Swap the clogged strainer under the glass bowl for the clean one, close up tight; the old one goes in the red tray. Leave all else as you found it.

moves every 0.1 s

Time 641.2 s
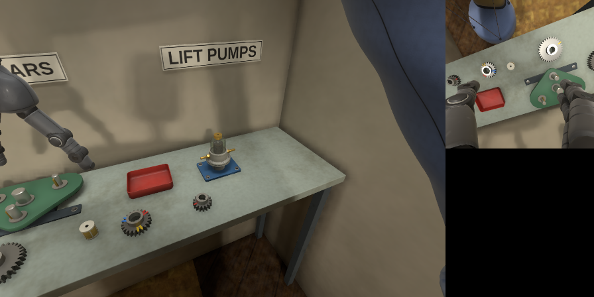C535 R413563329500600500400500499152t500408677i515590678m485590678e524459324

R500499499
B498503496
B493512484
B486524470
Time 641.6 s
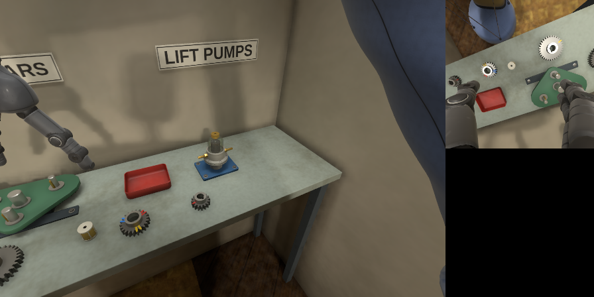C535 R413562329500600500400500499152t500408677i515590678m485590678e523459324

B479535456
B475544446
B473550439
B471552435
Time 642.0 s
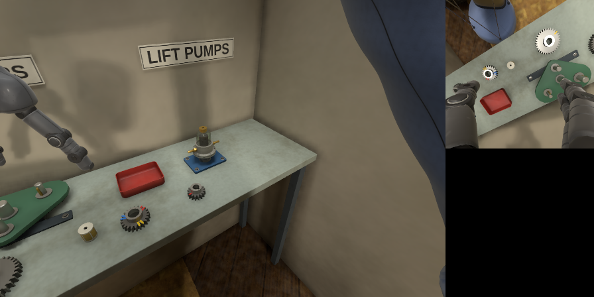C535 R413563329500600500400500499152t500408677i515590678m485590678e523459326

B471552435
B473548441
B477541449
B482532460
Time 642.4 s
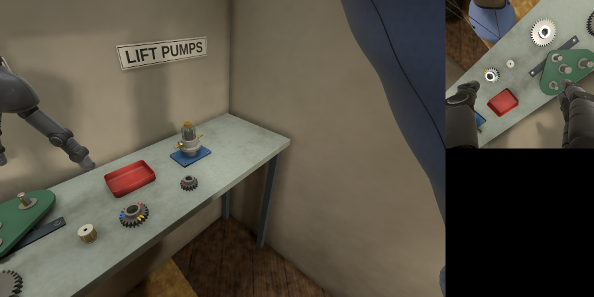C534 R414563330501600500400501499152t500408677i515590678m485590678e524459326

B488521474
B494509489
hold
hold
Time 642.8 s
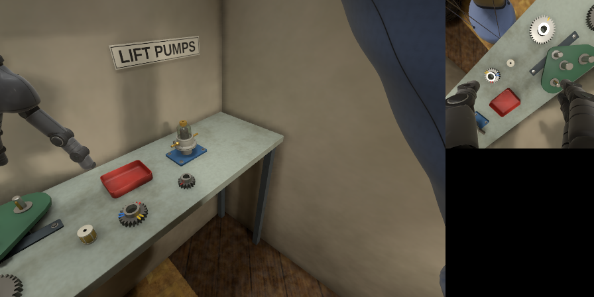C535 R414563330500600500400500499152t500408677i515590678m485590678e524459324

hold
hold
hold
hold
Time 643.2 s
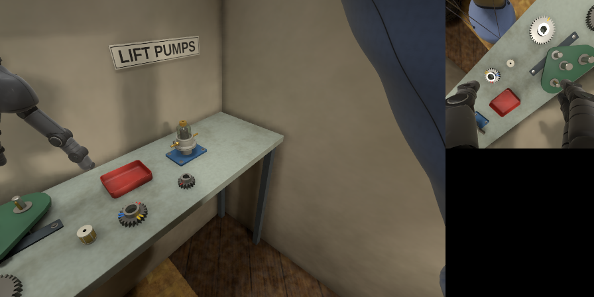C535 R413563329500600500400500499152t500408677i515590678m485590678e524459324

hold
hold
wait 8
R505499506t500504500i500496500m500496500
R510499514t500512500i500488500m500488500
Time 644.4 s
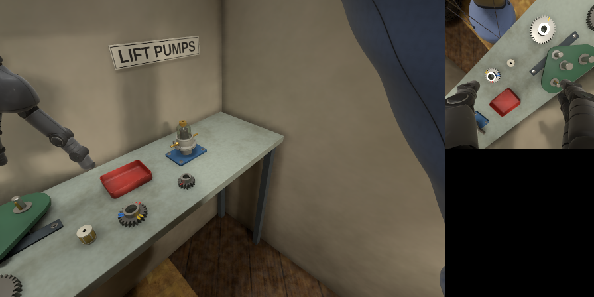C535 R414563331501600500400501499152t500409677i515589678m485589678e525459324

R517500523
R522500531t500510499i500490499m500490499
R526500537t500507499i500490499m500490499e522501508
R528500540500502500500t500506500i500489500m500489500e523500507
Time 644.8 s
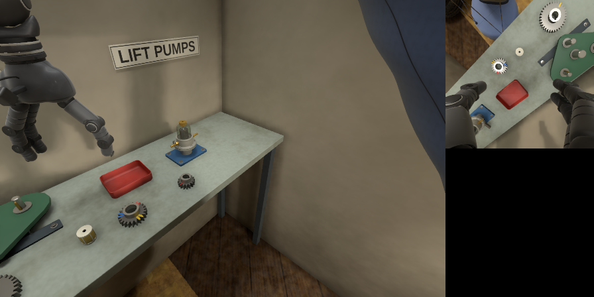C535 R423563344500600500400500499128t500424677i515574678m485574678e533460328

R528500540501507500500t500506500i500488500m500488500
R527500539501513500500t500507500i500487500m500487500e519500505
R524500535500517499500t500508500i500488500m500488500e514496498
R521499530500518499500t500508500i500488500m500488500e512499501
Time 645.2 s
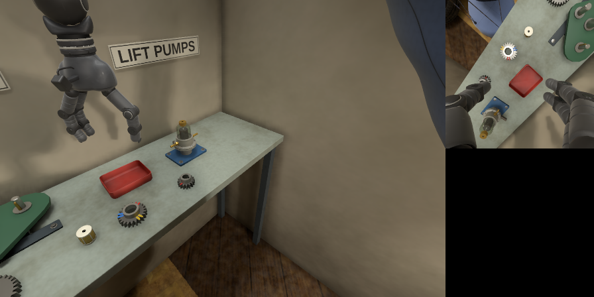C535 R435563361500600499401500517104t500432677i515558678m485558678e541459329

R518500526501518500500t500508500i500495500m500495500e511504507
R517500526501518500500t500509500i500495500m500495500
R517500525500518500500t500509500i500497500m500497500
R516501524500518499500t500505500i500499500m500499500e506502502
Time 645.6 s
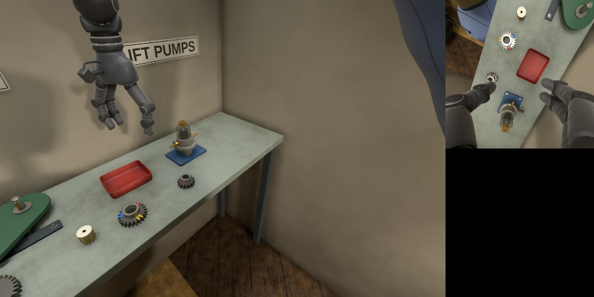C535 R444564373500600499410500543086t500443677i515551678m485551678e547462333

R516500524501518499500t500506500i500493500m500493500e504496496
R516498523501517500500t500502500i500499500m500499500e506499500
R517499524500517500500t500507500i500495500m500495500
R517501526500518500500t500502500i500502500m500502500
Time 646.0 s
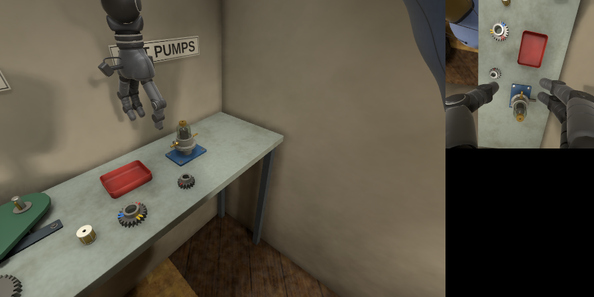C535 R452564384500600499424500565078t500448677i515548678m485548678e550462333

R517501527501518500500
R519500528501518499500e504502502
R522499530500517499500e500497497
R521500531500515500500e502502501
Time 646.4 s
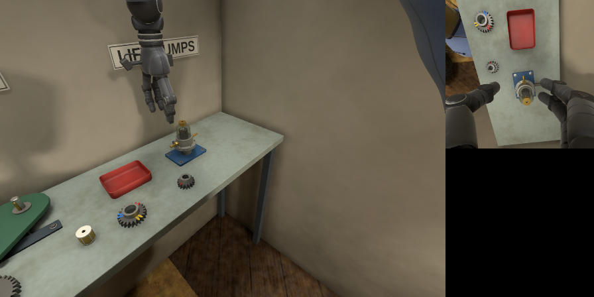C535 R461565396500600499445501583078t500449677i515549678m485549678e553463334

R519502529501510500500
R516505523
R508507513
R502509504
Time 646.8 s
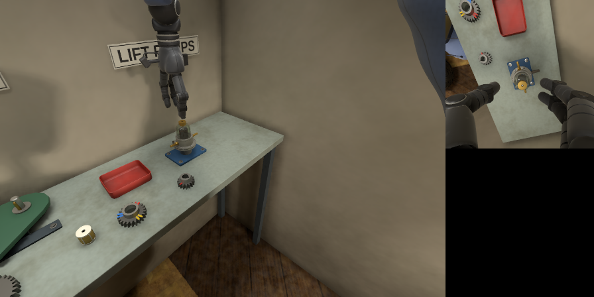C535 R468567407500600499453500588078t500449677i515549678m485549678e555465336

R500506500
hold
hold
hold
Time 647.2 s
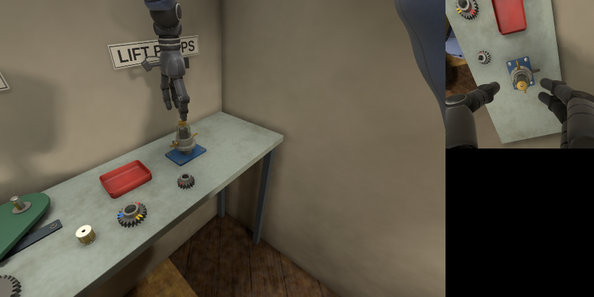C535 R468569407500600500452500588078t500449677i515549678m485549678e555466337

R498499499500501500500
hold
hold
hold
R500498498
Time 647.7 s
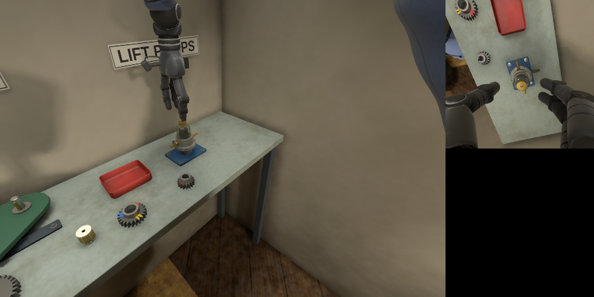C535 R468569407500600500453500588078t500449677i515549678m485549678e555466337

R500499499500501500500t500504500i500496500m500496500
R501504501500507500500t500512500i500488500m500488500
R502509503500515500500t500512500i500488500m500488500
R503513504500522500500t500512500i500488500m500488500e504514513
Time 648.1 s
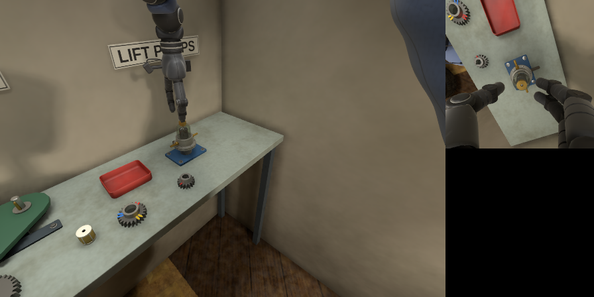C535 R469571408500600500464500593060t500458677i515540678m485540678e557469339

R504515504500525500500t500512500i500488500m500488500e504516514
R502515502500520499500t500503500i500498500m500498500
R501515500500511500500t500513497i500490498m500490498
R499511499501504500500t500502500i500498500m500498500
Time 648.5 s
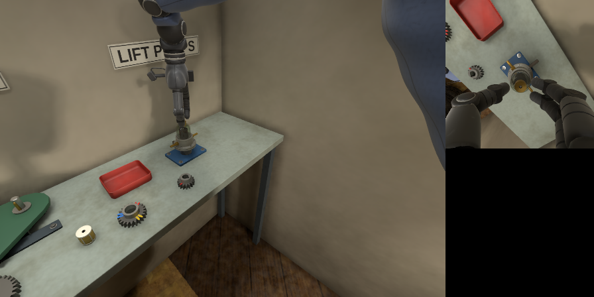C535 R470579409500600500492500600035t500472676i515529677m485529677e559474344

R499508498t500513497i500490498m500490498
Rt500499501i500499501m500499501
R499500499t500507498i500495499m500495499
Rt500495502i500502501m500502501
hold
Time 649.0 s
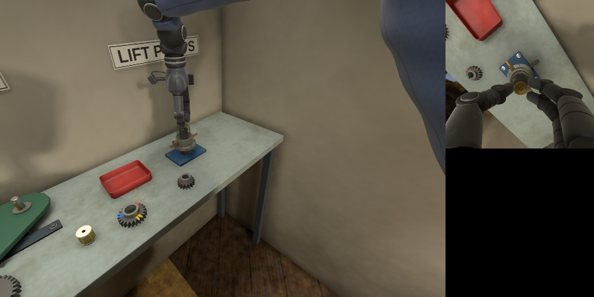C535 R470580409500600500492500600026t500477675i515525677m485525677e559476345

hold
hold
R498498498
hold
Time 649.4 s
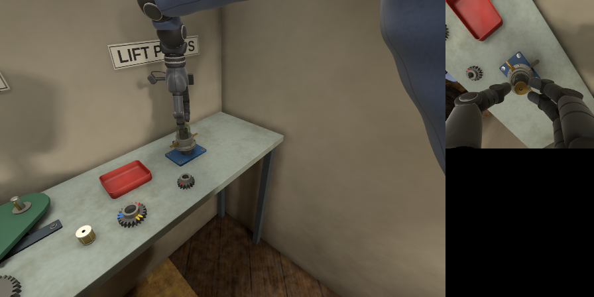C535 R470580409500600500492500600033t500472677i515527678m485527678e559476345

hold
hold
R499499499500499500500t500506500i500492500m500492500
R499499499500498500500i500490500m500490500
R499499499500498500500t500506500i500495500m500495500
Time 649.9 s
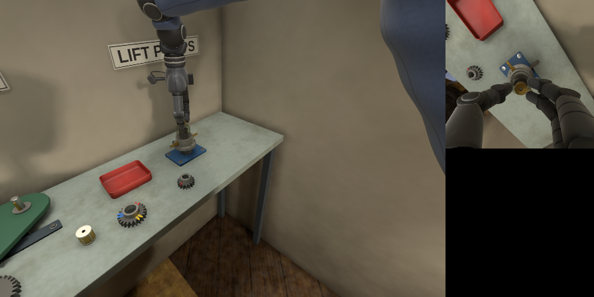C535 R470580409500600500490500600023t500476677i515521678m485521678e559476345

R499499499500497500500t500506500i500495500
R499500499500497500500t500503499i500499499m500498499
R499500499500495500500t500504498i500497499m500496499
R499500499500489500500t500506497i500495498m500493498
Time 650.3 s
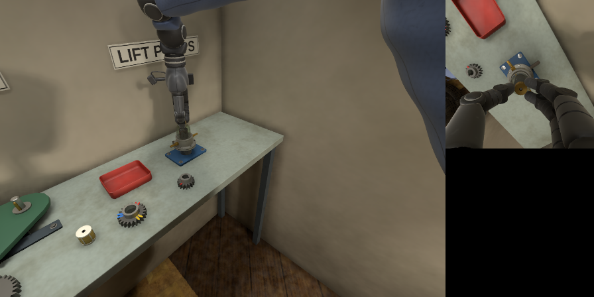C535 R470580409500600500485500599018t500479677i515519678m485521678e559475344

R499499499500481500500t500507498e494494496
R499499499500468500500t500508497i500495498m500493498
R500499499500455500500t500508497i500495499e490487490
R500499500500449500500t500509497i500495499m500495499
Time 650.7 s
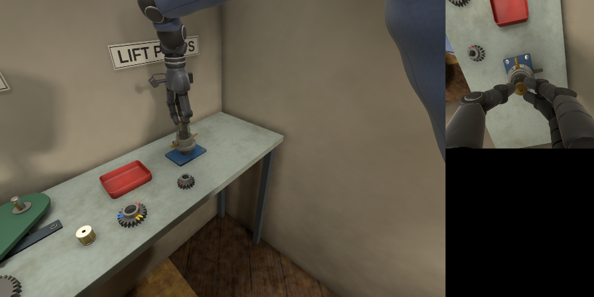C535 R470580409500600500442500581015t500480676i515517677m485518677e556471341

R499499500501449500500t500510497i500495499m500494499e489486487
R499499500501448500500t500510496i500494498m500493498
R499499500500446500500t500512496e486486486
R499499500500446500500
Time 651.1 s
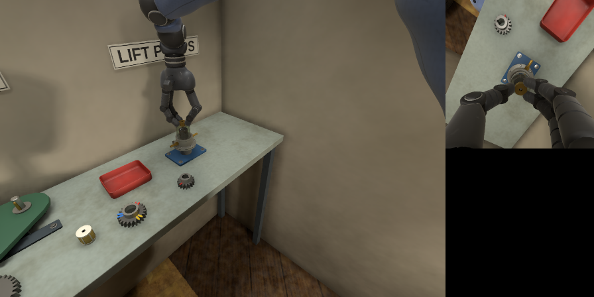C535 R470580410500600500403500526014t500480676i515516677m485517677e551463334

R498499500500446500500t500513495i500493498m500492498e485486485
R498499500500446501500
R498499500500446501500e483488485
R498499499501446500500
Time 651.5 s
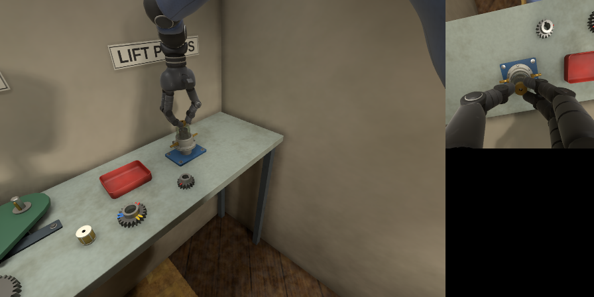C535 R470580410500600499421499438014t500480676i515516677m485517678e544457327

R497499499501446500500t500512495m500493497
R497500499500446500500t500511496i500494498
R497500499500446501500i500495498m500494498e480492486
R497499498501448501500e483494488
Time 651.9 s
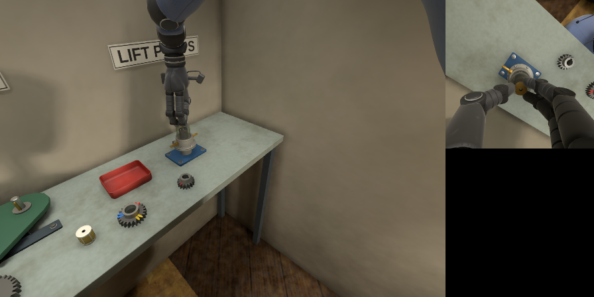C535 R470580410500600499492499400014t500480676i515516677m485517677e536452320

R497499497501451500500e492499496
R497500498500452500500e498502502
R497500498500453501500e499502503
R497499497500453501500e500502503
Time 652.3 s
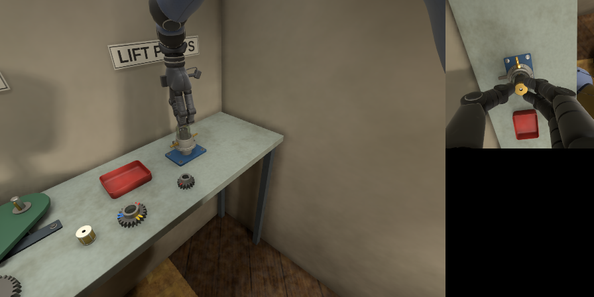C535 R470580410500600500561500421014t500480676i515516677m485517678e534451318

R498499497500453500500e500503503
R498500497500453500500e500503504
R498500496500454500500e501503503
R498500496500453500500e501503503
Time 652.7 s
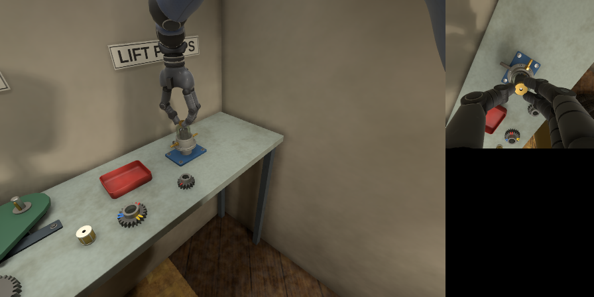C535 R469580410500600500598500480014t500481676i515516677m485517678e534451317

R499500497500453501500e501503503
R499500497500453501500e501502503
R500499497500454500500t500510496e501502504
R500500497500454500500e501503504
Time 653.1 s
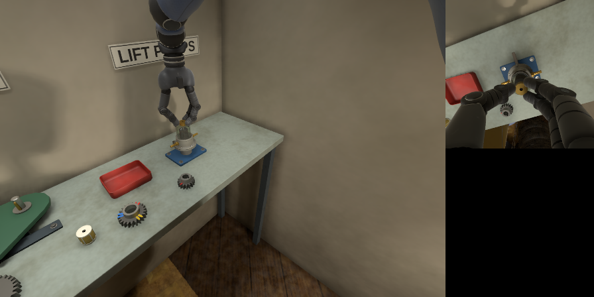C535 R469580410500600500587500549014t500481676i515517677m485518678e534450317

R500500497500454500500e501503504
R500499498500459500500e501503504
R500500498500467500500e501503504
R500500498500481500500
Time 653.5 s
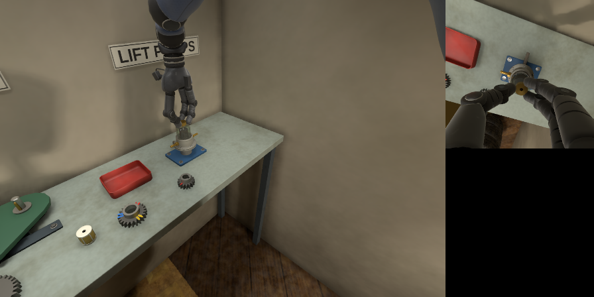C535 R470580409500600500548500588014t500481676i515517677m485518678e534450317

Rt500510496i500493497m500492497
hold
hold
R499500499500503500500t500505498i500496499m500496499
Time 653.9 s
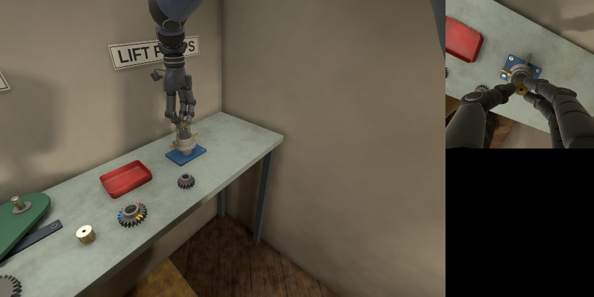C535 R470580409500600500537500593014t500481676i515517677m485518678e534450317

R499500499500505500500t500500501i500500501m500500501e507506510
R499500499500508500500t500498500i500502500m500501500
R500500499500512500500t500497500i500503500m500502500
R499501499500521500500t500497499i500504500m500504500
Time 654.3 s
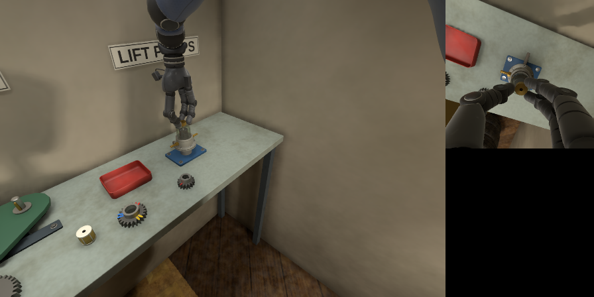C535 R470580409500600500548500588018t500479677i515519677m485520678e536451319

R498500499500531500500t500497500i500504500m500504500
R499500499499541500500t500498500m500504500
R499500500499549500500m500503500
R499499500500553500500
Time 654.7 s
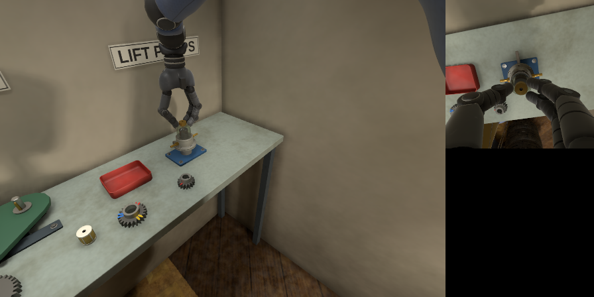C535 R470580410500600500583500555024t500476676i515522678m485524678e543455325

R499499500500553499500t500499500i500501500m500501500
R499498499500553499500m500499500
R498499499500553500500t500499500m500499500
R499499500500553500500i500501500
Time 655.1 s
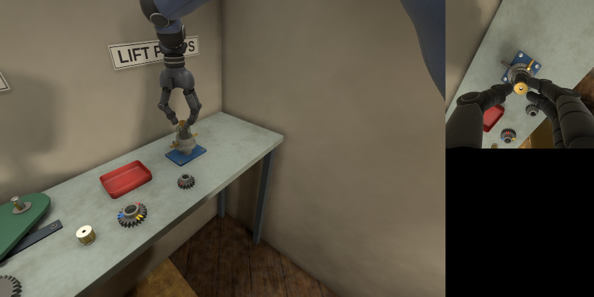C535 R469580410500600500595500468026t500475676i515523678m485524678e550462333

R500499500499553499500e507518516
R500499500499553499500
R499499499500553499500
R500499500500553499500
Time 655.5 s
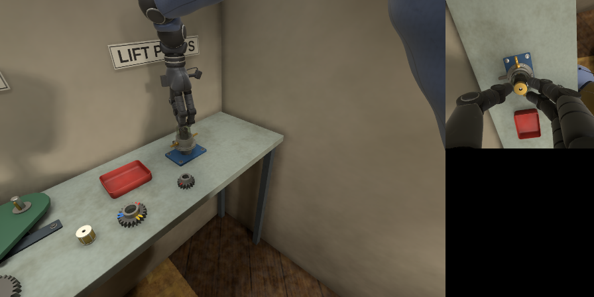C535 R470580410500600500542500409027t500475676i515524678m485524678e555469340

R500499499500553500500e506519515
R500499499500552500500
R500499499499551499500
R500499499499550499500e502517513
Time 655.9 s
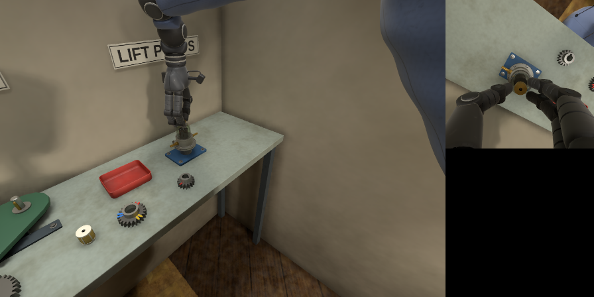C535 R470580410500600500465500406027t500475676i515524678m485524678e559477345

R499500498500550499500
R499499498500549500500
R500499498500548500500e503516510
R500499499499548500500
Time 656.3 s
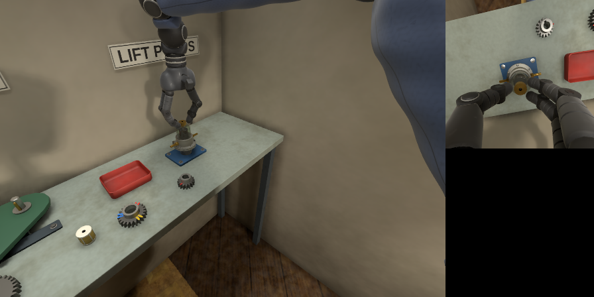C535 R470580410500600500411500455027t500475676i515524678m485524678e562483350

R499499498499548500500e501514508
R499500498500547499500
R499499498500545499500e499507504
R499499498500543500500e499503502
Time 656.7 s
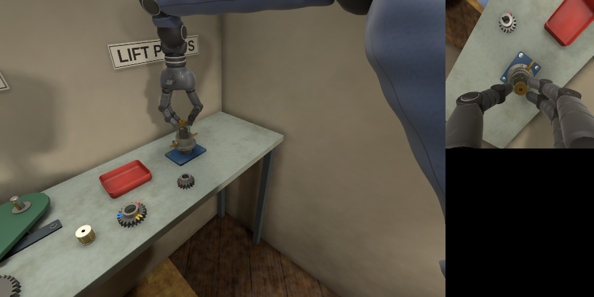C535 R470580409500600500401500517027t500475676i515524678m485524678e563487352

R498498498500542500500e497496498
R499499498500542500500e497499500
R499498498500540500500e498499500
R499500498499537500500e495492495
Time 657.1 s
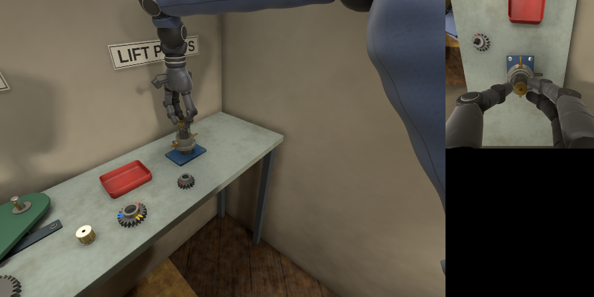C535 R470580409500600500436500577027t500475676i515524678m485524678e563486351

R498499499500528500500e493487492
R498498498500513500500
R500498499500503500500
hold
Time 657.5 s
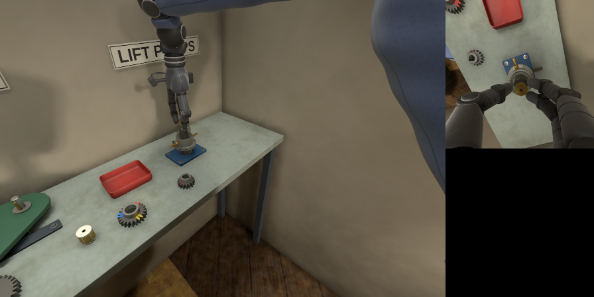C535 R470580409500600500458500591027t500475676i515524678m485524678e561482349

hold
hold
R498498498500499500500t500503500i500498500m500497500e497497498
R498499498500498500500t500504500i500496500m500495500e496494496
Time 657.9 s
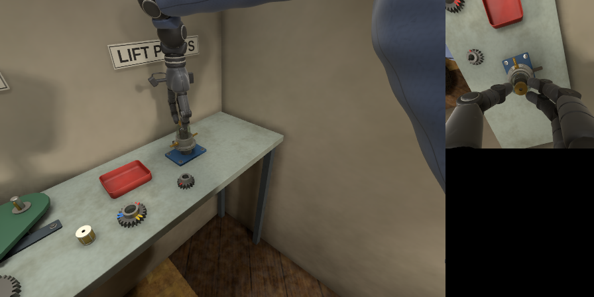C535 R470580409500600500458500591026t500475676i515524678m485523678e561481348

R499499499500497500500t500504500e497496498
R500499500500495500500t500504500i500496500m500495500
R499499499500489500500i500496500m500501500
R499499499501481500500t500503499i500498500m500497499
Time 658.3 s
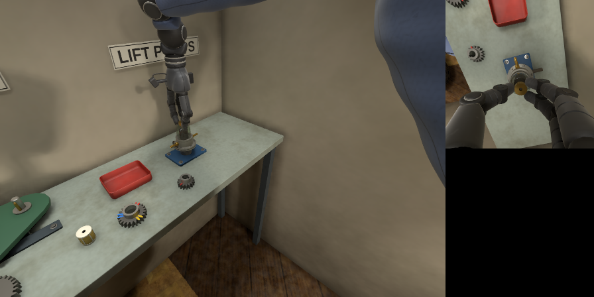C535 R470580409500600500449500586018t500479677i515520678m485520678e560479347

R499499499501468500500t500504498i500498499
R500499499500456500500t500506498i500497499m500494499e493488491
R500499500500451500500t500507498i500496499
R499499500500450500500t500508498i500496499m500495499e490486489
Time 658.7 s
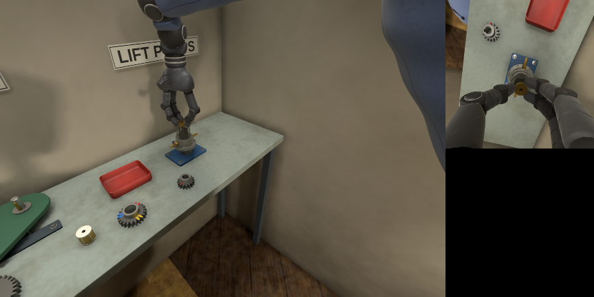C535 R470580409500600500409500542016t500480676i515518677m485518678e558474343

R499499500500450500500t500508497i500496499m500494498
R499499500501450500500t500510497m500494498e489486488
R498499500501450500500t500511496i500496499m500493498
R498499500500450500500e487486487
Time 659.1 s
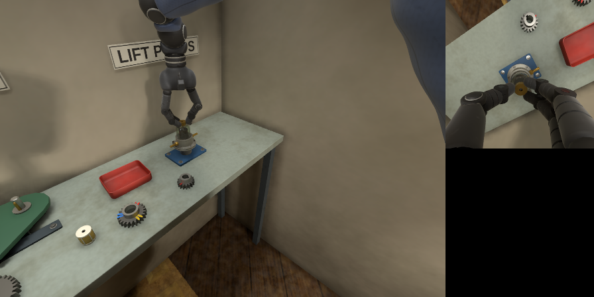C535 R470580410500600500405500468014t500480677i515516677m485518678e554467338

R498499500500450500500t500512495i500495498m500492497
R497499499500449500500
R497499499500450501500t500513495i500494498m500490497e485488486
R497499499500450501500m500491497
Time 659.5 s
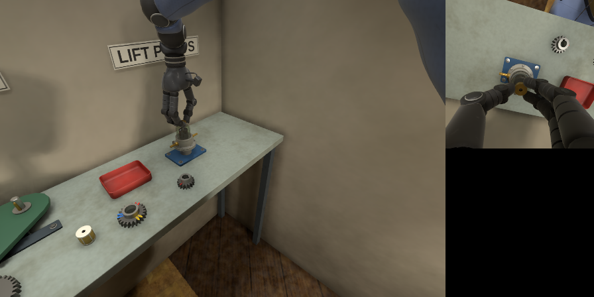C535 R470580410501600499446500416014t500480676i515516677m485517677e548460331

R497499498501450500500t500514495i500494498m500490497
R497499498501450500500
R497499498501450501500
R497499497500450501500e483491486
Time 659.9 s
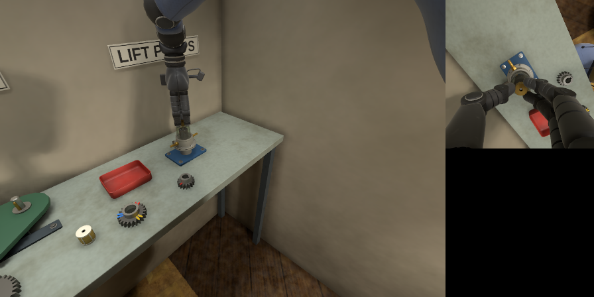C535 R470580410500600500528500404014t500481676i515516677m485517678e542455324

R497500497500450500500t500512495m500491497
R497499497500450500500
R498499496500450501500e489496493
R498500496500451501500i500495498m500492497e496499498
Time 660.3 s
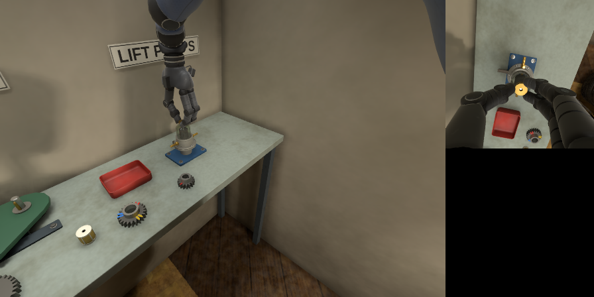C535 R470580410500600500586499450014t500481676i515516677m485517678e534451318

R498500496500452501500e499502502
R498499496500453500500e500503503
R499499496501453500500i500494498m500491497e501502504
R499500497500452501500t500513495m500490496e501502504
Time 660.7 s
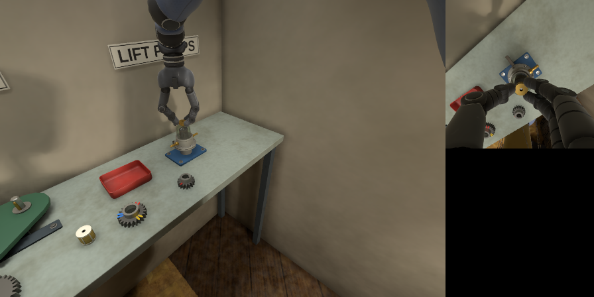C535 R469580410500600500598500520014t500481676i515517677m485518678e534450317

R500500497500452500500i500493498e500503504
R500499497500453500500e500503503
R500499497500457500500e501503504
R500500498500463500500e501503504
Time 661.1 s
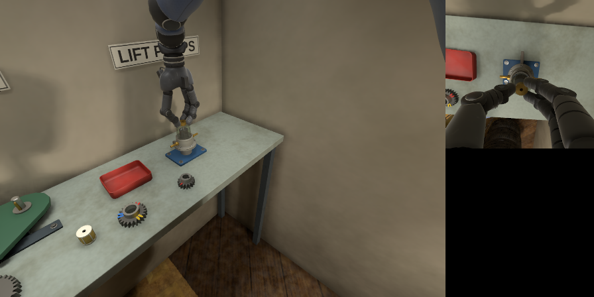C535 R469580409500600500562500579014t500482676i515517677m485518678e534450317

R500499498500475500500
R500499498500489500500
hold
hold
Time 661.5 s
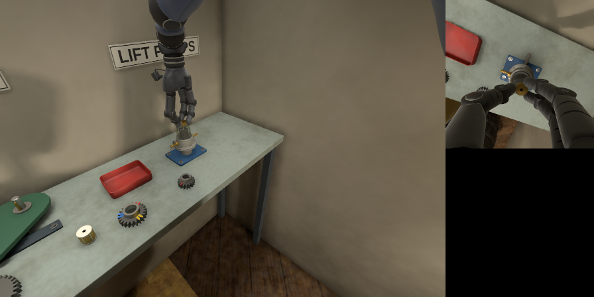C535 R470580409500600500542499591014t500482676i515517677m485518678e533450316

R499500499499503500500t500508497i500495498m500492497e506506509
R499500499499506500500t500502499i500498499m500498499e509508512
R500500499500509500500t500499500i500501500m500501500
R500500498500512500500t500498500i500503500m500502500
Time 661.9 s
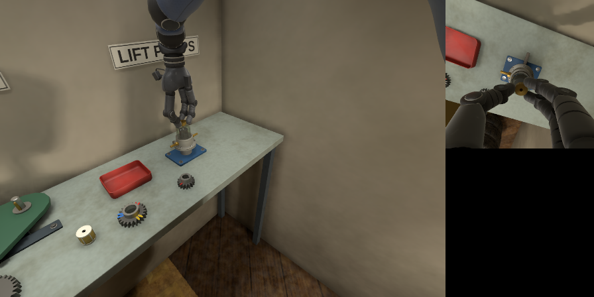C535 R469580409500600500548500588016t500480676i515517677m485519678e536451319

R499500498500520500500t500497500i500504500m500503500
R499500499500530500500t500497500i500504500m500504500
R499500500500541500500i500503500
R499500500500549500500i500502500
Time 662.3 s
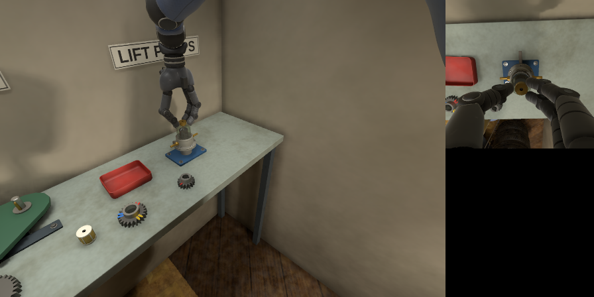C535 R470580409500600500575500566022t500477676i515521677m485523678e541454323

R499499500499552499500t500499500
R499499500499553499500t500498500i500501501
R498499500500553499500i500501501
R499499499500552499500
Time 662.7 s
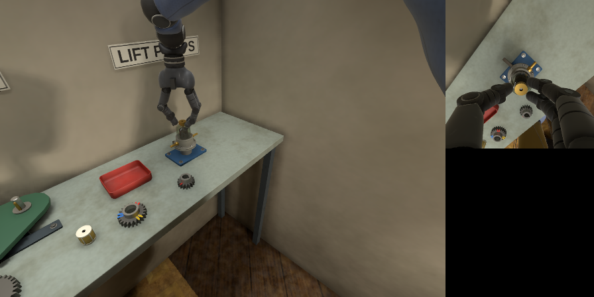C535 R469580410500600500599500483026t500475676i515523678m485524678e548460331

R499499499500552500500i500501500
R500498500500552500500e510517517
R500499500500552499500
R499499499500552499500
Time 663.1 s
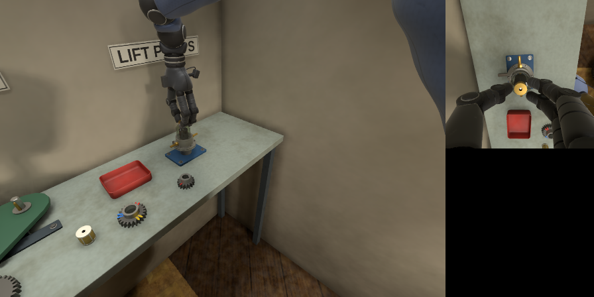C535 R469580410500600500565500424027t500475676i515524678m485524678e554467338

R500500499500552500500
R501499500499552500500e506519515
R500499500499551499500
R499499499500550499500
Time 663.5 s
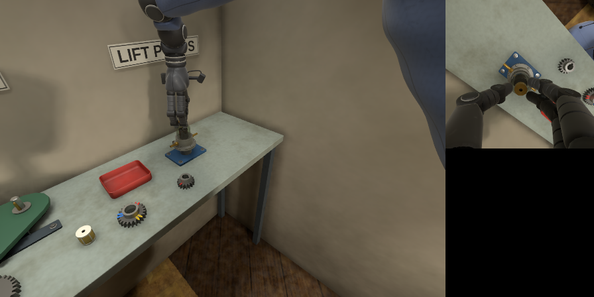C535 R470580410500600500482500402027t500475676i515524678m485524678e558474344

R499499498500550500500
R500499498499550500500e504516511
R500499498499550499500
R499498498500549499500
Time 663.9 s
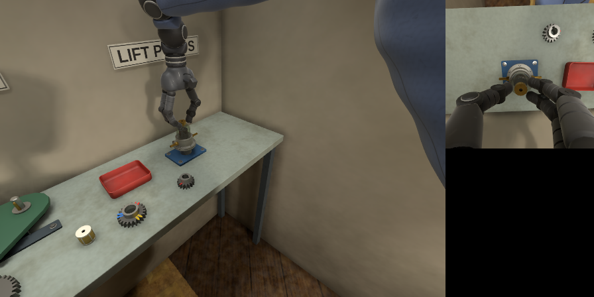C535 R470580410500600500419500442027t500475676i515524678m485524678e561481348

R500499498500549500500
R500500498499548500500e503515509
R499500498499546500500
R498499498500544499500e498508505
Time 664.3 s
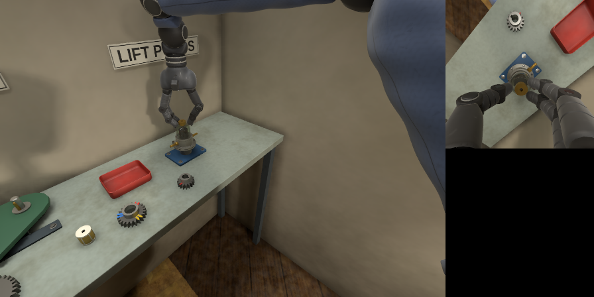C535 R470580409499600500401500510027t500475676i515524678m485524678e563487352

R499499498500542499500e498504503
R498498498500542500500e497497498
R498499498500542500500e497498498
R499498498500540500500e496496498
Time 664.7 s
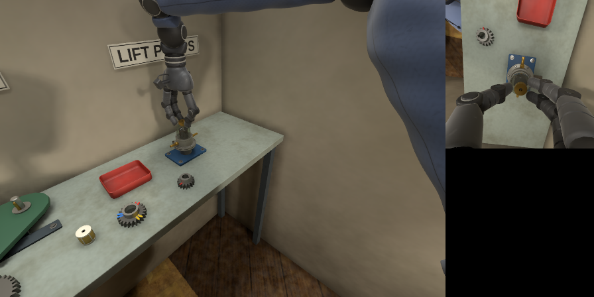C535 R470580409500600500427500568027t500475676i515524678m485524678e563486351

R499499499500536500500e494488493
R499499499500526500500e494486492
R499499498500511500500
hold
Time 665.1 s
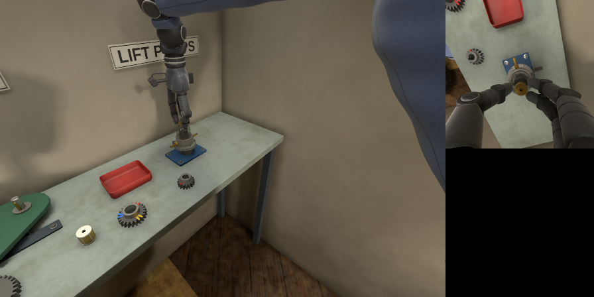C535 R470580409500600500457500591027t500475676i515524678m485524678e561482349

R499499500500500500500
hold
hold
R499499498500499500500t500504500i500495500m500496500e498498499
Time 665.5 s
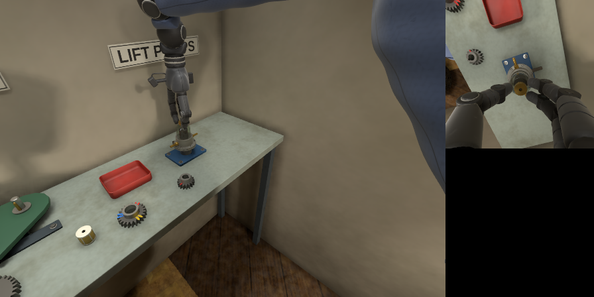C535 R470580409500600500458500591027t500475676i515524678m485524678e561482349

R499499499500498500500e497495496
R500499499500497500500t500504500i500495500m500496500e497497497
R500499499500495500500t500504500i500496500m500495500
R499498499500489500500t500501499i500498499m500499499
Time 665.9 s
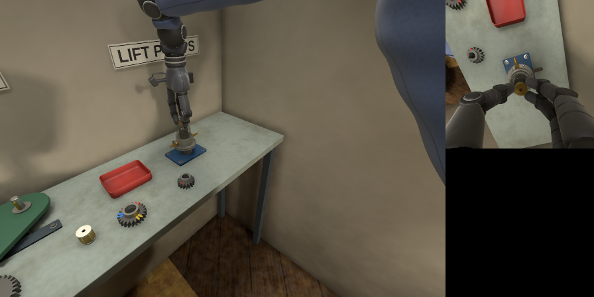C535 R470580409500600500453500588019t500479677i515520678m485520678e560479347

R499499499500481500500t500504499i500497499m500497499
R500499499500468500500t500505498e495492495
R500499499501456500500t500507498i500496499m500496499
R499499499501451500500t500507498i500494498e491486490
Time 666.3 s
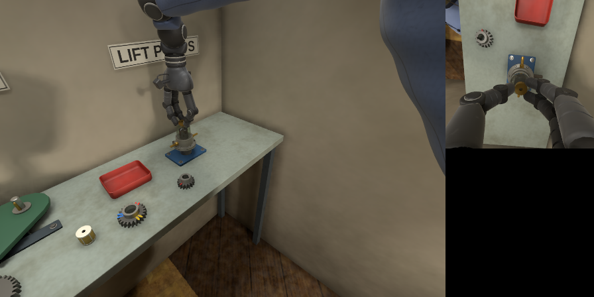C535 R470580409500600500424500565017t500480676i515520678m485518677e559475344

R499499500500450500500t500507498i500494498m500496499
R498499500500450500500t500508497i500494498m500495498e488486489
R498499500500450500500t500509497i500494498m500494498
R498499499501450500500t500510496i500494498
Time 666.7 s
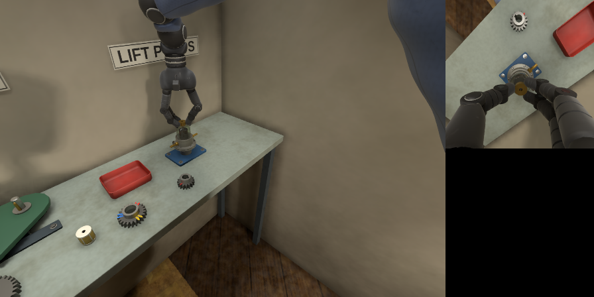C535 R470580410500600500400500495015t500480676i515517677m485518677e554468339

R498499499501450501500e488487487
R498499499500450501500t500511496i500493498m500494499
R498499499500449500500t500512495m500493498
R498499499501450500500e484487487
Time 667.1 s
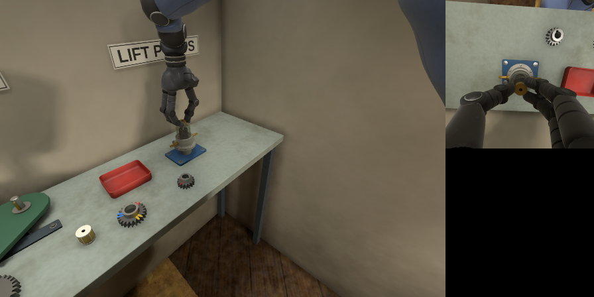C535 R470580410500600500438500421014t500480676i515517677m485517677e549461332

R497499498501450500500t500514495i500491497m500492497
R497499498500450500500
R498499498500450501500e484490487
R498500498500450501500
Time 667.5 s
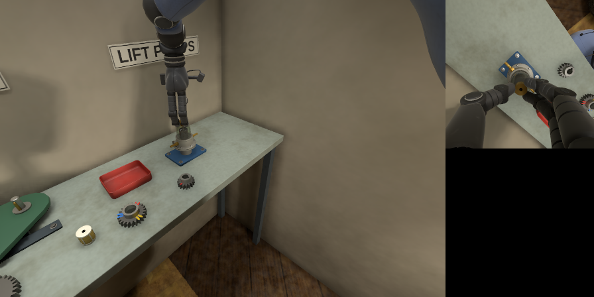C535 R470580410500600500510499400014t500481676i515517677m485517677e542455325

R498499497501450500500
R497499498501450500500
R498499497500450501500
R498500497500451501500e490498494
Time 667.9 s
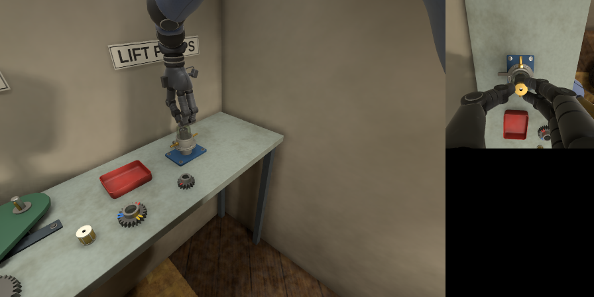C535 R470580410500600500576500435014t500481676i515517678m485517677e535451319

R498500497500452500500e495501499
R499499497500452500500e499502502
R499500497500452501500t500513495i500491497m500493498e500502503
R499500497500453501500e501502503
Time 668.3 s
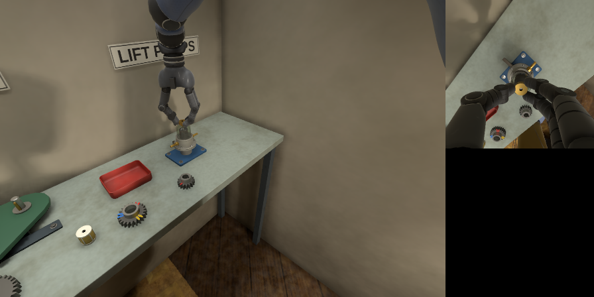C535 R469580410500600500600500503014t500481676i515517678m485517677e534450317

R499499497500453500500e500503504
R499500498500452500500e500503504
R499500498500452500500t500511496i500491497m500493498e501503504
R500499498500457500500e501503504
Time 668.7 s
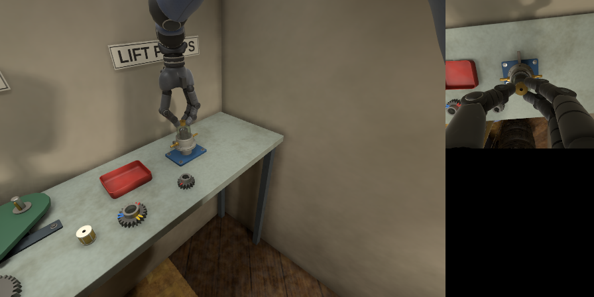C535 R469580409500600500573500568014t500481676i515518678m485518678e534450317

R500500498500463500500t500510496i500492497e501503504
R499500498500475500500m500493497
R499500499500489500500
Rt500509496
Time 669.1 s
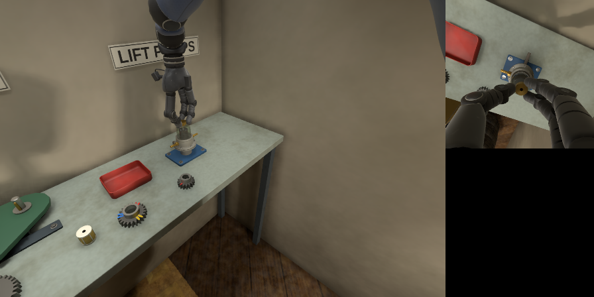C535 R470580409501600500543500591014t500481676i515518678m485518678e533450317

Rt500510496
Rt500511496i500491497
R499499499500502500500t500505498i500496499m500496499e505505507
R499500499500504500500t500499500i500501500m500501500e508506509
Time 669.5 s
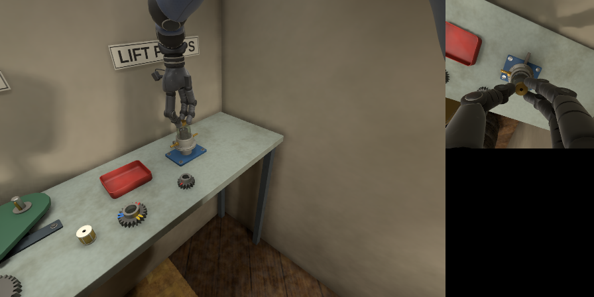C535 R470580409501600500543500590014t500481676i515518678m485518677e534450318

R499500499500507500500t500498500i500502500m500502500
R498500499500509500500t500498500i500503500m500503500
R498500499500516500500t500497500i500504500m500504500
R499499499500526500500t500497500
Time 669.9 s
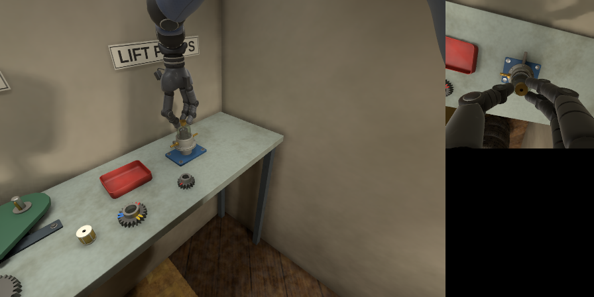C535 R469580409500600500556500583020t500478676i515520677m485521677e537452320

R499499499500537500500i500504500m500503500
R499499500500546500500m500501500
R499499500500551500500t500499500i500501500
R499499500499552500500
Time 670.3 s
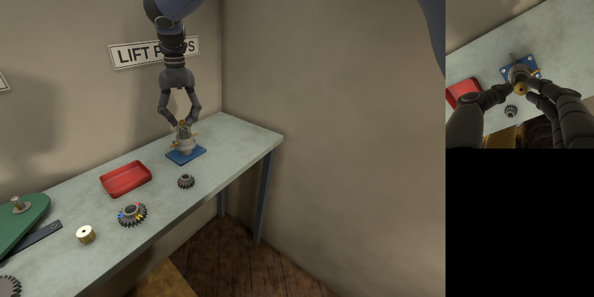C535 R469580410500600500598500521025t500476676i515524678m485523677e544456326

R499499500499552500500t500499500
R499499500500552499500m500501500
R499499499500552499500
R499499499500552499500
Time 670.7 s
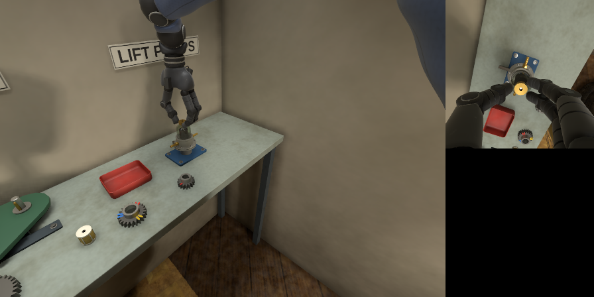C535 R469580410500600500583500445026t500475676i515524678m485524677e551463334

R500499500500552499500e507518516
R499499500499552500500
R499499499499552500500
R500499499500552499500e506518515
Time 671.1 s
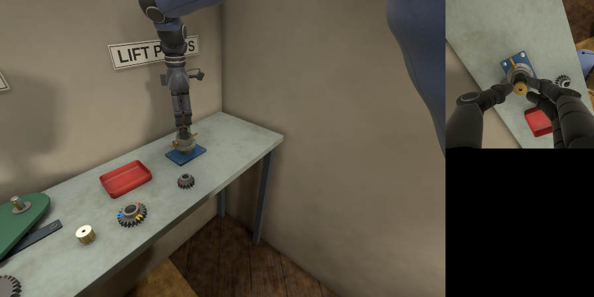C535 R470580410500600500519500402027t500475676i515524678m485524677e556470341

R500499499500552499500
R499499499500551500500e505517513
R500499499499550500500
R500499498499549499500
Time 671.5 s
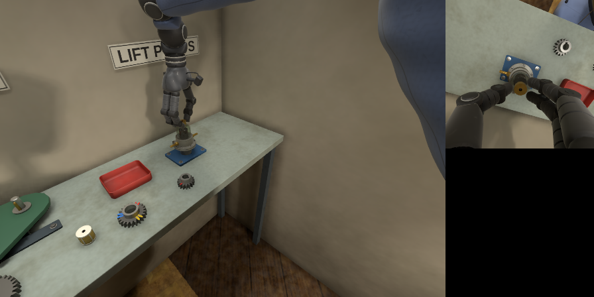C535 R470580410500600500445500417027t500475676i515524678m485524677e560477346

R500499498499549499500
R499499499500550500500e503515510
R500499499500550500500
R500499497500549499500
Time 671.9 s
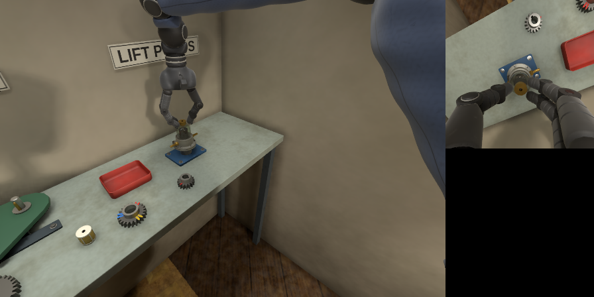C535 R470580410500600500405500468027t500475676i515524678m485524677e562484350

R499499498499547499500
R498500498499544500500e500511507
R499500498500543500500e499503502
R499498498500542500500e498500500
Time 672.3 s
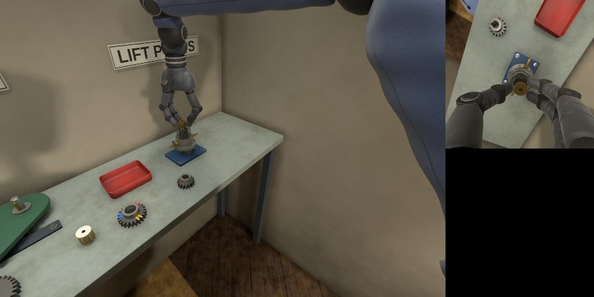C535 R470580409500600500410500543027t500475676i515524678m485524677e563487352

R499498498500542500500e497498499
R499499498500541500500e497498499
R498499498500537500500e494491495
R498499499500531500500e492486492
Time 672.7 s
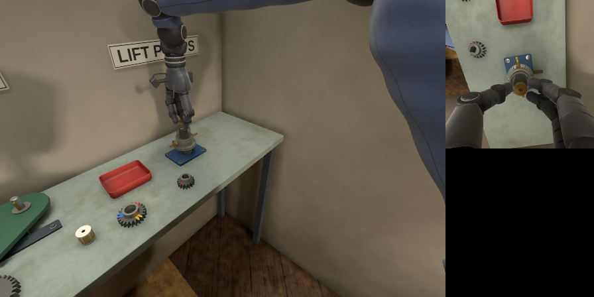C535 R470580409500600500449500586027t500475676i515524678m485524677e562484350

R499498498500518500500
hold
hold
hold
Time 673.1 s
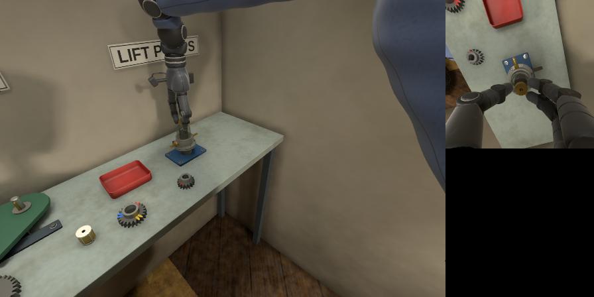C535 R470580409500600500458500591027t500475676i515524678m485524677e562482349

R498499499500499500500t500504500i500496500m500496500e495496497
R498499499500498500500e493492495
R499498499500497500500t500504500
R500498499500495500500t500504500i500496500m500496500
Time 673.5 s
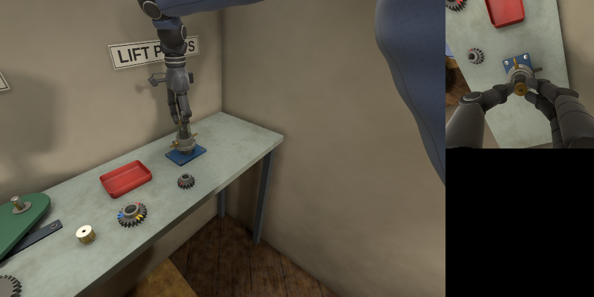C535 R470580409500600500455500590020t500478676i515520678m485521677e561479347

R500499499500489500500t500499500
R499499499501481500500t500501499i500501500m500501500
R499499499501468500500t500506498i500498499m500497499e494492494
R500499499500456500500t500512496i500493498m500493498
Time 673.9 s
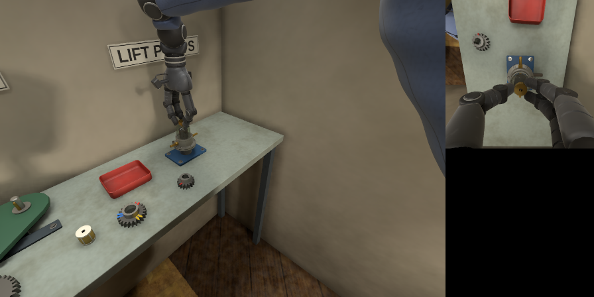C535 R470580409500600500424500566017t500480676i515519677m485519677e560477345

R499499499500451500500t500515495i500490497m500490497e490486490
R499499500500450500500t500513495i500492497
R499498500501450500500t500514495i500492497m500491497
R498499500501450500500e489486488
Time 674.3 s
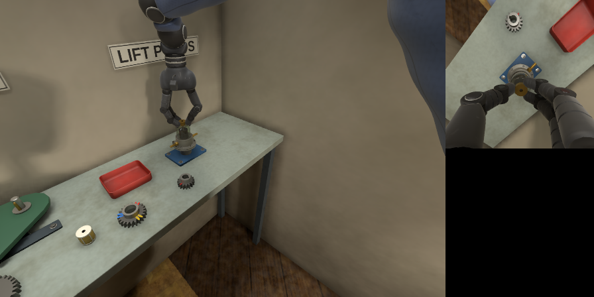C535 R470580409500600500400500505014t500481676i515516677m485518677e556470340

R498499500500450500500i500493498
R497499500500450500500
R497499500500450501500e487486487
R497499499500449501500
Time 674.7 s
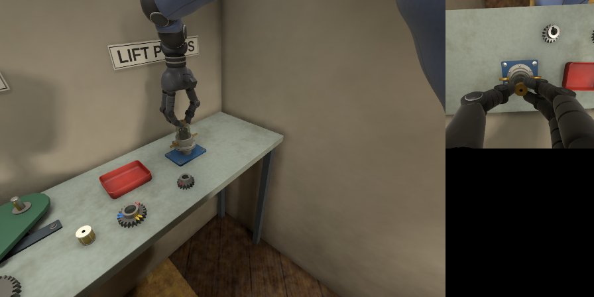C535 R470580410500600499431500428014t500481676i515516677m485518677e551463334

R497499499501450500500
R497499499501450500500
R496499498501450501500e484489485
R497499498500450501500
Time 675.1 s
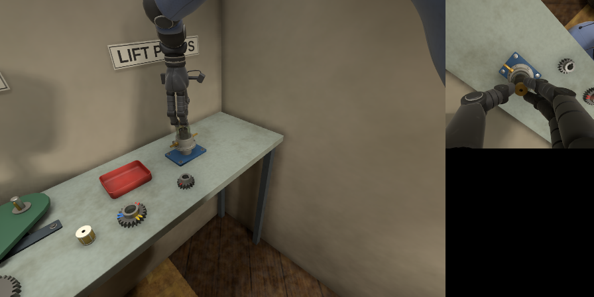C535 R470580410500600500500500400013t500481676i515516677m485518677e544457327

R497499497500450500500
R497499497500450500500
R497499497500449501500
R497499496500449501500
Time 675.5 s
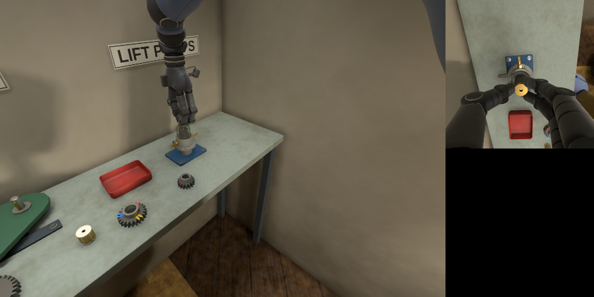C535 R470580410500600500569500428014t500481676i515516677m485518677e537452320

R498499496500451501500e487496492
R498499496500452500500t500513495i500494498m500492497e494499498
R498500496500452500500e500502503
R499500496500453501500e501502503
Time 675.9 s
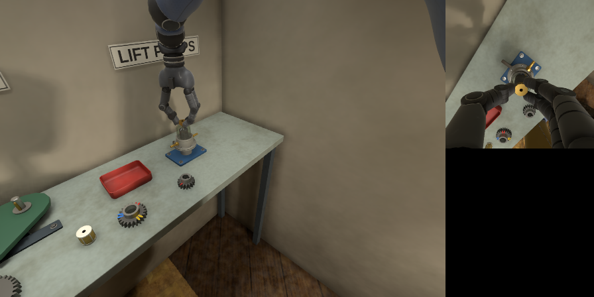C535 R469580410500600500600500493014t500481676i515516677m485518677e534451317

R499499496500453501500e501502502
R499499496500452500500e500503503
R500499497500452500500e500503504
R500499497500453500500e501503504
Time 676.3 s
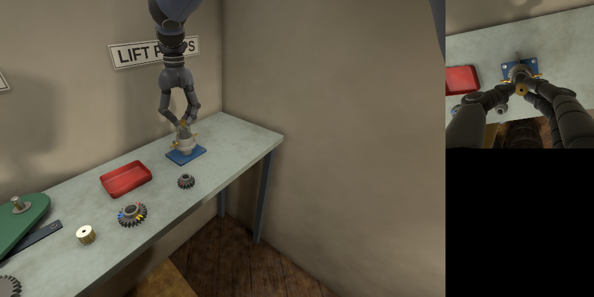C535 R469580409500600500579500561014t500482676i515517677m485518677e534450317

R500499497500457500500e501503504
R500500498500462500500e500503504
R500499498500475500500
R500499499500490500500
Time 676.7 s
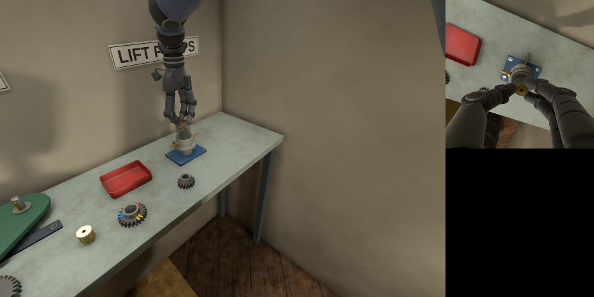C535 R469580409500600500542500591014t500482676i515517678m485519677e534450317

hold
hold
R500499499500503500500t500508497i500495498m500494498e505506508
R500499499500505500500t500502499i500499499m500498499e508507510
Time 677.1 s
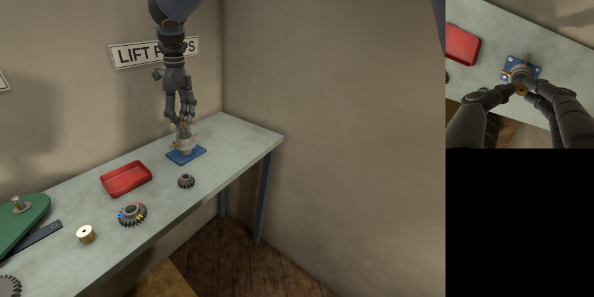C535 R470580409500600500543500590014t500482676i515517677m485519677e535450318

R500499499500508500500t500499500i500501500m500501500
R499499499500511500500t500498500i500503500m500502500
R499499499500520500500t500497500i500504500m500503500
R499499499500530500500t500497500i500504500m500504500
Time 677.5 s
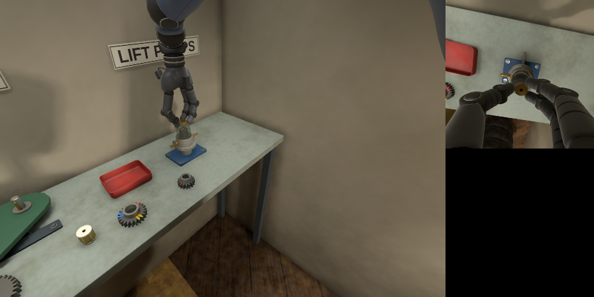C535 R469580409500600500564500576020t500478676i515520677m485522678e538452320

R499499499500541500500i500503500
R499500500499549500500t500498500i500502500m500501500
R499499500499552499500t500498500i500502500
R499499500500552499500
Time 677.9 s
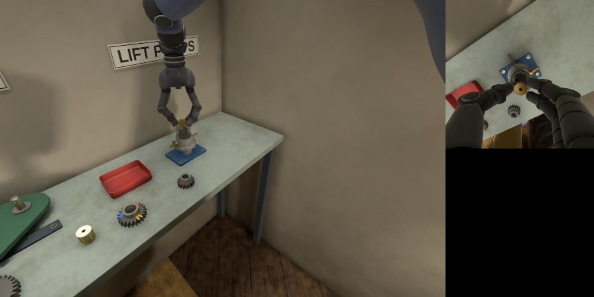C535 R469580410500600500599500513025t500476676i515523677m485524678e545457327

R498499499500552499500
R499499499500552500500t500499500
R499499500500552500500
R500499500500552499500e507517516
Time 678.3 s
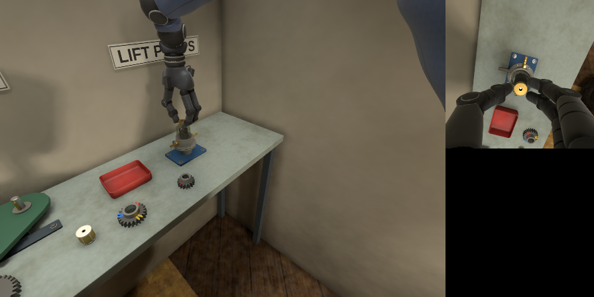C535 R469580410499600500579501438027t500475677i515524677m485524678e552464335

R499499500499552499500
R499498499499552499500
R500499499500552499500e508518515
R500500499500552500500
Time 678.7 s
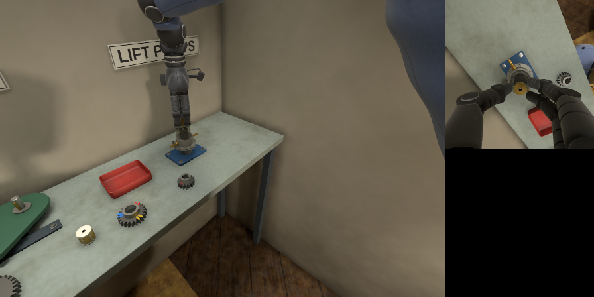C535 R470580410500600500511500401027t500475677i515524677m485524678e556471341

R500499499500551500500
R500499500499550499500e503517512
R499499499499550499500
R499499498500550499500
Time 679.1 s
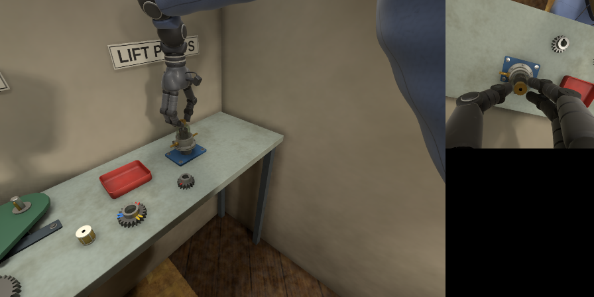C535 R470580410500600500439500421027t500475677i515524677m485524678e560478346

R500499498500550500500e505517511
R500499498500549500500
R500499498499549500500
R499499498499548500500e501515510
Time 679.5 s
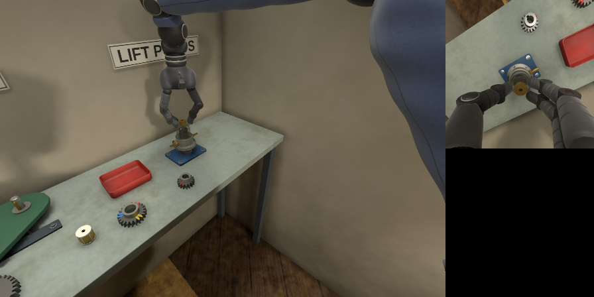C535 R470580410499600500401499484027t500474677i515524677m485524678e563484350

R499499499500546499500
R498499498500544499500e498508505
R499500498500543500500e499505503
R499499497500542500500e498498499
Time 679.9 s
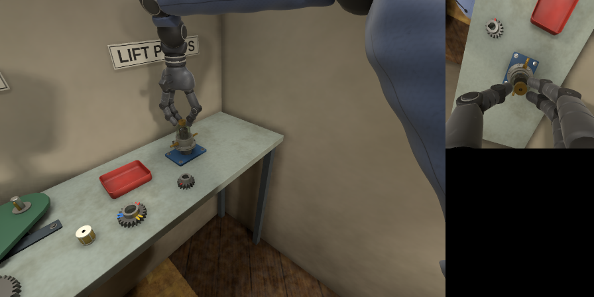C535 R470580409500600500413500549027t500474677i515524677m485524678e563487352

R499499498499541500500e497498499
R498498498499539500500e496496498
R499499499500536500500e494488493
R499498499500526500500e494486491
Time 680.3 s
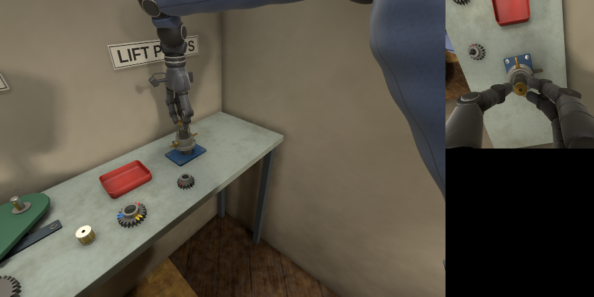C535 R470580409500600500452500588027t500474677i515524677m485524678e562483350

R499498498500512500500
hold
hold
hold
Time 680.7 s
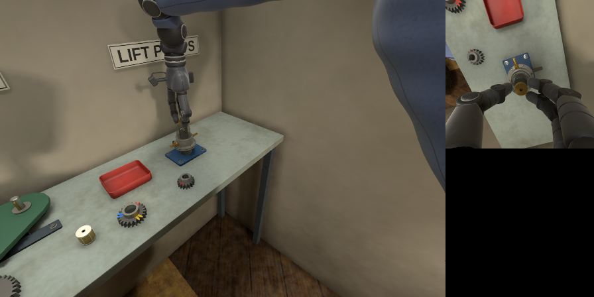C535 R470580409500600500457500590027t500474677i515524677m485524678e561481348

R499499499t500505500i500496500m500496500e497497499
R499499499501498500500e496494496
R499498499501496500500t500505500i500497501e497497498
R499499499500495500500t500504500i500496500m500496500e497500500
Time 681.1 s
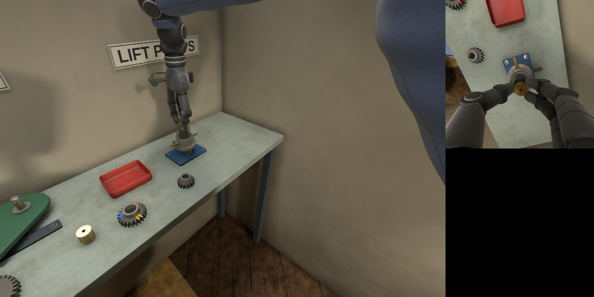C535 R470580409500600500454500589019t500479677i515520678m485520678e561479347

R499499499500490500500t500502499i500499500m500499500
R500499499500481500500t500507497i500496498m500496498
R500499499500468500500t500512495i500493497m500493497
R499499500500456500500t500514495i500492497m500491497e492488491
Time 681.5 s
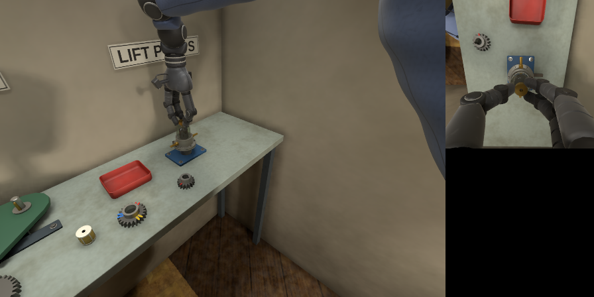C535 R470580409500600500430500572015t500481676i515518677m485518677e560477346

R499498500501451500500i500492497m500491497
R499498500501450500500i500493498e490485488
R499498500500450500500t500513495
R498498500500450500500m500491497e488486488
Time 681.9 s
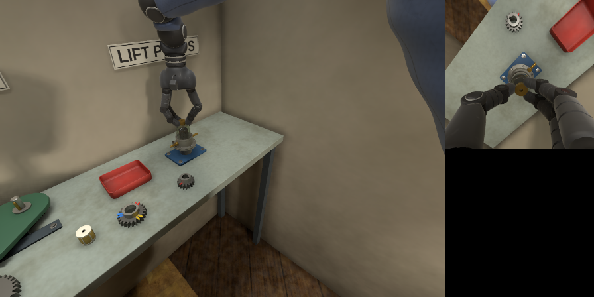C535 R470580409500600500400500505014t500481676i515516677m485518677e556470340

R498498500501450501500
R497499499501450501500e488486487
R497499499500450500500
R497498499500450500500
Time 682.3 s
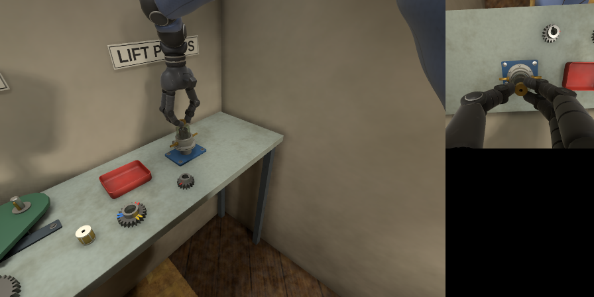C535 R470580410500600499431500428014t500481676i515516677m485518677e551463334

R497499499501449500500
R497499498501450501500e485487486
R497498498500450501500
R497499498500450500500
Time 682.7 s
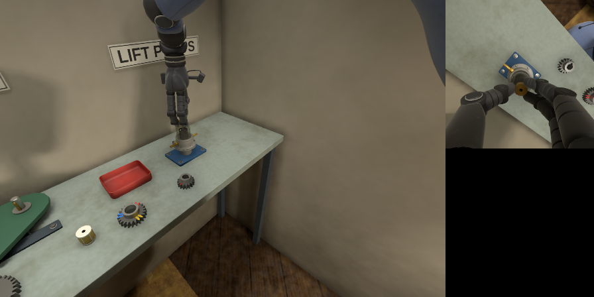C535 R470580410500600500500500400014t500481676i515516677m485518677e544457327

R497499497501450500500
R497498497501450501500e482491486
R497499497500450501500
R497499497500450500500
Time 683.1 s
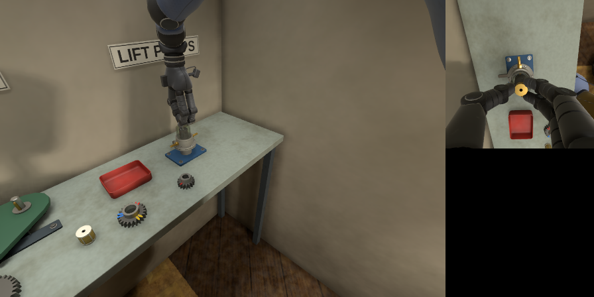C535 R470580410500600500569500427014t500481676i515516677m485518677e537452320

R498499496500451500500e488497494
R498499496500452501500e496500499
R499499497500452501500e500502503
R499499496500452500500e501503503
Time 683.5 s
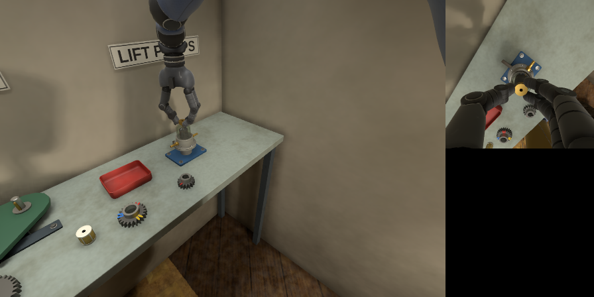C535 R469580410500600500600500493014t500481676i515516677m485518677e534450317

R499499496500452500500e500503504
R499499497500452500500e500503503
R500499497500453500500e500503503
R500499497500453500500e501503503
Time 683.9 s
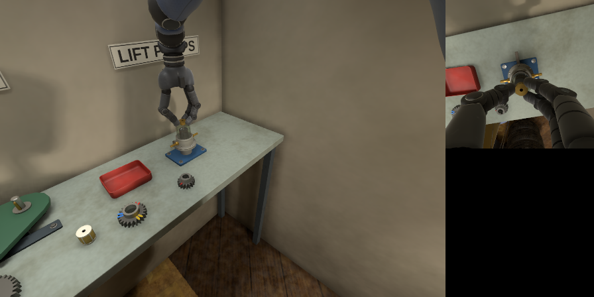C535 R469580409500600500579500561014t500481676i515517677m485518677e534450317

R500499497500456500500e501502504
R500499498500463500500e500502504
R500499498500475500500
R500499499500489500500
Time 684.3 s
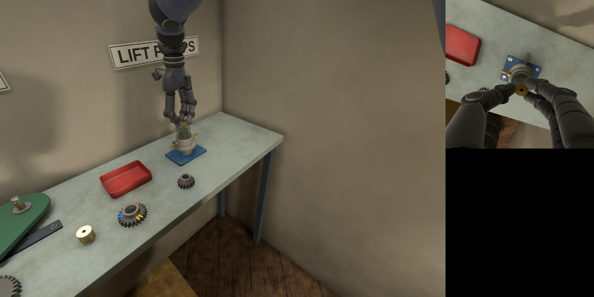C535 R470580409500600500543500590014t500482676i515517677m485518677e534450317

hold
hold
R499499499500503500500t500509497i500495498m500493498e506506508
R499499499500505500500t500503499i500498499m500498499e508507510
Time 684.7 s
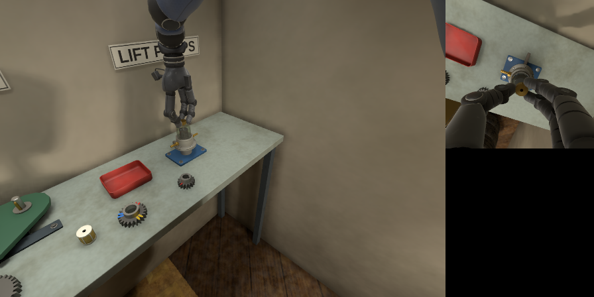C535 R470580409500600500543499590014t500482676i515517677m485519677e535450317

R500499499500508500500t500499500i500501500m500501500
R499499499500512500500t500498500i500503500m500502500
R499499499500520500500t500497500i500504500m500503500
R499499499500529500500t500497500m500503500
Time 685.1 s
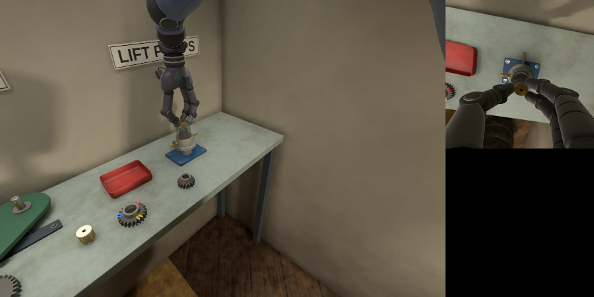C535 R469580409500600500565500576020t500478677i515520677m485522678e538452320

R499499499499540500500i500503500
R499499500499549500500t500498500m500501500
R499499500500552499500
R499499500500552499500t500498500i500501501
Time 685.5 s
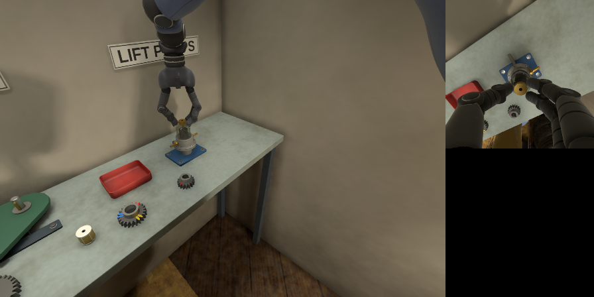C535 R469580410500600500599500513024t500476677i515523677m485523678e545456327

R498499499500552499500i500501501m500501500
R499499500500552500500
R499499500500552500500i500501500
R500499500499552499500e508517516
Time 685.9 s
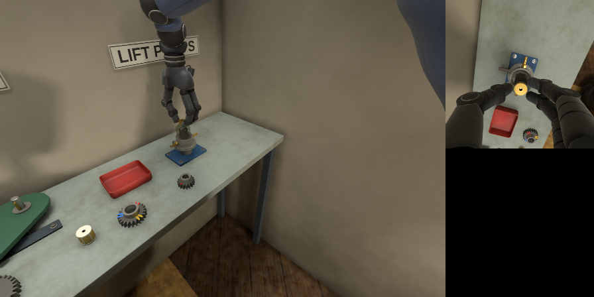C535 R469580410499600500579500438027t500475677i515524678m485524678e552463334

R499499499499552499500
R499499499500552499500
R500499500500552499500
R500499499500552500500e506518515
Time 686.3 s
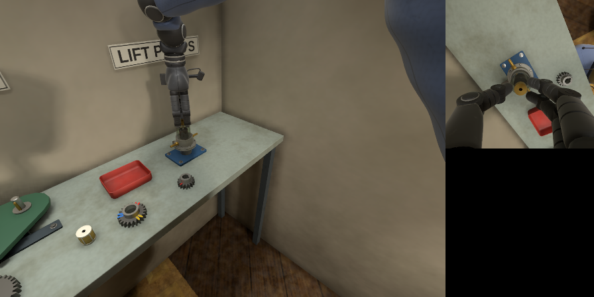C535 R470580410500600500521500402027t500475677i515524678m485524678e556471341

R500499499500552500500
R500499499499551499500
R500499499499549499500e502517512
R499500498500549499500
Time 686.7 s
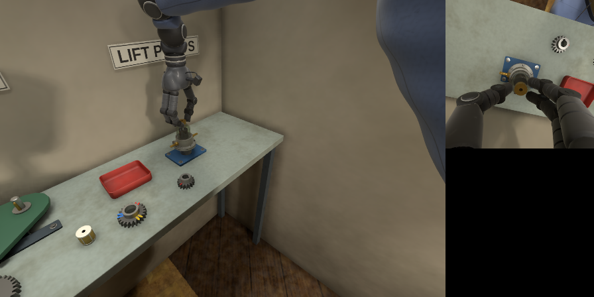C535 R470580410500600500439500421027t500475677i515524678m485524678e560478346

R499499498500550500500
R500499498499550500500e504516510
R501499498499549500500
R499499498500548499500
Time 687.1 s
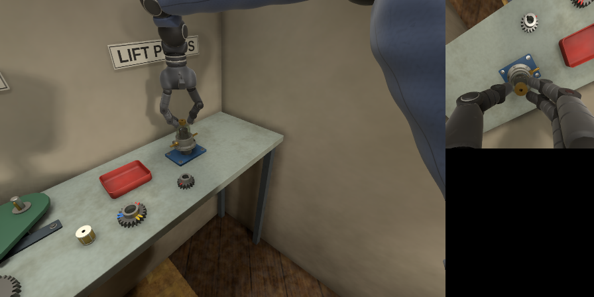C535 R470580410500600500401500484027t500475677i515524678m485524678e563484350

R498499498500546499500
R498499498500544500500e499507504
R499499498500542500500e499503502
R499498497500542500500e497497499
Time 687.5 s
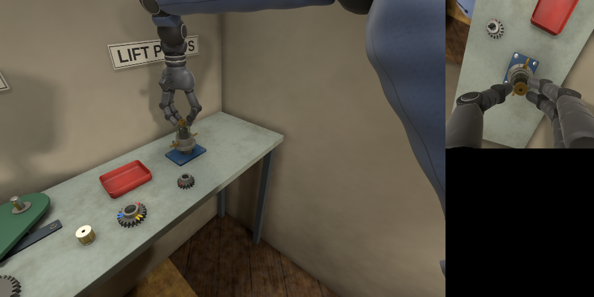C535 R470580409500600500413500549027t500475677i515524678m485524678e563487352

R499499498499542500500e497498499
R499499499500539500500e496496498
R498500499500536500500e494489493
R498498498500526500500e493486492
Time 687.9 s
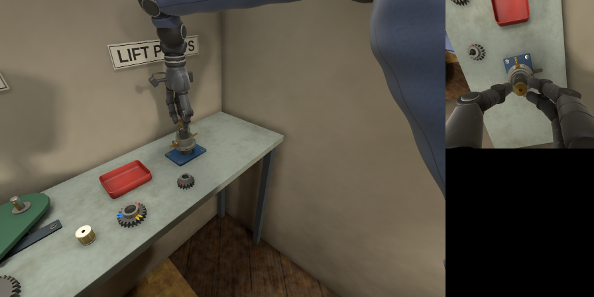C535 R470580409500600500453500588027t500475677i515524678m485524678e562483350

R499498498500512500500
hold
hold
hold
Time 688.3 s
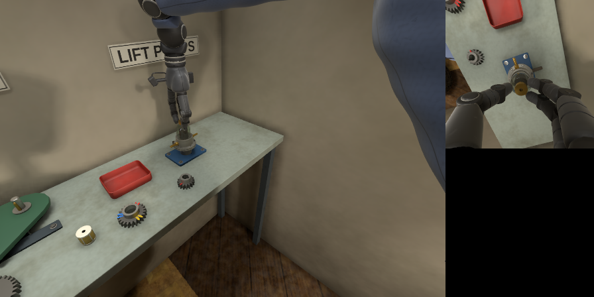C535 R470580409500600500458500591027t500475677i515524678m485524678e561482349

R499498499500498500500t500505500i500495500m500496500e496497498
R499498499500497500500e495494496
R499499499500497500500t500505500i500495500e496496497
R499499499500496500500t500504500i500496500m500496500e498499499
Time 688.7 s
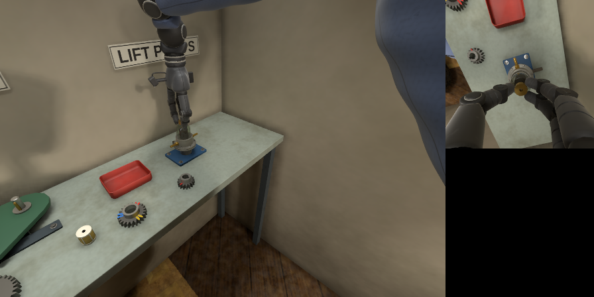C535 R470580409500600499454500589018t500479677i515519678m485520678e561479347

R499499499501490500500t500503499i500499500m500499500
R500499499501481500500t500508497i500495498m500496499
R500499500500468500500t500513494i500492496m500492497
R499499500500456500500t500513494i500491496m500491496e491488491
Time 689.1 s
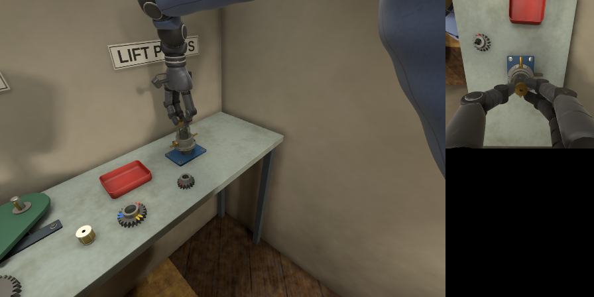C535 R470580409500600500425500566014t500481676i515517677m485518677e560477346

R499498500501451500500t500514495i500491497m500490497
R499498500501449500500t500514495
R498498500500449500500e489486488
R498498500500450500500
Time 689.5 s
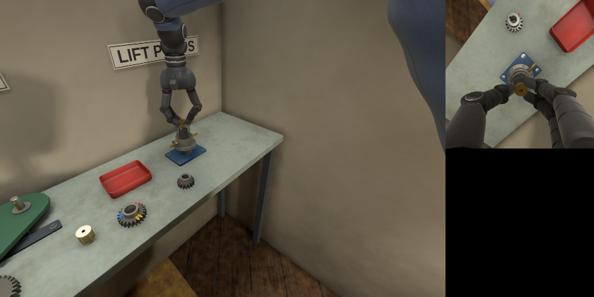C535 R470580409500600500400500505014t500481676i515516677m485518677e556470340

R498498500501450500500i500493498e488485487
R498499500501450501500
R497498499500450500500e486487487
R497499499500450500500
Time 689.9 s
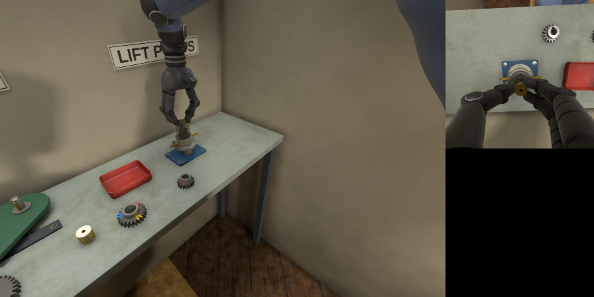C535 R470580410501600500431500428014t500481676i515516677m485518678e551463334

R497499499501449500500e484487485
R497498499500449501500
R497499498500450500500t500513495i500494498m500492497
R497499498501450500500t500512495e483488485
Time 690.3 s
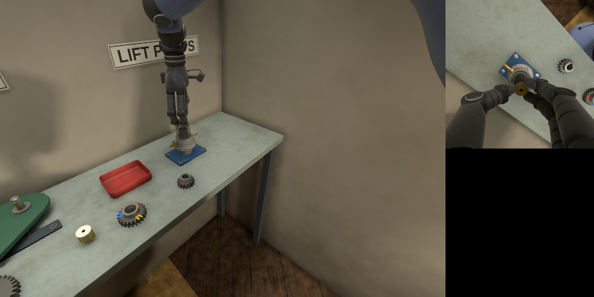C535 R470580410501600500500500400014t500481676i515516677m485518678e544457327

R497499497501450501500m500493497
R497499497500450501500
R497499497500450500500e480493486
R497499497500450500500
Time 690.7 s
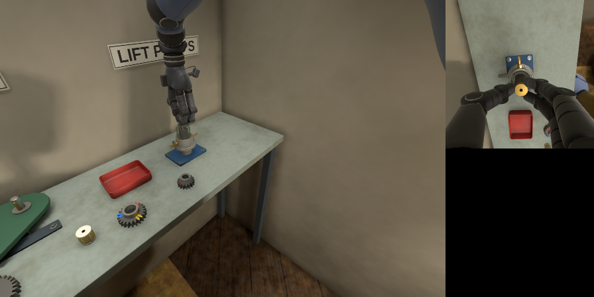C535 R470579410501600500569500428014t500481676i515516677m485518677e537452320

R498499496500451500500t500514495i500493498m500491497e489497493
R498499496500452501500e497500500
R499499496500452501500e500501502
R499499496500452500500t500513495e500502503
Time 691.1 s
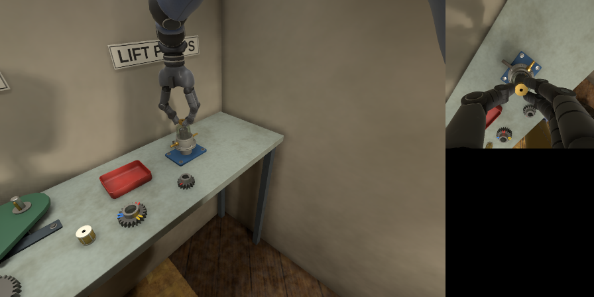C535 R469579410500600500600500493014t500481676i515517678m485518677e534450317

R499499496500452500500e500503504
R499499497500452500500t500512496i500493498m500492497e500503503
R500499497500452500500t500511496i500494498e500503503
R500499497500452500500e501503503
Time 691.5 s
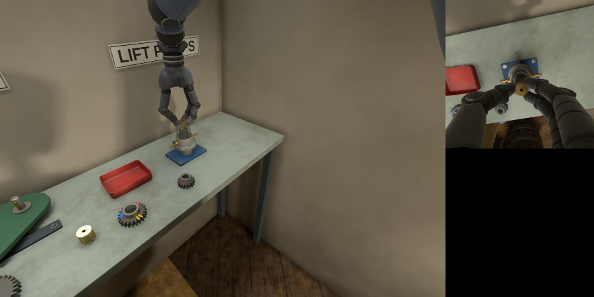C535 R469579409500600500579499561014t500482676i515517678m485518678e534450317

R500499498500457500500t500510496m500492497e501502504
R500499498500463500500t500509496i500494498e500502504
R500499498500475500500i500495498m500493497
R500499499500489500500
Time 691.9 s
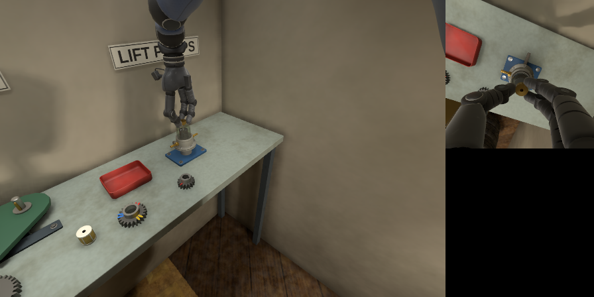C535 R470580409500600500542500591014t500482676i515517678m485519678e534450317

hold
Rt500511496i500492498m500490497
Ri500492497m500490496
R499499499500502500500t500506498i500496499m500495499e503505507
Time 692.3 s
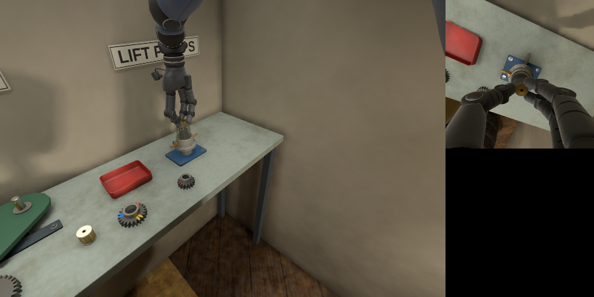C535 R470580409500600500542500591014t500482676i515517678m485519677e534450317

R499499499500504500500t500499500i500501500m500501500e506507509
R500499499500506500500t500498500i500502500m500502500e509508511
R499499499500509500500t500497500i500503500m500503500e511509514
R499499499500516500500t500497500i500504500m500504500e516513520
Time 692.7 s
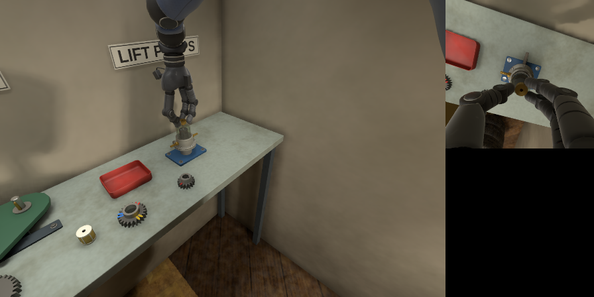C535 R469579409500600500553500585020t500479676i515519678m485522678e538452320

R499499499500525500500e523520527
R499500499500535500500m500501500e525526532
R499499500499542499500t500498500i500502500
R499498500499546499500i500502500
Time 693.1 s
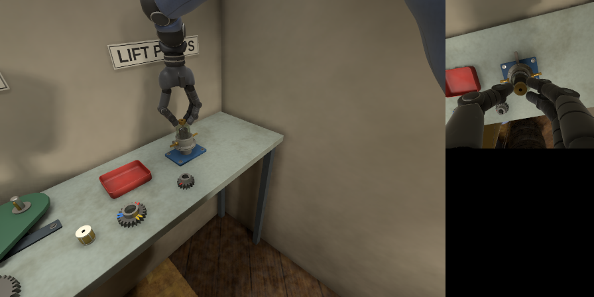C535 R469579409500600500590500544024t500476676i515522678m485523678e549460331

R497499499500548499500t500498500
R498499499500549500500m500501500
R500499500500550500500
R500499500500549499500
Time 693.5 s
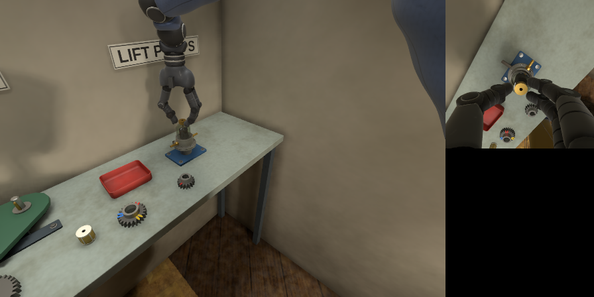C535 R469579410499600500598501480027t500475676i515524678m485524678e555467338

R499499500499549499500
R498500499499549499500
R500499500500549499500
R500499500500545499500e503511508
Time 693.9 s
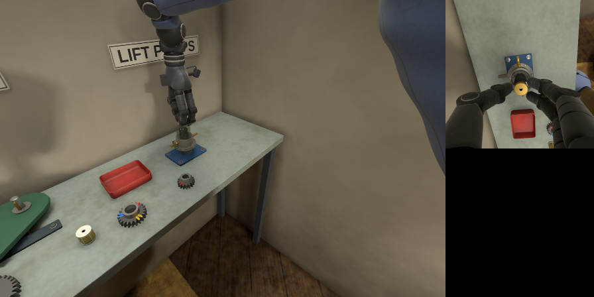C535 R469579410500600500551500414027t500475676i515524678m485524678e558475344

R500499499500539500500e498500500
R499499498500527500500e495495496
R499499498500512500500
hold
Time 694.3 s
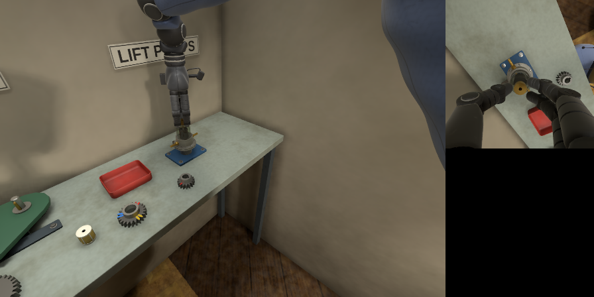C535 R470579410500600500520500402027t500475676i515524678m485524678e558473343

hold
hold
R499498499500499500500t500505500i500496500m500496500
R499498499500498500500
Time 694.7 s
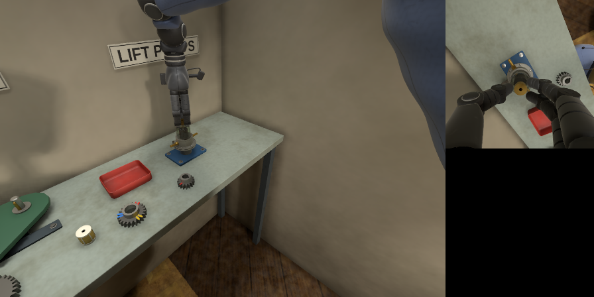C535 R470579410500600500521500402023t500477676i515522678m485523678e558473343

R499499499500497500500t500505500i500496500m500496500
R499499499500495500500t500500501i500496500m500496500
R499499499500489500500t500501500i500500501m500501500
R498499498501481500500t500506498i500497499m500497499
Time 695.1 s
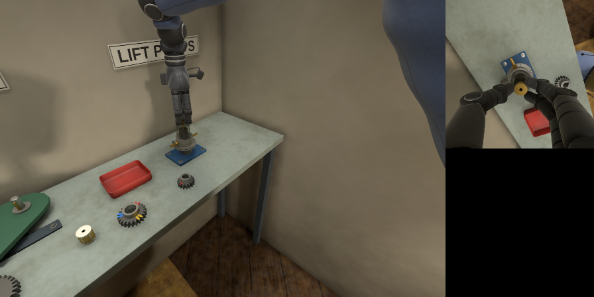C535 R469579410500600500534500406019t500479677i515519678m485520678e557473342

R498499498501467500500t500512495i500493497m500493497
R499499498500455500500t500514494i500490496m500490497e488486488
R499498498500449500500m500492497
R498498497501447500500t500514495i500490497
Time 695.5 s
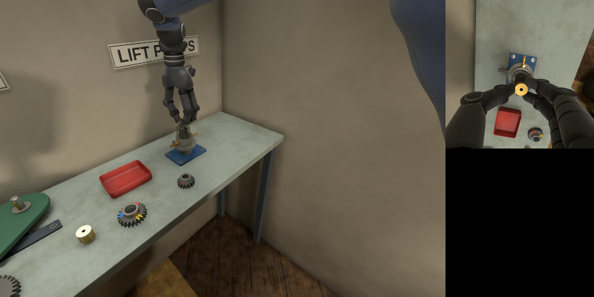C535 R469579410500600500586500449014t500481676i515518677m485517677e553466337

R499498498501446500500t500513495i500489496m500493498
R499499498500446500500
R499499498500446500500
R500498498501447501500
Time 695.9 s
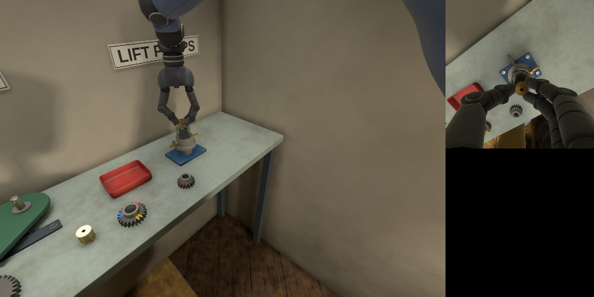C535 R469579410501600500596500528014t500482676i515518678m485517677e547459330

R500498498500447501500
R500498498500447500500
R499499499501454500500e490494493
R499498499501464501500
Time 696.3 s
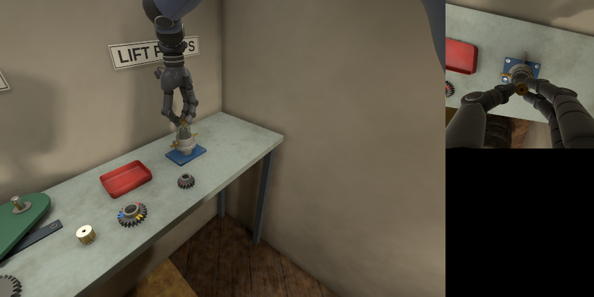C535 R470580409500600500553500585014t500482676i515518678m485517677e542454324

R500497499500479501500
R499496499500493500500
R499496499
hold
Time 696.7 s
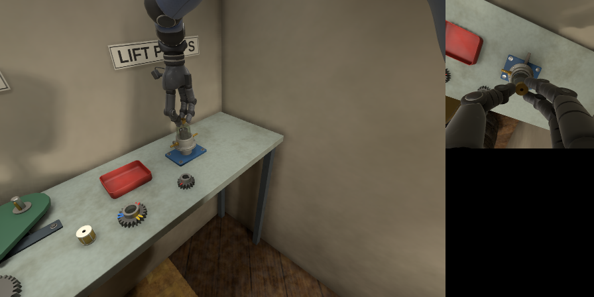C535 R470579409500600500542500591014t500482676i515518678m485517677e541453322

R499498499
hold
hold
R499495499
R499490499
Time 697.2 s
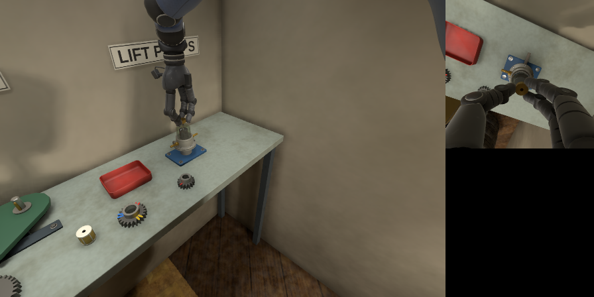C535 R470578409500600500542500591014t500482676i515518678m485517677e541453322

R499485499
R501483499
R512486502500502500500
R525492506500504500500
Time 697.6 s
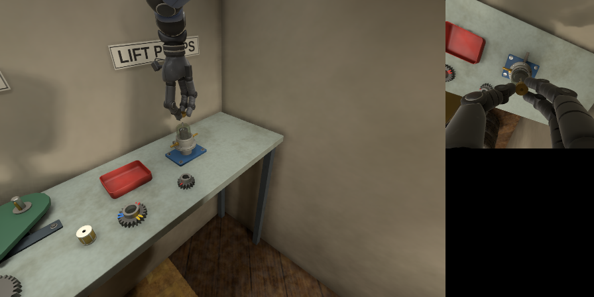C535 R472572410500600500543500590014t500482676i515518678m485517677e543450320

R537504510500505500500
R543515511500507500500t500512496m500491497
R545520511500508500500e534513518
R546521512500508499500e539518522
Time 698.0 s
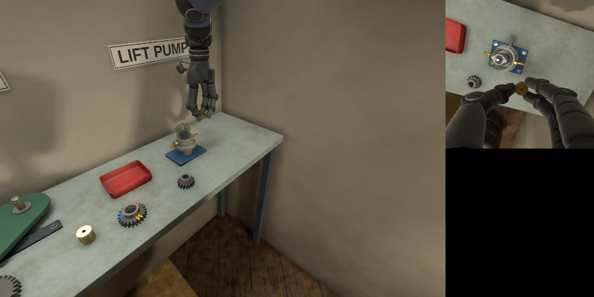C535 R490577414499600500552500585014t500482676i515518678m485517677e555452323

R544525511500508499500e541524526
R538529509500507499500e540528527
R529534506500506499500e533531527
R518537504500506500500t500511496m500493497e526532527
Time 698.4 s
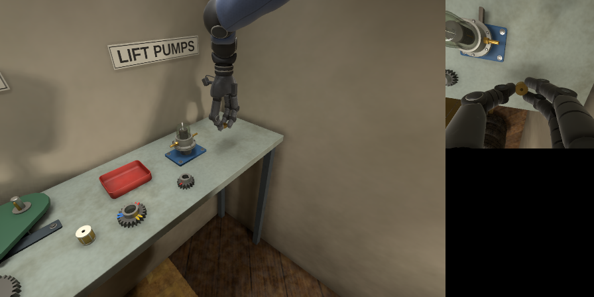C535 R507591419500600500561500579014t500482676i515518678m485517677e573463333

R509538502500505499500e520534526
R503535500500503499500
R500528499
R499518498
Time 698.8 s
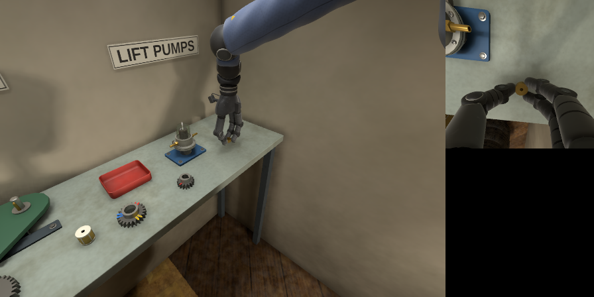C535 R510606419500600499565501576014t500481676i515518678m485517677e578474342

R499512498
R499508499
R499504500
hold
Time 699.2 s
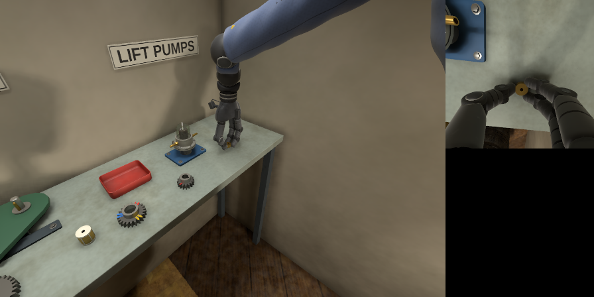C535 R510610419500600499565500576014t500482676i515518678m485517677e579476343

hold
R499499499
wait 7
Rt500509497i500491497m500494498
R499499499501499500500t500503499i500497499m500498499
Rt500499500i500501500m500501500
R499498499500499500500t500498500i500502500m500502500
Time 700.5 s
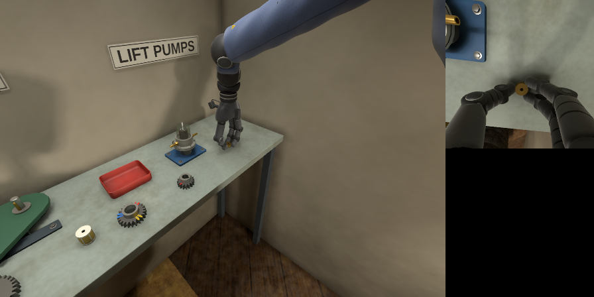C535 R510610419500600500564500577016t500481676i515519678m485518677e579476343

R499491499500499500500t500497500i500503500m500503500
R499481499t500496500i500504500m500504500
R498468499t500487500i500512500m500513501
R496460498t500480500i500519500m500520501
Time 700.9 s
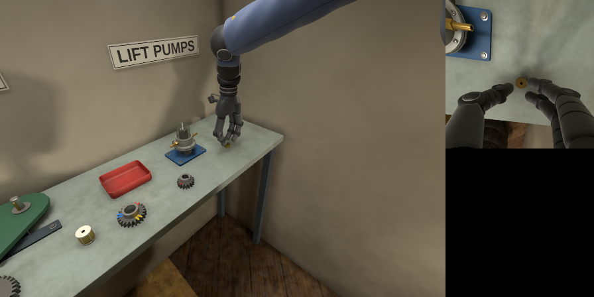C535 R509605419500600500563500577023t500477677i515523678m485522677e579472340

R491453497t500483500
R484451495
R476453493m500504500
R469458491m500502500
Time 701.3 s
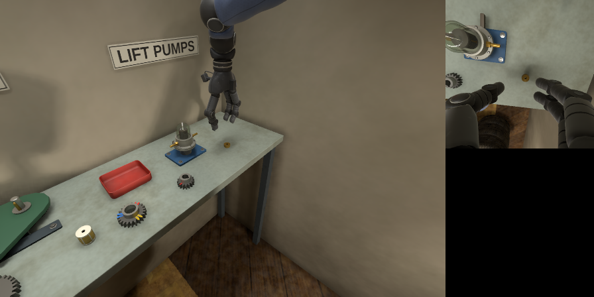C535 R503583418500600500563500577060t500458677i515541678m485540678e574463333

R462465489499501499500
R457471489
R453478487500501500500
R452484486
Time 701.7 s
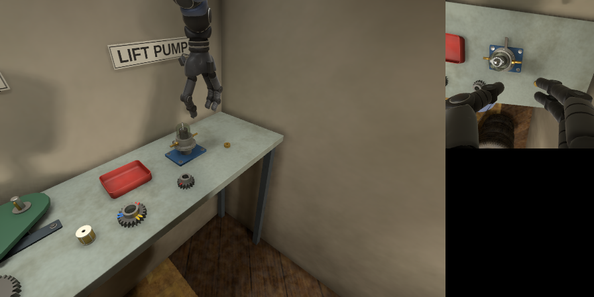C535 R488571414500600500564500577061t500458677i515541678m485541678e561458330

R455497487
R462511489
R477526494
R491534497
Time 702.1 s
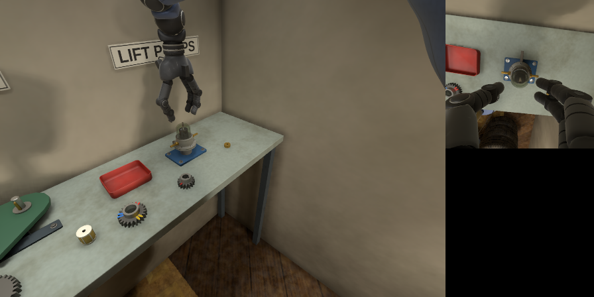C535 R470574409501600500565500576061t500457677i515541678m485541678e551461333

R498531499
R500523498
R500515498
R499511499
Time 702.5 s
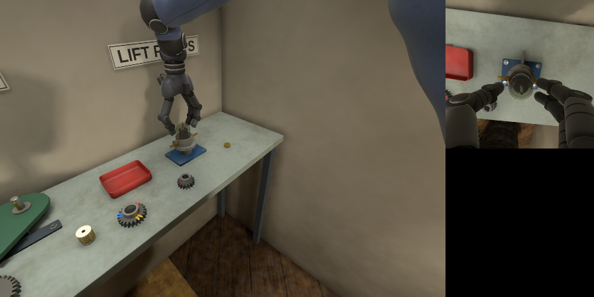C535 R469586409500600500565500576061t500457677i515541678m485541678e552467337

R499506499
hold
hold
hold
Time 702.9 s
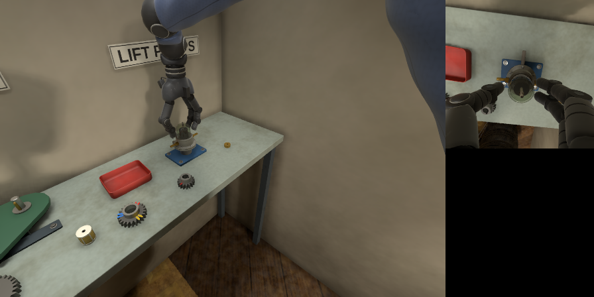C535 R469587409500600500565500576061t500457677i515541678m485541678e552468338

hold
Rt500504500i500496500m500496500
Rt500512500i500488500m500488500
Rt500512500i500488500m500488500
Rt500502500i500499500m500499500
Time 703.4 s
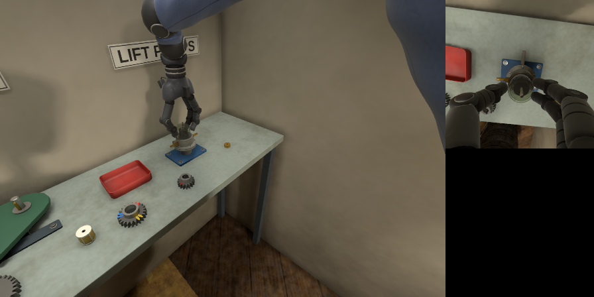C535 R469587409500600500565500576044t500467677i515533678m485533678e553467338

Rt500504499i500497499m500497499
Rt500509497i500493498m500493498
Rt500512497i500491498m500491498
Rt500511497
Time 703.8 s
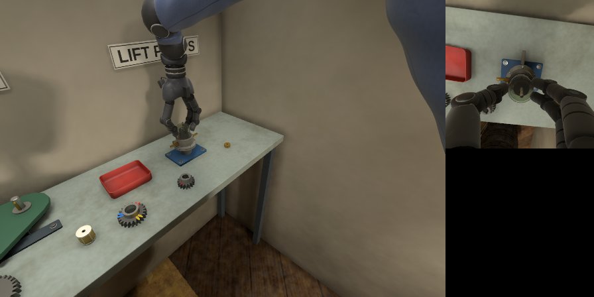C535 R469588409500600500565500576042t500468676i515532678m485532678e553467338

R499498499t500512497i500490498m500490498
R499494499
R499489499
R499485499i500490498m500490498
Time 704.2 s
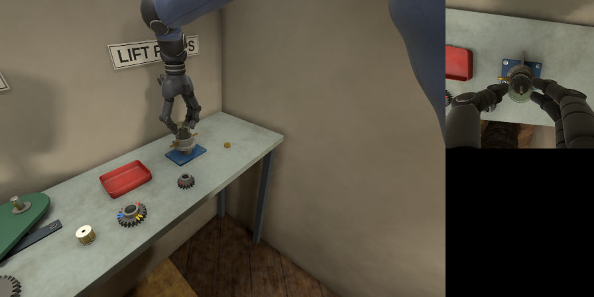C535 R469585409500600500565500576041t500468676i515532678m485532678e552466337

R499482499
R499473499
R500465498
R506460496
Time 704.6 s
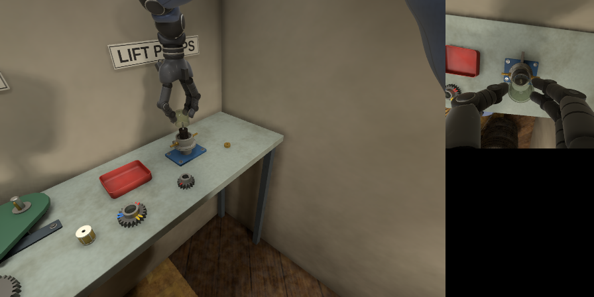C535 R470572409500600500565500576041t500468676i515532678m485532678e552461332

R514465493
R527486489
R538509485
R543521483
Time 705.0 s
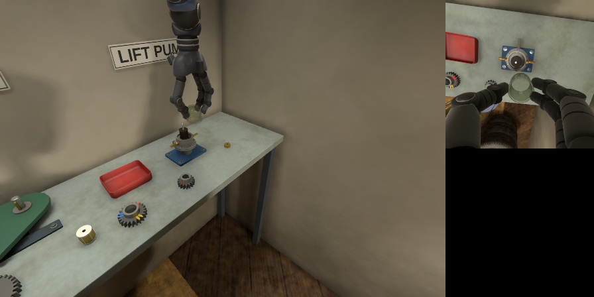C535 R483570404500600500565500576041t500468676i515532678m485532678e563456328

R541523483
R532528486
R521534490
R510539494
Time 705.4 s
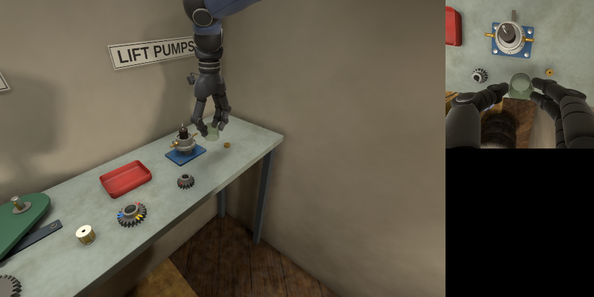C535 R496584399500600500565500576041t500468676i515532678m485532678e578460330

R503541498
R500539499e500519518
R500534499e499517515
R499524498
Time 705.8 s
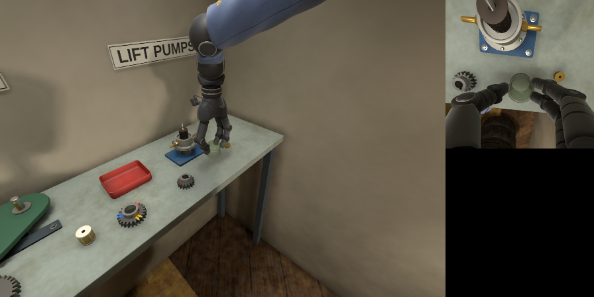C535 R496601398500600500565500576041t500468676i515532678m485532678e579467336

R499517498
R499510499
R499508499
R499504499
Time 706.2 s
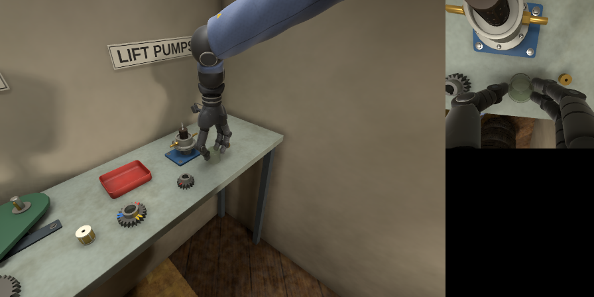C535 R496605398500600500565500576041t500468676i515532678m485532678e579470339

hold
hold
hold
R499500499
hold
R499499499
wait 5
Rt500510497i500491498m500492498
R500499499500499500500t500504499i500496499m500496499
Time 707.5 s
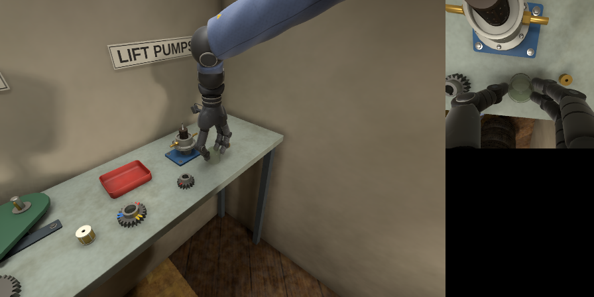C535 R496606398500600500564500577041t500468676i515532678m485532678e579471339

R500498499t500499500i500501500m500501500
R499497499500499500500t500498500i500502500m500502500
R499491499t500498500i500503500m500503500
R499482499t500497500i500504500m500504500
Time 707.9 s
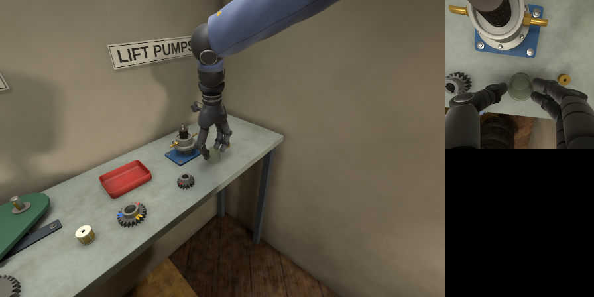C535 R496603398500600500563500577047t500465676i515534678m485534678e579470338

R499470499t500495500i500505500m500505500
R497461500
R492454502
R486453504
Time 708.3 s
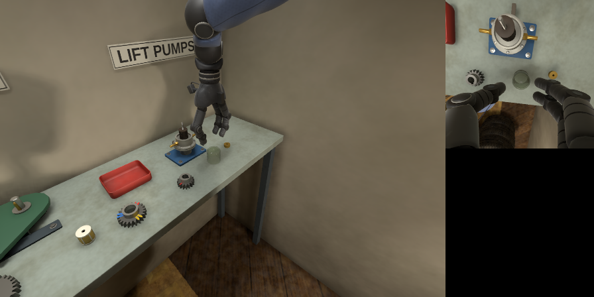C535 R494586399500600500563500577055t500461676i515538678m485538678e578463332

R477457508
R468462511500501500500
R460472514
R457481515
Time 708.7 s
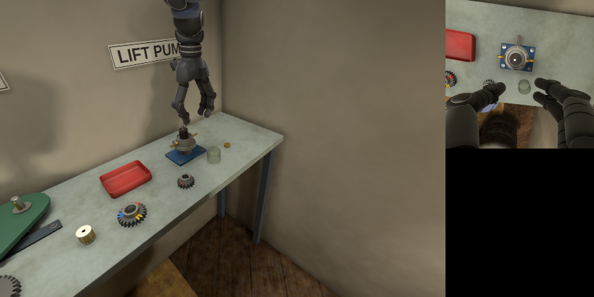C535 R480571405500600500564500577056t500461676i515538678m485538678e565458330

R460497514
R468512511500501500500
R482526506
R495533501
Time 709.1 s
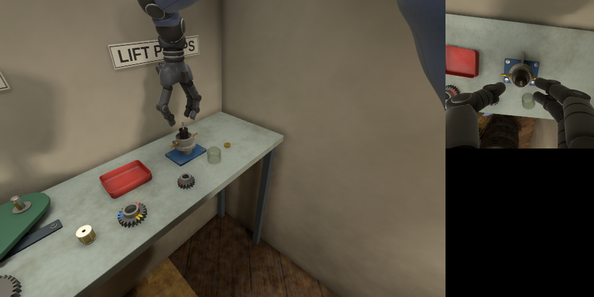C535 R469579409500600499565501576056t500461676i515538678m485538678e552463334

R500530498501500500500
R500521498
R499514499
R499511499
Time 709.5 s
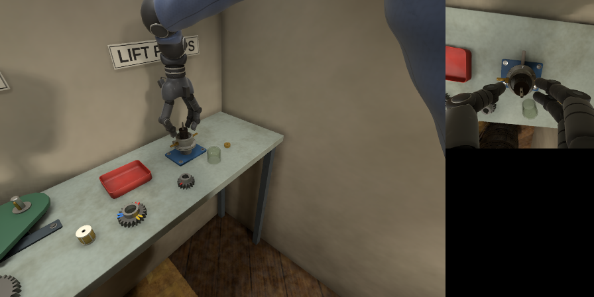C535 R469587409500600500565500576056t500461676i515538678m485538678e553468338

R499506499
hold
hold
Rt500504500i500496500m500496500
Rt500512500i500488500m500488500
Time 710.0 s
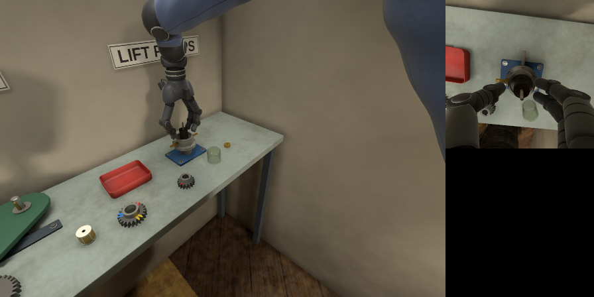C535 R469589409500600500565500576055t500461676i515538678m485538678e553469339

Ri500488500m500488500
Rt500512500i500488500m500488500
Rt500501500i500499500m500499500
Rt500504499i500497499m500497499
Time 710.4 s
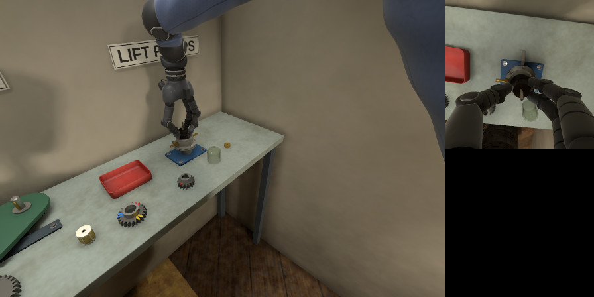C535 R469589409500600500565500576030t500473676i515526678m485526678e553469339

Rt500503500i500496500m500497500
Rm500496500
Rt500504500i500496500m500496500
Rt500501500i500499500m500499500
Rt500504499i500498499m500497499
Rt500506497i500495498m500495498
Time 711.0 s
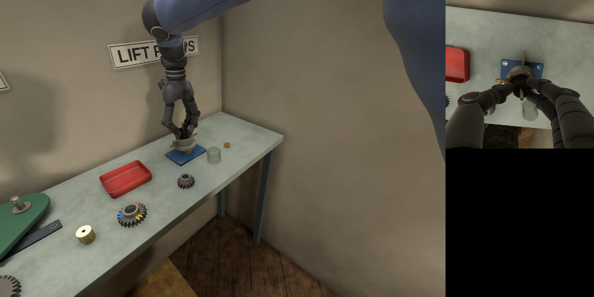C535 R469589409500600500565500576024t500476677i515523678m485523678e553469339

Rt500507497
Rt500508497i500494498m500494498
R499498499t500507498
R499494499
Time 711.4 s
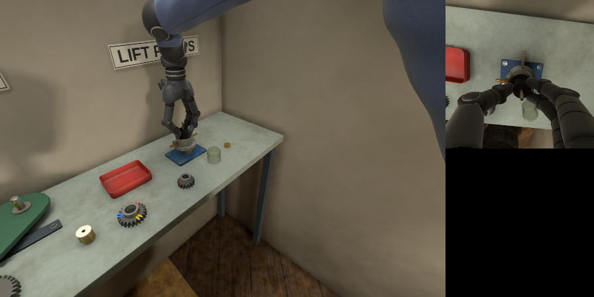C535 R469589409500600500565500576022t500478676i515522678m485523678e553469339

R499488499
R499482499
R500477499
R500468499
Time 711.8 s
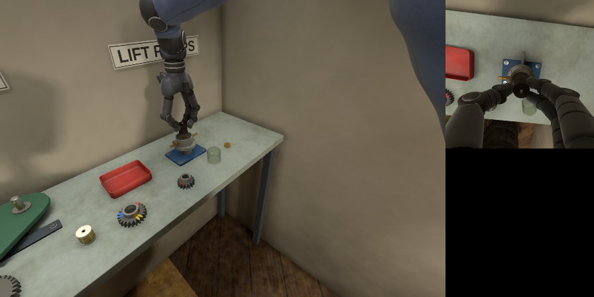C535 R469584409500600500565500576022t500478676i515522678m485523678e553466336

R498462497
R490464490
R480474483
R471492476
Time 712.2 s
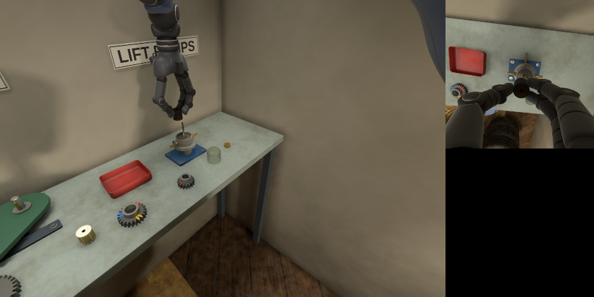C535 R465568406500600500565500576022t500478676i515522678m485523678e549459330

R465509470
R463518467
R463518467
R463516467
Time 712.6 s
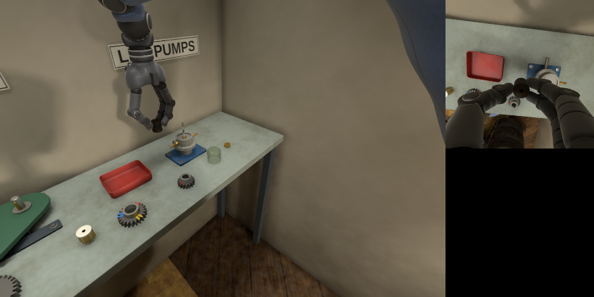C535 R450574392501600500565500576022t500478676i515522678m485523678e542461331

R463516467
R464517467
R465518468
R470519473
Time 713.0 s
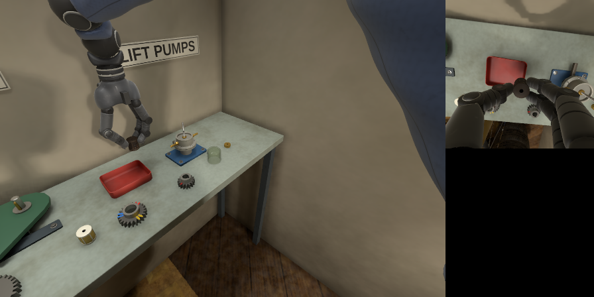C535 R436581380501600500565499576022t500478676i515522678m485523678e533465333

R477520480
R486521486
R492522492
R496519496
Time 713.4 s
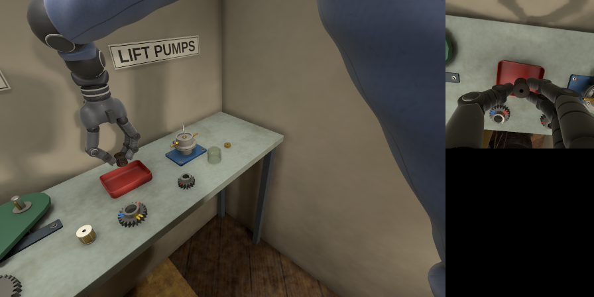C535 R427592373501600500565500576022t500478676i515522678m485523678e528470335

R499514498
R500506499
hold
hold
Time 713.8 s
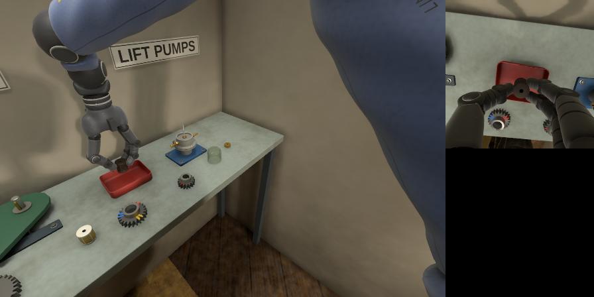C535 R427596372500600500565500576022t500478676i515522678m485523678e527472337

hold
R500499499
R501499499
hold
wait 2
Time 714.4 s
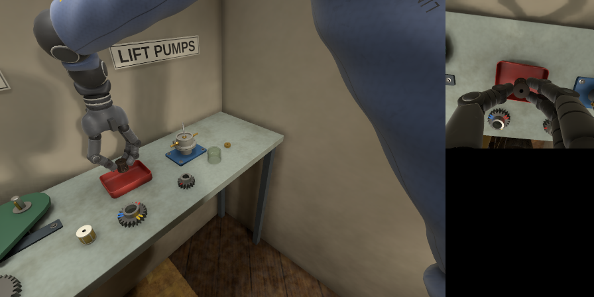C535 R427596372500600500565500576022t500478676i515522678m485523678e528472337

R500507499
R500516499
R500519500
R500518499
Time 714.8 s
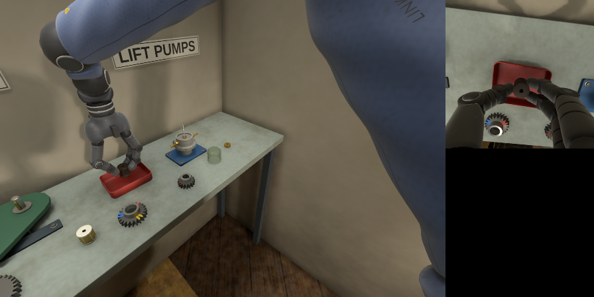C535 R427602373500600500565500576022t500478676i515522678m485523678e527475339

R499513498
R499509499
R500504499
hold
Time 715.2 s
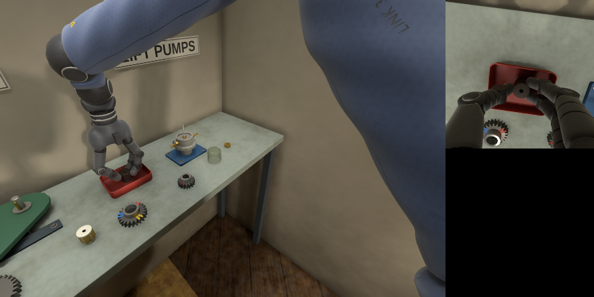C535 R427607373500600500565500576022t500478676i515522678m485523678e526478341

hold
hold
Rt500503499i500497499m500497499
R500499499500499500500t500501500i500499500m500499500
R500499499500498500500t500499500i500502500m500502500
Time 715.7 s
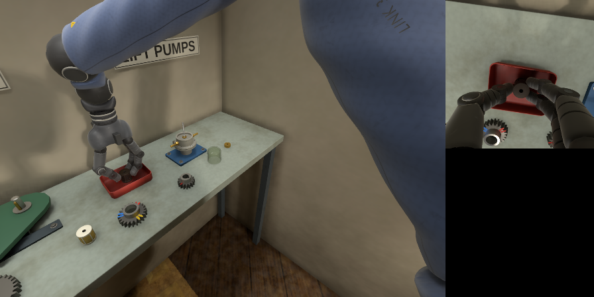C535 R427606372500600500564500577024t500477676i515522678m485523678e526478341

R500498499t500497500i500503500m500503500
R499491499t500496500i500504500m500504500
R499482499t500492500i500508500m500508500e501490493
R500471494t500492500i500508500
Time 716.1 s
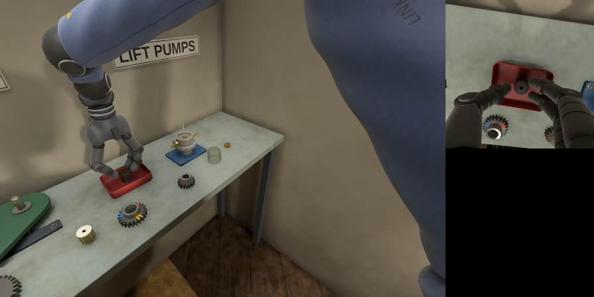C535 R427603372500600500563500577033t500472676i515527678m485528678e527475339

R499465486
R498473470
R496485456
R495492448
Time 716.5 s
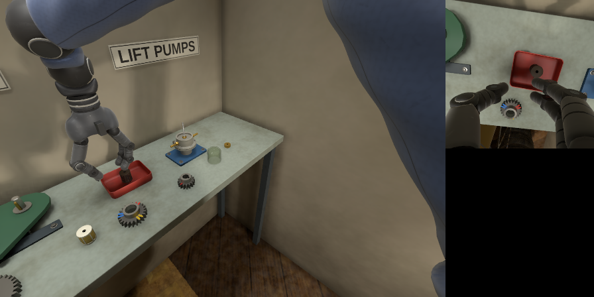C535 R426592358500600500564500577044t500466676i515532678m485532678e529468334

R496493447
R496493446499501500500
R496494446
R495498448
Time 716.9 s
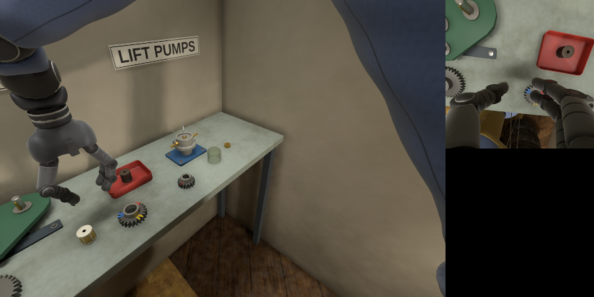C535 R424590338500600501564500577044t500466676i515532678m485532678e529465331

R495503451
R497515465499501500500e490506502
R498525481
R499523493
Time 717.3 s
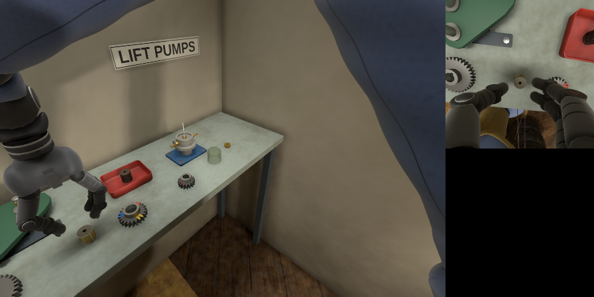C535 R423597322500600500565500576044t500466676i515532678m485532678e525466332

R500515498
R500506499
hold
R500499499
hold
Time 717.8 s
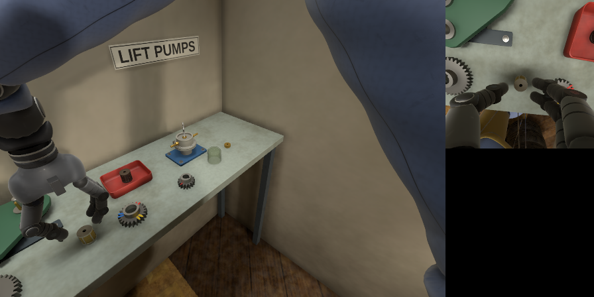C535 R423600322500600500565500576044t500466676i515532678m485532678e524469333

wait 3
R500500499
R500503498
R501504498
R501504498
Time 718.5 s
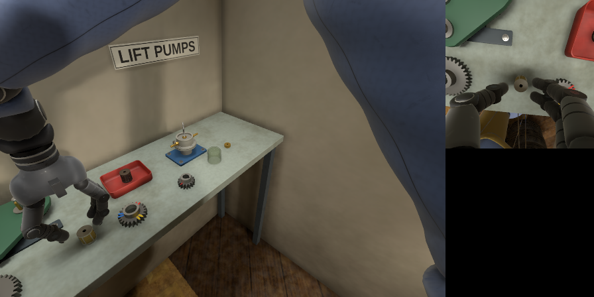C535 R423601322500600500565500576044t500466676i515532678m485532678e524470334

R501504498
R500504498
R500504499
R500504499
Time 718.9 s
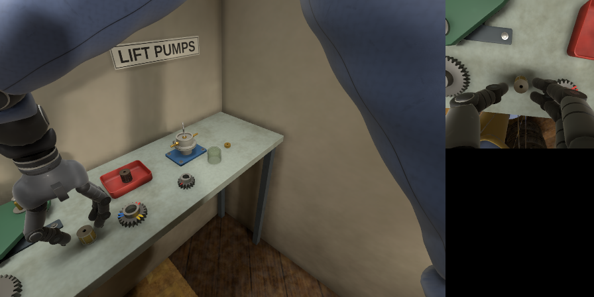C535 R423603322500600500565500576044t500466676i515532678m485532678e524471335

R500504499
R499504499
R499504499
R500504499
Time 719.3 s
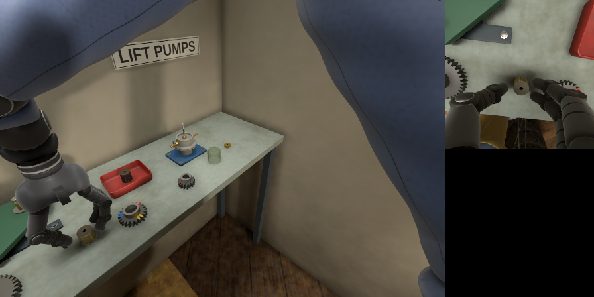C535 R423606322500600500565500576044t500466676i515532678m485532678e523472335

R500504499
R500504499
R500503499
hold
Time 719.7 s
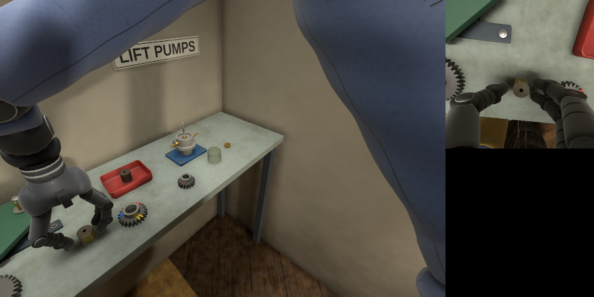C535 R423608321500600500565500576044t500466676i515532678m485532678e522473336

hold
hold
Rt500508500i500492500m500492500
Rt500511500i500489500m500489500
Rt500511500i500489500m500489500
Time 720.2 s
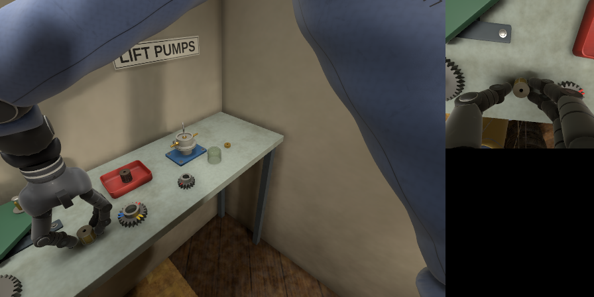C535 R423608321500600500565500576032t500473676i515527678m485527678e522473336

Rt500502500i500498500m500499500
Rt500504499i500497499m500497499
Rt500507497i500495498m500495498
hold
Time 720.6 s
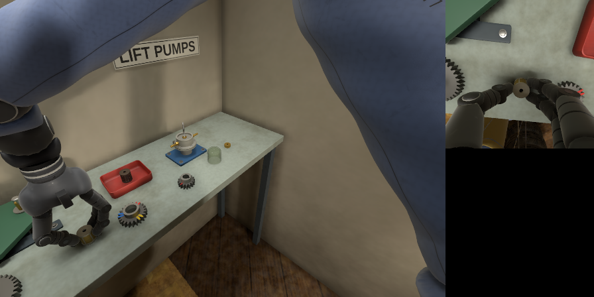C535 R423608321500600500565500576022t500478676i515523678m485522677e522473336

Rt500506498i500494499m500495499
R500496500
R500490500
R500482499
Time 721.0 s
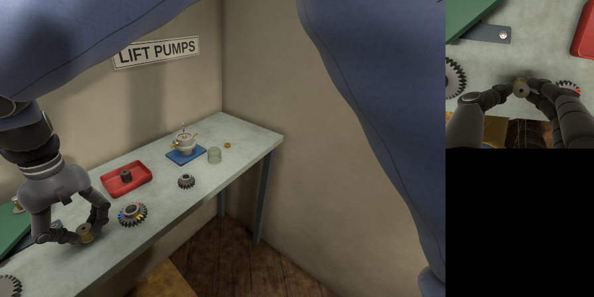C535 R423605322500600500565500576022t500478676i515522678m485522678e523472336

R500475500
R503468505
R507461512
R512462522
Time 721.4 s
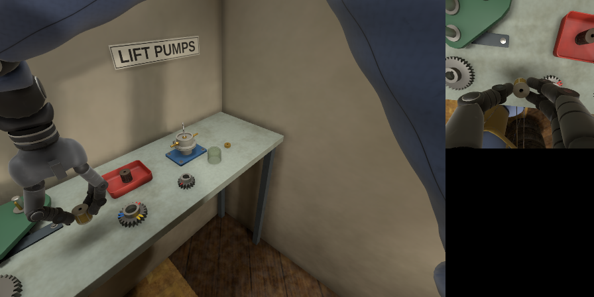C535 R425593324499600500565500576022t500478676i515522678m485522678e529465332

R517469532
R520478539e524489495
R521484542e521492497
R522486543
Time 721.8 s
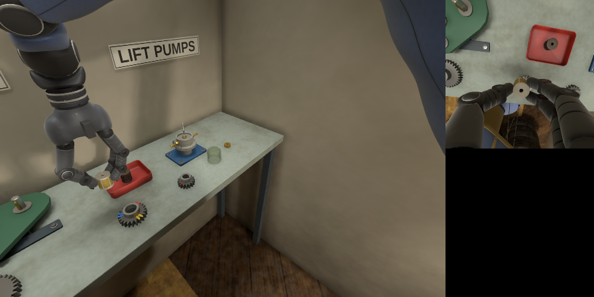C535 R434581343499600499565501576022t500478676i515522678m485522678e540460330

R522487544
R522487543
R522487543
R522487542501500499500
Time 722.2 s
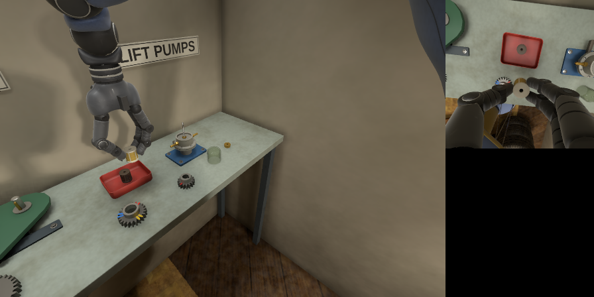C535 R445576362499600499565501576022t500478676i515522678m485522678e548459330

R522487543
R521487543
R521487543
R522487543
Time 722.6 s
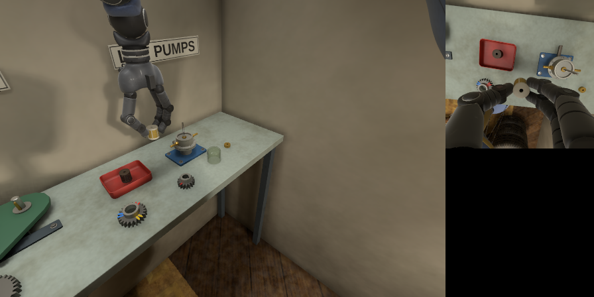C535 R455570382500600499565501576022t500478676i515522678m485522678e552458329

R522487543
R521487542
R520487541
R518490536
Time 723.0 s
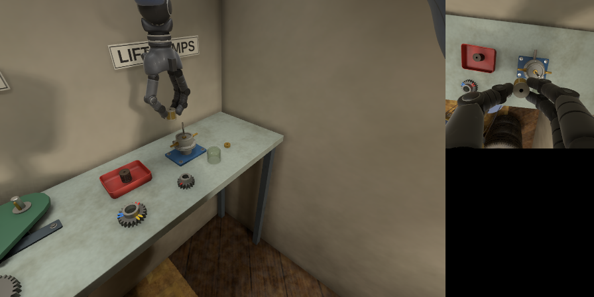C535 R465565400500600499565501576022t500478676i515522678m485522678e552458329

R514496528
R510502520
R505507512
R502510506
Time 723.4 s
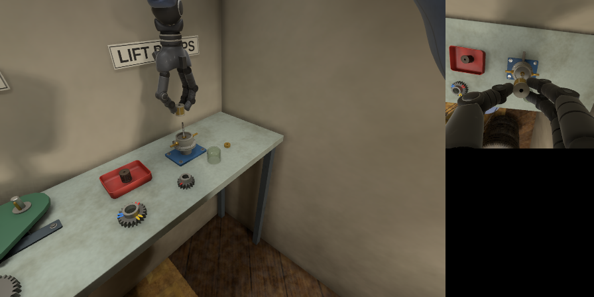C535 R469567408500600499565501576022t500478676i515522678m485522678e551460331

R501511503
R500510501501500500500
R500509499
R499507499
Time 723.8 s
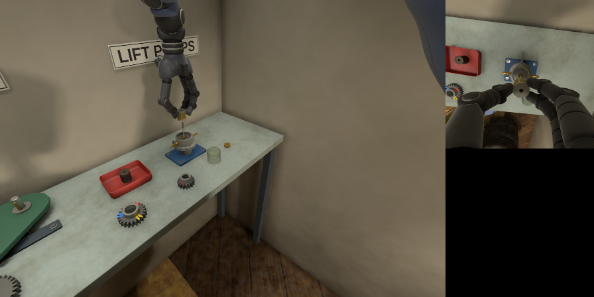C535 R470571409500600500565500576022t500478676i515522678m485522678e552462333

hold
hold
hold
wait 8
R499503498
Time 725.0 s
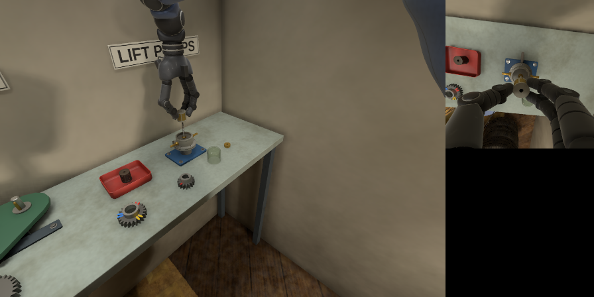C535 R469572409500600500565500576022t500478676i515522678m485522678e552462333

R500509498
R500513498
R499513499
R499511499
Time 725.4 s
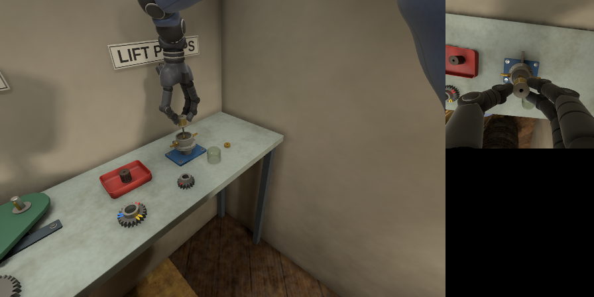C535 R470578409500600500565500576022t500478676i515522678m485522678e553465335

R499509498t500505499i500494498m500495499
hold
R499500499
hold
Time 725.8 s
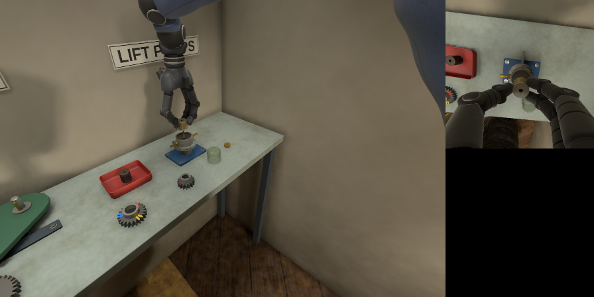C535 R469580409500600500565500576022t500477676i515522678m485521678e554466336

hold
R499500499
R499503499
R499504499
R499504499
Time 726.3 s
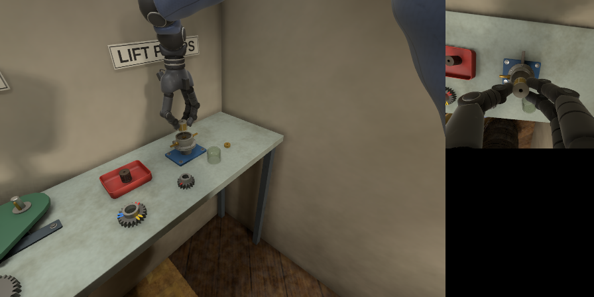C535 R469582409500600500565500576022t500477676i515521678m485521678e554466337

R499503499
R499504499
R499504499
R500504499
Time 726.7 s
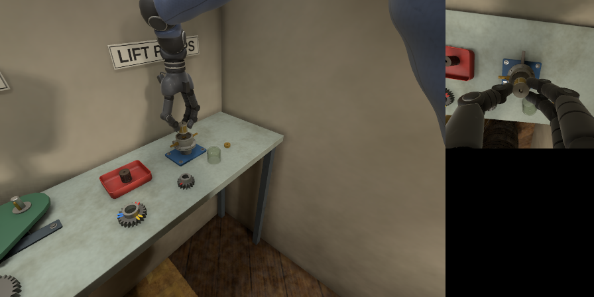C535 R469584409500600500565500576022t500477676i515522678m485521678e554468338

R500504499
R499504499
R499504499
R499504499
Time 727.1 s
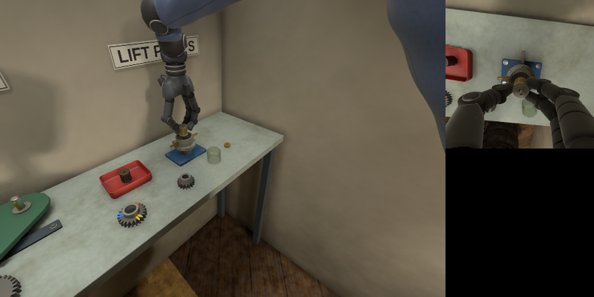C535 R470586409500600500565500576022t500477676i515522678m485521678e554469339

R499504499
R499504498t500507498i500494498m500494498
R499504498
R499504499
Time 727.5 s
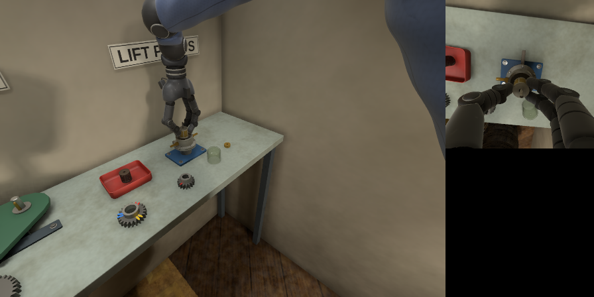C535 R470588409500600500565500576022t500477676i515521678m485521678e554470340

R499504499
R499504499
R499503499
R499499499
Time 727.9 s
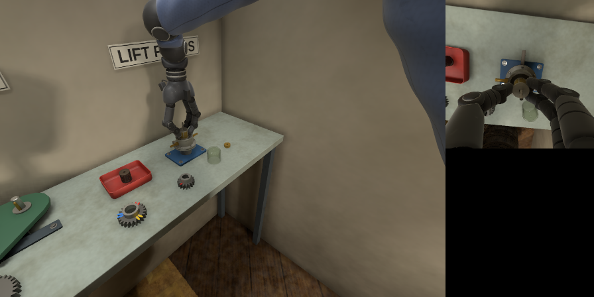C535 R470590409500600500565500576021t500477676i515521677m485521677e554470341

hold
R499499499
hold
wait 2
R499499499500499500500t500504499i500496499m500497499
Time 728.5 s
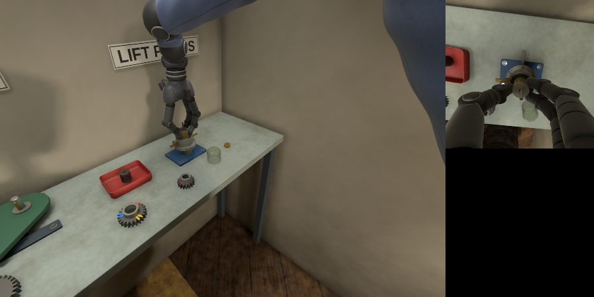C535 R470590409500600500565500576022t500477676i515521677m485521677e554470340

Rt500501500i500499500m500499500
R499499499500499500500t500499500i500501500m500501500
R499497498t500498500i500502500m500502500
R499491498500499500500t500496500i500504500m500504500
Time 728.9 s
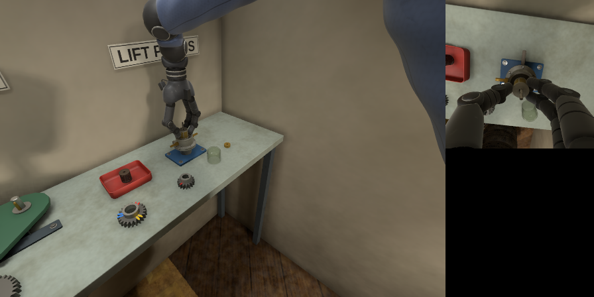C535 R470589409500600500564500577025t500475677i515523678m485523678e554470340

R499484499t500495500i500506500m500506500
R499474499t500487500i500514500m500514500
R500467498t500485500i500516500m500516500
R506463496t500488500i500512500
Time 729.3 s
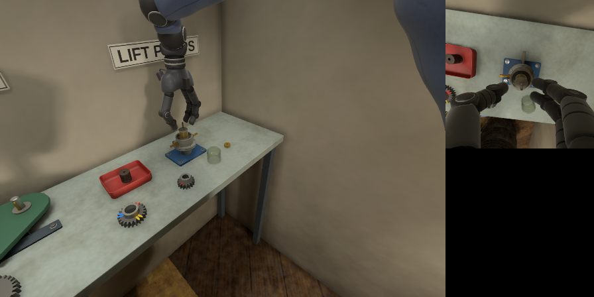C535 R470579409499600500563500578050t500463677i515535678m485535678e554465336

R515468494
R527488489
R536509485500501499500
R540519484
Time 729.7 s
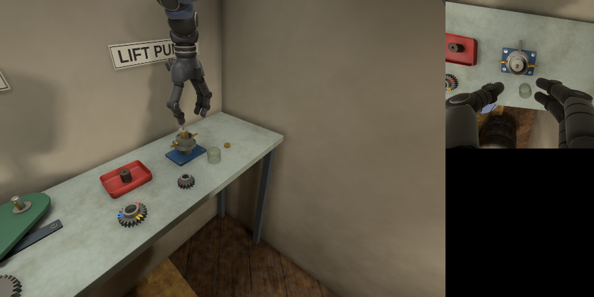C535 R481574405500600500564500577061t500457677i515541678m485541678e565460332

R538521484
R531526486
R522530489500501500500
R512531494
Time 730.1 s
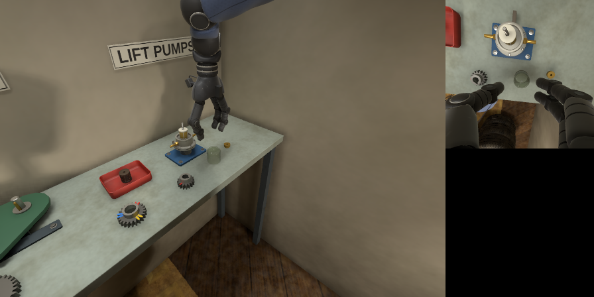C535 R495586399500600501564500577061t500457677i515541678m485541678e579463333

R505528497
R500520499
R499512498
R500505498
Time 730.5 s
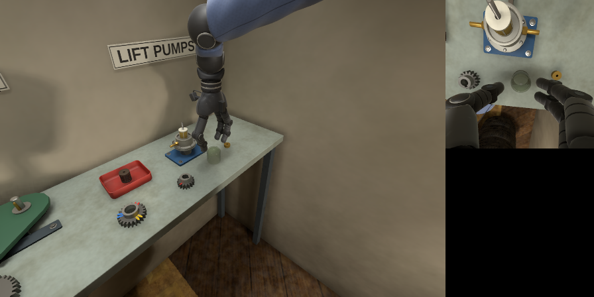C535 R496595398500600500565500576061t500457677i515541678m485541678e581468337

hold
hold
hold
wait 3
R499500499
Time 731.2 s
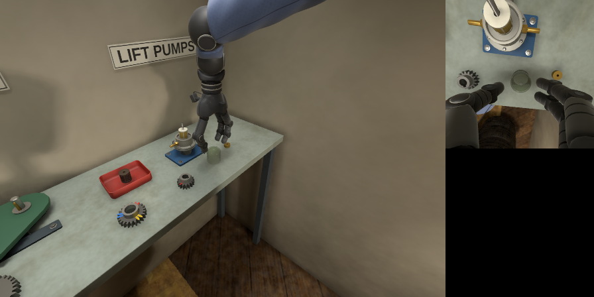C535 R496596398500600500565500576061t500457677i515541678m485541678e581468337

R499502499
R499504499
R499505499
R499505499
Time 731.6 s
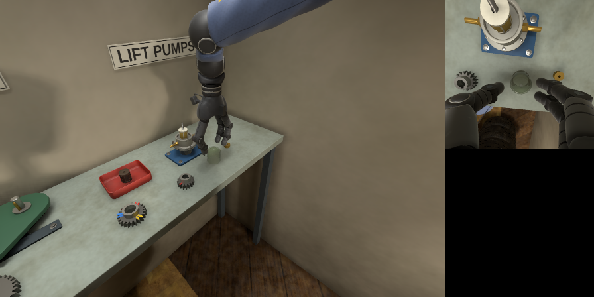C535 R496598398500600500565500576061t500457677i515541678m485541678e581469338

R499504499
R499504499
R499505499
R499505499
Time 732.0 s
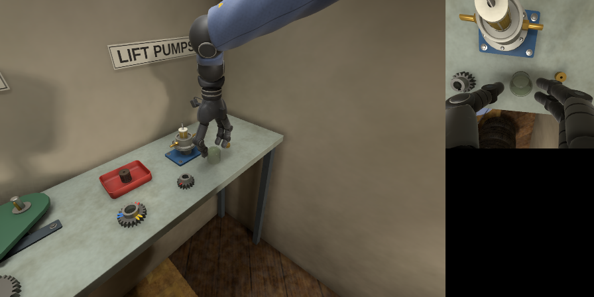C535 R496601398500600500565500576061t500457677i515541678m485541678e581471339

R499504499
R499504499
R499504499
R499504500
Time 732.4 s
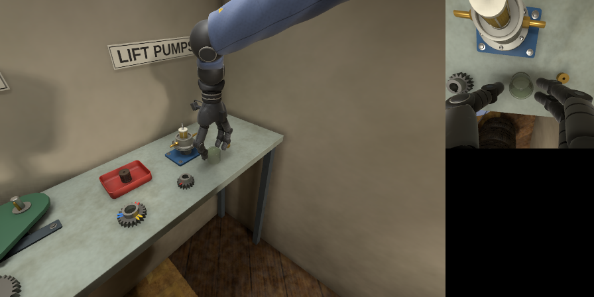C535 R496603398500600500565500576061t500457677i515541678m485541678e581472340

R499504500
R499504499
R500504498
R500503499
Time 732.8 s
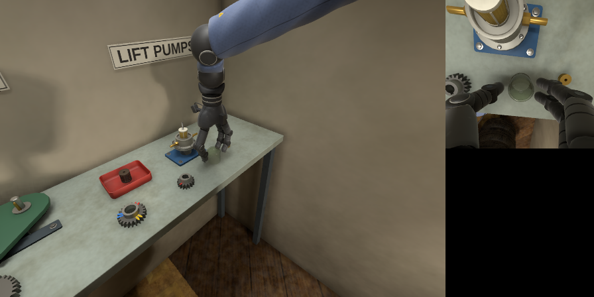C535 R496605398500600500565500576061t500457677i515541678m485541678e581473341

R499501499
hold
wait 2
Rt500509500i500492500m500492500
Rt500512500i500488500m500488500
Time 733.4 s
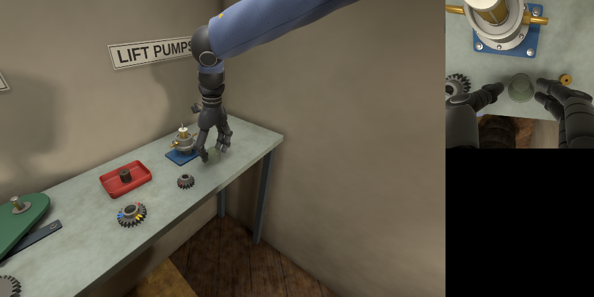C535 R496606398500600500565500576058t500459677i515540678m485540678e581474341

Rt500512500i500488500m500488500
Rt500503499i500498500m500498500
Rt500505498i500497499m500497499
Rt500511497i500494498m500494498
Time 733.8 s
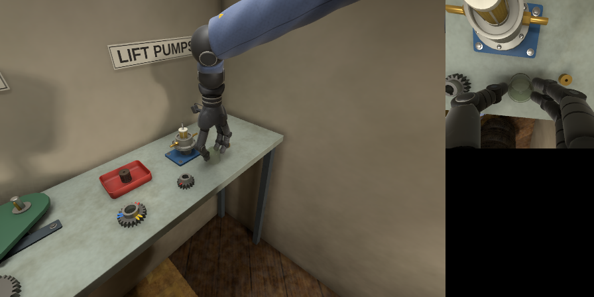C535 R496606398500600500565500576043t500467677i515533678m485533678e581474341

Rt500512497i500491498m500491498
Rt500513497i500490498m500490498
Ri500489498
Rm500490498
R499495499
R499489499e497494496
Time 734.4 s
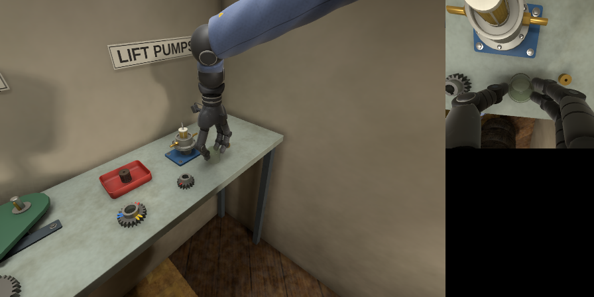C535 R496605398500600500565500576041t500468676i515532678m485532678e581473341

R499480499
R499471499
R498462500
R495454501
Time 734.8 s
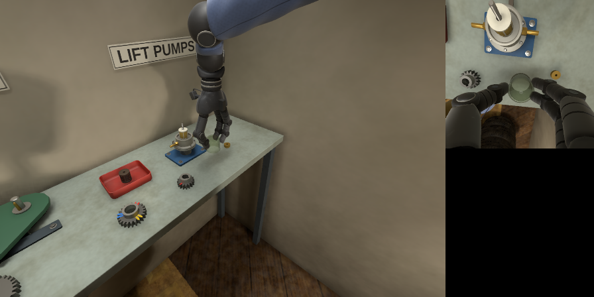C535 R496591398500600500565500576041t500468676i515532678m485532678e581467336

R488450503
R480451506
R471457510499500499500
R463464514
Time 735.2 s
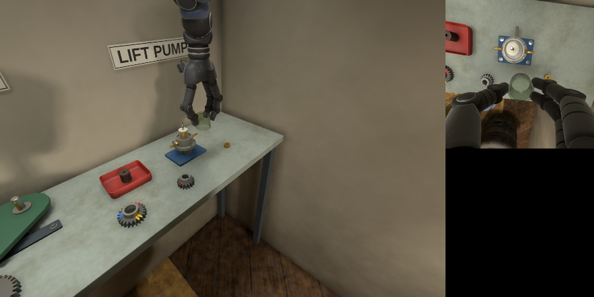C535 R486571403500600500565500576041t500468676i515532678m485532678e572459330

R458474516
R455484516
R463500513
R480522506
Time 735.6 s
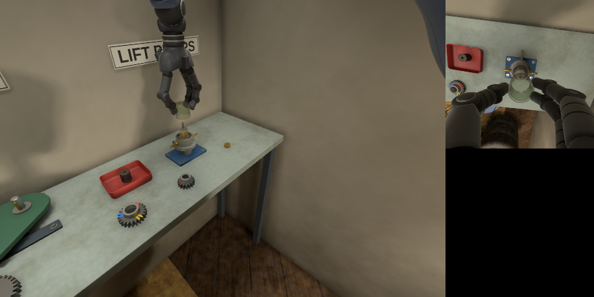C535 R470568409501600499565500576041t500468676i515532678m485532678e553460331

R494532501
R499528499
R500519499
R499513499
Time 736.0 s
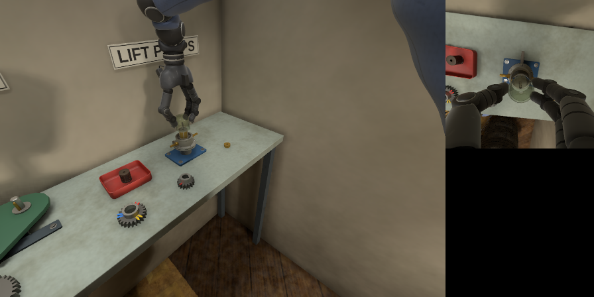C535 R469579409500600500565500576041t500468676i515532678m485532678e552466336

R499508498
hold
hold
hold
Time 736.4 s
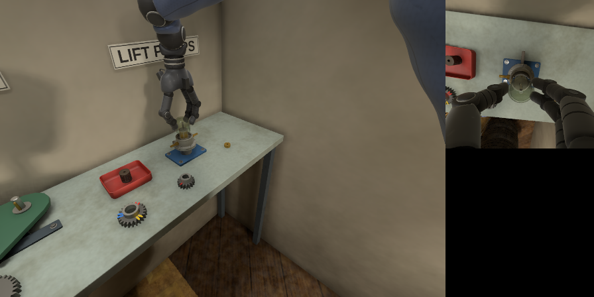C535 R469581409500600500565500576041t500468676i515532678m485532678e553467337

R499499499
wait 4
R499499500
R499500500
R499502499
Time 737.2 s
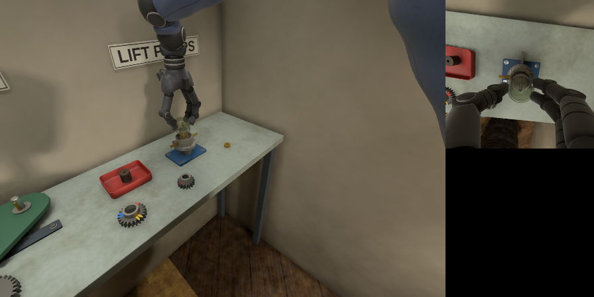C535 R469582410500600500565500576041t500468676i515532678m485532678e553467338

R499503499
R499503499
R499503499
R499503499
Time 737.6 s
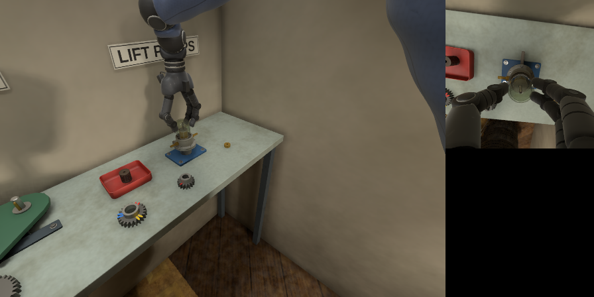C535 R469584410500600500565500576041t500468676i515532678m485532678e553468338

R499504499
R499504499
R499505499
R499504499
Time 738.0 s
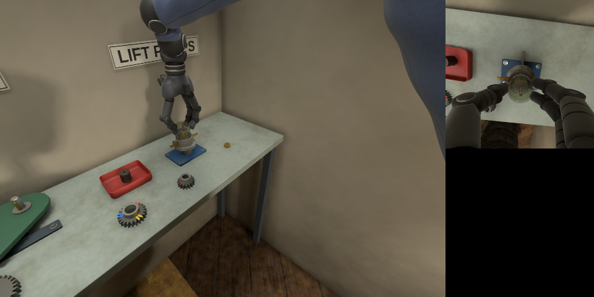C535 R469586409500600500565500576041t500468676i515532678m485532678e553469339

R499503499
R499503499
R499504499
R499504499
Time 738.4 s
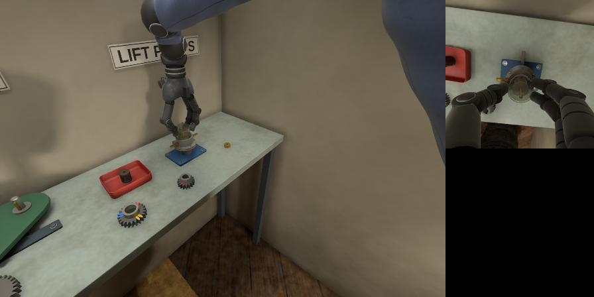C535 R469588410500600500565500576041t500468676i515531678m485531678e554470340

hold
R499499499
hold
hold
R499499499
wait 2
R499499499500501500500t500507499i500494499m500495499
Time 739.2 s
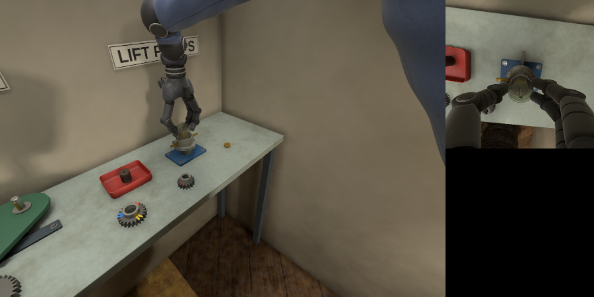C535 R469588410500600500565500576041t500468677i515531678m485531678e553470340

Rt500501500i500499500m500499500
R499499499500501500500t500499500i500501500m500501500
R499497499500502500500t500498500i500503500m500503500
R499490499t500497500i500504500m500504500
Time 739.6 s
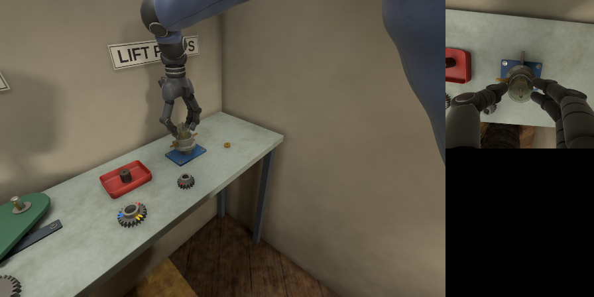C535 R469587409500600500567500575046t500466677i515534678m485534678e554470340

R499481499t500494500i500506500m500506500
R499468499500501500500m500504500
R502462500500505500500
R513470503500521500500i500501500
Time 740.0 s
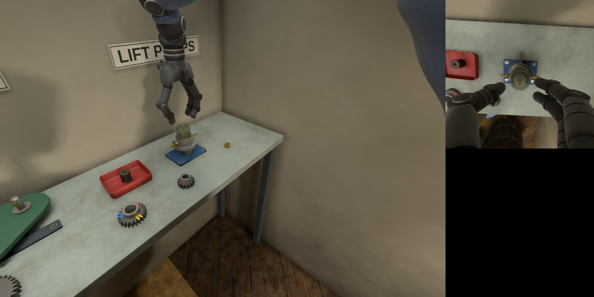C535 R470575410500600500569500572056t500460677i515539678m485538678e554465336

R524485506500538500500
R529500508500546500500
R527509507499546499500
R524511505499546499500
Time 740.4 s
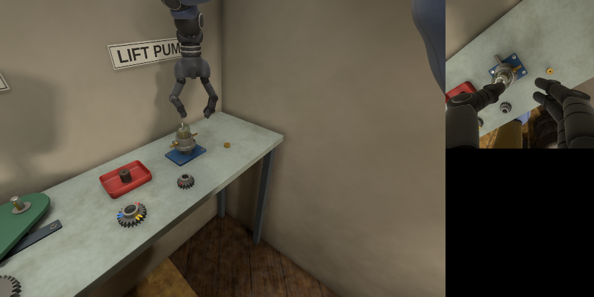C535 R482575413500600500600500509056t500460677i515539678m485538678e565469340

R522510505500547499500
R522509505500547499500
R522509505500547500500e521519511
R522510505500547500500
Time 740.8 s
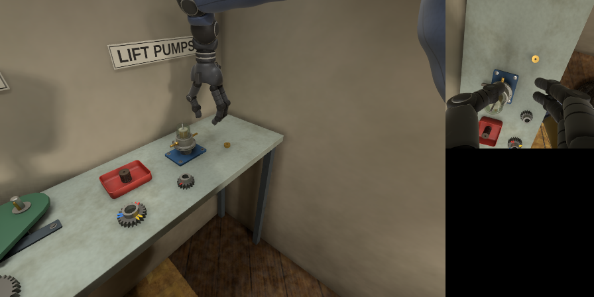C535 R493579416499600500580501441056t500460677i515539678m485538678e576477345

R521509504500546499500
R520510504500544499500e516517509
R519510504500543500500e512506503
R519513504499544500500e513508503
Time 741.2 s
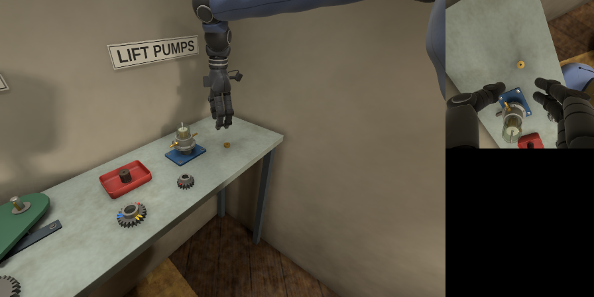C535 R502584418500600500525500403056t500460677i515539678m485538678e585483347

R518516504500546500500e515518508
R517523504500546499500e517527512
R515526504500545500500e516528512
R509529502500541500500e508516507
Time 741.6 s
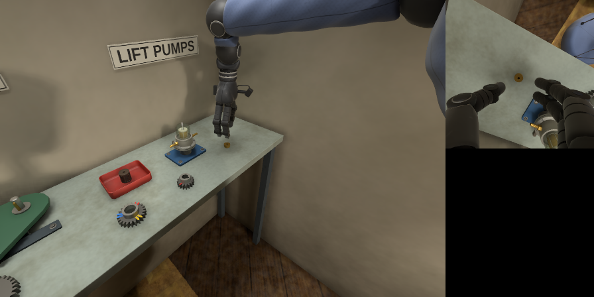C535 R509595420500600500458500409056t500460677i515539678m485538678e592492350

R505528500500534500500e498501501
R501521499500522500500e495499501
R500515498500509500500e499506504
R500509499500502500500
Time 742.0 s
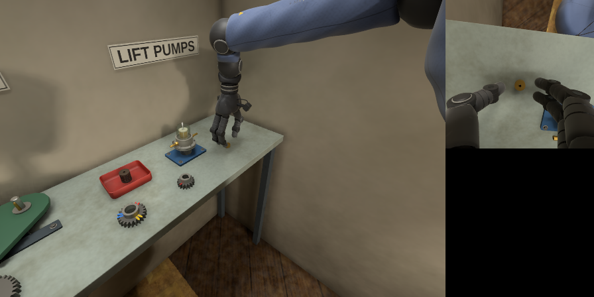C535 R510605420500600500435500424056t500460677i515539678m485538678e592493351

hold
hold
hold
hold
hold
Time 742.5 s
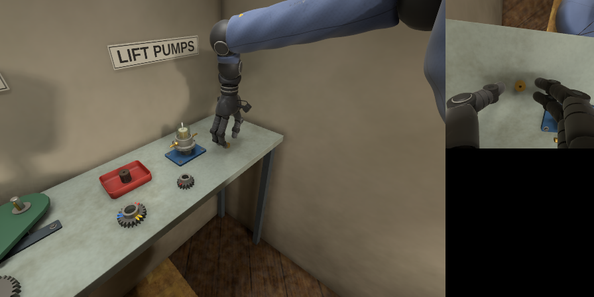C535 R510605420500600500435500424056t500460677i515539678m485538678e592493351

hold
R499500499t500506500i500495500m500495500
R498501500
R497503501t500506500i500495500m500495500
R497504501t500506500i500494500m500495500
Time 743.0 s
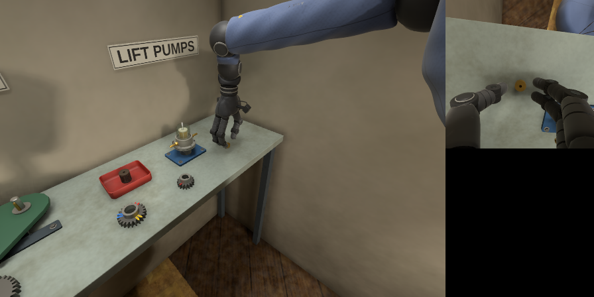C535 R510606420500600500435500424046t500466677i515534678m485534678e592494352

R497504500i500494500m500495500
R498503500t500504499i500497499m500497499
R499503499t500501500i500498500m500498500
R499504499
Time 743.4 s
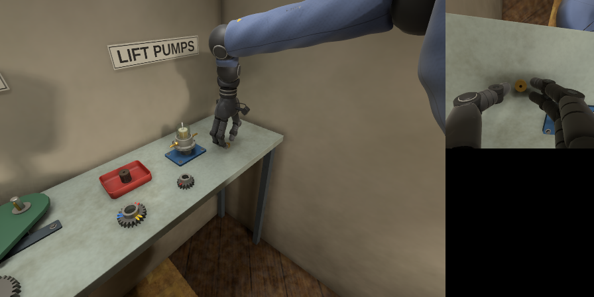C535 R509608421500600500435500424036t500471677i515529678m485529678e591495352

R499504499
R499504499
R500503499
R500501499
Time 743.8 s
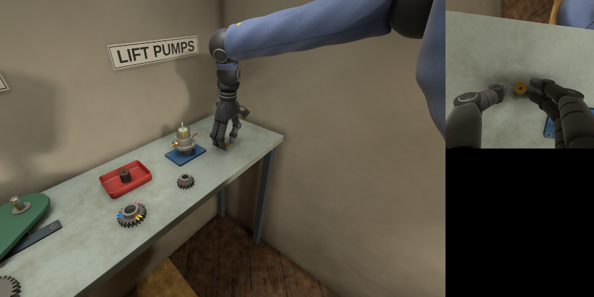C535 R509610421500600500435500424036t500470677i515529678m485529678e591497353

hold
hold
R499498499
hold
hold
R499498499
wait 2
Rt500505500i500495500m500496500
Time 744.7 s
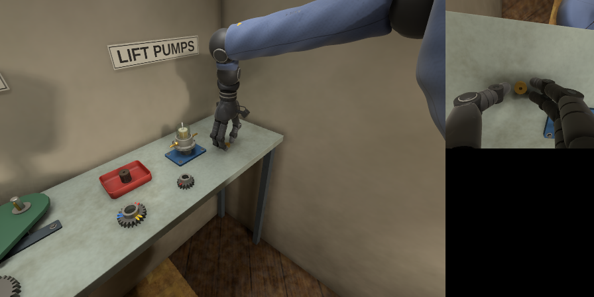C535 R509610421500600500435500424036t500470677i515528678m485529678e592497353

Rt500512500i500488500m500488500
Rt500502500i500499500m500499500
Rt500505498i500496499m500496499
Rt500504500i500495500m500495500
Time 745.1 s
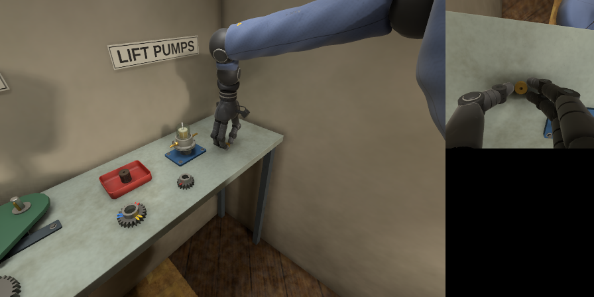C535 R509610421500600500435500424022t500478676i515522678m485523678e592497353

Rt500506499i500495499m500496499
Rt500507498i500495498m500495499
Rt500507497i500495498m500496498
Rt500508497i500493498m500495498
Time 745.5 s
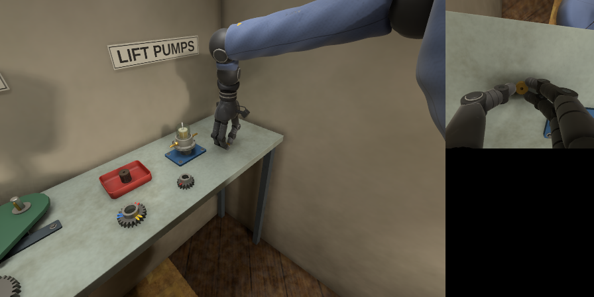C535 R509610421500600500435500424016t500481676i515519678m485519677e592497353

hold
Rm500495499
hold
hold
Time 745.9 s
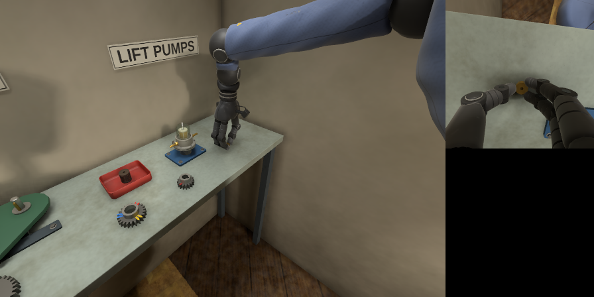C535 R509610421500600500435500424015t500482676i515519678m485519677e592497353

R499492499
R499484499500499500500
R499477499500492500500
R498472498500482500500e492481491
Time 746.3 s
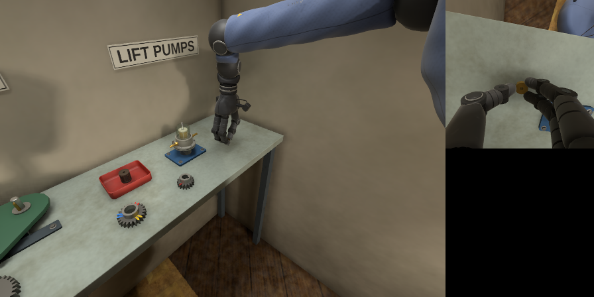C535 R509603421500600500442500418015t500482676i515519678m485519678e591493351

R496468498501471500500t500508497e488475489
R494467497501462500500i500493498m500495498e486473487
R492469497500457499500
R490471497500456499500
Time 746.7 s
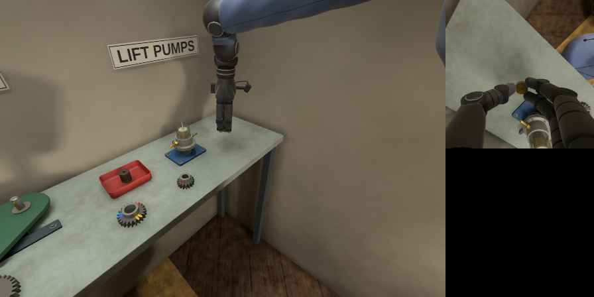C535 R507589420500600500497500400015t500482676i515519678m485518677e586481345

R488474496500456500500
R488477496500455500500
R486478495500455500500e479477486
R484480494501455500500e478477485
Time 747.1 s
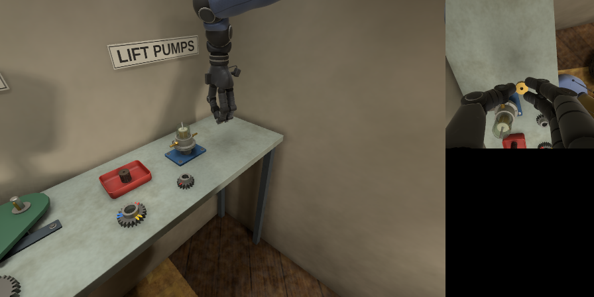C535 R501580418500600500560500420015t500482676i515519678m485518677e577470339

R483482494501455500500e478480486
R483484494500455500500e477483487
R481485494500455500500e476484487
R480486493500456500500e476485487
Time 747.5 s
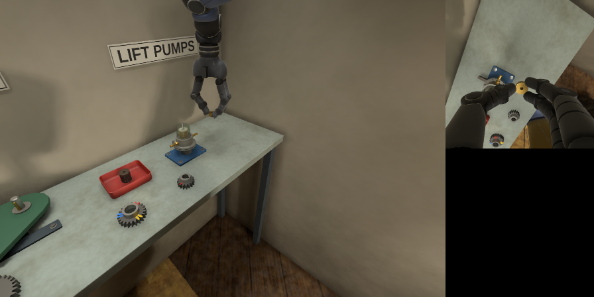C535 R494574416501600500597499477015t500482676i515519678m485518677e567461332

R479487492500456501500e475485487
R477489492500455501500e474487487
R476490492501455500500
R475491491501456500500
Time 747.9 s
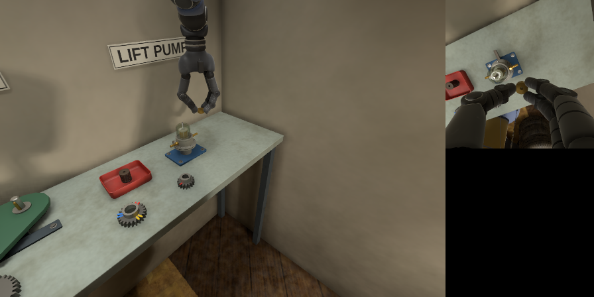C535 R484569414501600500590499543015t500482676i515519678m485518677e556454325

R473491491500457500500e482500499
R473493491500460500500e488506506
R476498493500467501500e486504503
R480502493500475501500e484501499
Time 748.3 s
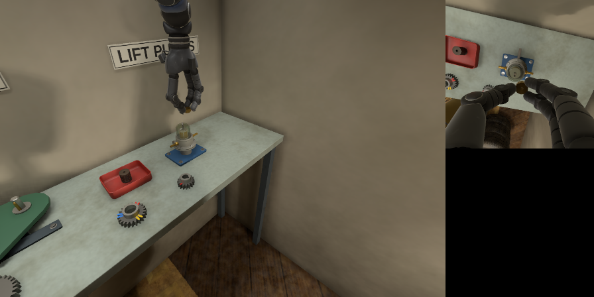C535 R473568411500600500554500584015t500482676i515519678m485518677e548453323

R485505494500483500500e487503501
R490508496500490500500
R495510498500495501500t500507498m500496499
R497511498t500505498i500495498m500497499
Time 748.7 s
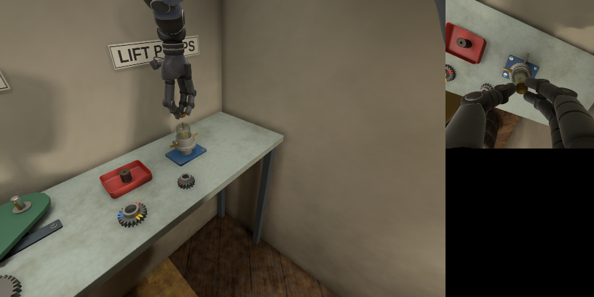C535 R470572409500600500541500591015t500481676i515519678m485518677e545454324

R498510498
R499509499t500506498
R499505499
hold
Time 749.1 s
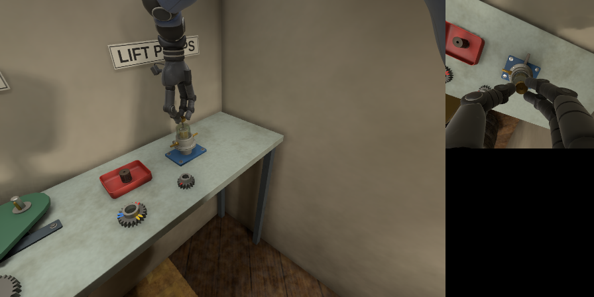C535 R469576409500600500542500591015t500481676i515519678m485519677e546455326

hold
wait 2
R499499499500500499500
hold
hold
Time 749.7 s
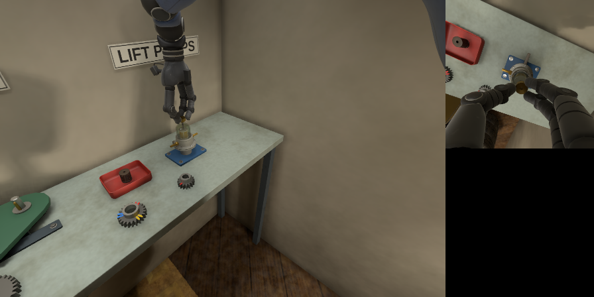C535 R469576409500600500542500591015t500481676i515519678m485519677e545455326

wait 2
R500499499
R500500499
R499502499
R499503498
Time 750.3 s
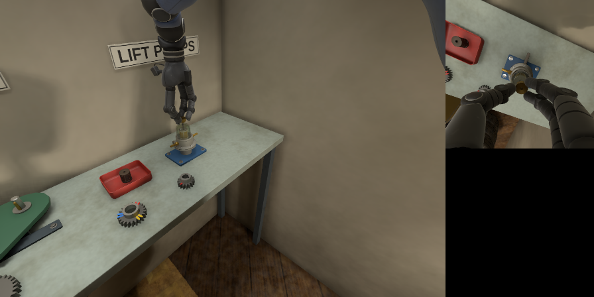C535 R470577409500600500542500591015t500481676i515519678m485519677e545456326

R499503498
R499504499
R499504500
R499503499
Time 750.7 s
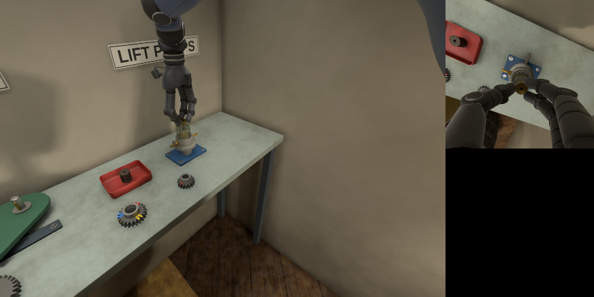C535 R470578409500600500542500591015t500481676i515519677m485518677e545456327

R499499499t500507497i500495498
Rt500508497i500494498
hold
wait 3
R499499500500505500500t500508497i500493498m500496499
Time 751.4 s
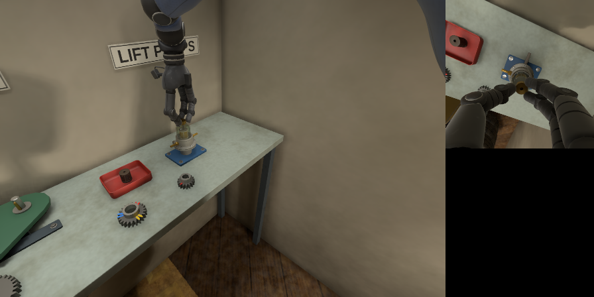C535 R470578409500600500542500591015t500481676i515519677m485519677e545456327

R499499500500512500500t500509497m500495499
R499499500501522500500
R499499500501531500500
R499500500500540500500
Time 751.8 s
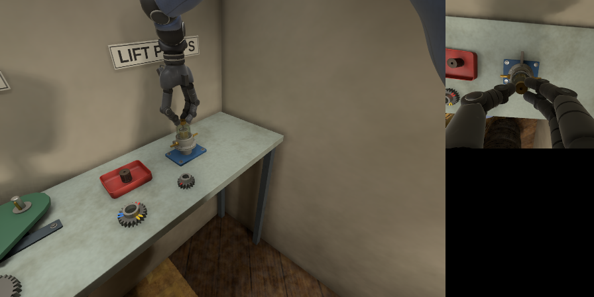C535 R469578409500600500573500568015t500481676i515518677m485518678e548459330

R499500500500547500500
R499499500500550500500
R499499500499551500500
R500500500499551499500
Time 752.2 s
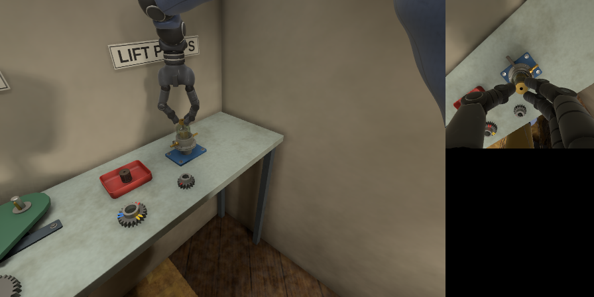C535 R469578410499600500600501499015t500481676i515518677m485518678e554466337

R500500500500550499500
R500499500500550499500
R500499500500550500500
R500500499499551500500e504517513
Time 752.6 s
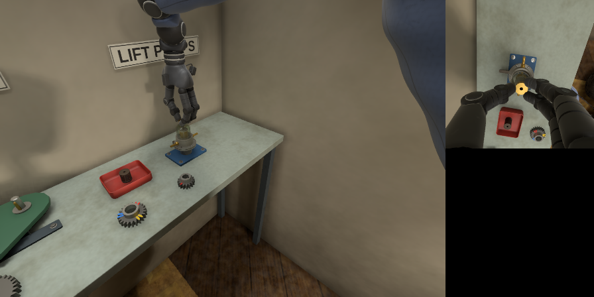C535 R469578410499600501572501430015t500481676i515518677m485518678e558473343

R501499499499551499500
R500499499500550499500
R500500499500550499500
R501500498499550500500
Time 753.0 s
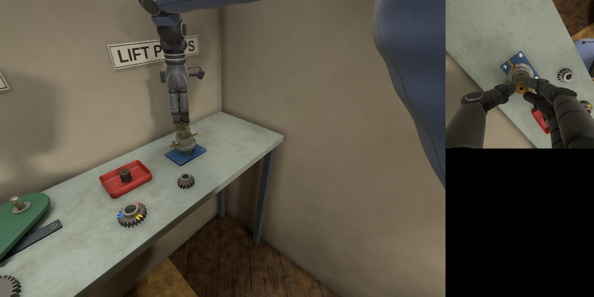C535 R470578410500600501513501401014t500481676i515518677m485518678e561480348

R501499498499550500500e503515510
R500500498499550499500
R499499498500548499500
R499500498500546500500e501509505
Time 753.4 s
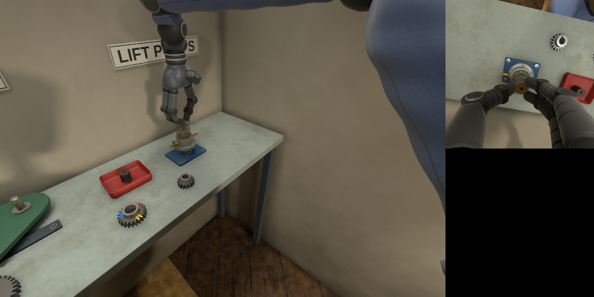C535 R470579410500600500435500424014t500481676i515518677m485519678e563486351

R499499498500543500500e498499499
R499499498499542500500
R499500498499542500500e499507504
R499500498500542500500e497498499
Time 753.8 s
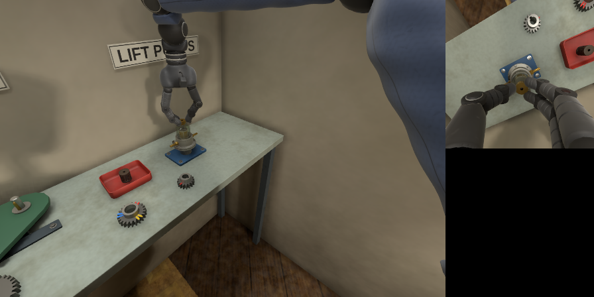C535 R470578410500600500402500479014t500482676i515518678m485519678e563487352

R498499498500544500500e498499500
R498499498500546500500e499505503
R498500499500546500500e498500500
R498499499500543500500
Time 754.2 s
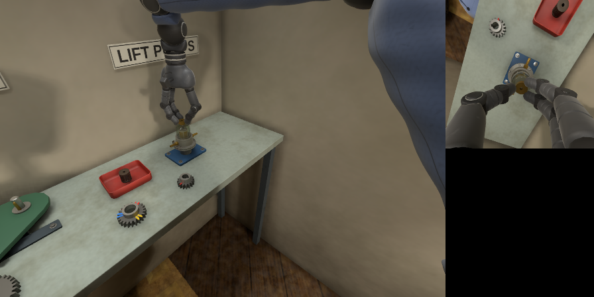C535 R470578409500600500408500538014t500481676i515518678m485518678e563485351

R498499499500542500500e500507504
R498500499500542500500e498500500
R498499499500543500500e498499499
R498499499500545500500
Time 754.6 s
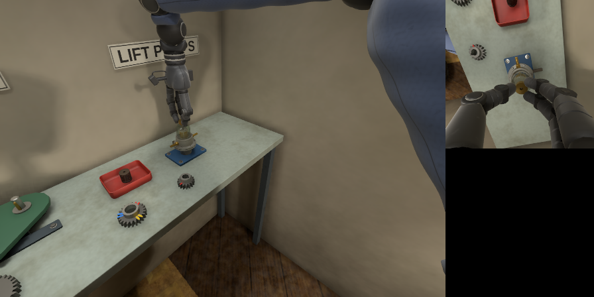C535 R470578409500600500457500590014t500481676i515518678m485518678e563485351

R498500500500545500500e500507504
R498500500500541500500e497493496
R498499500500533500500t500510496i500495498e494485491
R499499500500518500500
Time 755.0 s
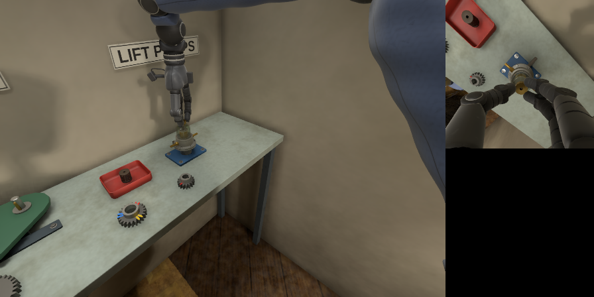C535 R470579409500600500510500599014t500481676i515517677m485518678e561483350

Re499497498
hold
hold
R499499499500500500500
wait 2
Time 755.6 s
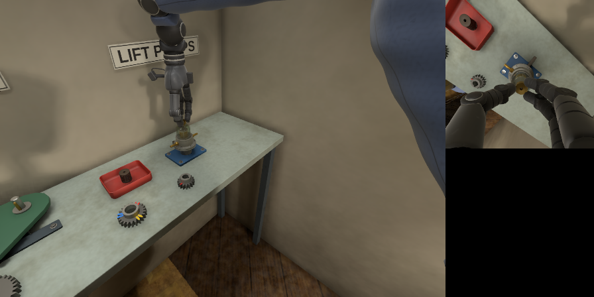C535 R470579409500600500512500599014t500481676i515518677m485518678e561482349

hold
R499499499500500500500
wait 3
R499499500501497500500t500509497i500496499e498498499
R500500500501494500500t500504499i500498500m500498500e497494496
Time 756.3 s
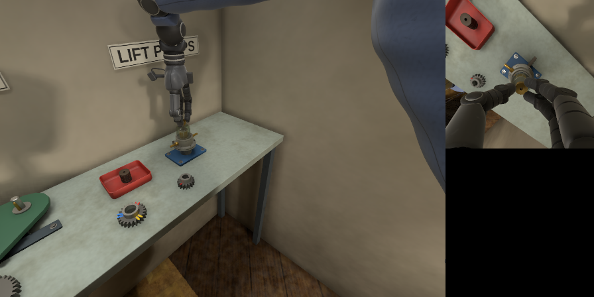C535 R469579409500600500510500600015t500481676i515518677m485518678e561481349

R500501500501492500500t500499500i500501500m500501500e495490493
R499501501500489500500t500498500i500501500m500502500
R500501500500480500500t500498500i500503500m500504500
R500501500500470500500t500497500i500504500m500504500e496492495
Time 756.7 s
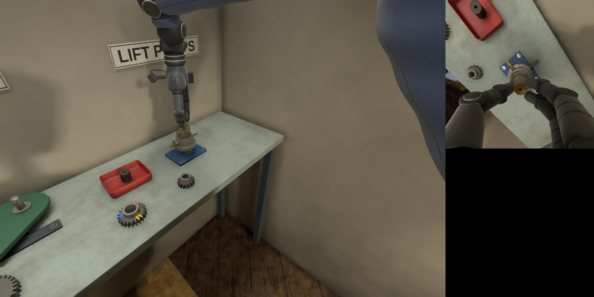C535 R470579409500600500485500599020t500478677i515520678m485521678e560478346

R500499499501460500500i500503500
R499497498501454500500t500499499e493486490
R499498499500455500500e494492493
R500498500500457500500t500499500i500501500
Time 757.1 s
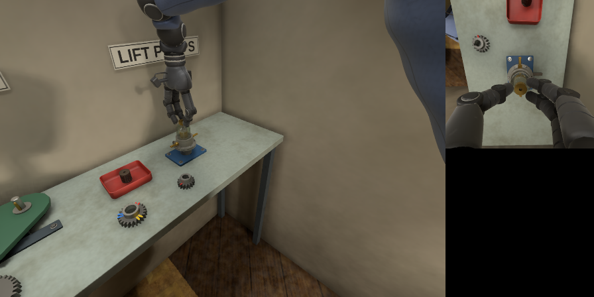C535 R470579409500600500427500568024t500476676i515522678m485523678e557472342

R500499500500456500500m500501500
R499499499501453500500i500501500
R499499499501451500500i500501500e489486487
R499499500500449500500t500499500
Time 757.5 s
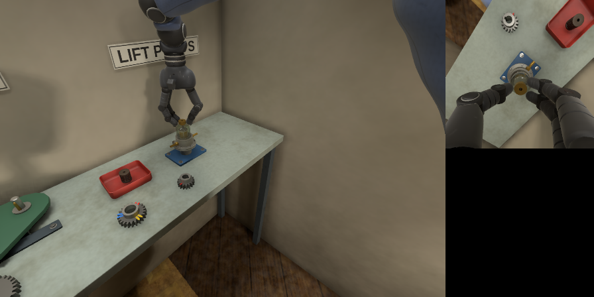C535 R470579410500600500400500503026t500476676i515523678m485524678e554466337

R499498500500449500500
R499499500500449500500e487486486
R499499499501449500500
R499498499501450500500
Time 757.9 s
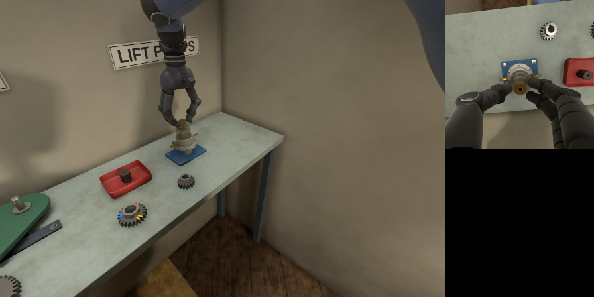C535 R470579410501600500427501432027t500475676i515524678m485524678e548460330

R499499500500450500500e484489486
R498499500500449500500
R498499499500449501500
R498499498500449501500e484492486
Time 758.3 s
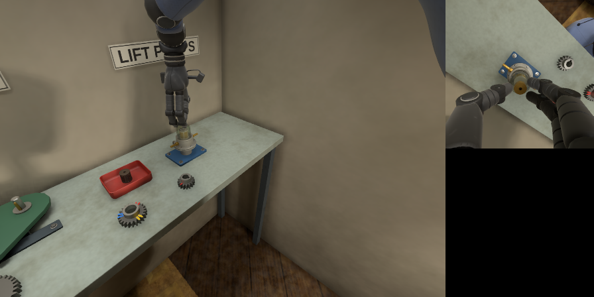C535 R470580410500600499495500400027t500475676i515524678m485524678e541454324

R499499499501450500500
R498498499501452500500
R498498499500454501500e490497495
R499499499500454501500e497500500
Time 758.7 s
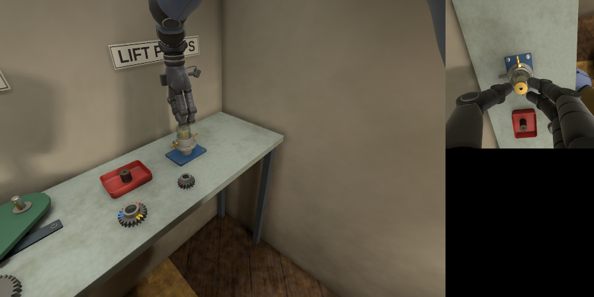C535 R470579410500600500563500423027t500475676i515524678m485524678e534451318

R500500499501454500500e500502503
R499499498501454500500e500503503
R499498498500454500500e500502502
R499499498500454500500e499502503
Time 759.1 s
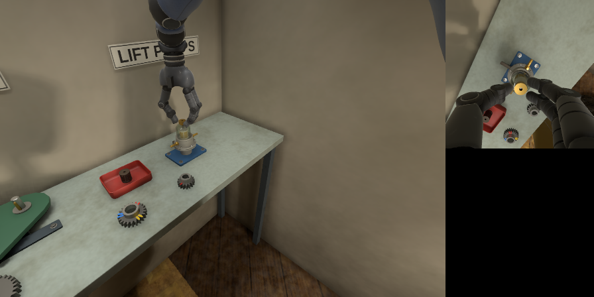C535 R469579410500600500596500474027t500475676i515524678m485524678e534450317

R499499498500454500500e499502503
R499499498500454500500e499503503
R499499498500454500500e500503502
R499499498500454500500e500502502
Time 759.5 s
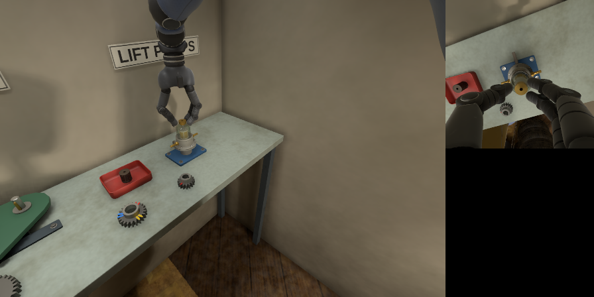C535 R469579410500600500587500550027t500475676i515524678m485524678e534450317

R500499498501454500500e500502503
R500499499501456500500e500502503
R500498499500461500500e499503503
R499498499500470500500e499503503
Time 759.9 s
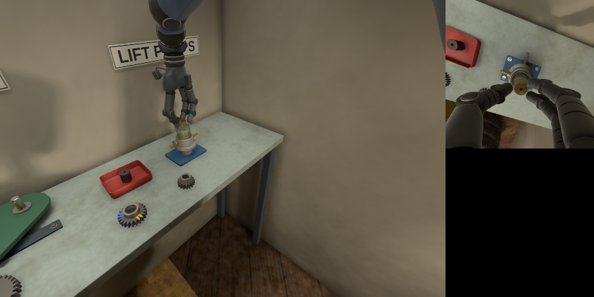C535 R470579409500600500546500589027t500475676i515524678m485524678e534450317

R499499499500485500500
R499499499500496500500
hold
hold
R499499499500502500500t500504500i500496500m500495500
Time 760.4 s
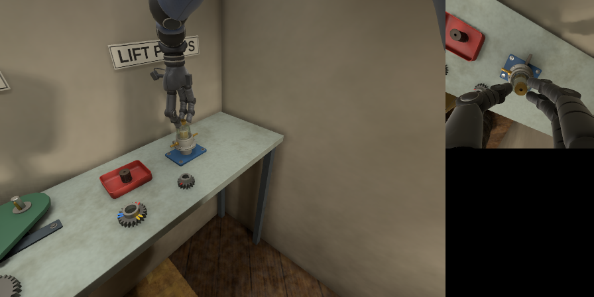C535 R470579409500600500534500594027t500475676i515524678m485524678e534450317

R499499499500503500500e505505508
R499499499500503500500t500504500i500496500m500495500e507506510
R499499499500504500500t500504500i500496500m500496500e507507510
R499499499500510500500t500502499i500499499m500498499e511510514
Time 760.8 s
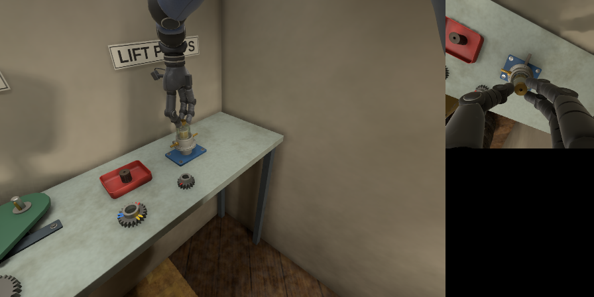C535 R470579410500600500537500593019t500478676i515520678m485520678e537451319

R499498499500519500500t500506498i500496499m500495498e519515522
R499499499500532499500t500507497i500496498m500494497e521519526
R499499500500543499500t500509496i500494498m500493497
R498499500500550500500t500510496i500494498m500493498
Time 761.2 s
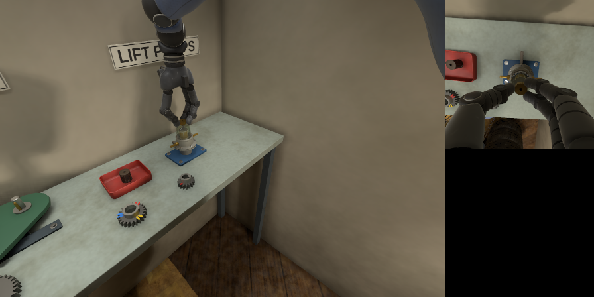C535 R469579409500600500575500566015t500480676i515517677m485517677e546457328

R498498500500553500500t500512496i500494498m500493498
R499498500499554499500t500512496i500493498m500492498
R499498500499554499500t500513495i500492497m500491497
R499499500500554500500m500491497
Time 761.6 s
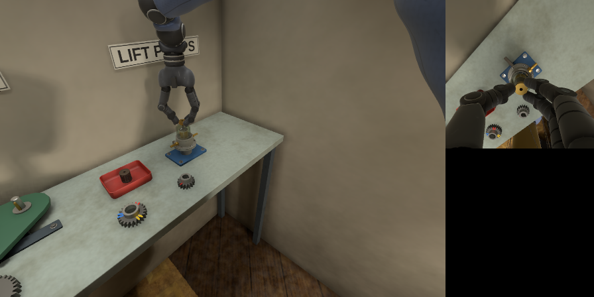C535 R469579410500600500600500490014t500481676i515517677m485517677e552465336

R500499500500553500500
R500498500500549500500
R500499499500545499500e501512509
R500499499499544499500e499508506
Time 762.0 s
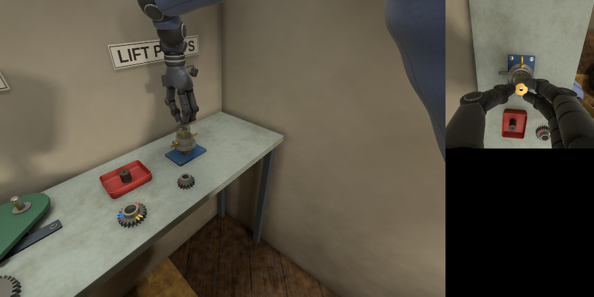C535 R469579410500600500566501425014t500481676i515517677m485517677e557472341

R500498499499546500500
R500498499500549500500
R500499499500550499500
R500498498500549499500e502516511
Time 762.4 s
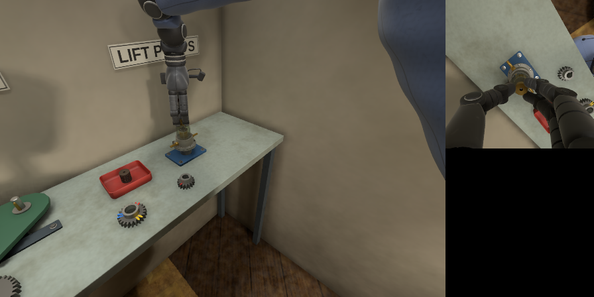C535 R470580410500600500499500400014t500481676i515517677m485517677e560478346

R500498498500549500500
R500498498499549500500e503515510
R500499498499549500500
R499499498500549500500
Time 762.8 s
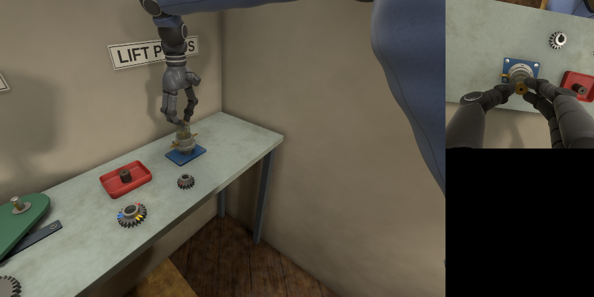C535 R470580410500600500431500427014t500481676i515517677m485517677e562484350

R499498498500548500500e500514508
R499498498499546499500e497506503
R499498498499544499500e495499499
R498498498500543500500
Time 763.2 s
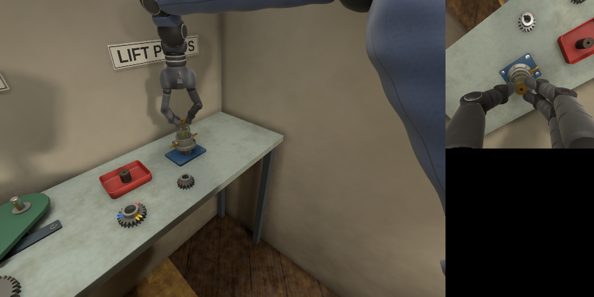C535 R470580410500600500401500489014t500481676i515517677m485517677e563486351

R499498498500543500500e500507504
R499499499500543500500e497498499
R498498499500543500500e497498499
R498498499500543500500e499505503
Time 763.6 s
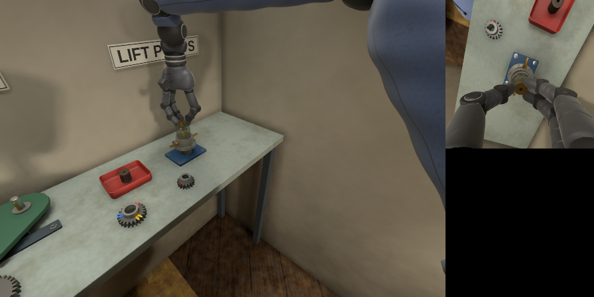C535 R470579409500600500415500552014t500481676i515517677m485517677e563486351

R498499499500543500500e499506504
R498498499500543500500e497500500
R498498499500540500500e494489493
R498498499500536500500e492481488
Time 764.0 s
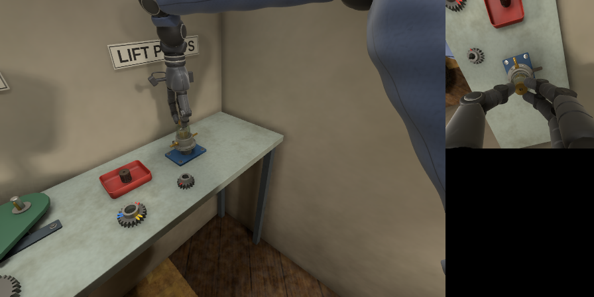C535 R470579409500600500462500593014t500481676i515517677m485517677e562484350

R498498499500526500500e493483490
R499498500500512500500
Rt500511496i500494498m500492497
Rt500513495i500493498m500491497
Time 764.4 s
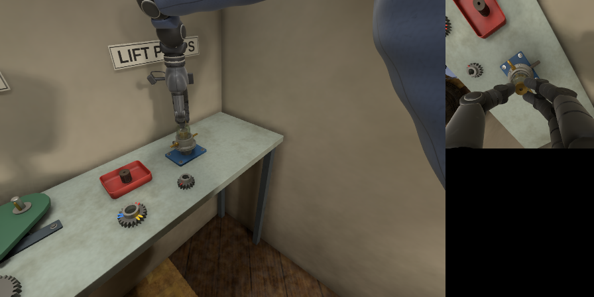C535 R470580409500600500486500599014t500480676i515517677m485517677e560480348

Ri500492498
R499498500500499500500t500507498i500496499m500495499e499499498
R499499500500497500500t500500499i500500499m500501500e497495496
R499499499500493500500t500499500i500502500m500502500e496491493
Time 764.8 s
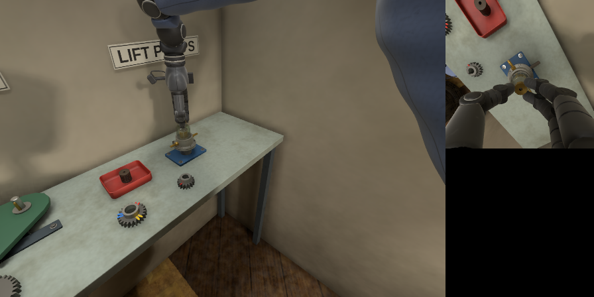C535 R470580409500600500483500599016t500479676i515517677m485517678e560478347

R499499499500491500500t500498500i500503500m500503500
R499499499501485500500t500498500i500503500m500503500e496493495
R500499499501475500500
R500498499500465500500t500499500m500502500e497496497
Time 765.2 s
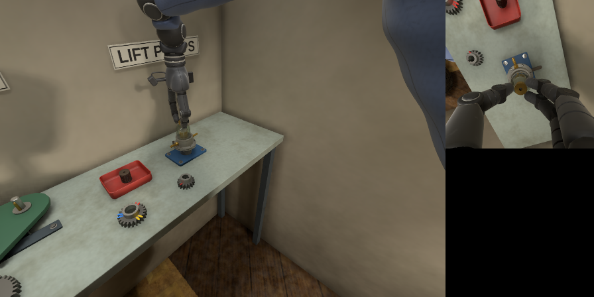C535 R470580409500600500460500592021t500477676i515520677m485520678e558474343

R500499500500456500500t500499500i500502500m500503500
R500499500500451500500t500499500e492489491
R499498499500450500500t500499500i500502501m500502500
R499498499501450500500t500499500i500502501e490486488
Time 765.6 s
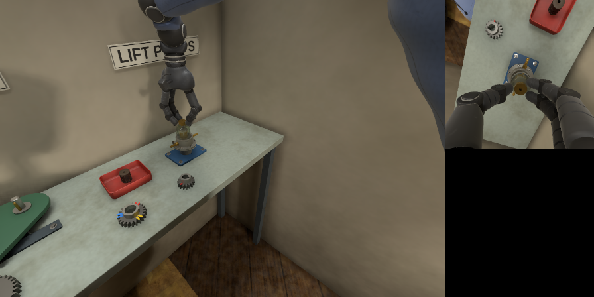C535 R470580410500600500406500535025t500476676i515523678m485523678e556469340

R499499500501449500500
R499499500500449500500e487486486
R499499500500450500500
R499498499500450500500
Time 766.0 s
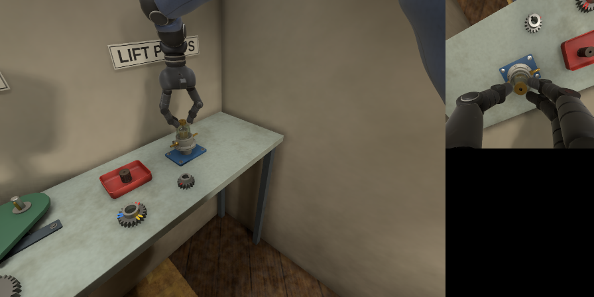C535 R470580410501600500408500460026t500475676i515523678m485523678e550462333

R498498499500449501500e486488487
R499498500501449501500
R499499499501450500500
R498499499501450500500e482491486
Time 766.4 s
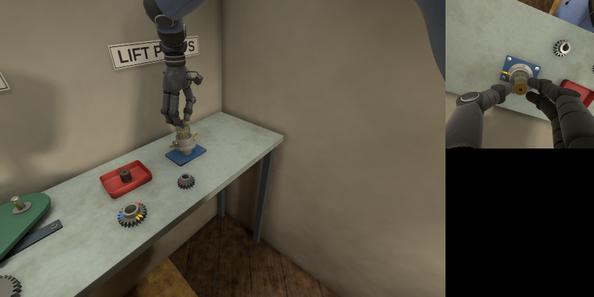C535 R470580410500600500463500407026t500475676i515523678m485523678e544456326

R498499499500450500500
R498499499500450500500
R498499499501449501500e481492487
R498499499500450501500e484494489
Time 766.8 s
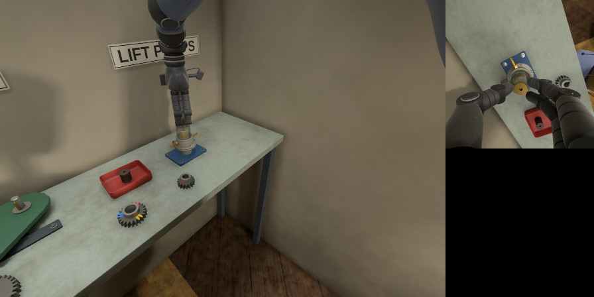C535 R470580410500600500538500408026t500475676i515523678m485523678e536451319

R499498498500451500500e492499497
R499499499501452500500e499502502
R499499499501452501500e500502503
R499499498500452500500e500502503
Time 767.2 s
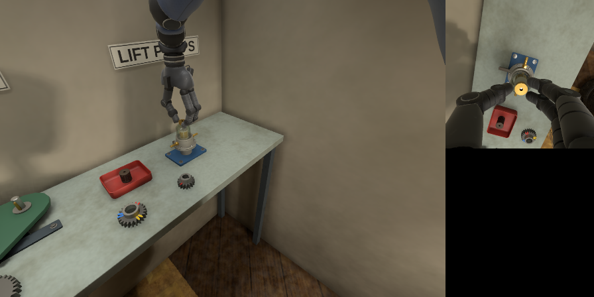C535 R469579410500600500590500457026t500475676i515523678m485523678e534450317

R499499498500452500500e499503503
R499499498500453500500e499503503
R499499498500452500500e500502502
R499498498501452500500e500502502
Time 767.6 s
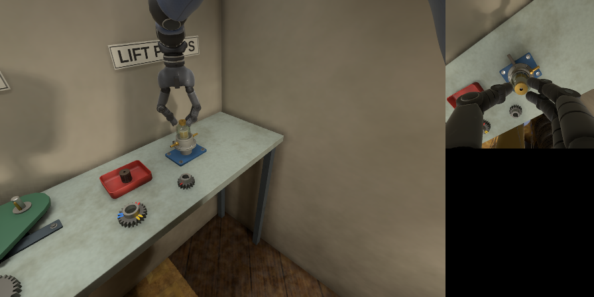C535 R469580410500600500596500528026t500475676i515523678m485523678e534450317

R500499498501452500500e500502502
R500499498500452500500e500502503
R500499499500453500500e499503504
R500499499500454500500e499503503
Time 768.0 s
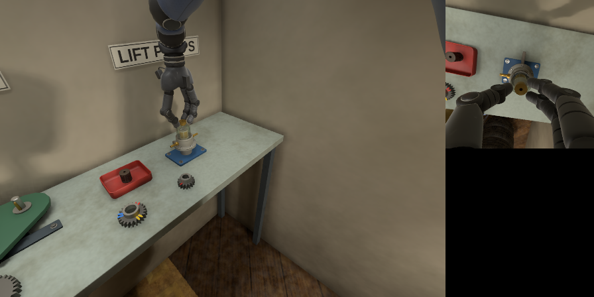C535 R470580410500600500553500585026t500475676i515523678m485523678e534450317

R500499499500458500500e499503503
R499498499500465500500e500502503
R499498499500478500500
hold
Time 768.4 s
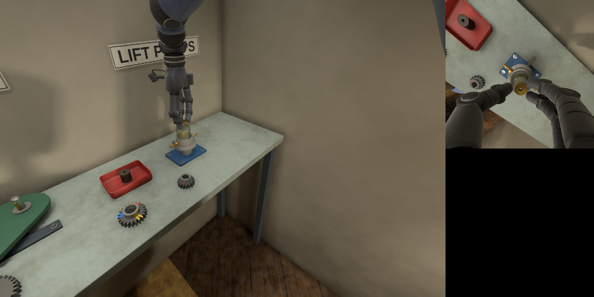C535 R470580409500600500513500599026t500475676i515523678m485523678e534450317

hold
R499499499500501500500t500502500i500498500m500498500
R499499499500502500500t500504500i500495500m500496500
R499499499500504500500
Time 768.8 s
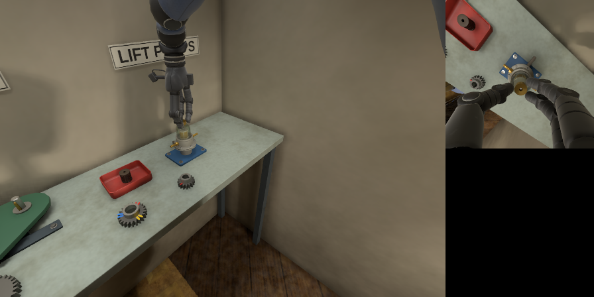C535 R470580409500600500515500599021t500478676i515521678m485521678e534450317

R499499499500505500500t500504500i500495500m500496500
R499499499501511500500t500501500i500499500m500499500
R499499499501518500500t500505498i500496499m500496499e512509514
R498499499500530500500t500511496i500493497m500493497e519514521
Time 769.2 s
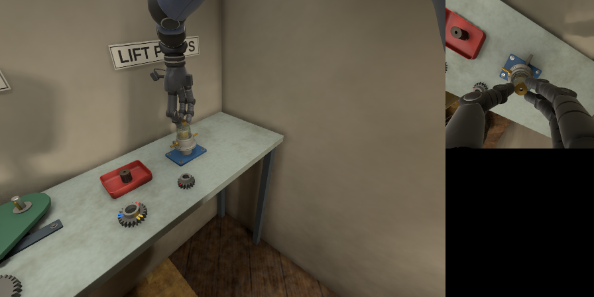C535 R470580410500600501536500593016t500480676i515518678m485519678e538451320

R499499500499541500500t500513495i500490496m500490496
R499499500499547499500
R498498499500550499500t500513495
R498498499500551499500m500492498
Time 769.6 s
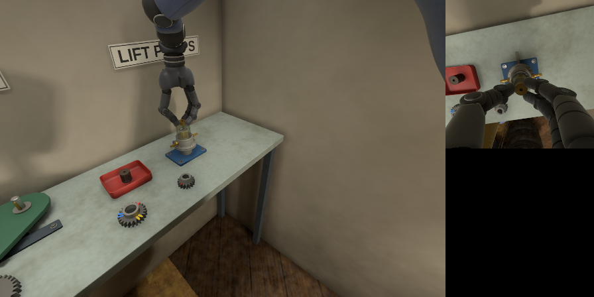C535 R469580410500600500589500546014t500481676i515517677m485518677e545457327

R499498500500552500500
R499498500500552500500i500491497
R499498500500552499500
R500498500500552499500
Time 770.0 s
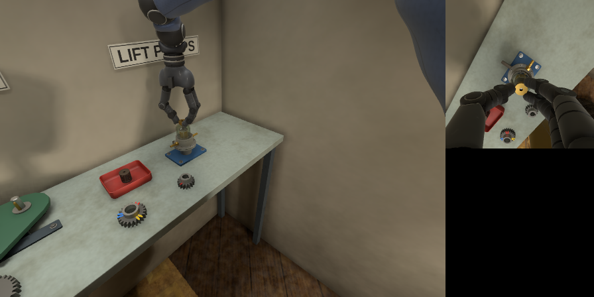C535 R469580410500600500595500469014t500481676i515517677m485518677e551464334

R500498499500552500500
R500498499500552500500
R500498499499552500500e505518515
R500498499499549500500e501512510
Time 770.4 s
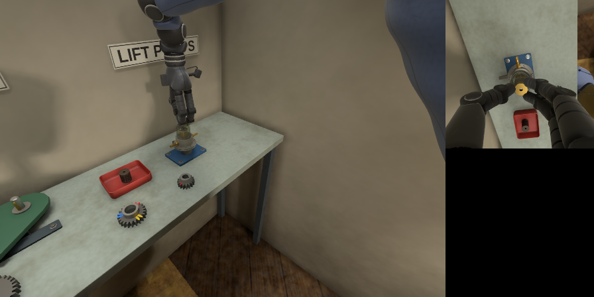C535 R470580410500600500545500411014t500480676i515516677m485517678e557471341

R500498499500545499500
R500498499500543499500
R500498499500546500500e504516512
R500499498500548500500
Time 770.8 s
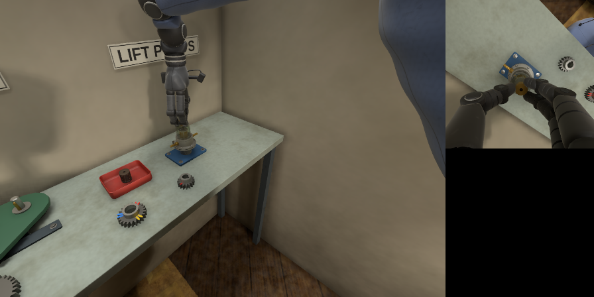C535 R470580410500600501478500402014t500481676i515517677m485518678e559476345

R499498498500549500500
R499498498499550500500e502516511
R499498498499550500500
R499498498500549500500
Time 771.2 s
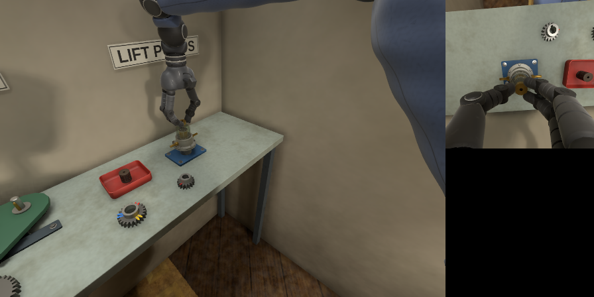C535 R470580410500600500417500444014t500481676i515517677m485518678e562483349

R499498498500549500500e501514509
R499499498499549500500
R498498499499547500500e497507504
R498498499500544499500e496500500
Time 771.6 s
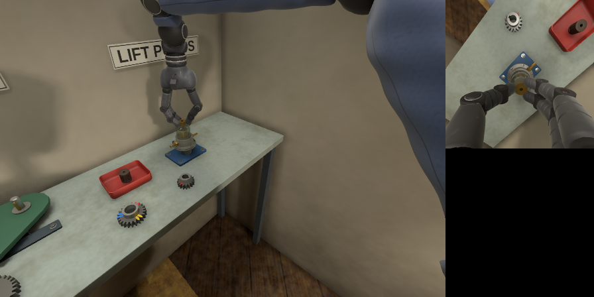C535 R470580409500600500401500513014t500481676i515517678m485517678e563487352

R498498499500543499500e495496498
R498499499500545500500e498501500
R499498499500546500500e499505502
R499498499500544500500e498499500
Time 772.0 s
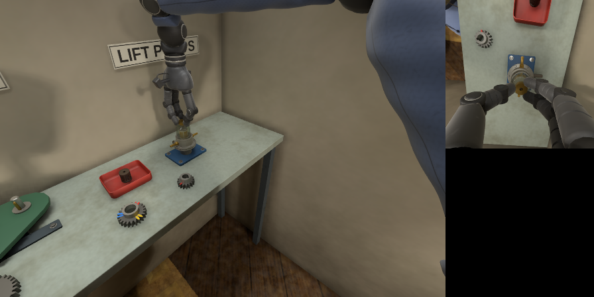C535 R470580409500600500431500573014t500481676i515517678m485517678e563487352

R498499499500543500500e498500501
R498498499500540500500e497498499
R499498500500536500500e494488492
R499498500500524500500e493486491
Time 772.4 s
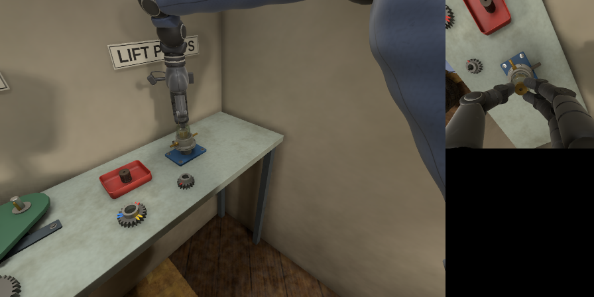C535 R470580409500600500481500598014t500480676i515516677m485517677e562484350

R499498500500510500500
hold
hold
R499499499500500500500
hold
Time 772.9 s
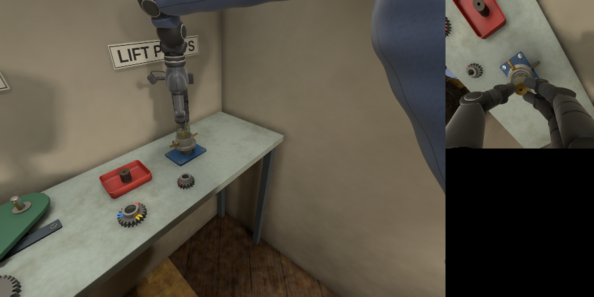C535 R470580409500600500486500599014t500480676i515516677m485517677e561482349

hold
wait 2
R499498500500498500500t500507497i500495498m500495498e497498499
R500498500500495500500t500501500i500499500m500499500e496493495
R499498500501492500500t500499500i500501500m500502500e495489493
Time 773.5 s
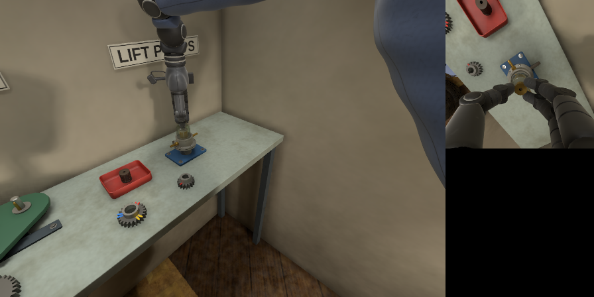C535 R470580409500600500481500598016t500479676i515517678m485517678e561480348

R500498499501489500500t500498500i500503500m500503500
R500499499500480500500t500497500i500504500m500505500e495493495
R500500499500470500500
R499498499501460500500i500502500
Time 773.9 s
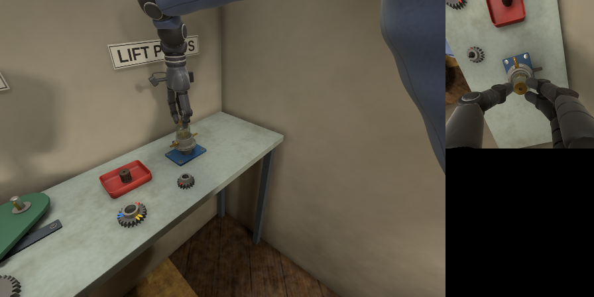C535 R470580409500600500447500585023t500476676i515521678m485522678e559475344

R499498499501454500500i500503500m500502500
R499499499500455500500
R499499499500458500500t500499500
R500499500500457500500i500501500m500501500
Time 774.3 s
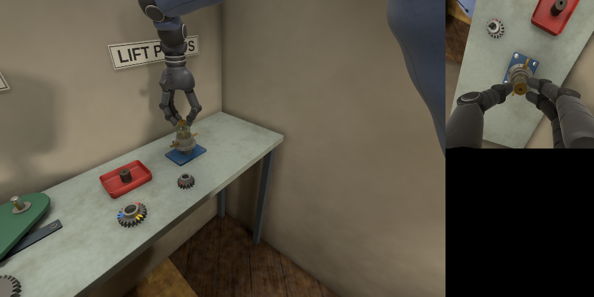C535 R470580410500600500409500541025t500475677i515523678m485523678e557471341

R500499500500453500500i500501500e489488489
R499498500501451500500
R498498499501450500500
R499499500501450500500e487486487
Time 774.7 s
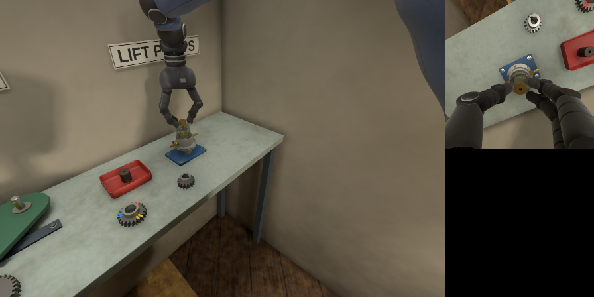C535 R470579410500600500405500469027t500475677i515524678m485524678e552464335

R499500500500450500500
R498498499500449500500
R498498499500449500500e485488486
R499499499501450501500
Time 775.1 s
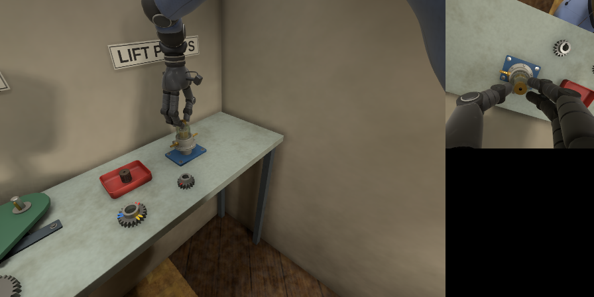C535 R470580410500600500463500407027t500475677i515524678m485524678e546458328

R499499499501450501500e484489485
R499499499500450500500
R497498499500450500500
R498499499501450500500
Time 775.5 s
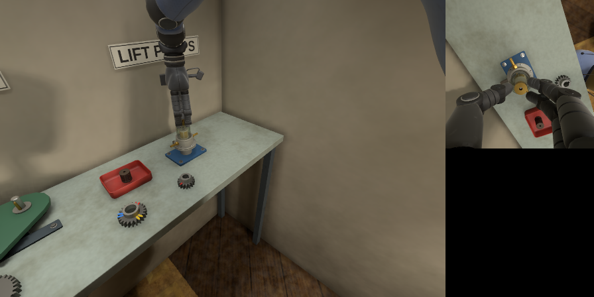C535 R470580410500600500528499404027t500475677i515524678m485524678e538453321

R499499499501452501500
R499498498500452501500e491498495
R499498498500452500500e496501500
R499500498501453500500e499503503
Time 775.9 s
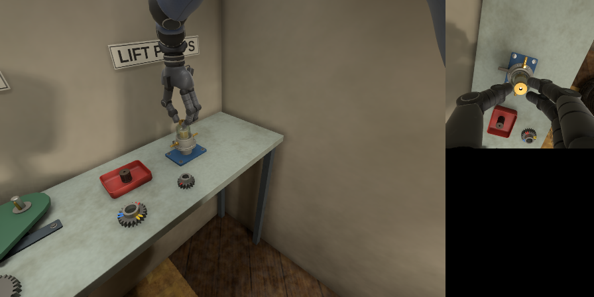C535 R470579410500600500590500456027t500475677i515524678m485524678e534451318

R499500498500452500500e500503503
R499499498500452500500e500502503
R499498499500452500500e500502503
R499499498500452500500e500502502
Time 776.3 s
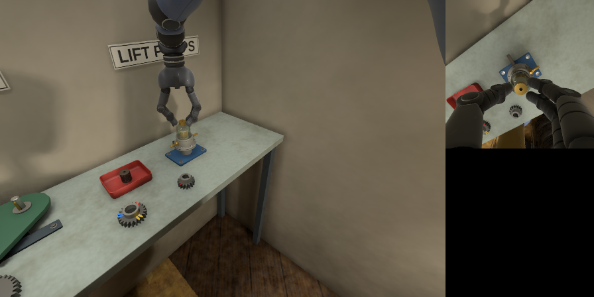C535 R469580410500600500596500527027t500475677i515524678m485524678e534450317

R499499498500452500500e500502502
R499499499500452500500e500502502
R500498499500452500500e500502503
R500499498500453500500e500502502
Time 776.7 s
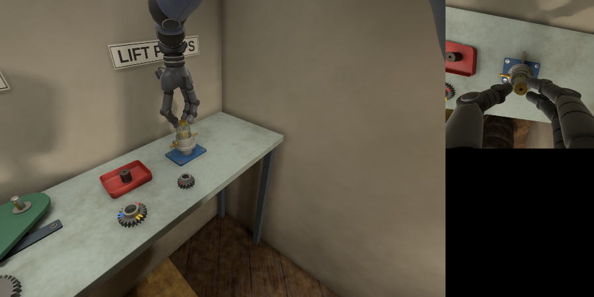C535 R470580409500600500553500585027t500475677i515524678m485524678e534450317

R500499498500458500500e500502502
R500499499500465500500e500503503
R499498500500479500500
hold
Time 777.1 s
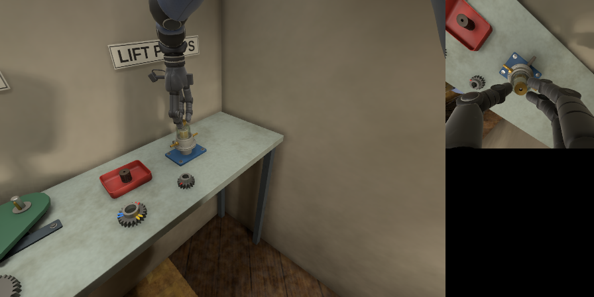C535 R470579410500600500513500599027t500475677i515524678m485524678e534450317

R499499499
hold
Rt500503500i500497500m500498500
R499499499500501500500t500505500i500495500m500496500
R499499499500502500500t500505500
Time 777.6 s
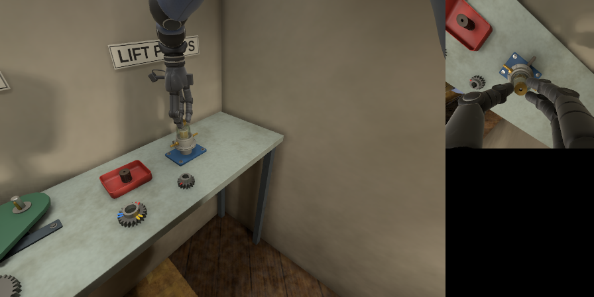C535 R470580409500600500515500599021t500478677i515521678m485521678e534450317

R499499499500503500500t500505500i500495500m500496500
R499498499501505500500t500501500i500501500m500499500
R499498499501510500500t500504498i500498499m500498499
R499499499500517500500t500509496i500494498m500495498e511508513
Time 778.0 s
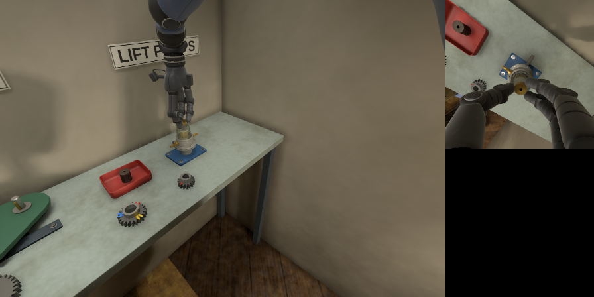C535 R470579410500600501527499596017t500480676i515519678m485519677e535450318

R498499499500529500500t500514494i500490496m500491496e518514521
R498499500500540500500m500491497
R499499500500546500500t500513495i500491497
R498498500500550500500
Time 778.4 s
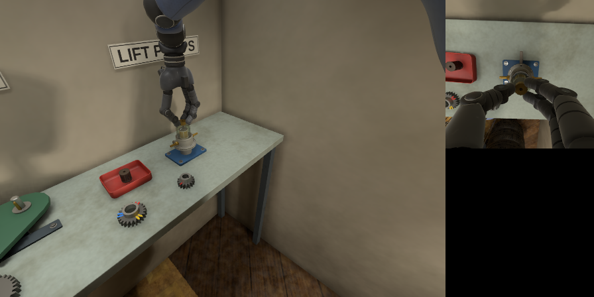C535 R469580409500600500577500564014t500481676i515517677m485517677e544455325

R498498500499552500500
R499498500499552500500
R499498500500552499500
R499498500500552499500
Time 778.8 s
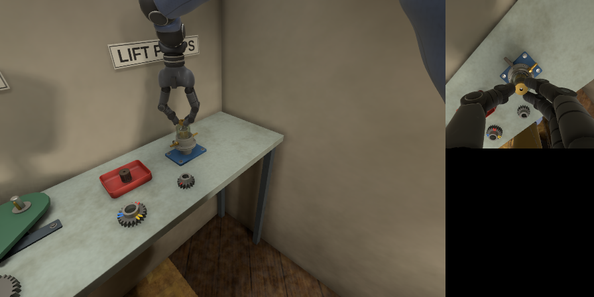C535 R469580410500600500600500499014t500481676i515517677m485517677e550462333

R500498500500552500500
R500499500500552500500
R500499500499552500500e506518516
R500498499499552500500
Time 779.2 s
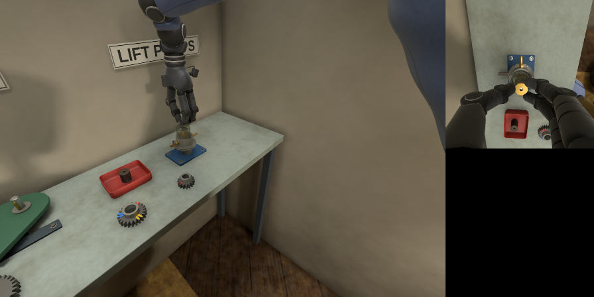C535 R469580410499600500562500422014t500481676i515517677m485517677e556469339

R500498499500550499500e502513510
R500498499500546499500
R500498499500543500500e502513510
R500498499499545500500
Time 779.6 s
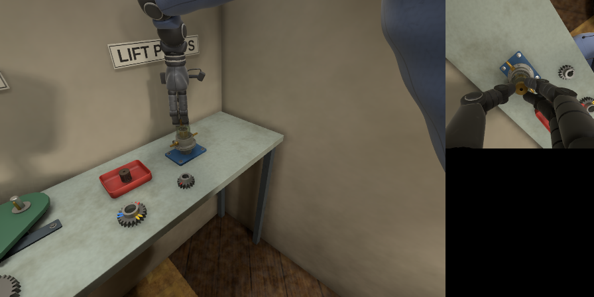C535 R470579410500600501505501400014t500481676i515518677m485517677e558474343

R500499498499548500500
R500498498500549500500
R500498498500549499500e502514510
R499498498499550499500
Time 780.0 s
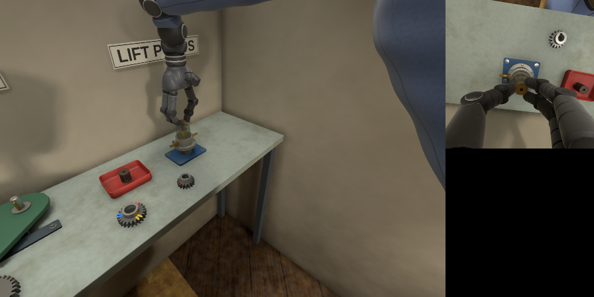C535 R470580410500600500437500422014t500481676i515518677m485518677e561481348

R499498498499550500500
R499499498500550500500e503515509
R499499498500549500500
R498498498500547500500i500490496e498506504
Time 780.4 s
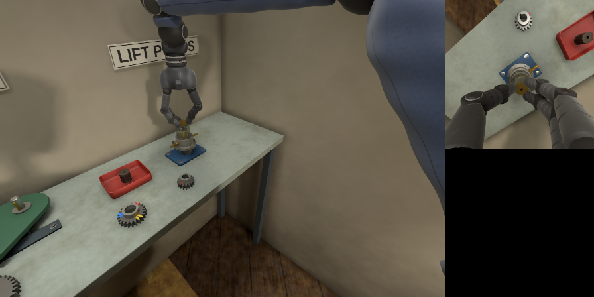C535 R470580410500600500400500496014t500481676i515518677m485517677e563487352

R498499498500544500500e497501501
R498498498500543500500e495496498
R498498499499544500500
R498498499500546500500e498506503
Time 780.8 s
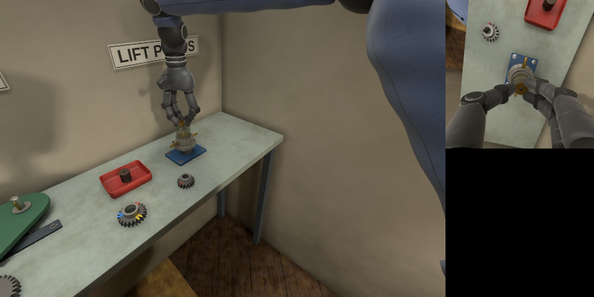C535 R470580409500600500419500559014t500481676i515517677m485517677e563487352

R498498499500545500500e497497499
R498498499500543500500e497499500
R498498499500539500500e496499500
R498498500500536500500e494489493
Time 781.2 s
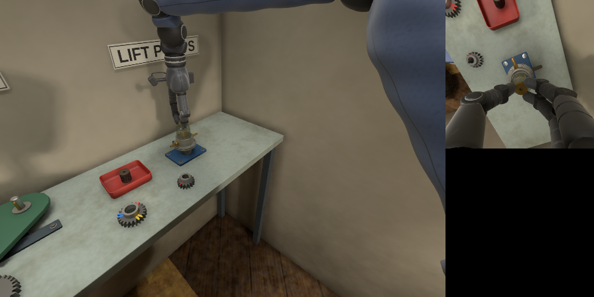C535 R470580409500600500470500595014t500481676i515517677m485517677e563486351

R498498500500526500500e493485491
R499498500500512500500
R499498500
hold
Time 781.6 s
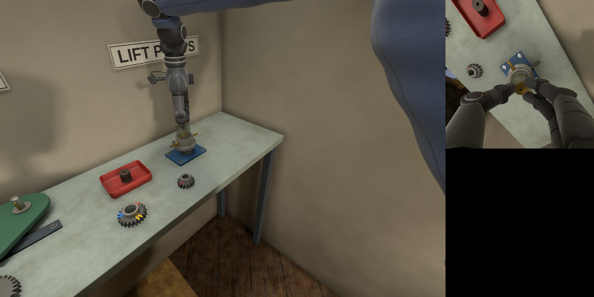C535 R470580409500600500487500599014t500481676i515517677m485517677e561482349

hold
R499499499500500500500
hold
hold
hold
Rm500495499
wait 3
R499499499500498500500t500509497i500493498m500496499e497498499
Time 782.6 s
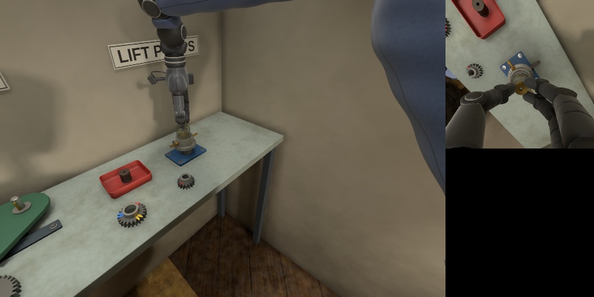C535 R470580409500600500487500599014t500481676i515517677m485517677e561482349

R499498500501495500500t500503499i500498499m500499499e496493495
R499498500501492500500t500499500i500501500m500501500e494490493
R499499500500488500500t500498500i500502500m500503500
R499499499500480500500t500497500i500503500m500504501e495493495
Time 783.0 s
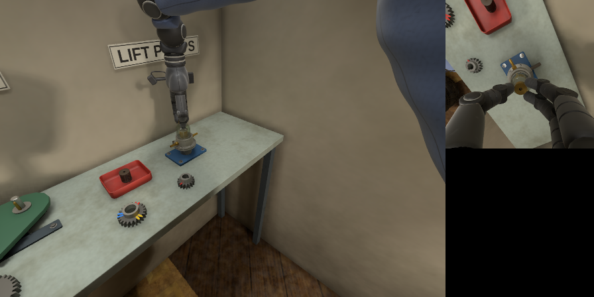C535 R470580409500600500472500596019t500478677i515519677m485519677e560478346

R499499499500471500500i500503500m500503500
R499498499501460500500m500502500
R500499499501453500500m500502500
R500499499500455500500t500499500i500501500
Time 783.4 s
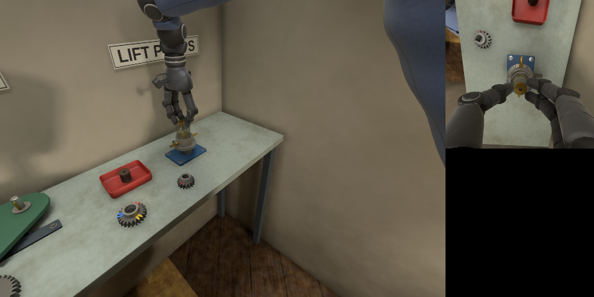C535 R470580409500600500427500568023t500476677i515522677m485521677e558473343

R500498500500458500500i500501500m500502500
R499499500500457500500t500499500i500502501
R499499499500453500500t500499500m500501501e490487490
R499498500501451500500m500501501
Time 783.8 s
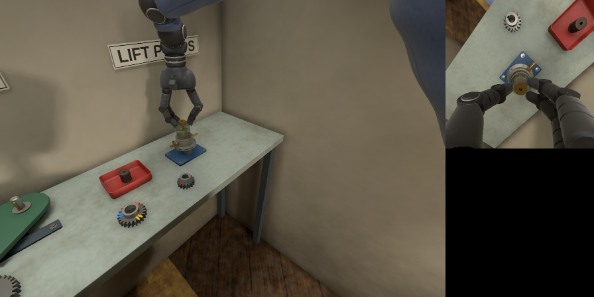C535 R470580410500600500400500498026t500475677i515523678m485523678e555468338

R499498499501450500500e488486487
R499499499500449500500
R499499500500449500500e486487486
R498499500501450501500
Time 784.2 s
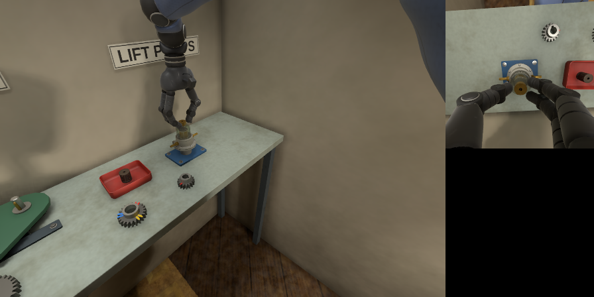C535 R470580410500600500430500429027t500475677i515524678m485524678e549461332

R498499499500450501500e485488486
R499499499500450500500
R498498499501450500500
R498499499501450500500
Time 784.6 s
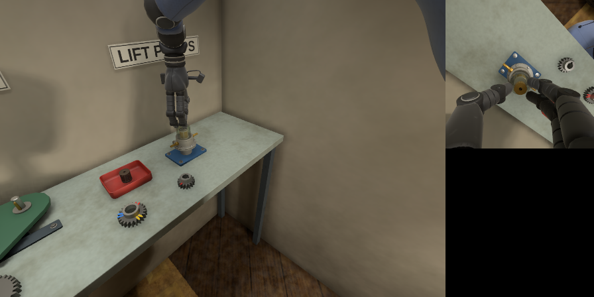C535 R470580410500600500499500400027t500475677i515524678m485524678e542455325

R499499499501450500500
R498499499500450501500e481492487
R498498499500451501500
R499499498501452500500e490498495
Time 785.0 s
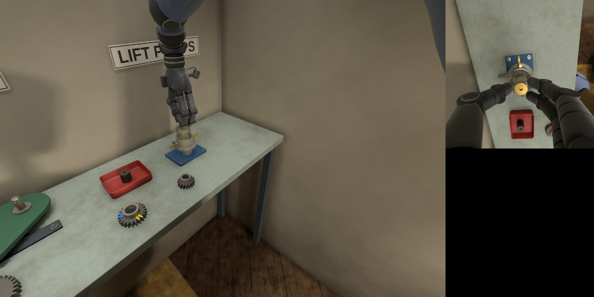C535 R469580410500600500568500426027t500475677i515524678m485524678e534451318

R499499498501452500500e498502501
R499499499500452500500e500503503
R499499499500452500500e500503503
R499499498500452500500e500502503
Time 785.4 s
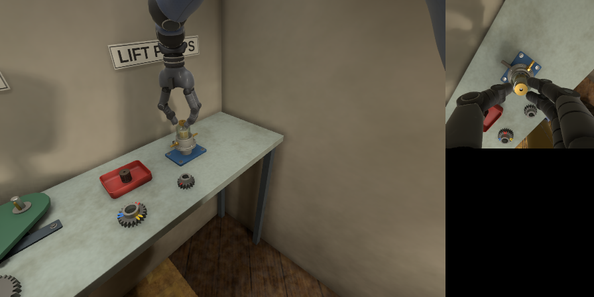C535 R469580410500600500600500490027t500475677i515524678m485524678e534451318

R499499497500452500500e500502502
R499498498500452500500e500502502
R500499499500452500500e500503503
R500499499500453500500e500502503
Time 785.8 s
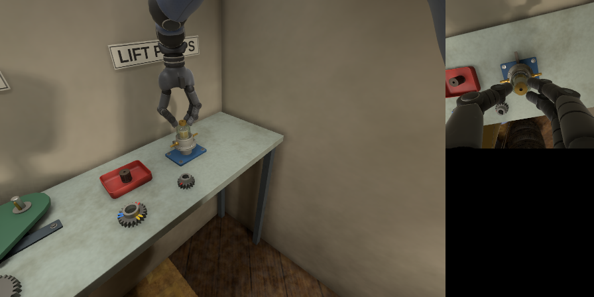C535 R470580410500600500580500560027t500475677i515524678m485524678e534450318

R500499498500452500500e500502503
R500498498500453500500e500502502
R500499499500458500500e500503502
R499499499500465500500e500503503
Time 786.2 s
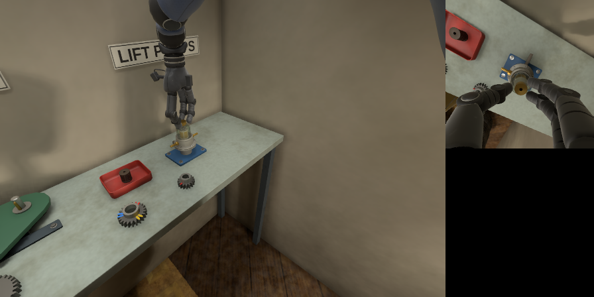C535 R470580409500600500526500596027t500475677i515524678m485524678e534450317

R499499499500479500500
hold
hold
hold
Rt500505500i500494500m500494500
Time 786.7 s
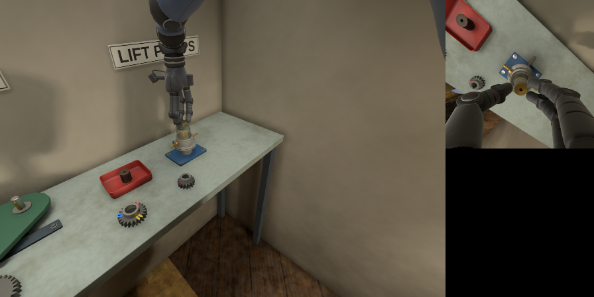C535 R470580409500600500515500599026t500475677i515523678m485524678e534450317

R499499499500502500500
R499499499500504500500t500505500i500494500m500494500
R499499499500505500500t500501499i500498499m500498499
R499499499500510500500t500504498i500496498m500496498
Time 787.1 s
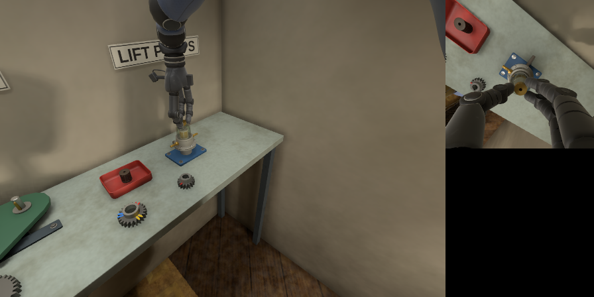C535 R470580410500600500521500598019t500478677i515519678m485520679e535450318

R499499499500518500500i500497498e512508514
R499499499500530500500e519513520
R499499499500540500500t500505498i500497499m500495498
R498499499500547500500t500506498i500496499m500496499
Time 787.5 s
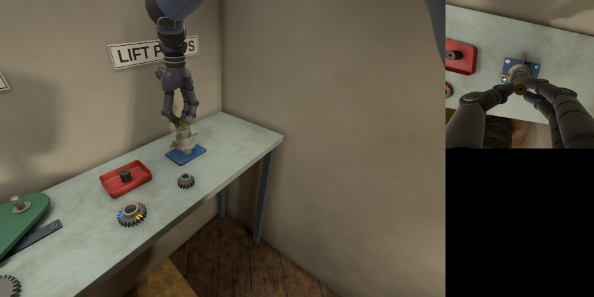C535 R470580410500600500566500575016t500479676i515517677m485518677e542454323

R498499499500551499500t500507498
R498499500499552499500t500507498i500495499m500496499
R498499500500551500500t500508498m500496499
R499499500500552500500t500508497i500493498m500494498
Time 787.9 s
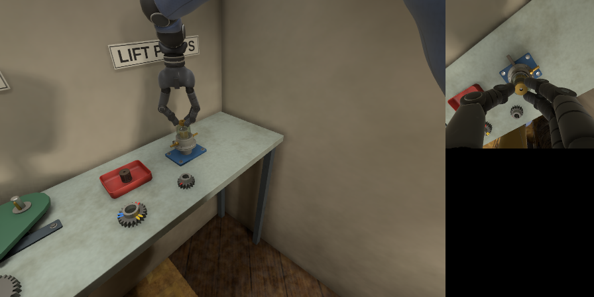C535 R469580410500600501600500507015t500480676i515517678m485518678e549460331

R499499500500552500500t500509497m500493498
R500499500499552500500t500510496i500492497m500493498
R500499500499552499500
R500499500500552499500t500512496i500491497m500492498
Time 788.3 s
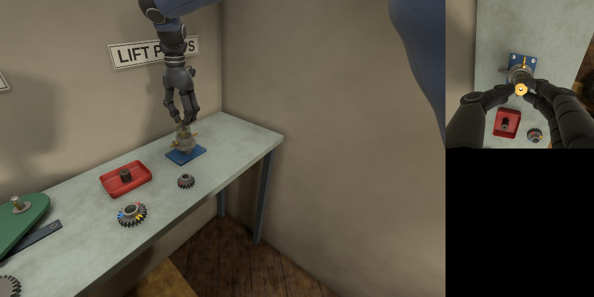C535 R469580410500600500581500441014t500480676i515517677m485517678e554468338

R499499499500552500500e506517514
R500499499500549500500t500513495i500490497m500491497e503511509
R500499499500544499500
R500499499500543500500t500512495i500491497m500492497
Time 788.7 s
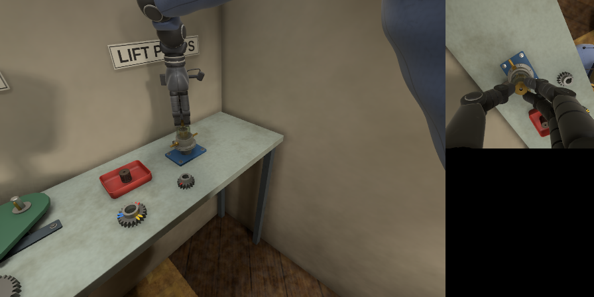C535 R470580410500600501512501401014t500481676i515517678m485517678e557473343

R500499499499545500500m500493498
R500499499499548500500t500511496i500492497e503516511
R500499499500549500500
R500499498500550499500t500510496m500493497
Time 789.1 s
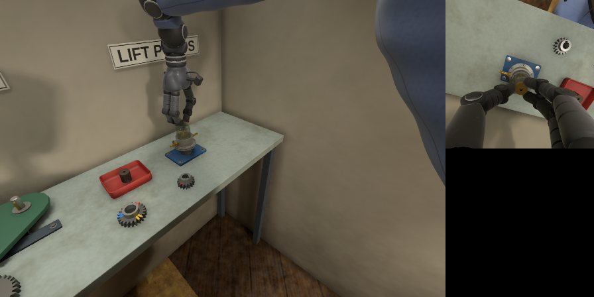C535 R470580410500600500443500418014t500481676i515517678m485517678e561480347

R500499498499550499500e501516511
R499499498500549500500
R499499498500549500500
R499499498500549500500e500514508
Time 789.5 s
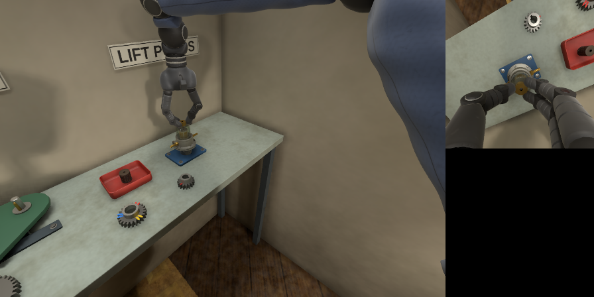C535 R470580410500600500402500479014t500481676i515517678m485517678e563486352

R499499499500547500500e498506503
R499499498500544500500t500512495i500490496
R498499499499542500500e496498499
R498499499499542500500m500492497e495495498
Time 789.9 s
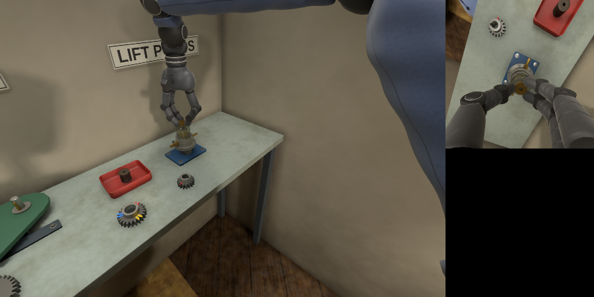C535 R470580409500600500410500544014t500480676i515517677m485517677e563487352

R498499498500542499500t500513495
R499499499500541500500i500490496e498503502
R498499499500541500500e498498498
R498499499500540500500t500514495e497497498
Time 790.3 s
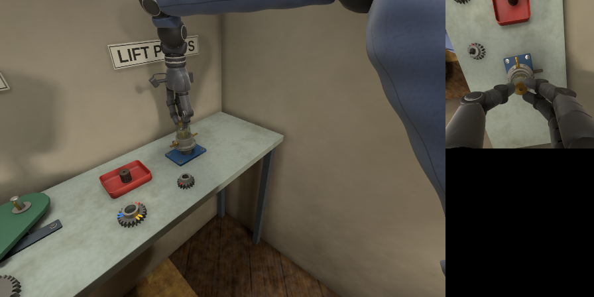C535 R470580409500600500454500589014t500480676i515516677m485516677e563487352

R498499499500537500500e495490494
R498499499500529500500e493485491
R499499499500515500500
Rt500512495i500491497m500494498
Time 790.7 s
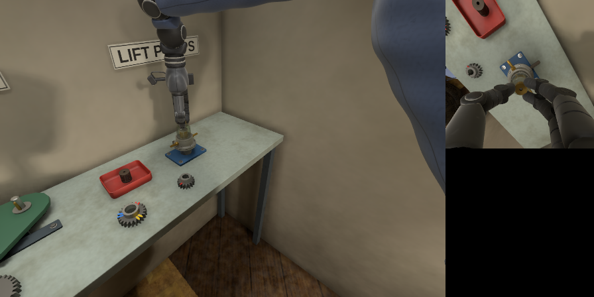C535 R470580409500600500487500599014t500481676i515517677m485517677e561482349

Rt500511496i500492498m500495499
Rt500512495i500491497m500494498
R499499500500499500500t500507497i500494498m500496499
R499499500500497500500t500501500i500499500m500499500e495495497
R499499500500494500500t500499500i500501500m500501500e494489493
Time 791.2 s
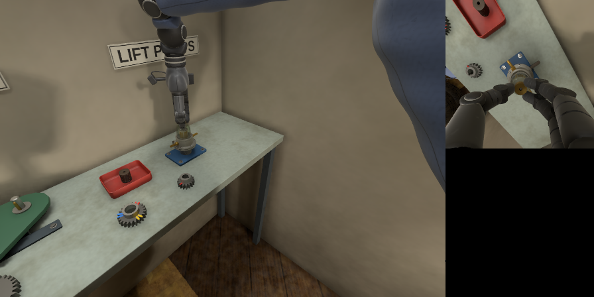C535 R470580409500600500485500599015t500479677i515517677m485516677e561481348

R499499499501492500500t500498500i500503500m500503500e494489493
R499499499501487500500t500497500i500504500m500505500
R500499499500477500500i500504500
R500499499500468500500i500503500m500503500e494491494
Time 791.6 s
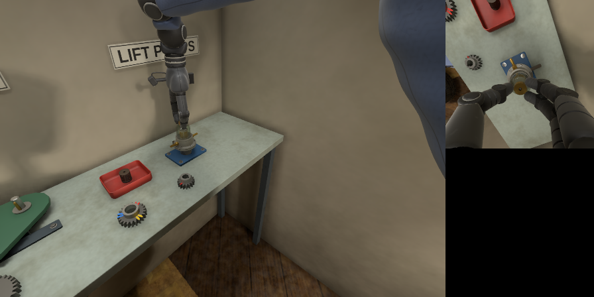C535 R470580409500600500463500593022t500476677i515520677m485520677e560476345

R499499499500463500500i500503500
R499498498501460500500
R500499499501457500500m500502500
R500498500500453500500t500499500
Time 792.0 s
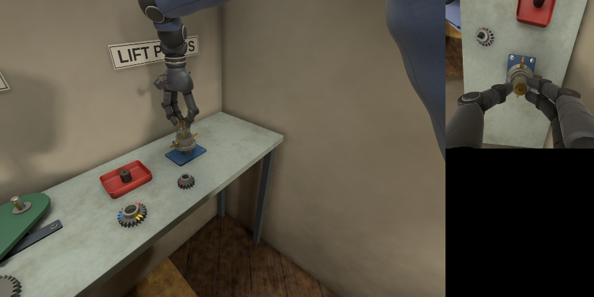C535 R470580409500600500417500556025t500476677i515523677m485522677e557471341

R499499500500450500500i500501501m500502501
R499499500501448500500
R499499500501447500500e487486486
R499499499500447500500
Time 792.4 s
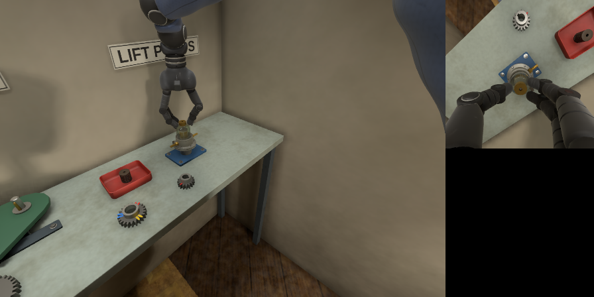C535 R470580410500600500402500481027t500475677i515524678m485524678e553465336

R499498499500447500500
R498498500501448500500e484486486
R498499500501448500500
R499499499501447500500e483488485
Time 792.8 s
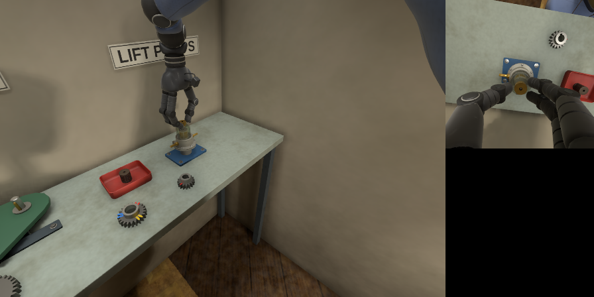C535 R470580410500600500446500416027t500475677i515524678m485524678e546458329

R499499499500447500500
R498498499500448501500e482490486
R498499499500447501500
R499499499501447500500
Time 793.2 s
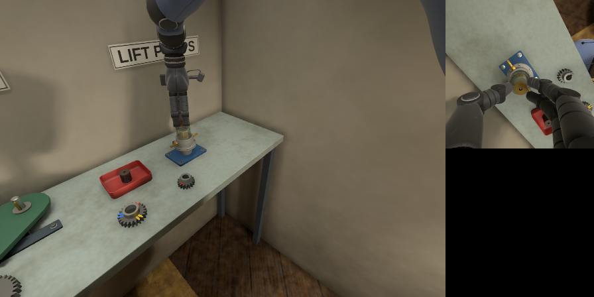C535 R470580410500600500523500403027t500475677i515524678m485524678e538453321

R498499499501449500500
R498499498500451500500e492499496
R499499498500452501500e500502502
R500499499500452501500e502503503
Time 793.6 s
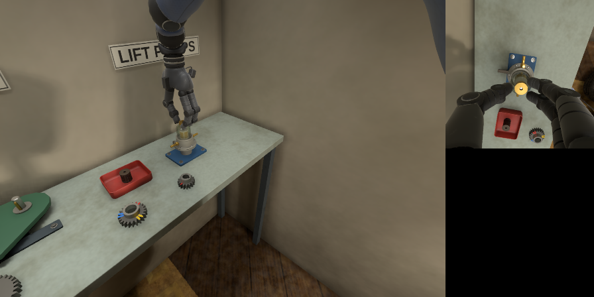C535 R469580410500600500584500446027t500475677i515524678m485524678e534451318

R500499499500454500500e500503503
R499498498501460500500e500502503
R498499498501469500500e500502503
R499499498500484500500
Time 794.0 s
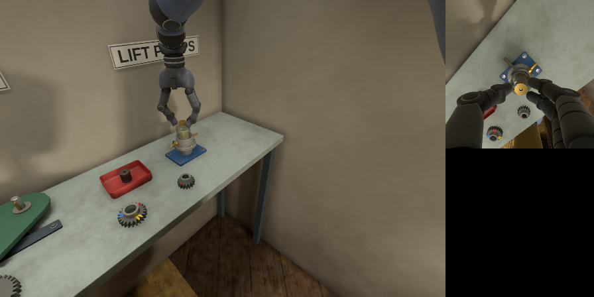C535 R469580410500600501600500503027t500475677i515524678m485524678e534451318

R499499499
R499499499500500500500
R499499499
Rt500506500i500494500m500494500
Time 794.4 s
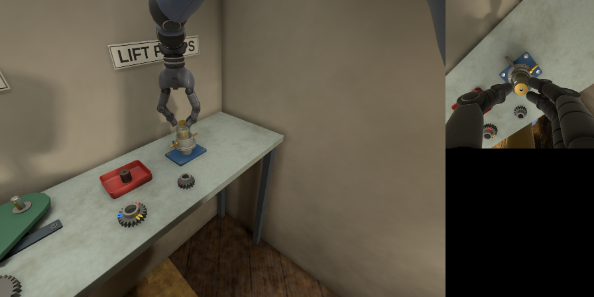C535 R469580410500600500600500507027t500475677i515524678m485524678e534451318

R499498499500501500500e502504506
R499499499500503500500t500506500i500494500m500494500e505505508
R499500499500504500500t500502499i500497499m500498499e505506509
R498500499500505500500t500506498i500495498m500495498e507508511
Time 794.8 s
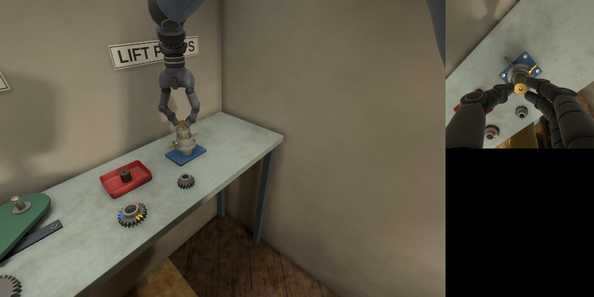C535 R469580410500600500600500503020t500479677i515520679m485521679e536451319

R498500499500511500500e514512517
R499500499500521500500e521517524
R499500500500535500500t500505498
R499500500500545500500
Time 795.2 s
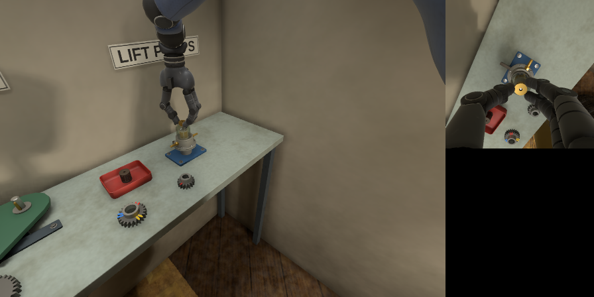C535 R469580410500600500593500464018t500480677i515519678m485520678e544456326

R499500499500551500500m500496499
R499500499500554500500
R500500499500555500500
R500500499499554500500t500507498i500496499m500495499
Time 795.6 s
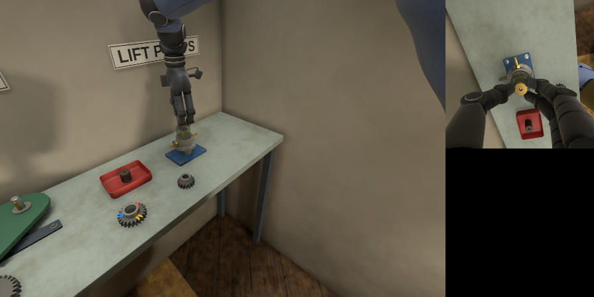C535 R470580410500600500538500408017t500480677i515518678m485520678e551463334

R500500499499554500500t500508497i500495498m500494498
R499500499500554500500
R500499499500553499500t500510496i500494498m500493498e507519515
R500500499500551499500
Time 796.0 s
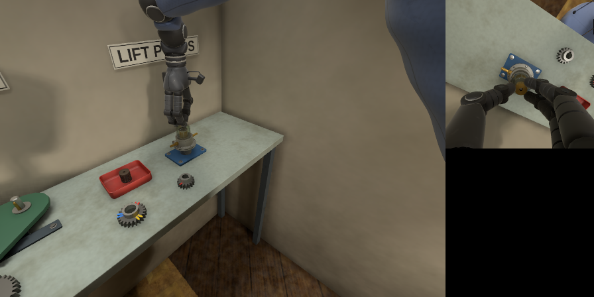C535 R470580410500600500469500405016t500480677i515517677m485519678e557471341

R499500499500539499500t500511496i500493498m500492498e501509507
R499499499500525500500t500511496i500492498m500493498
R498499498500519500500t500512495i500491497m500492497
R499499499500518500500t500513495i500491497m500492497
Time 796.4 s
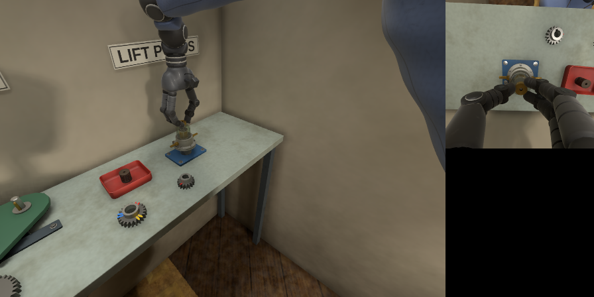C535 R470580410500600500427500432014t500481676i515517678m485518678e559475344

R499499499500517499500e498506504
R498499499500517499500t500514494i500490496m500490497
R498499499500517500500e497500500
R499499499500517500500t500515494i500489496e496495496
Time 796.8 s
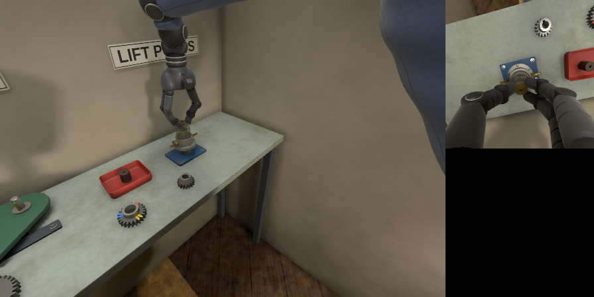C535 R470580410500600500412500453014t500481676i515517677m485518678e559476345

R499499499501518500500t500516493i500488495m500489496
R498499499500518500500
R499499499500517500500t500518492i500487495m500488495e498505504
R498499499500517499500e496499499
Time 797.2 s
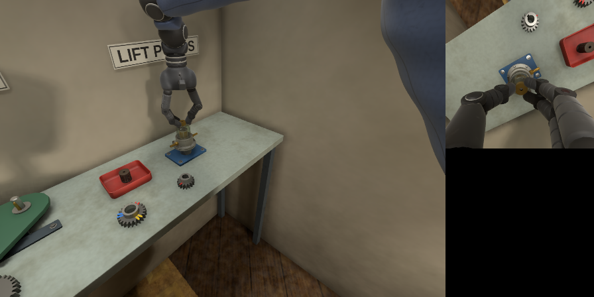C535 R470580410500600500402500478013t500481676i515517677m485517677e559476345

R498499499500518499500t500519492i500486495m500488496e494496497
R498499499500518500500
R498499499500518500500t500520491i500485494m500487495
R499499499500517500500t500521490i500484494e500505504
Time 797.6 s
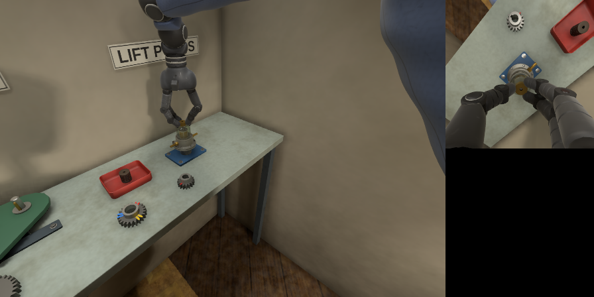C535 R470580410500600500400500505013t500481676i515517677m485517677e559476345

R498499499500517500500e498500500
R498499499500517500500t500522490i500483493m500486495
R498499499500514500500t500523489
R498499499500509500500t500524489i500482493m500485495
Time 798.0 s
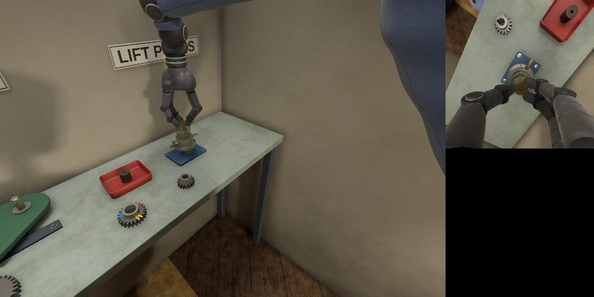C535 R470580410500600500404500527012t500482676i515517677m485516677e560476345

R498499499501507499500
R498499499501506499500t500525488i500481492m500484494e496500500
R498499499500506500500
R498499499500506500500t500527487i500480491m500484493e496499499
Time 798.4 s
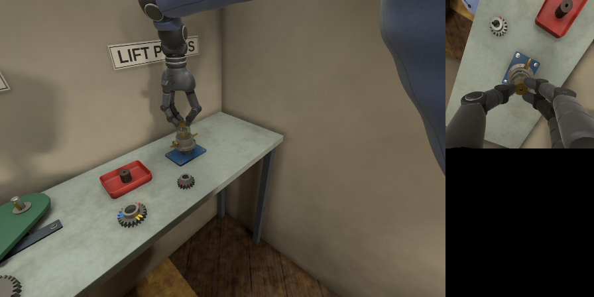C535 R470580410500600500407500536012t500482676i515516677m485516677e560476345

R498499499500506500500
R499499499500500500500
R499499499500497500500
hold
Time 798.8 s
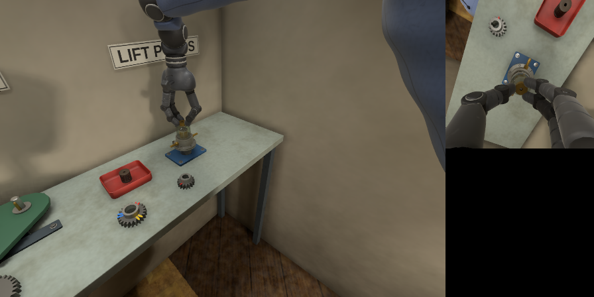C535 R470580410500600500407500536012t500482676i515517677m485516677e559475344

hold
hold
R498499499500505500500
R498499499500510500500e497501501
R498499499500513500500e494497498
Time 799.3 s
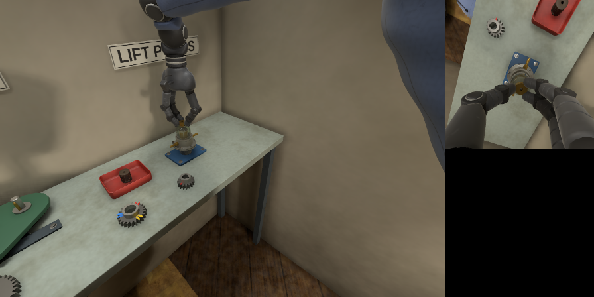C535 R470580409500600500409500542012t500482676i515516677m485516677e559475344

R497499499500514500500
R498499499500512500500
R498499499500508500500
R498499499500506500500
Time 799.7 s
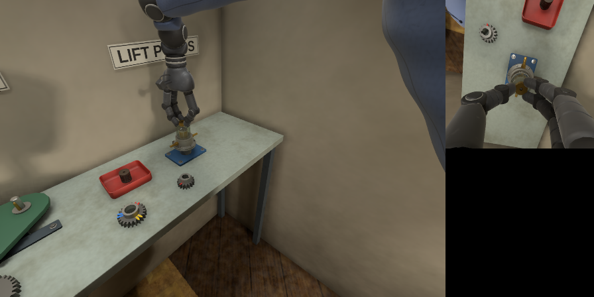C535 R470580409500600500417500556012t500482676i515516677m485516677e559475344

R498499499500506500500
R498499499500506500500
R498499499500507499500
R498499499500510499500e496502501
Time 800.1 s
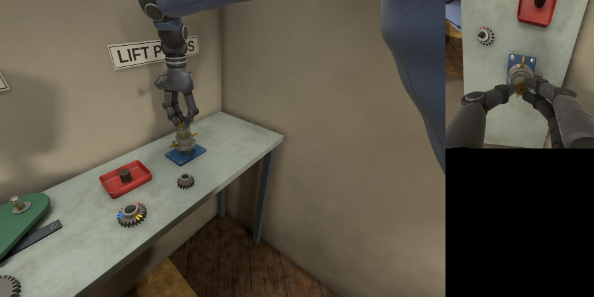C535 R470580409500600500422500563012t500482676i515516677m485516677e559476345

R497499499500514500500e496498499
R498499499500512500500
R498499499500508500500e496499499
R498499500500506500500
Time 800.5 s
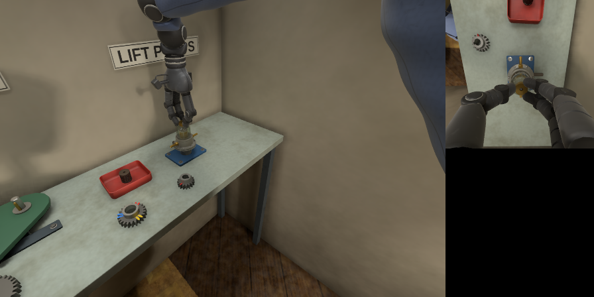C535 R470580409500600500433500574012t500482676i515516677m485517677e558474344

R498499500500506500500
R498499500500506500500
R499499500500507500500e499502502
R499499500500510500500
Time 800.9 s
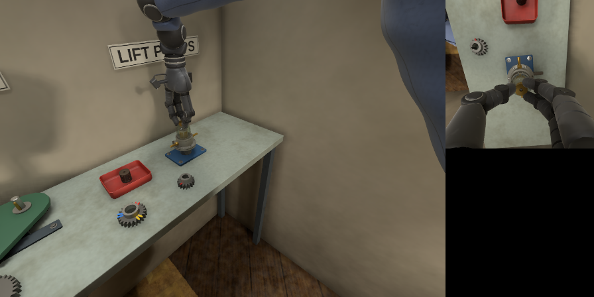C535 R470580409500600500438500579012t500482676i515514676m485517677e558474344

R499499500500514500500
R499499501500516500500i500484493m500481493
R500499501500516500500
R500499500500510500500
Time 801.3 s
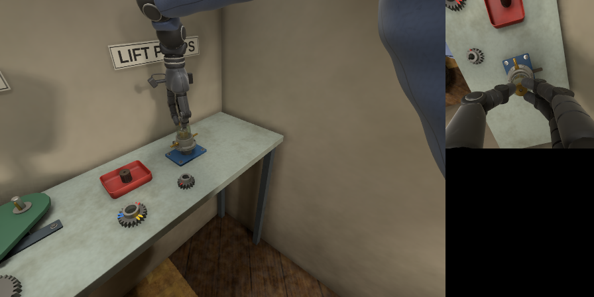C535 R470580409500600500458500591011t500482676i515512676m485518677e559477346

Rt500526487i500487494
R499499499500499500500
hold
hold
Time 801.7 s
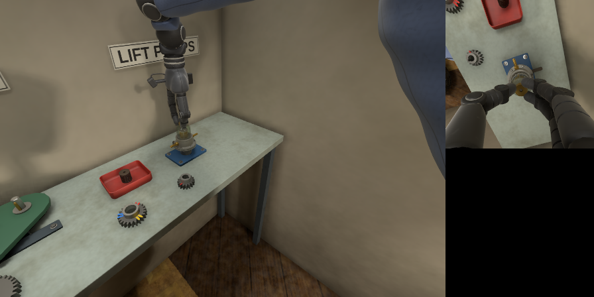C535 R469580409500600501458500591011t500482676i515512676m485519677e559477345

hold
hold
R500499500500500500500t500515494i500493497m500489497
R500499500500499500500t500501500i500499500m500499500
Rt500499500i500501500m500501500
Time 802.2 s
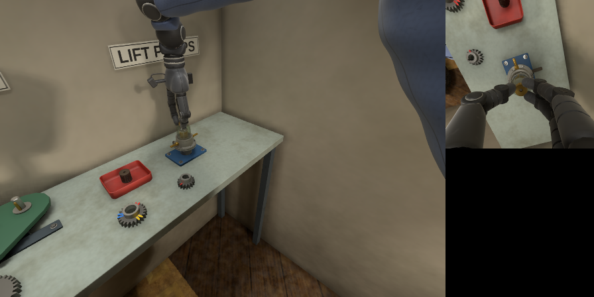C535 R470580409500600501457499590014t500480677i515513677m485520678e560477345

R499497499500499500500t500498500i500502500m500502500
R500492499t500497499i500504499m500503500e495492494
R500484499t500494499i500510500m500507500e492483487
R499474498500499500500t500484500i500521501m500515500e491482486
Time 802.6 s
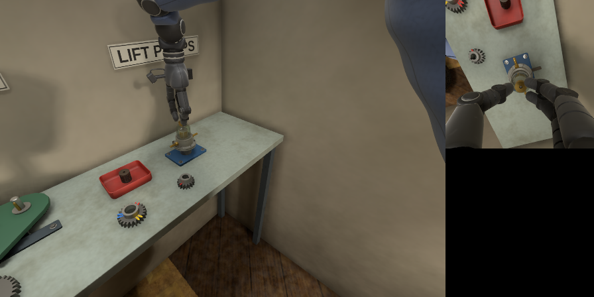C535 R470576409500600501456499590025t500475676i515520677m485525678e558472342

R499468496500496500500t500478500i500526501m500522500e493484487
R501465492499490500500t500474500i500528501m500526500e496481484
R502464486499485500500t500479500i500522500m500521500e499478481
R503468478500483500500e505479481
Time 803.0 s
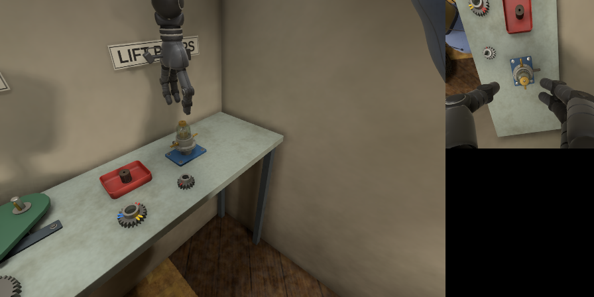C535 R470561404500600500442500581083t500446676i515552678m485552678e557463334

R504475471500483500500i500506500e510482482
R504482470500485500500e512485484
R503487471499487500500e511487487
R503491476499491500500
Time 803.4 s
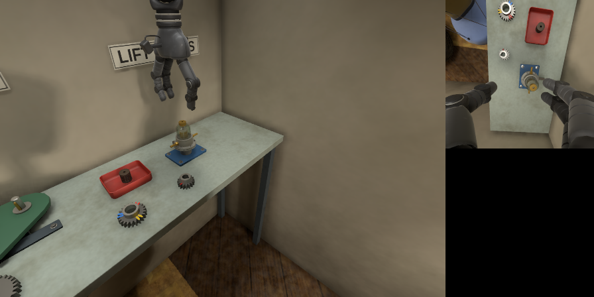C535 R472554392500600500425500567090t500443676i515555678m485555678e563455326

R502493484499495500500
R500496492
hold
R498499499500500499500
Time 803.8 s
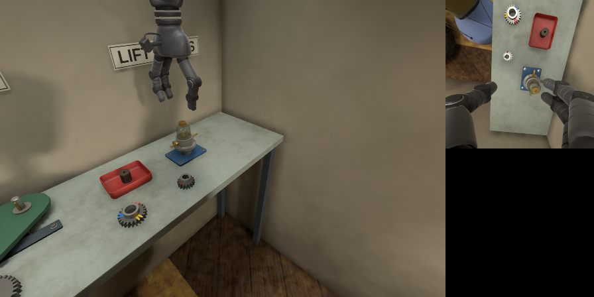C535 R473553390500600500423500564090t500443676i515555678m485555678e565453325

R499499499
hold
hold
hold
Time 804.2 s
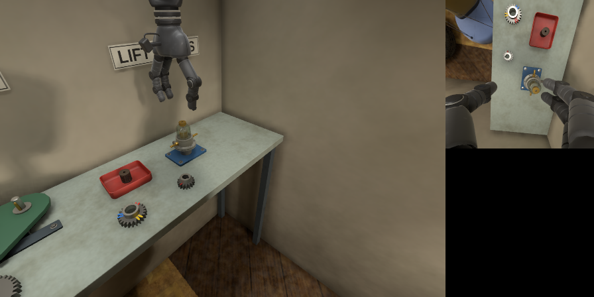C535 R473553390500600500423500564090t500443676i515555678m485555678e564453324

hold
hold
hold
hold
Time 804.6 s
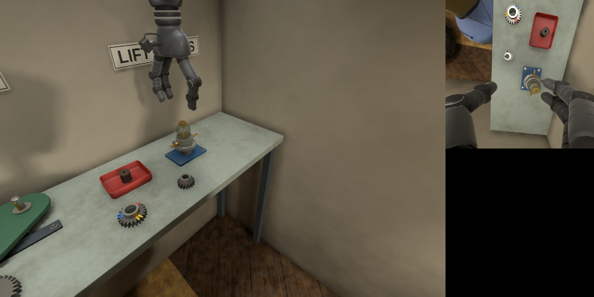C535 R473553390500600500423500564090t500443676i515555678m485555678e564453324

done
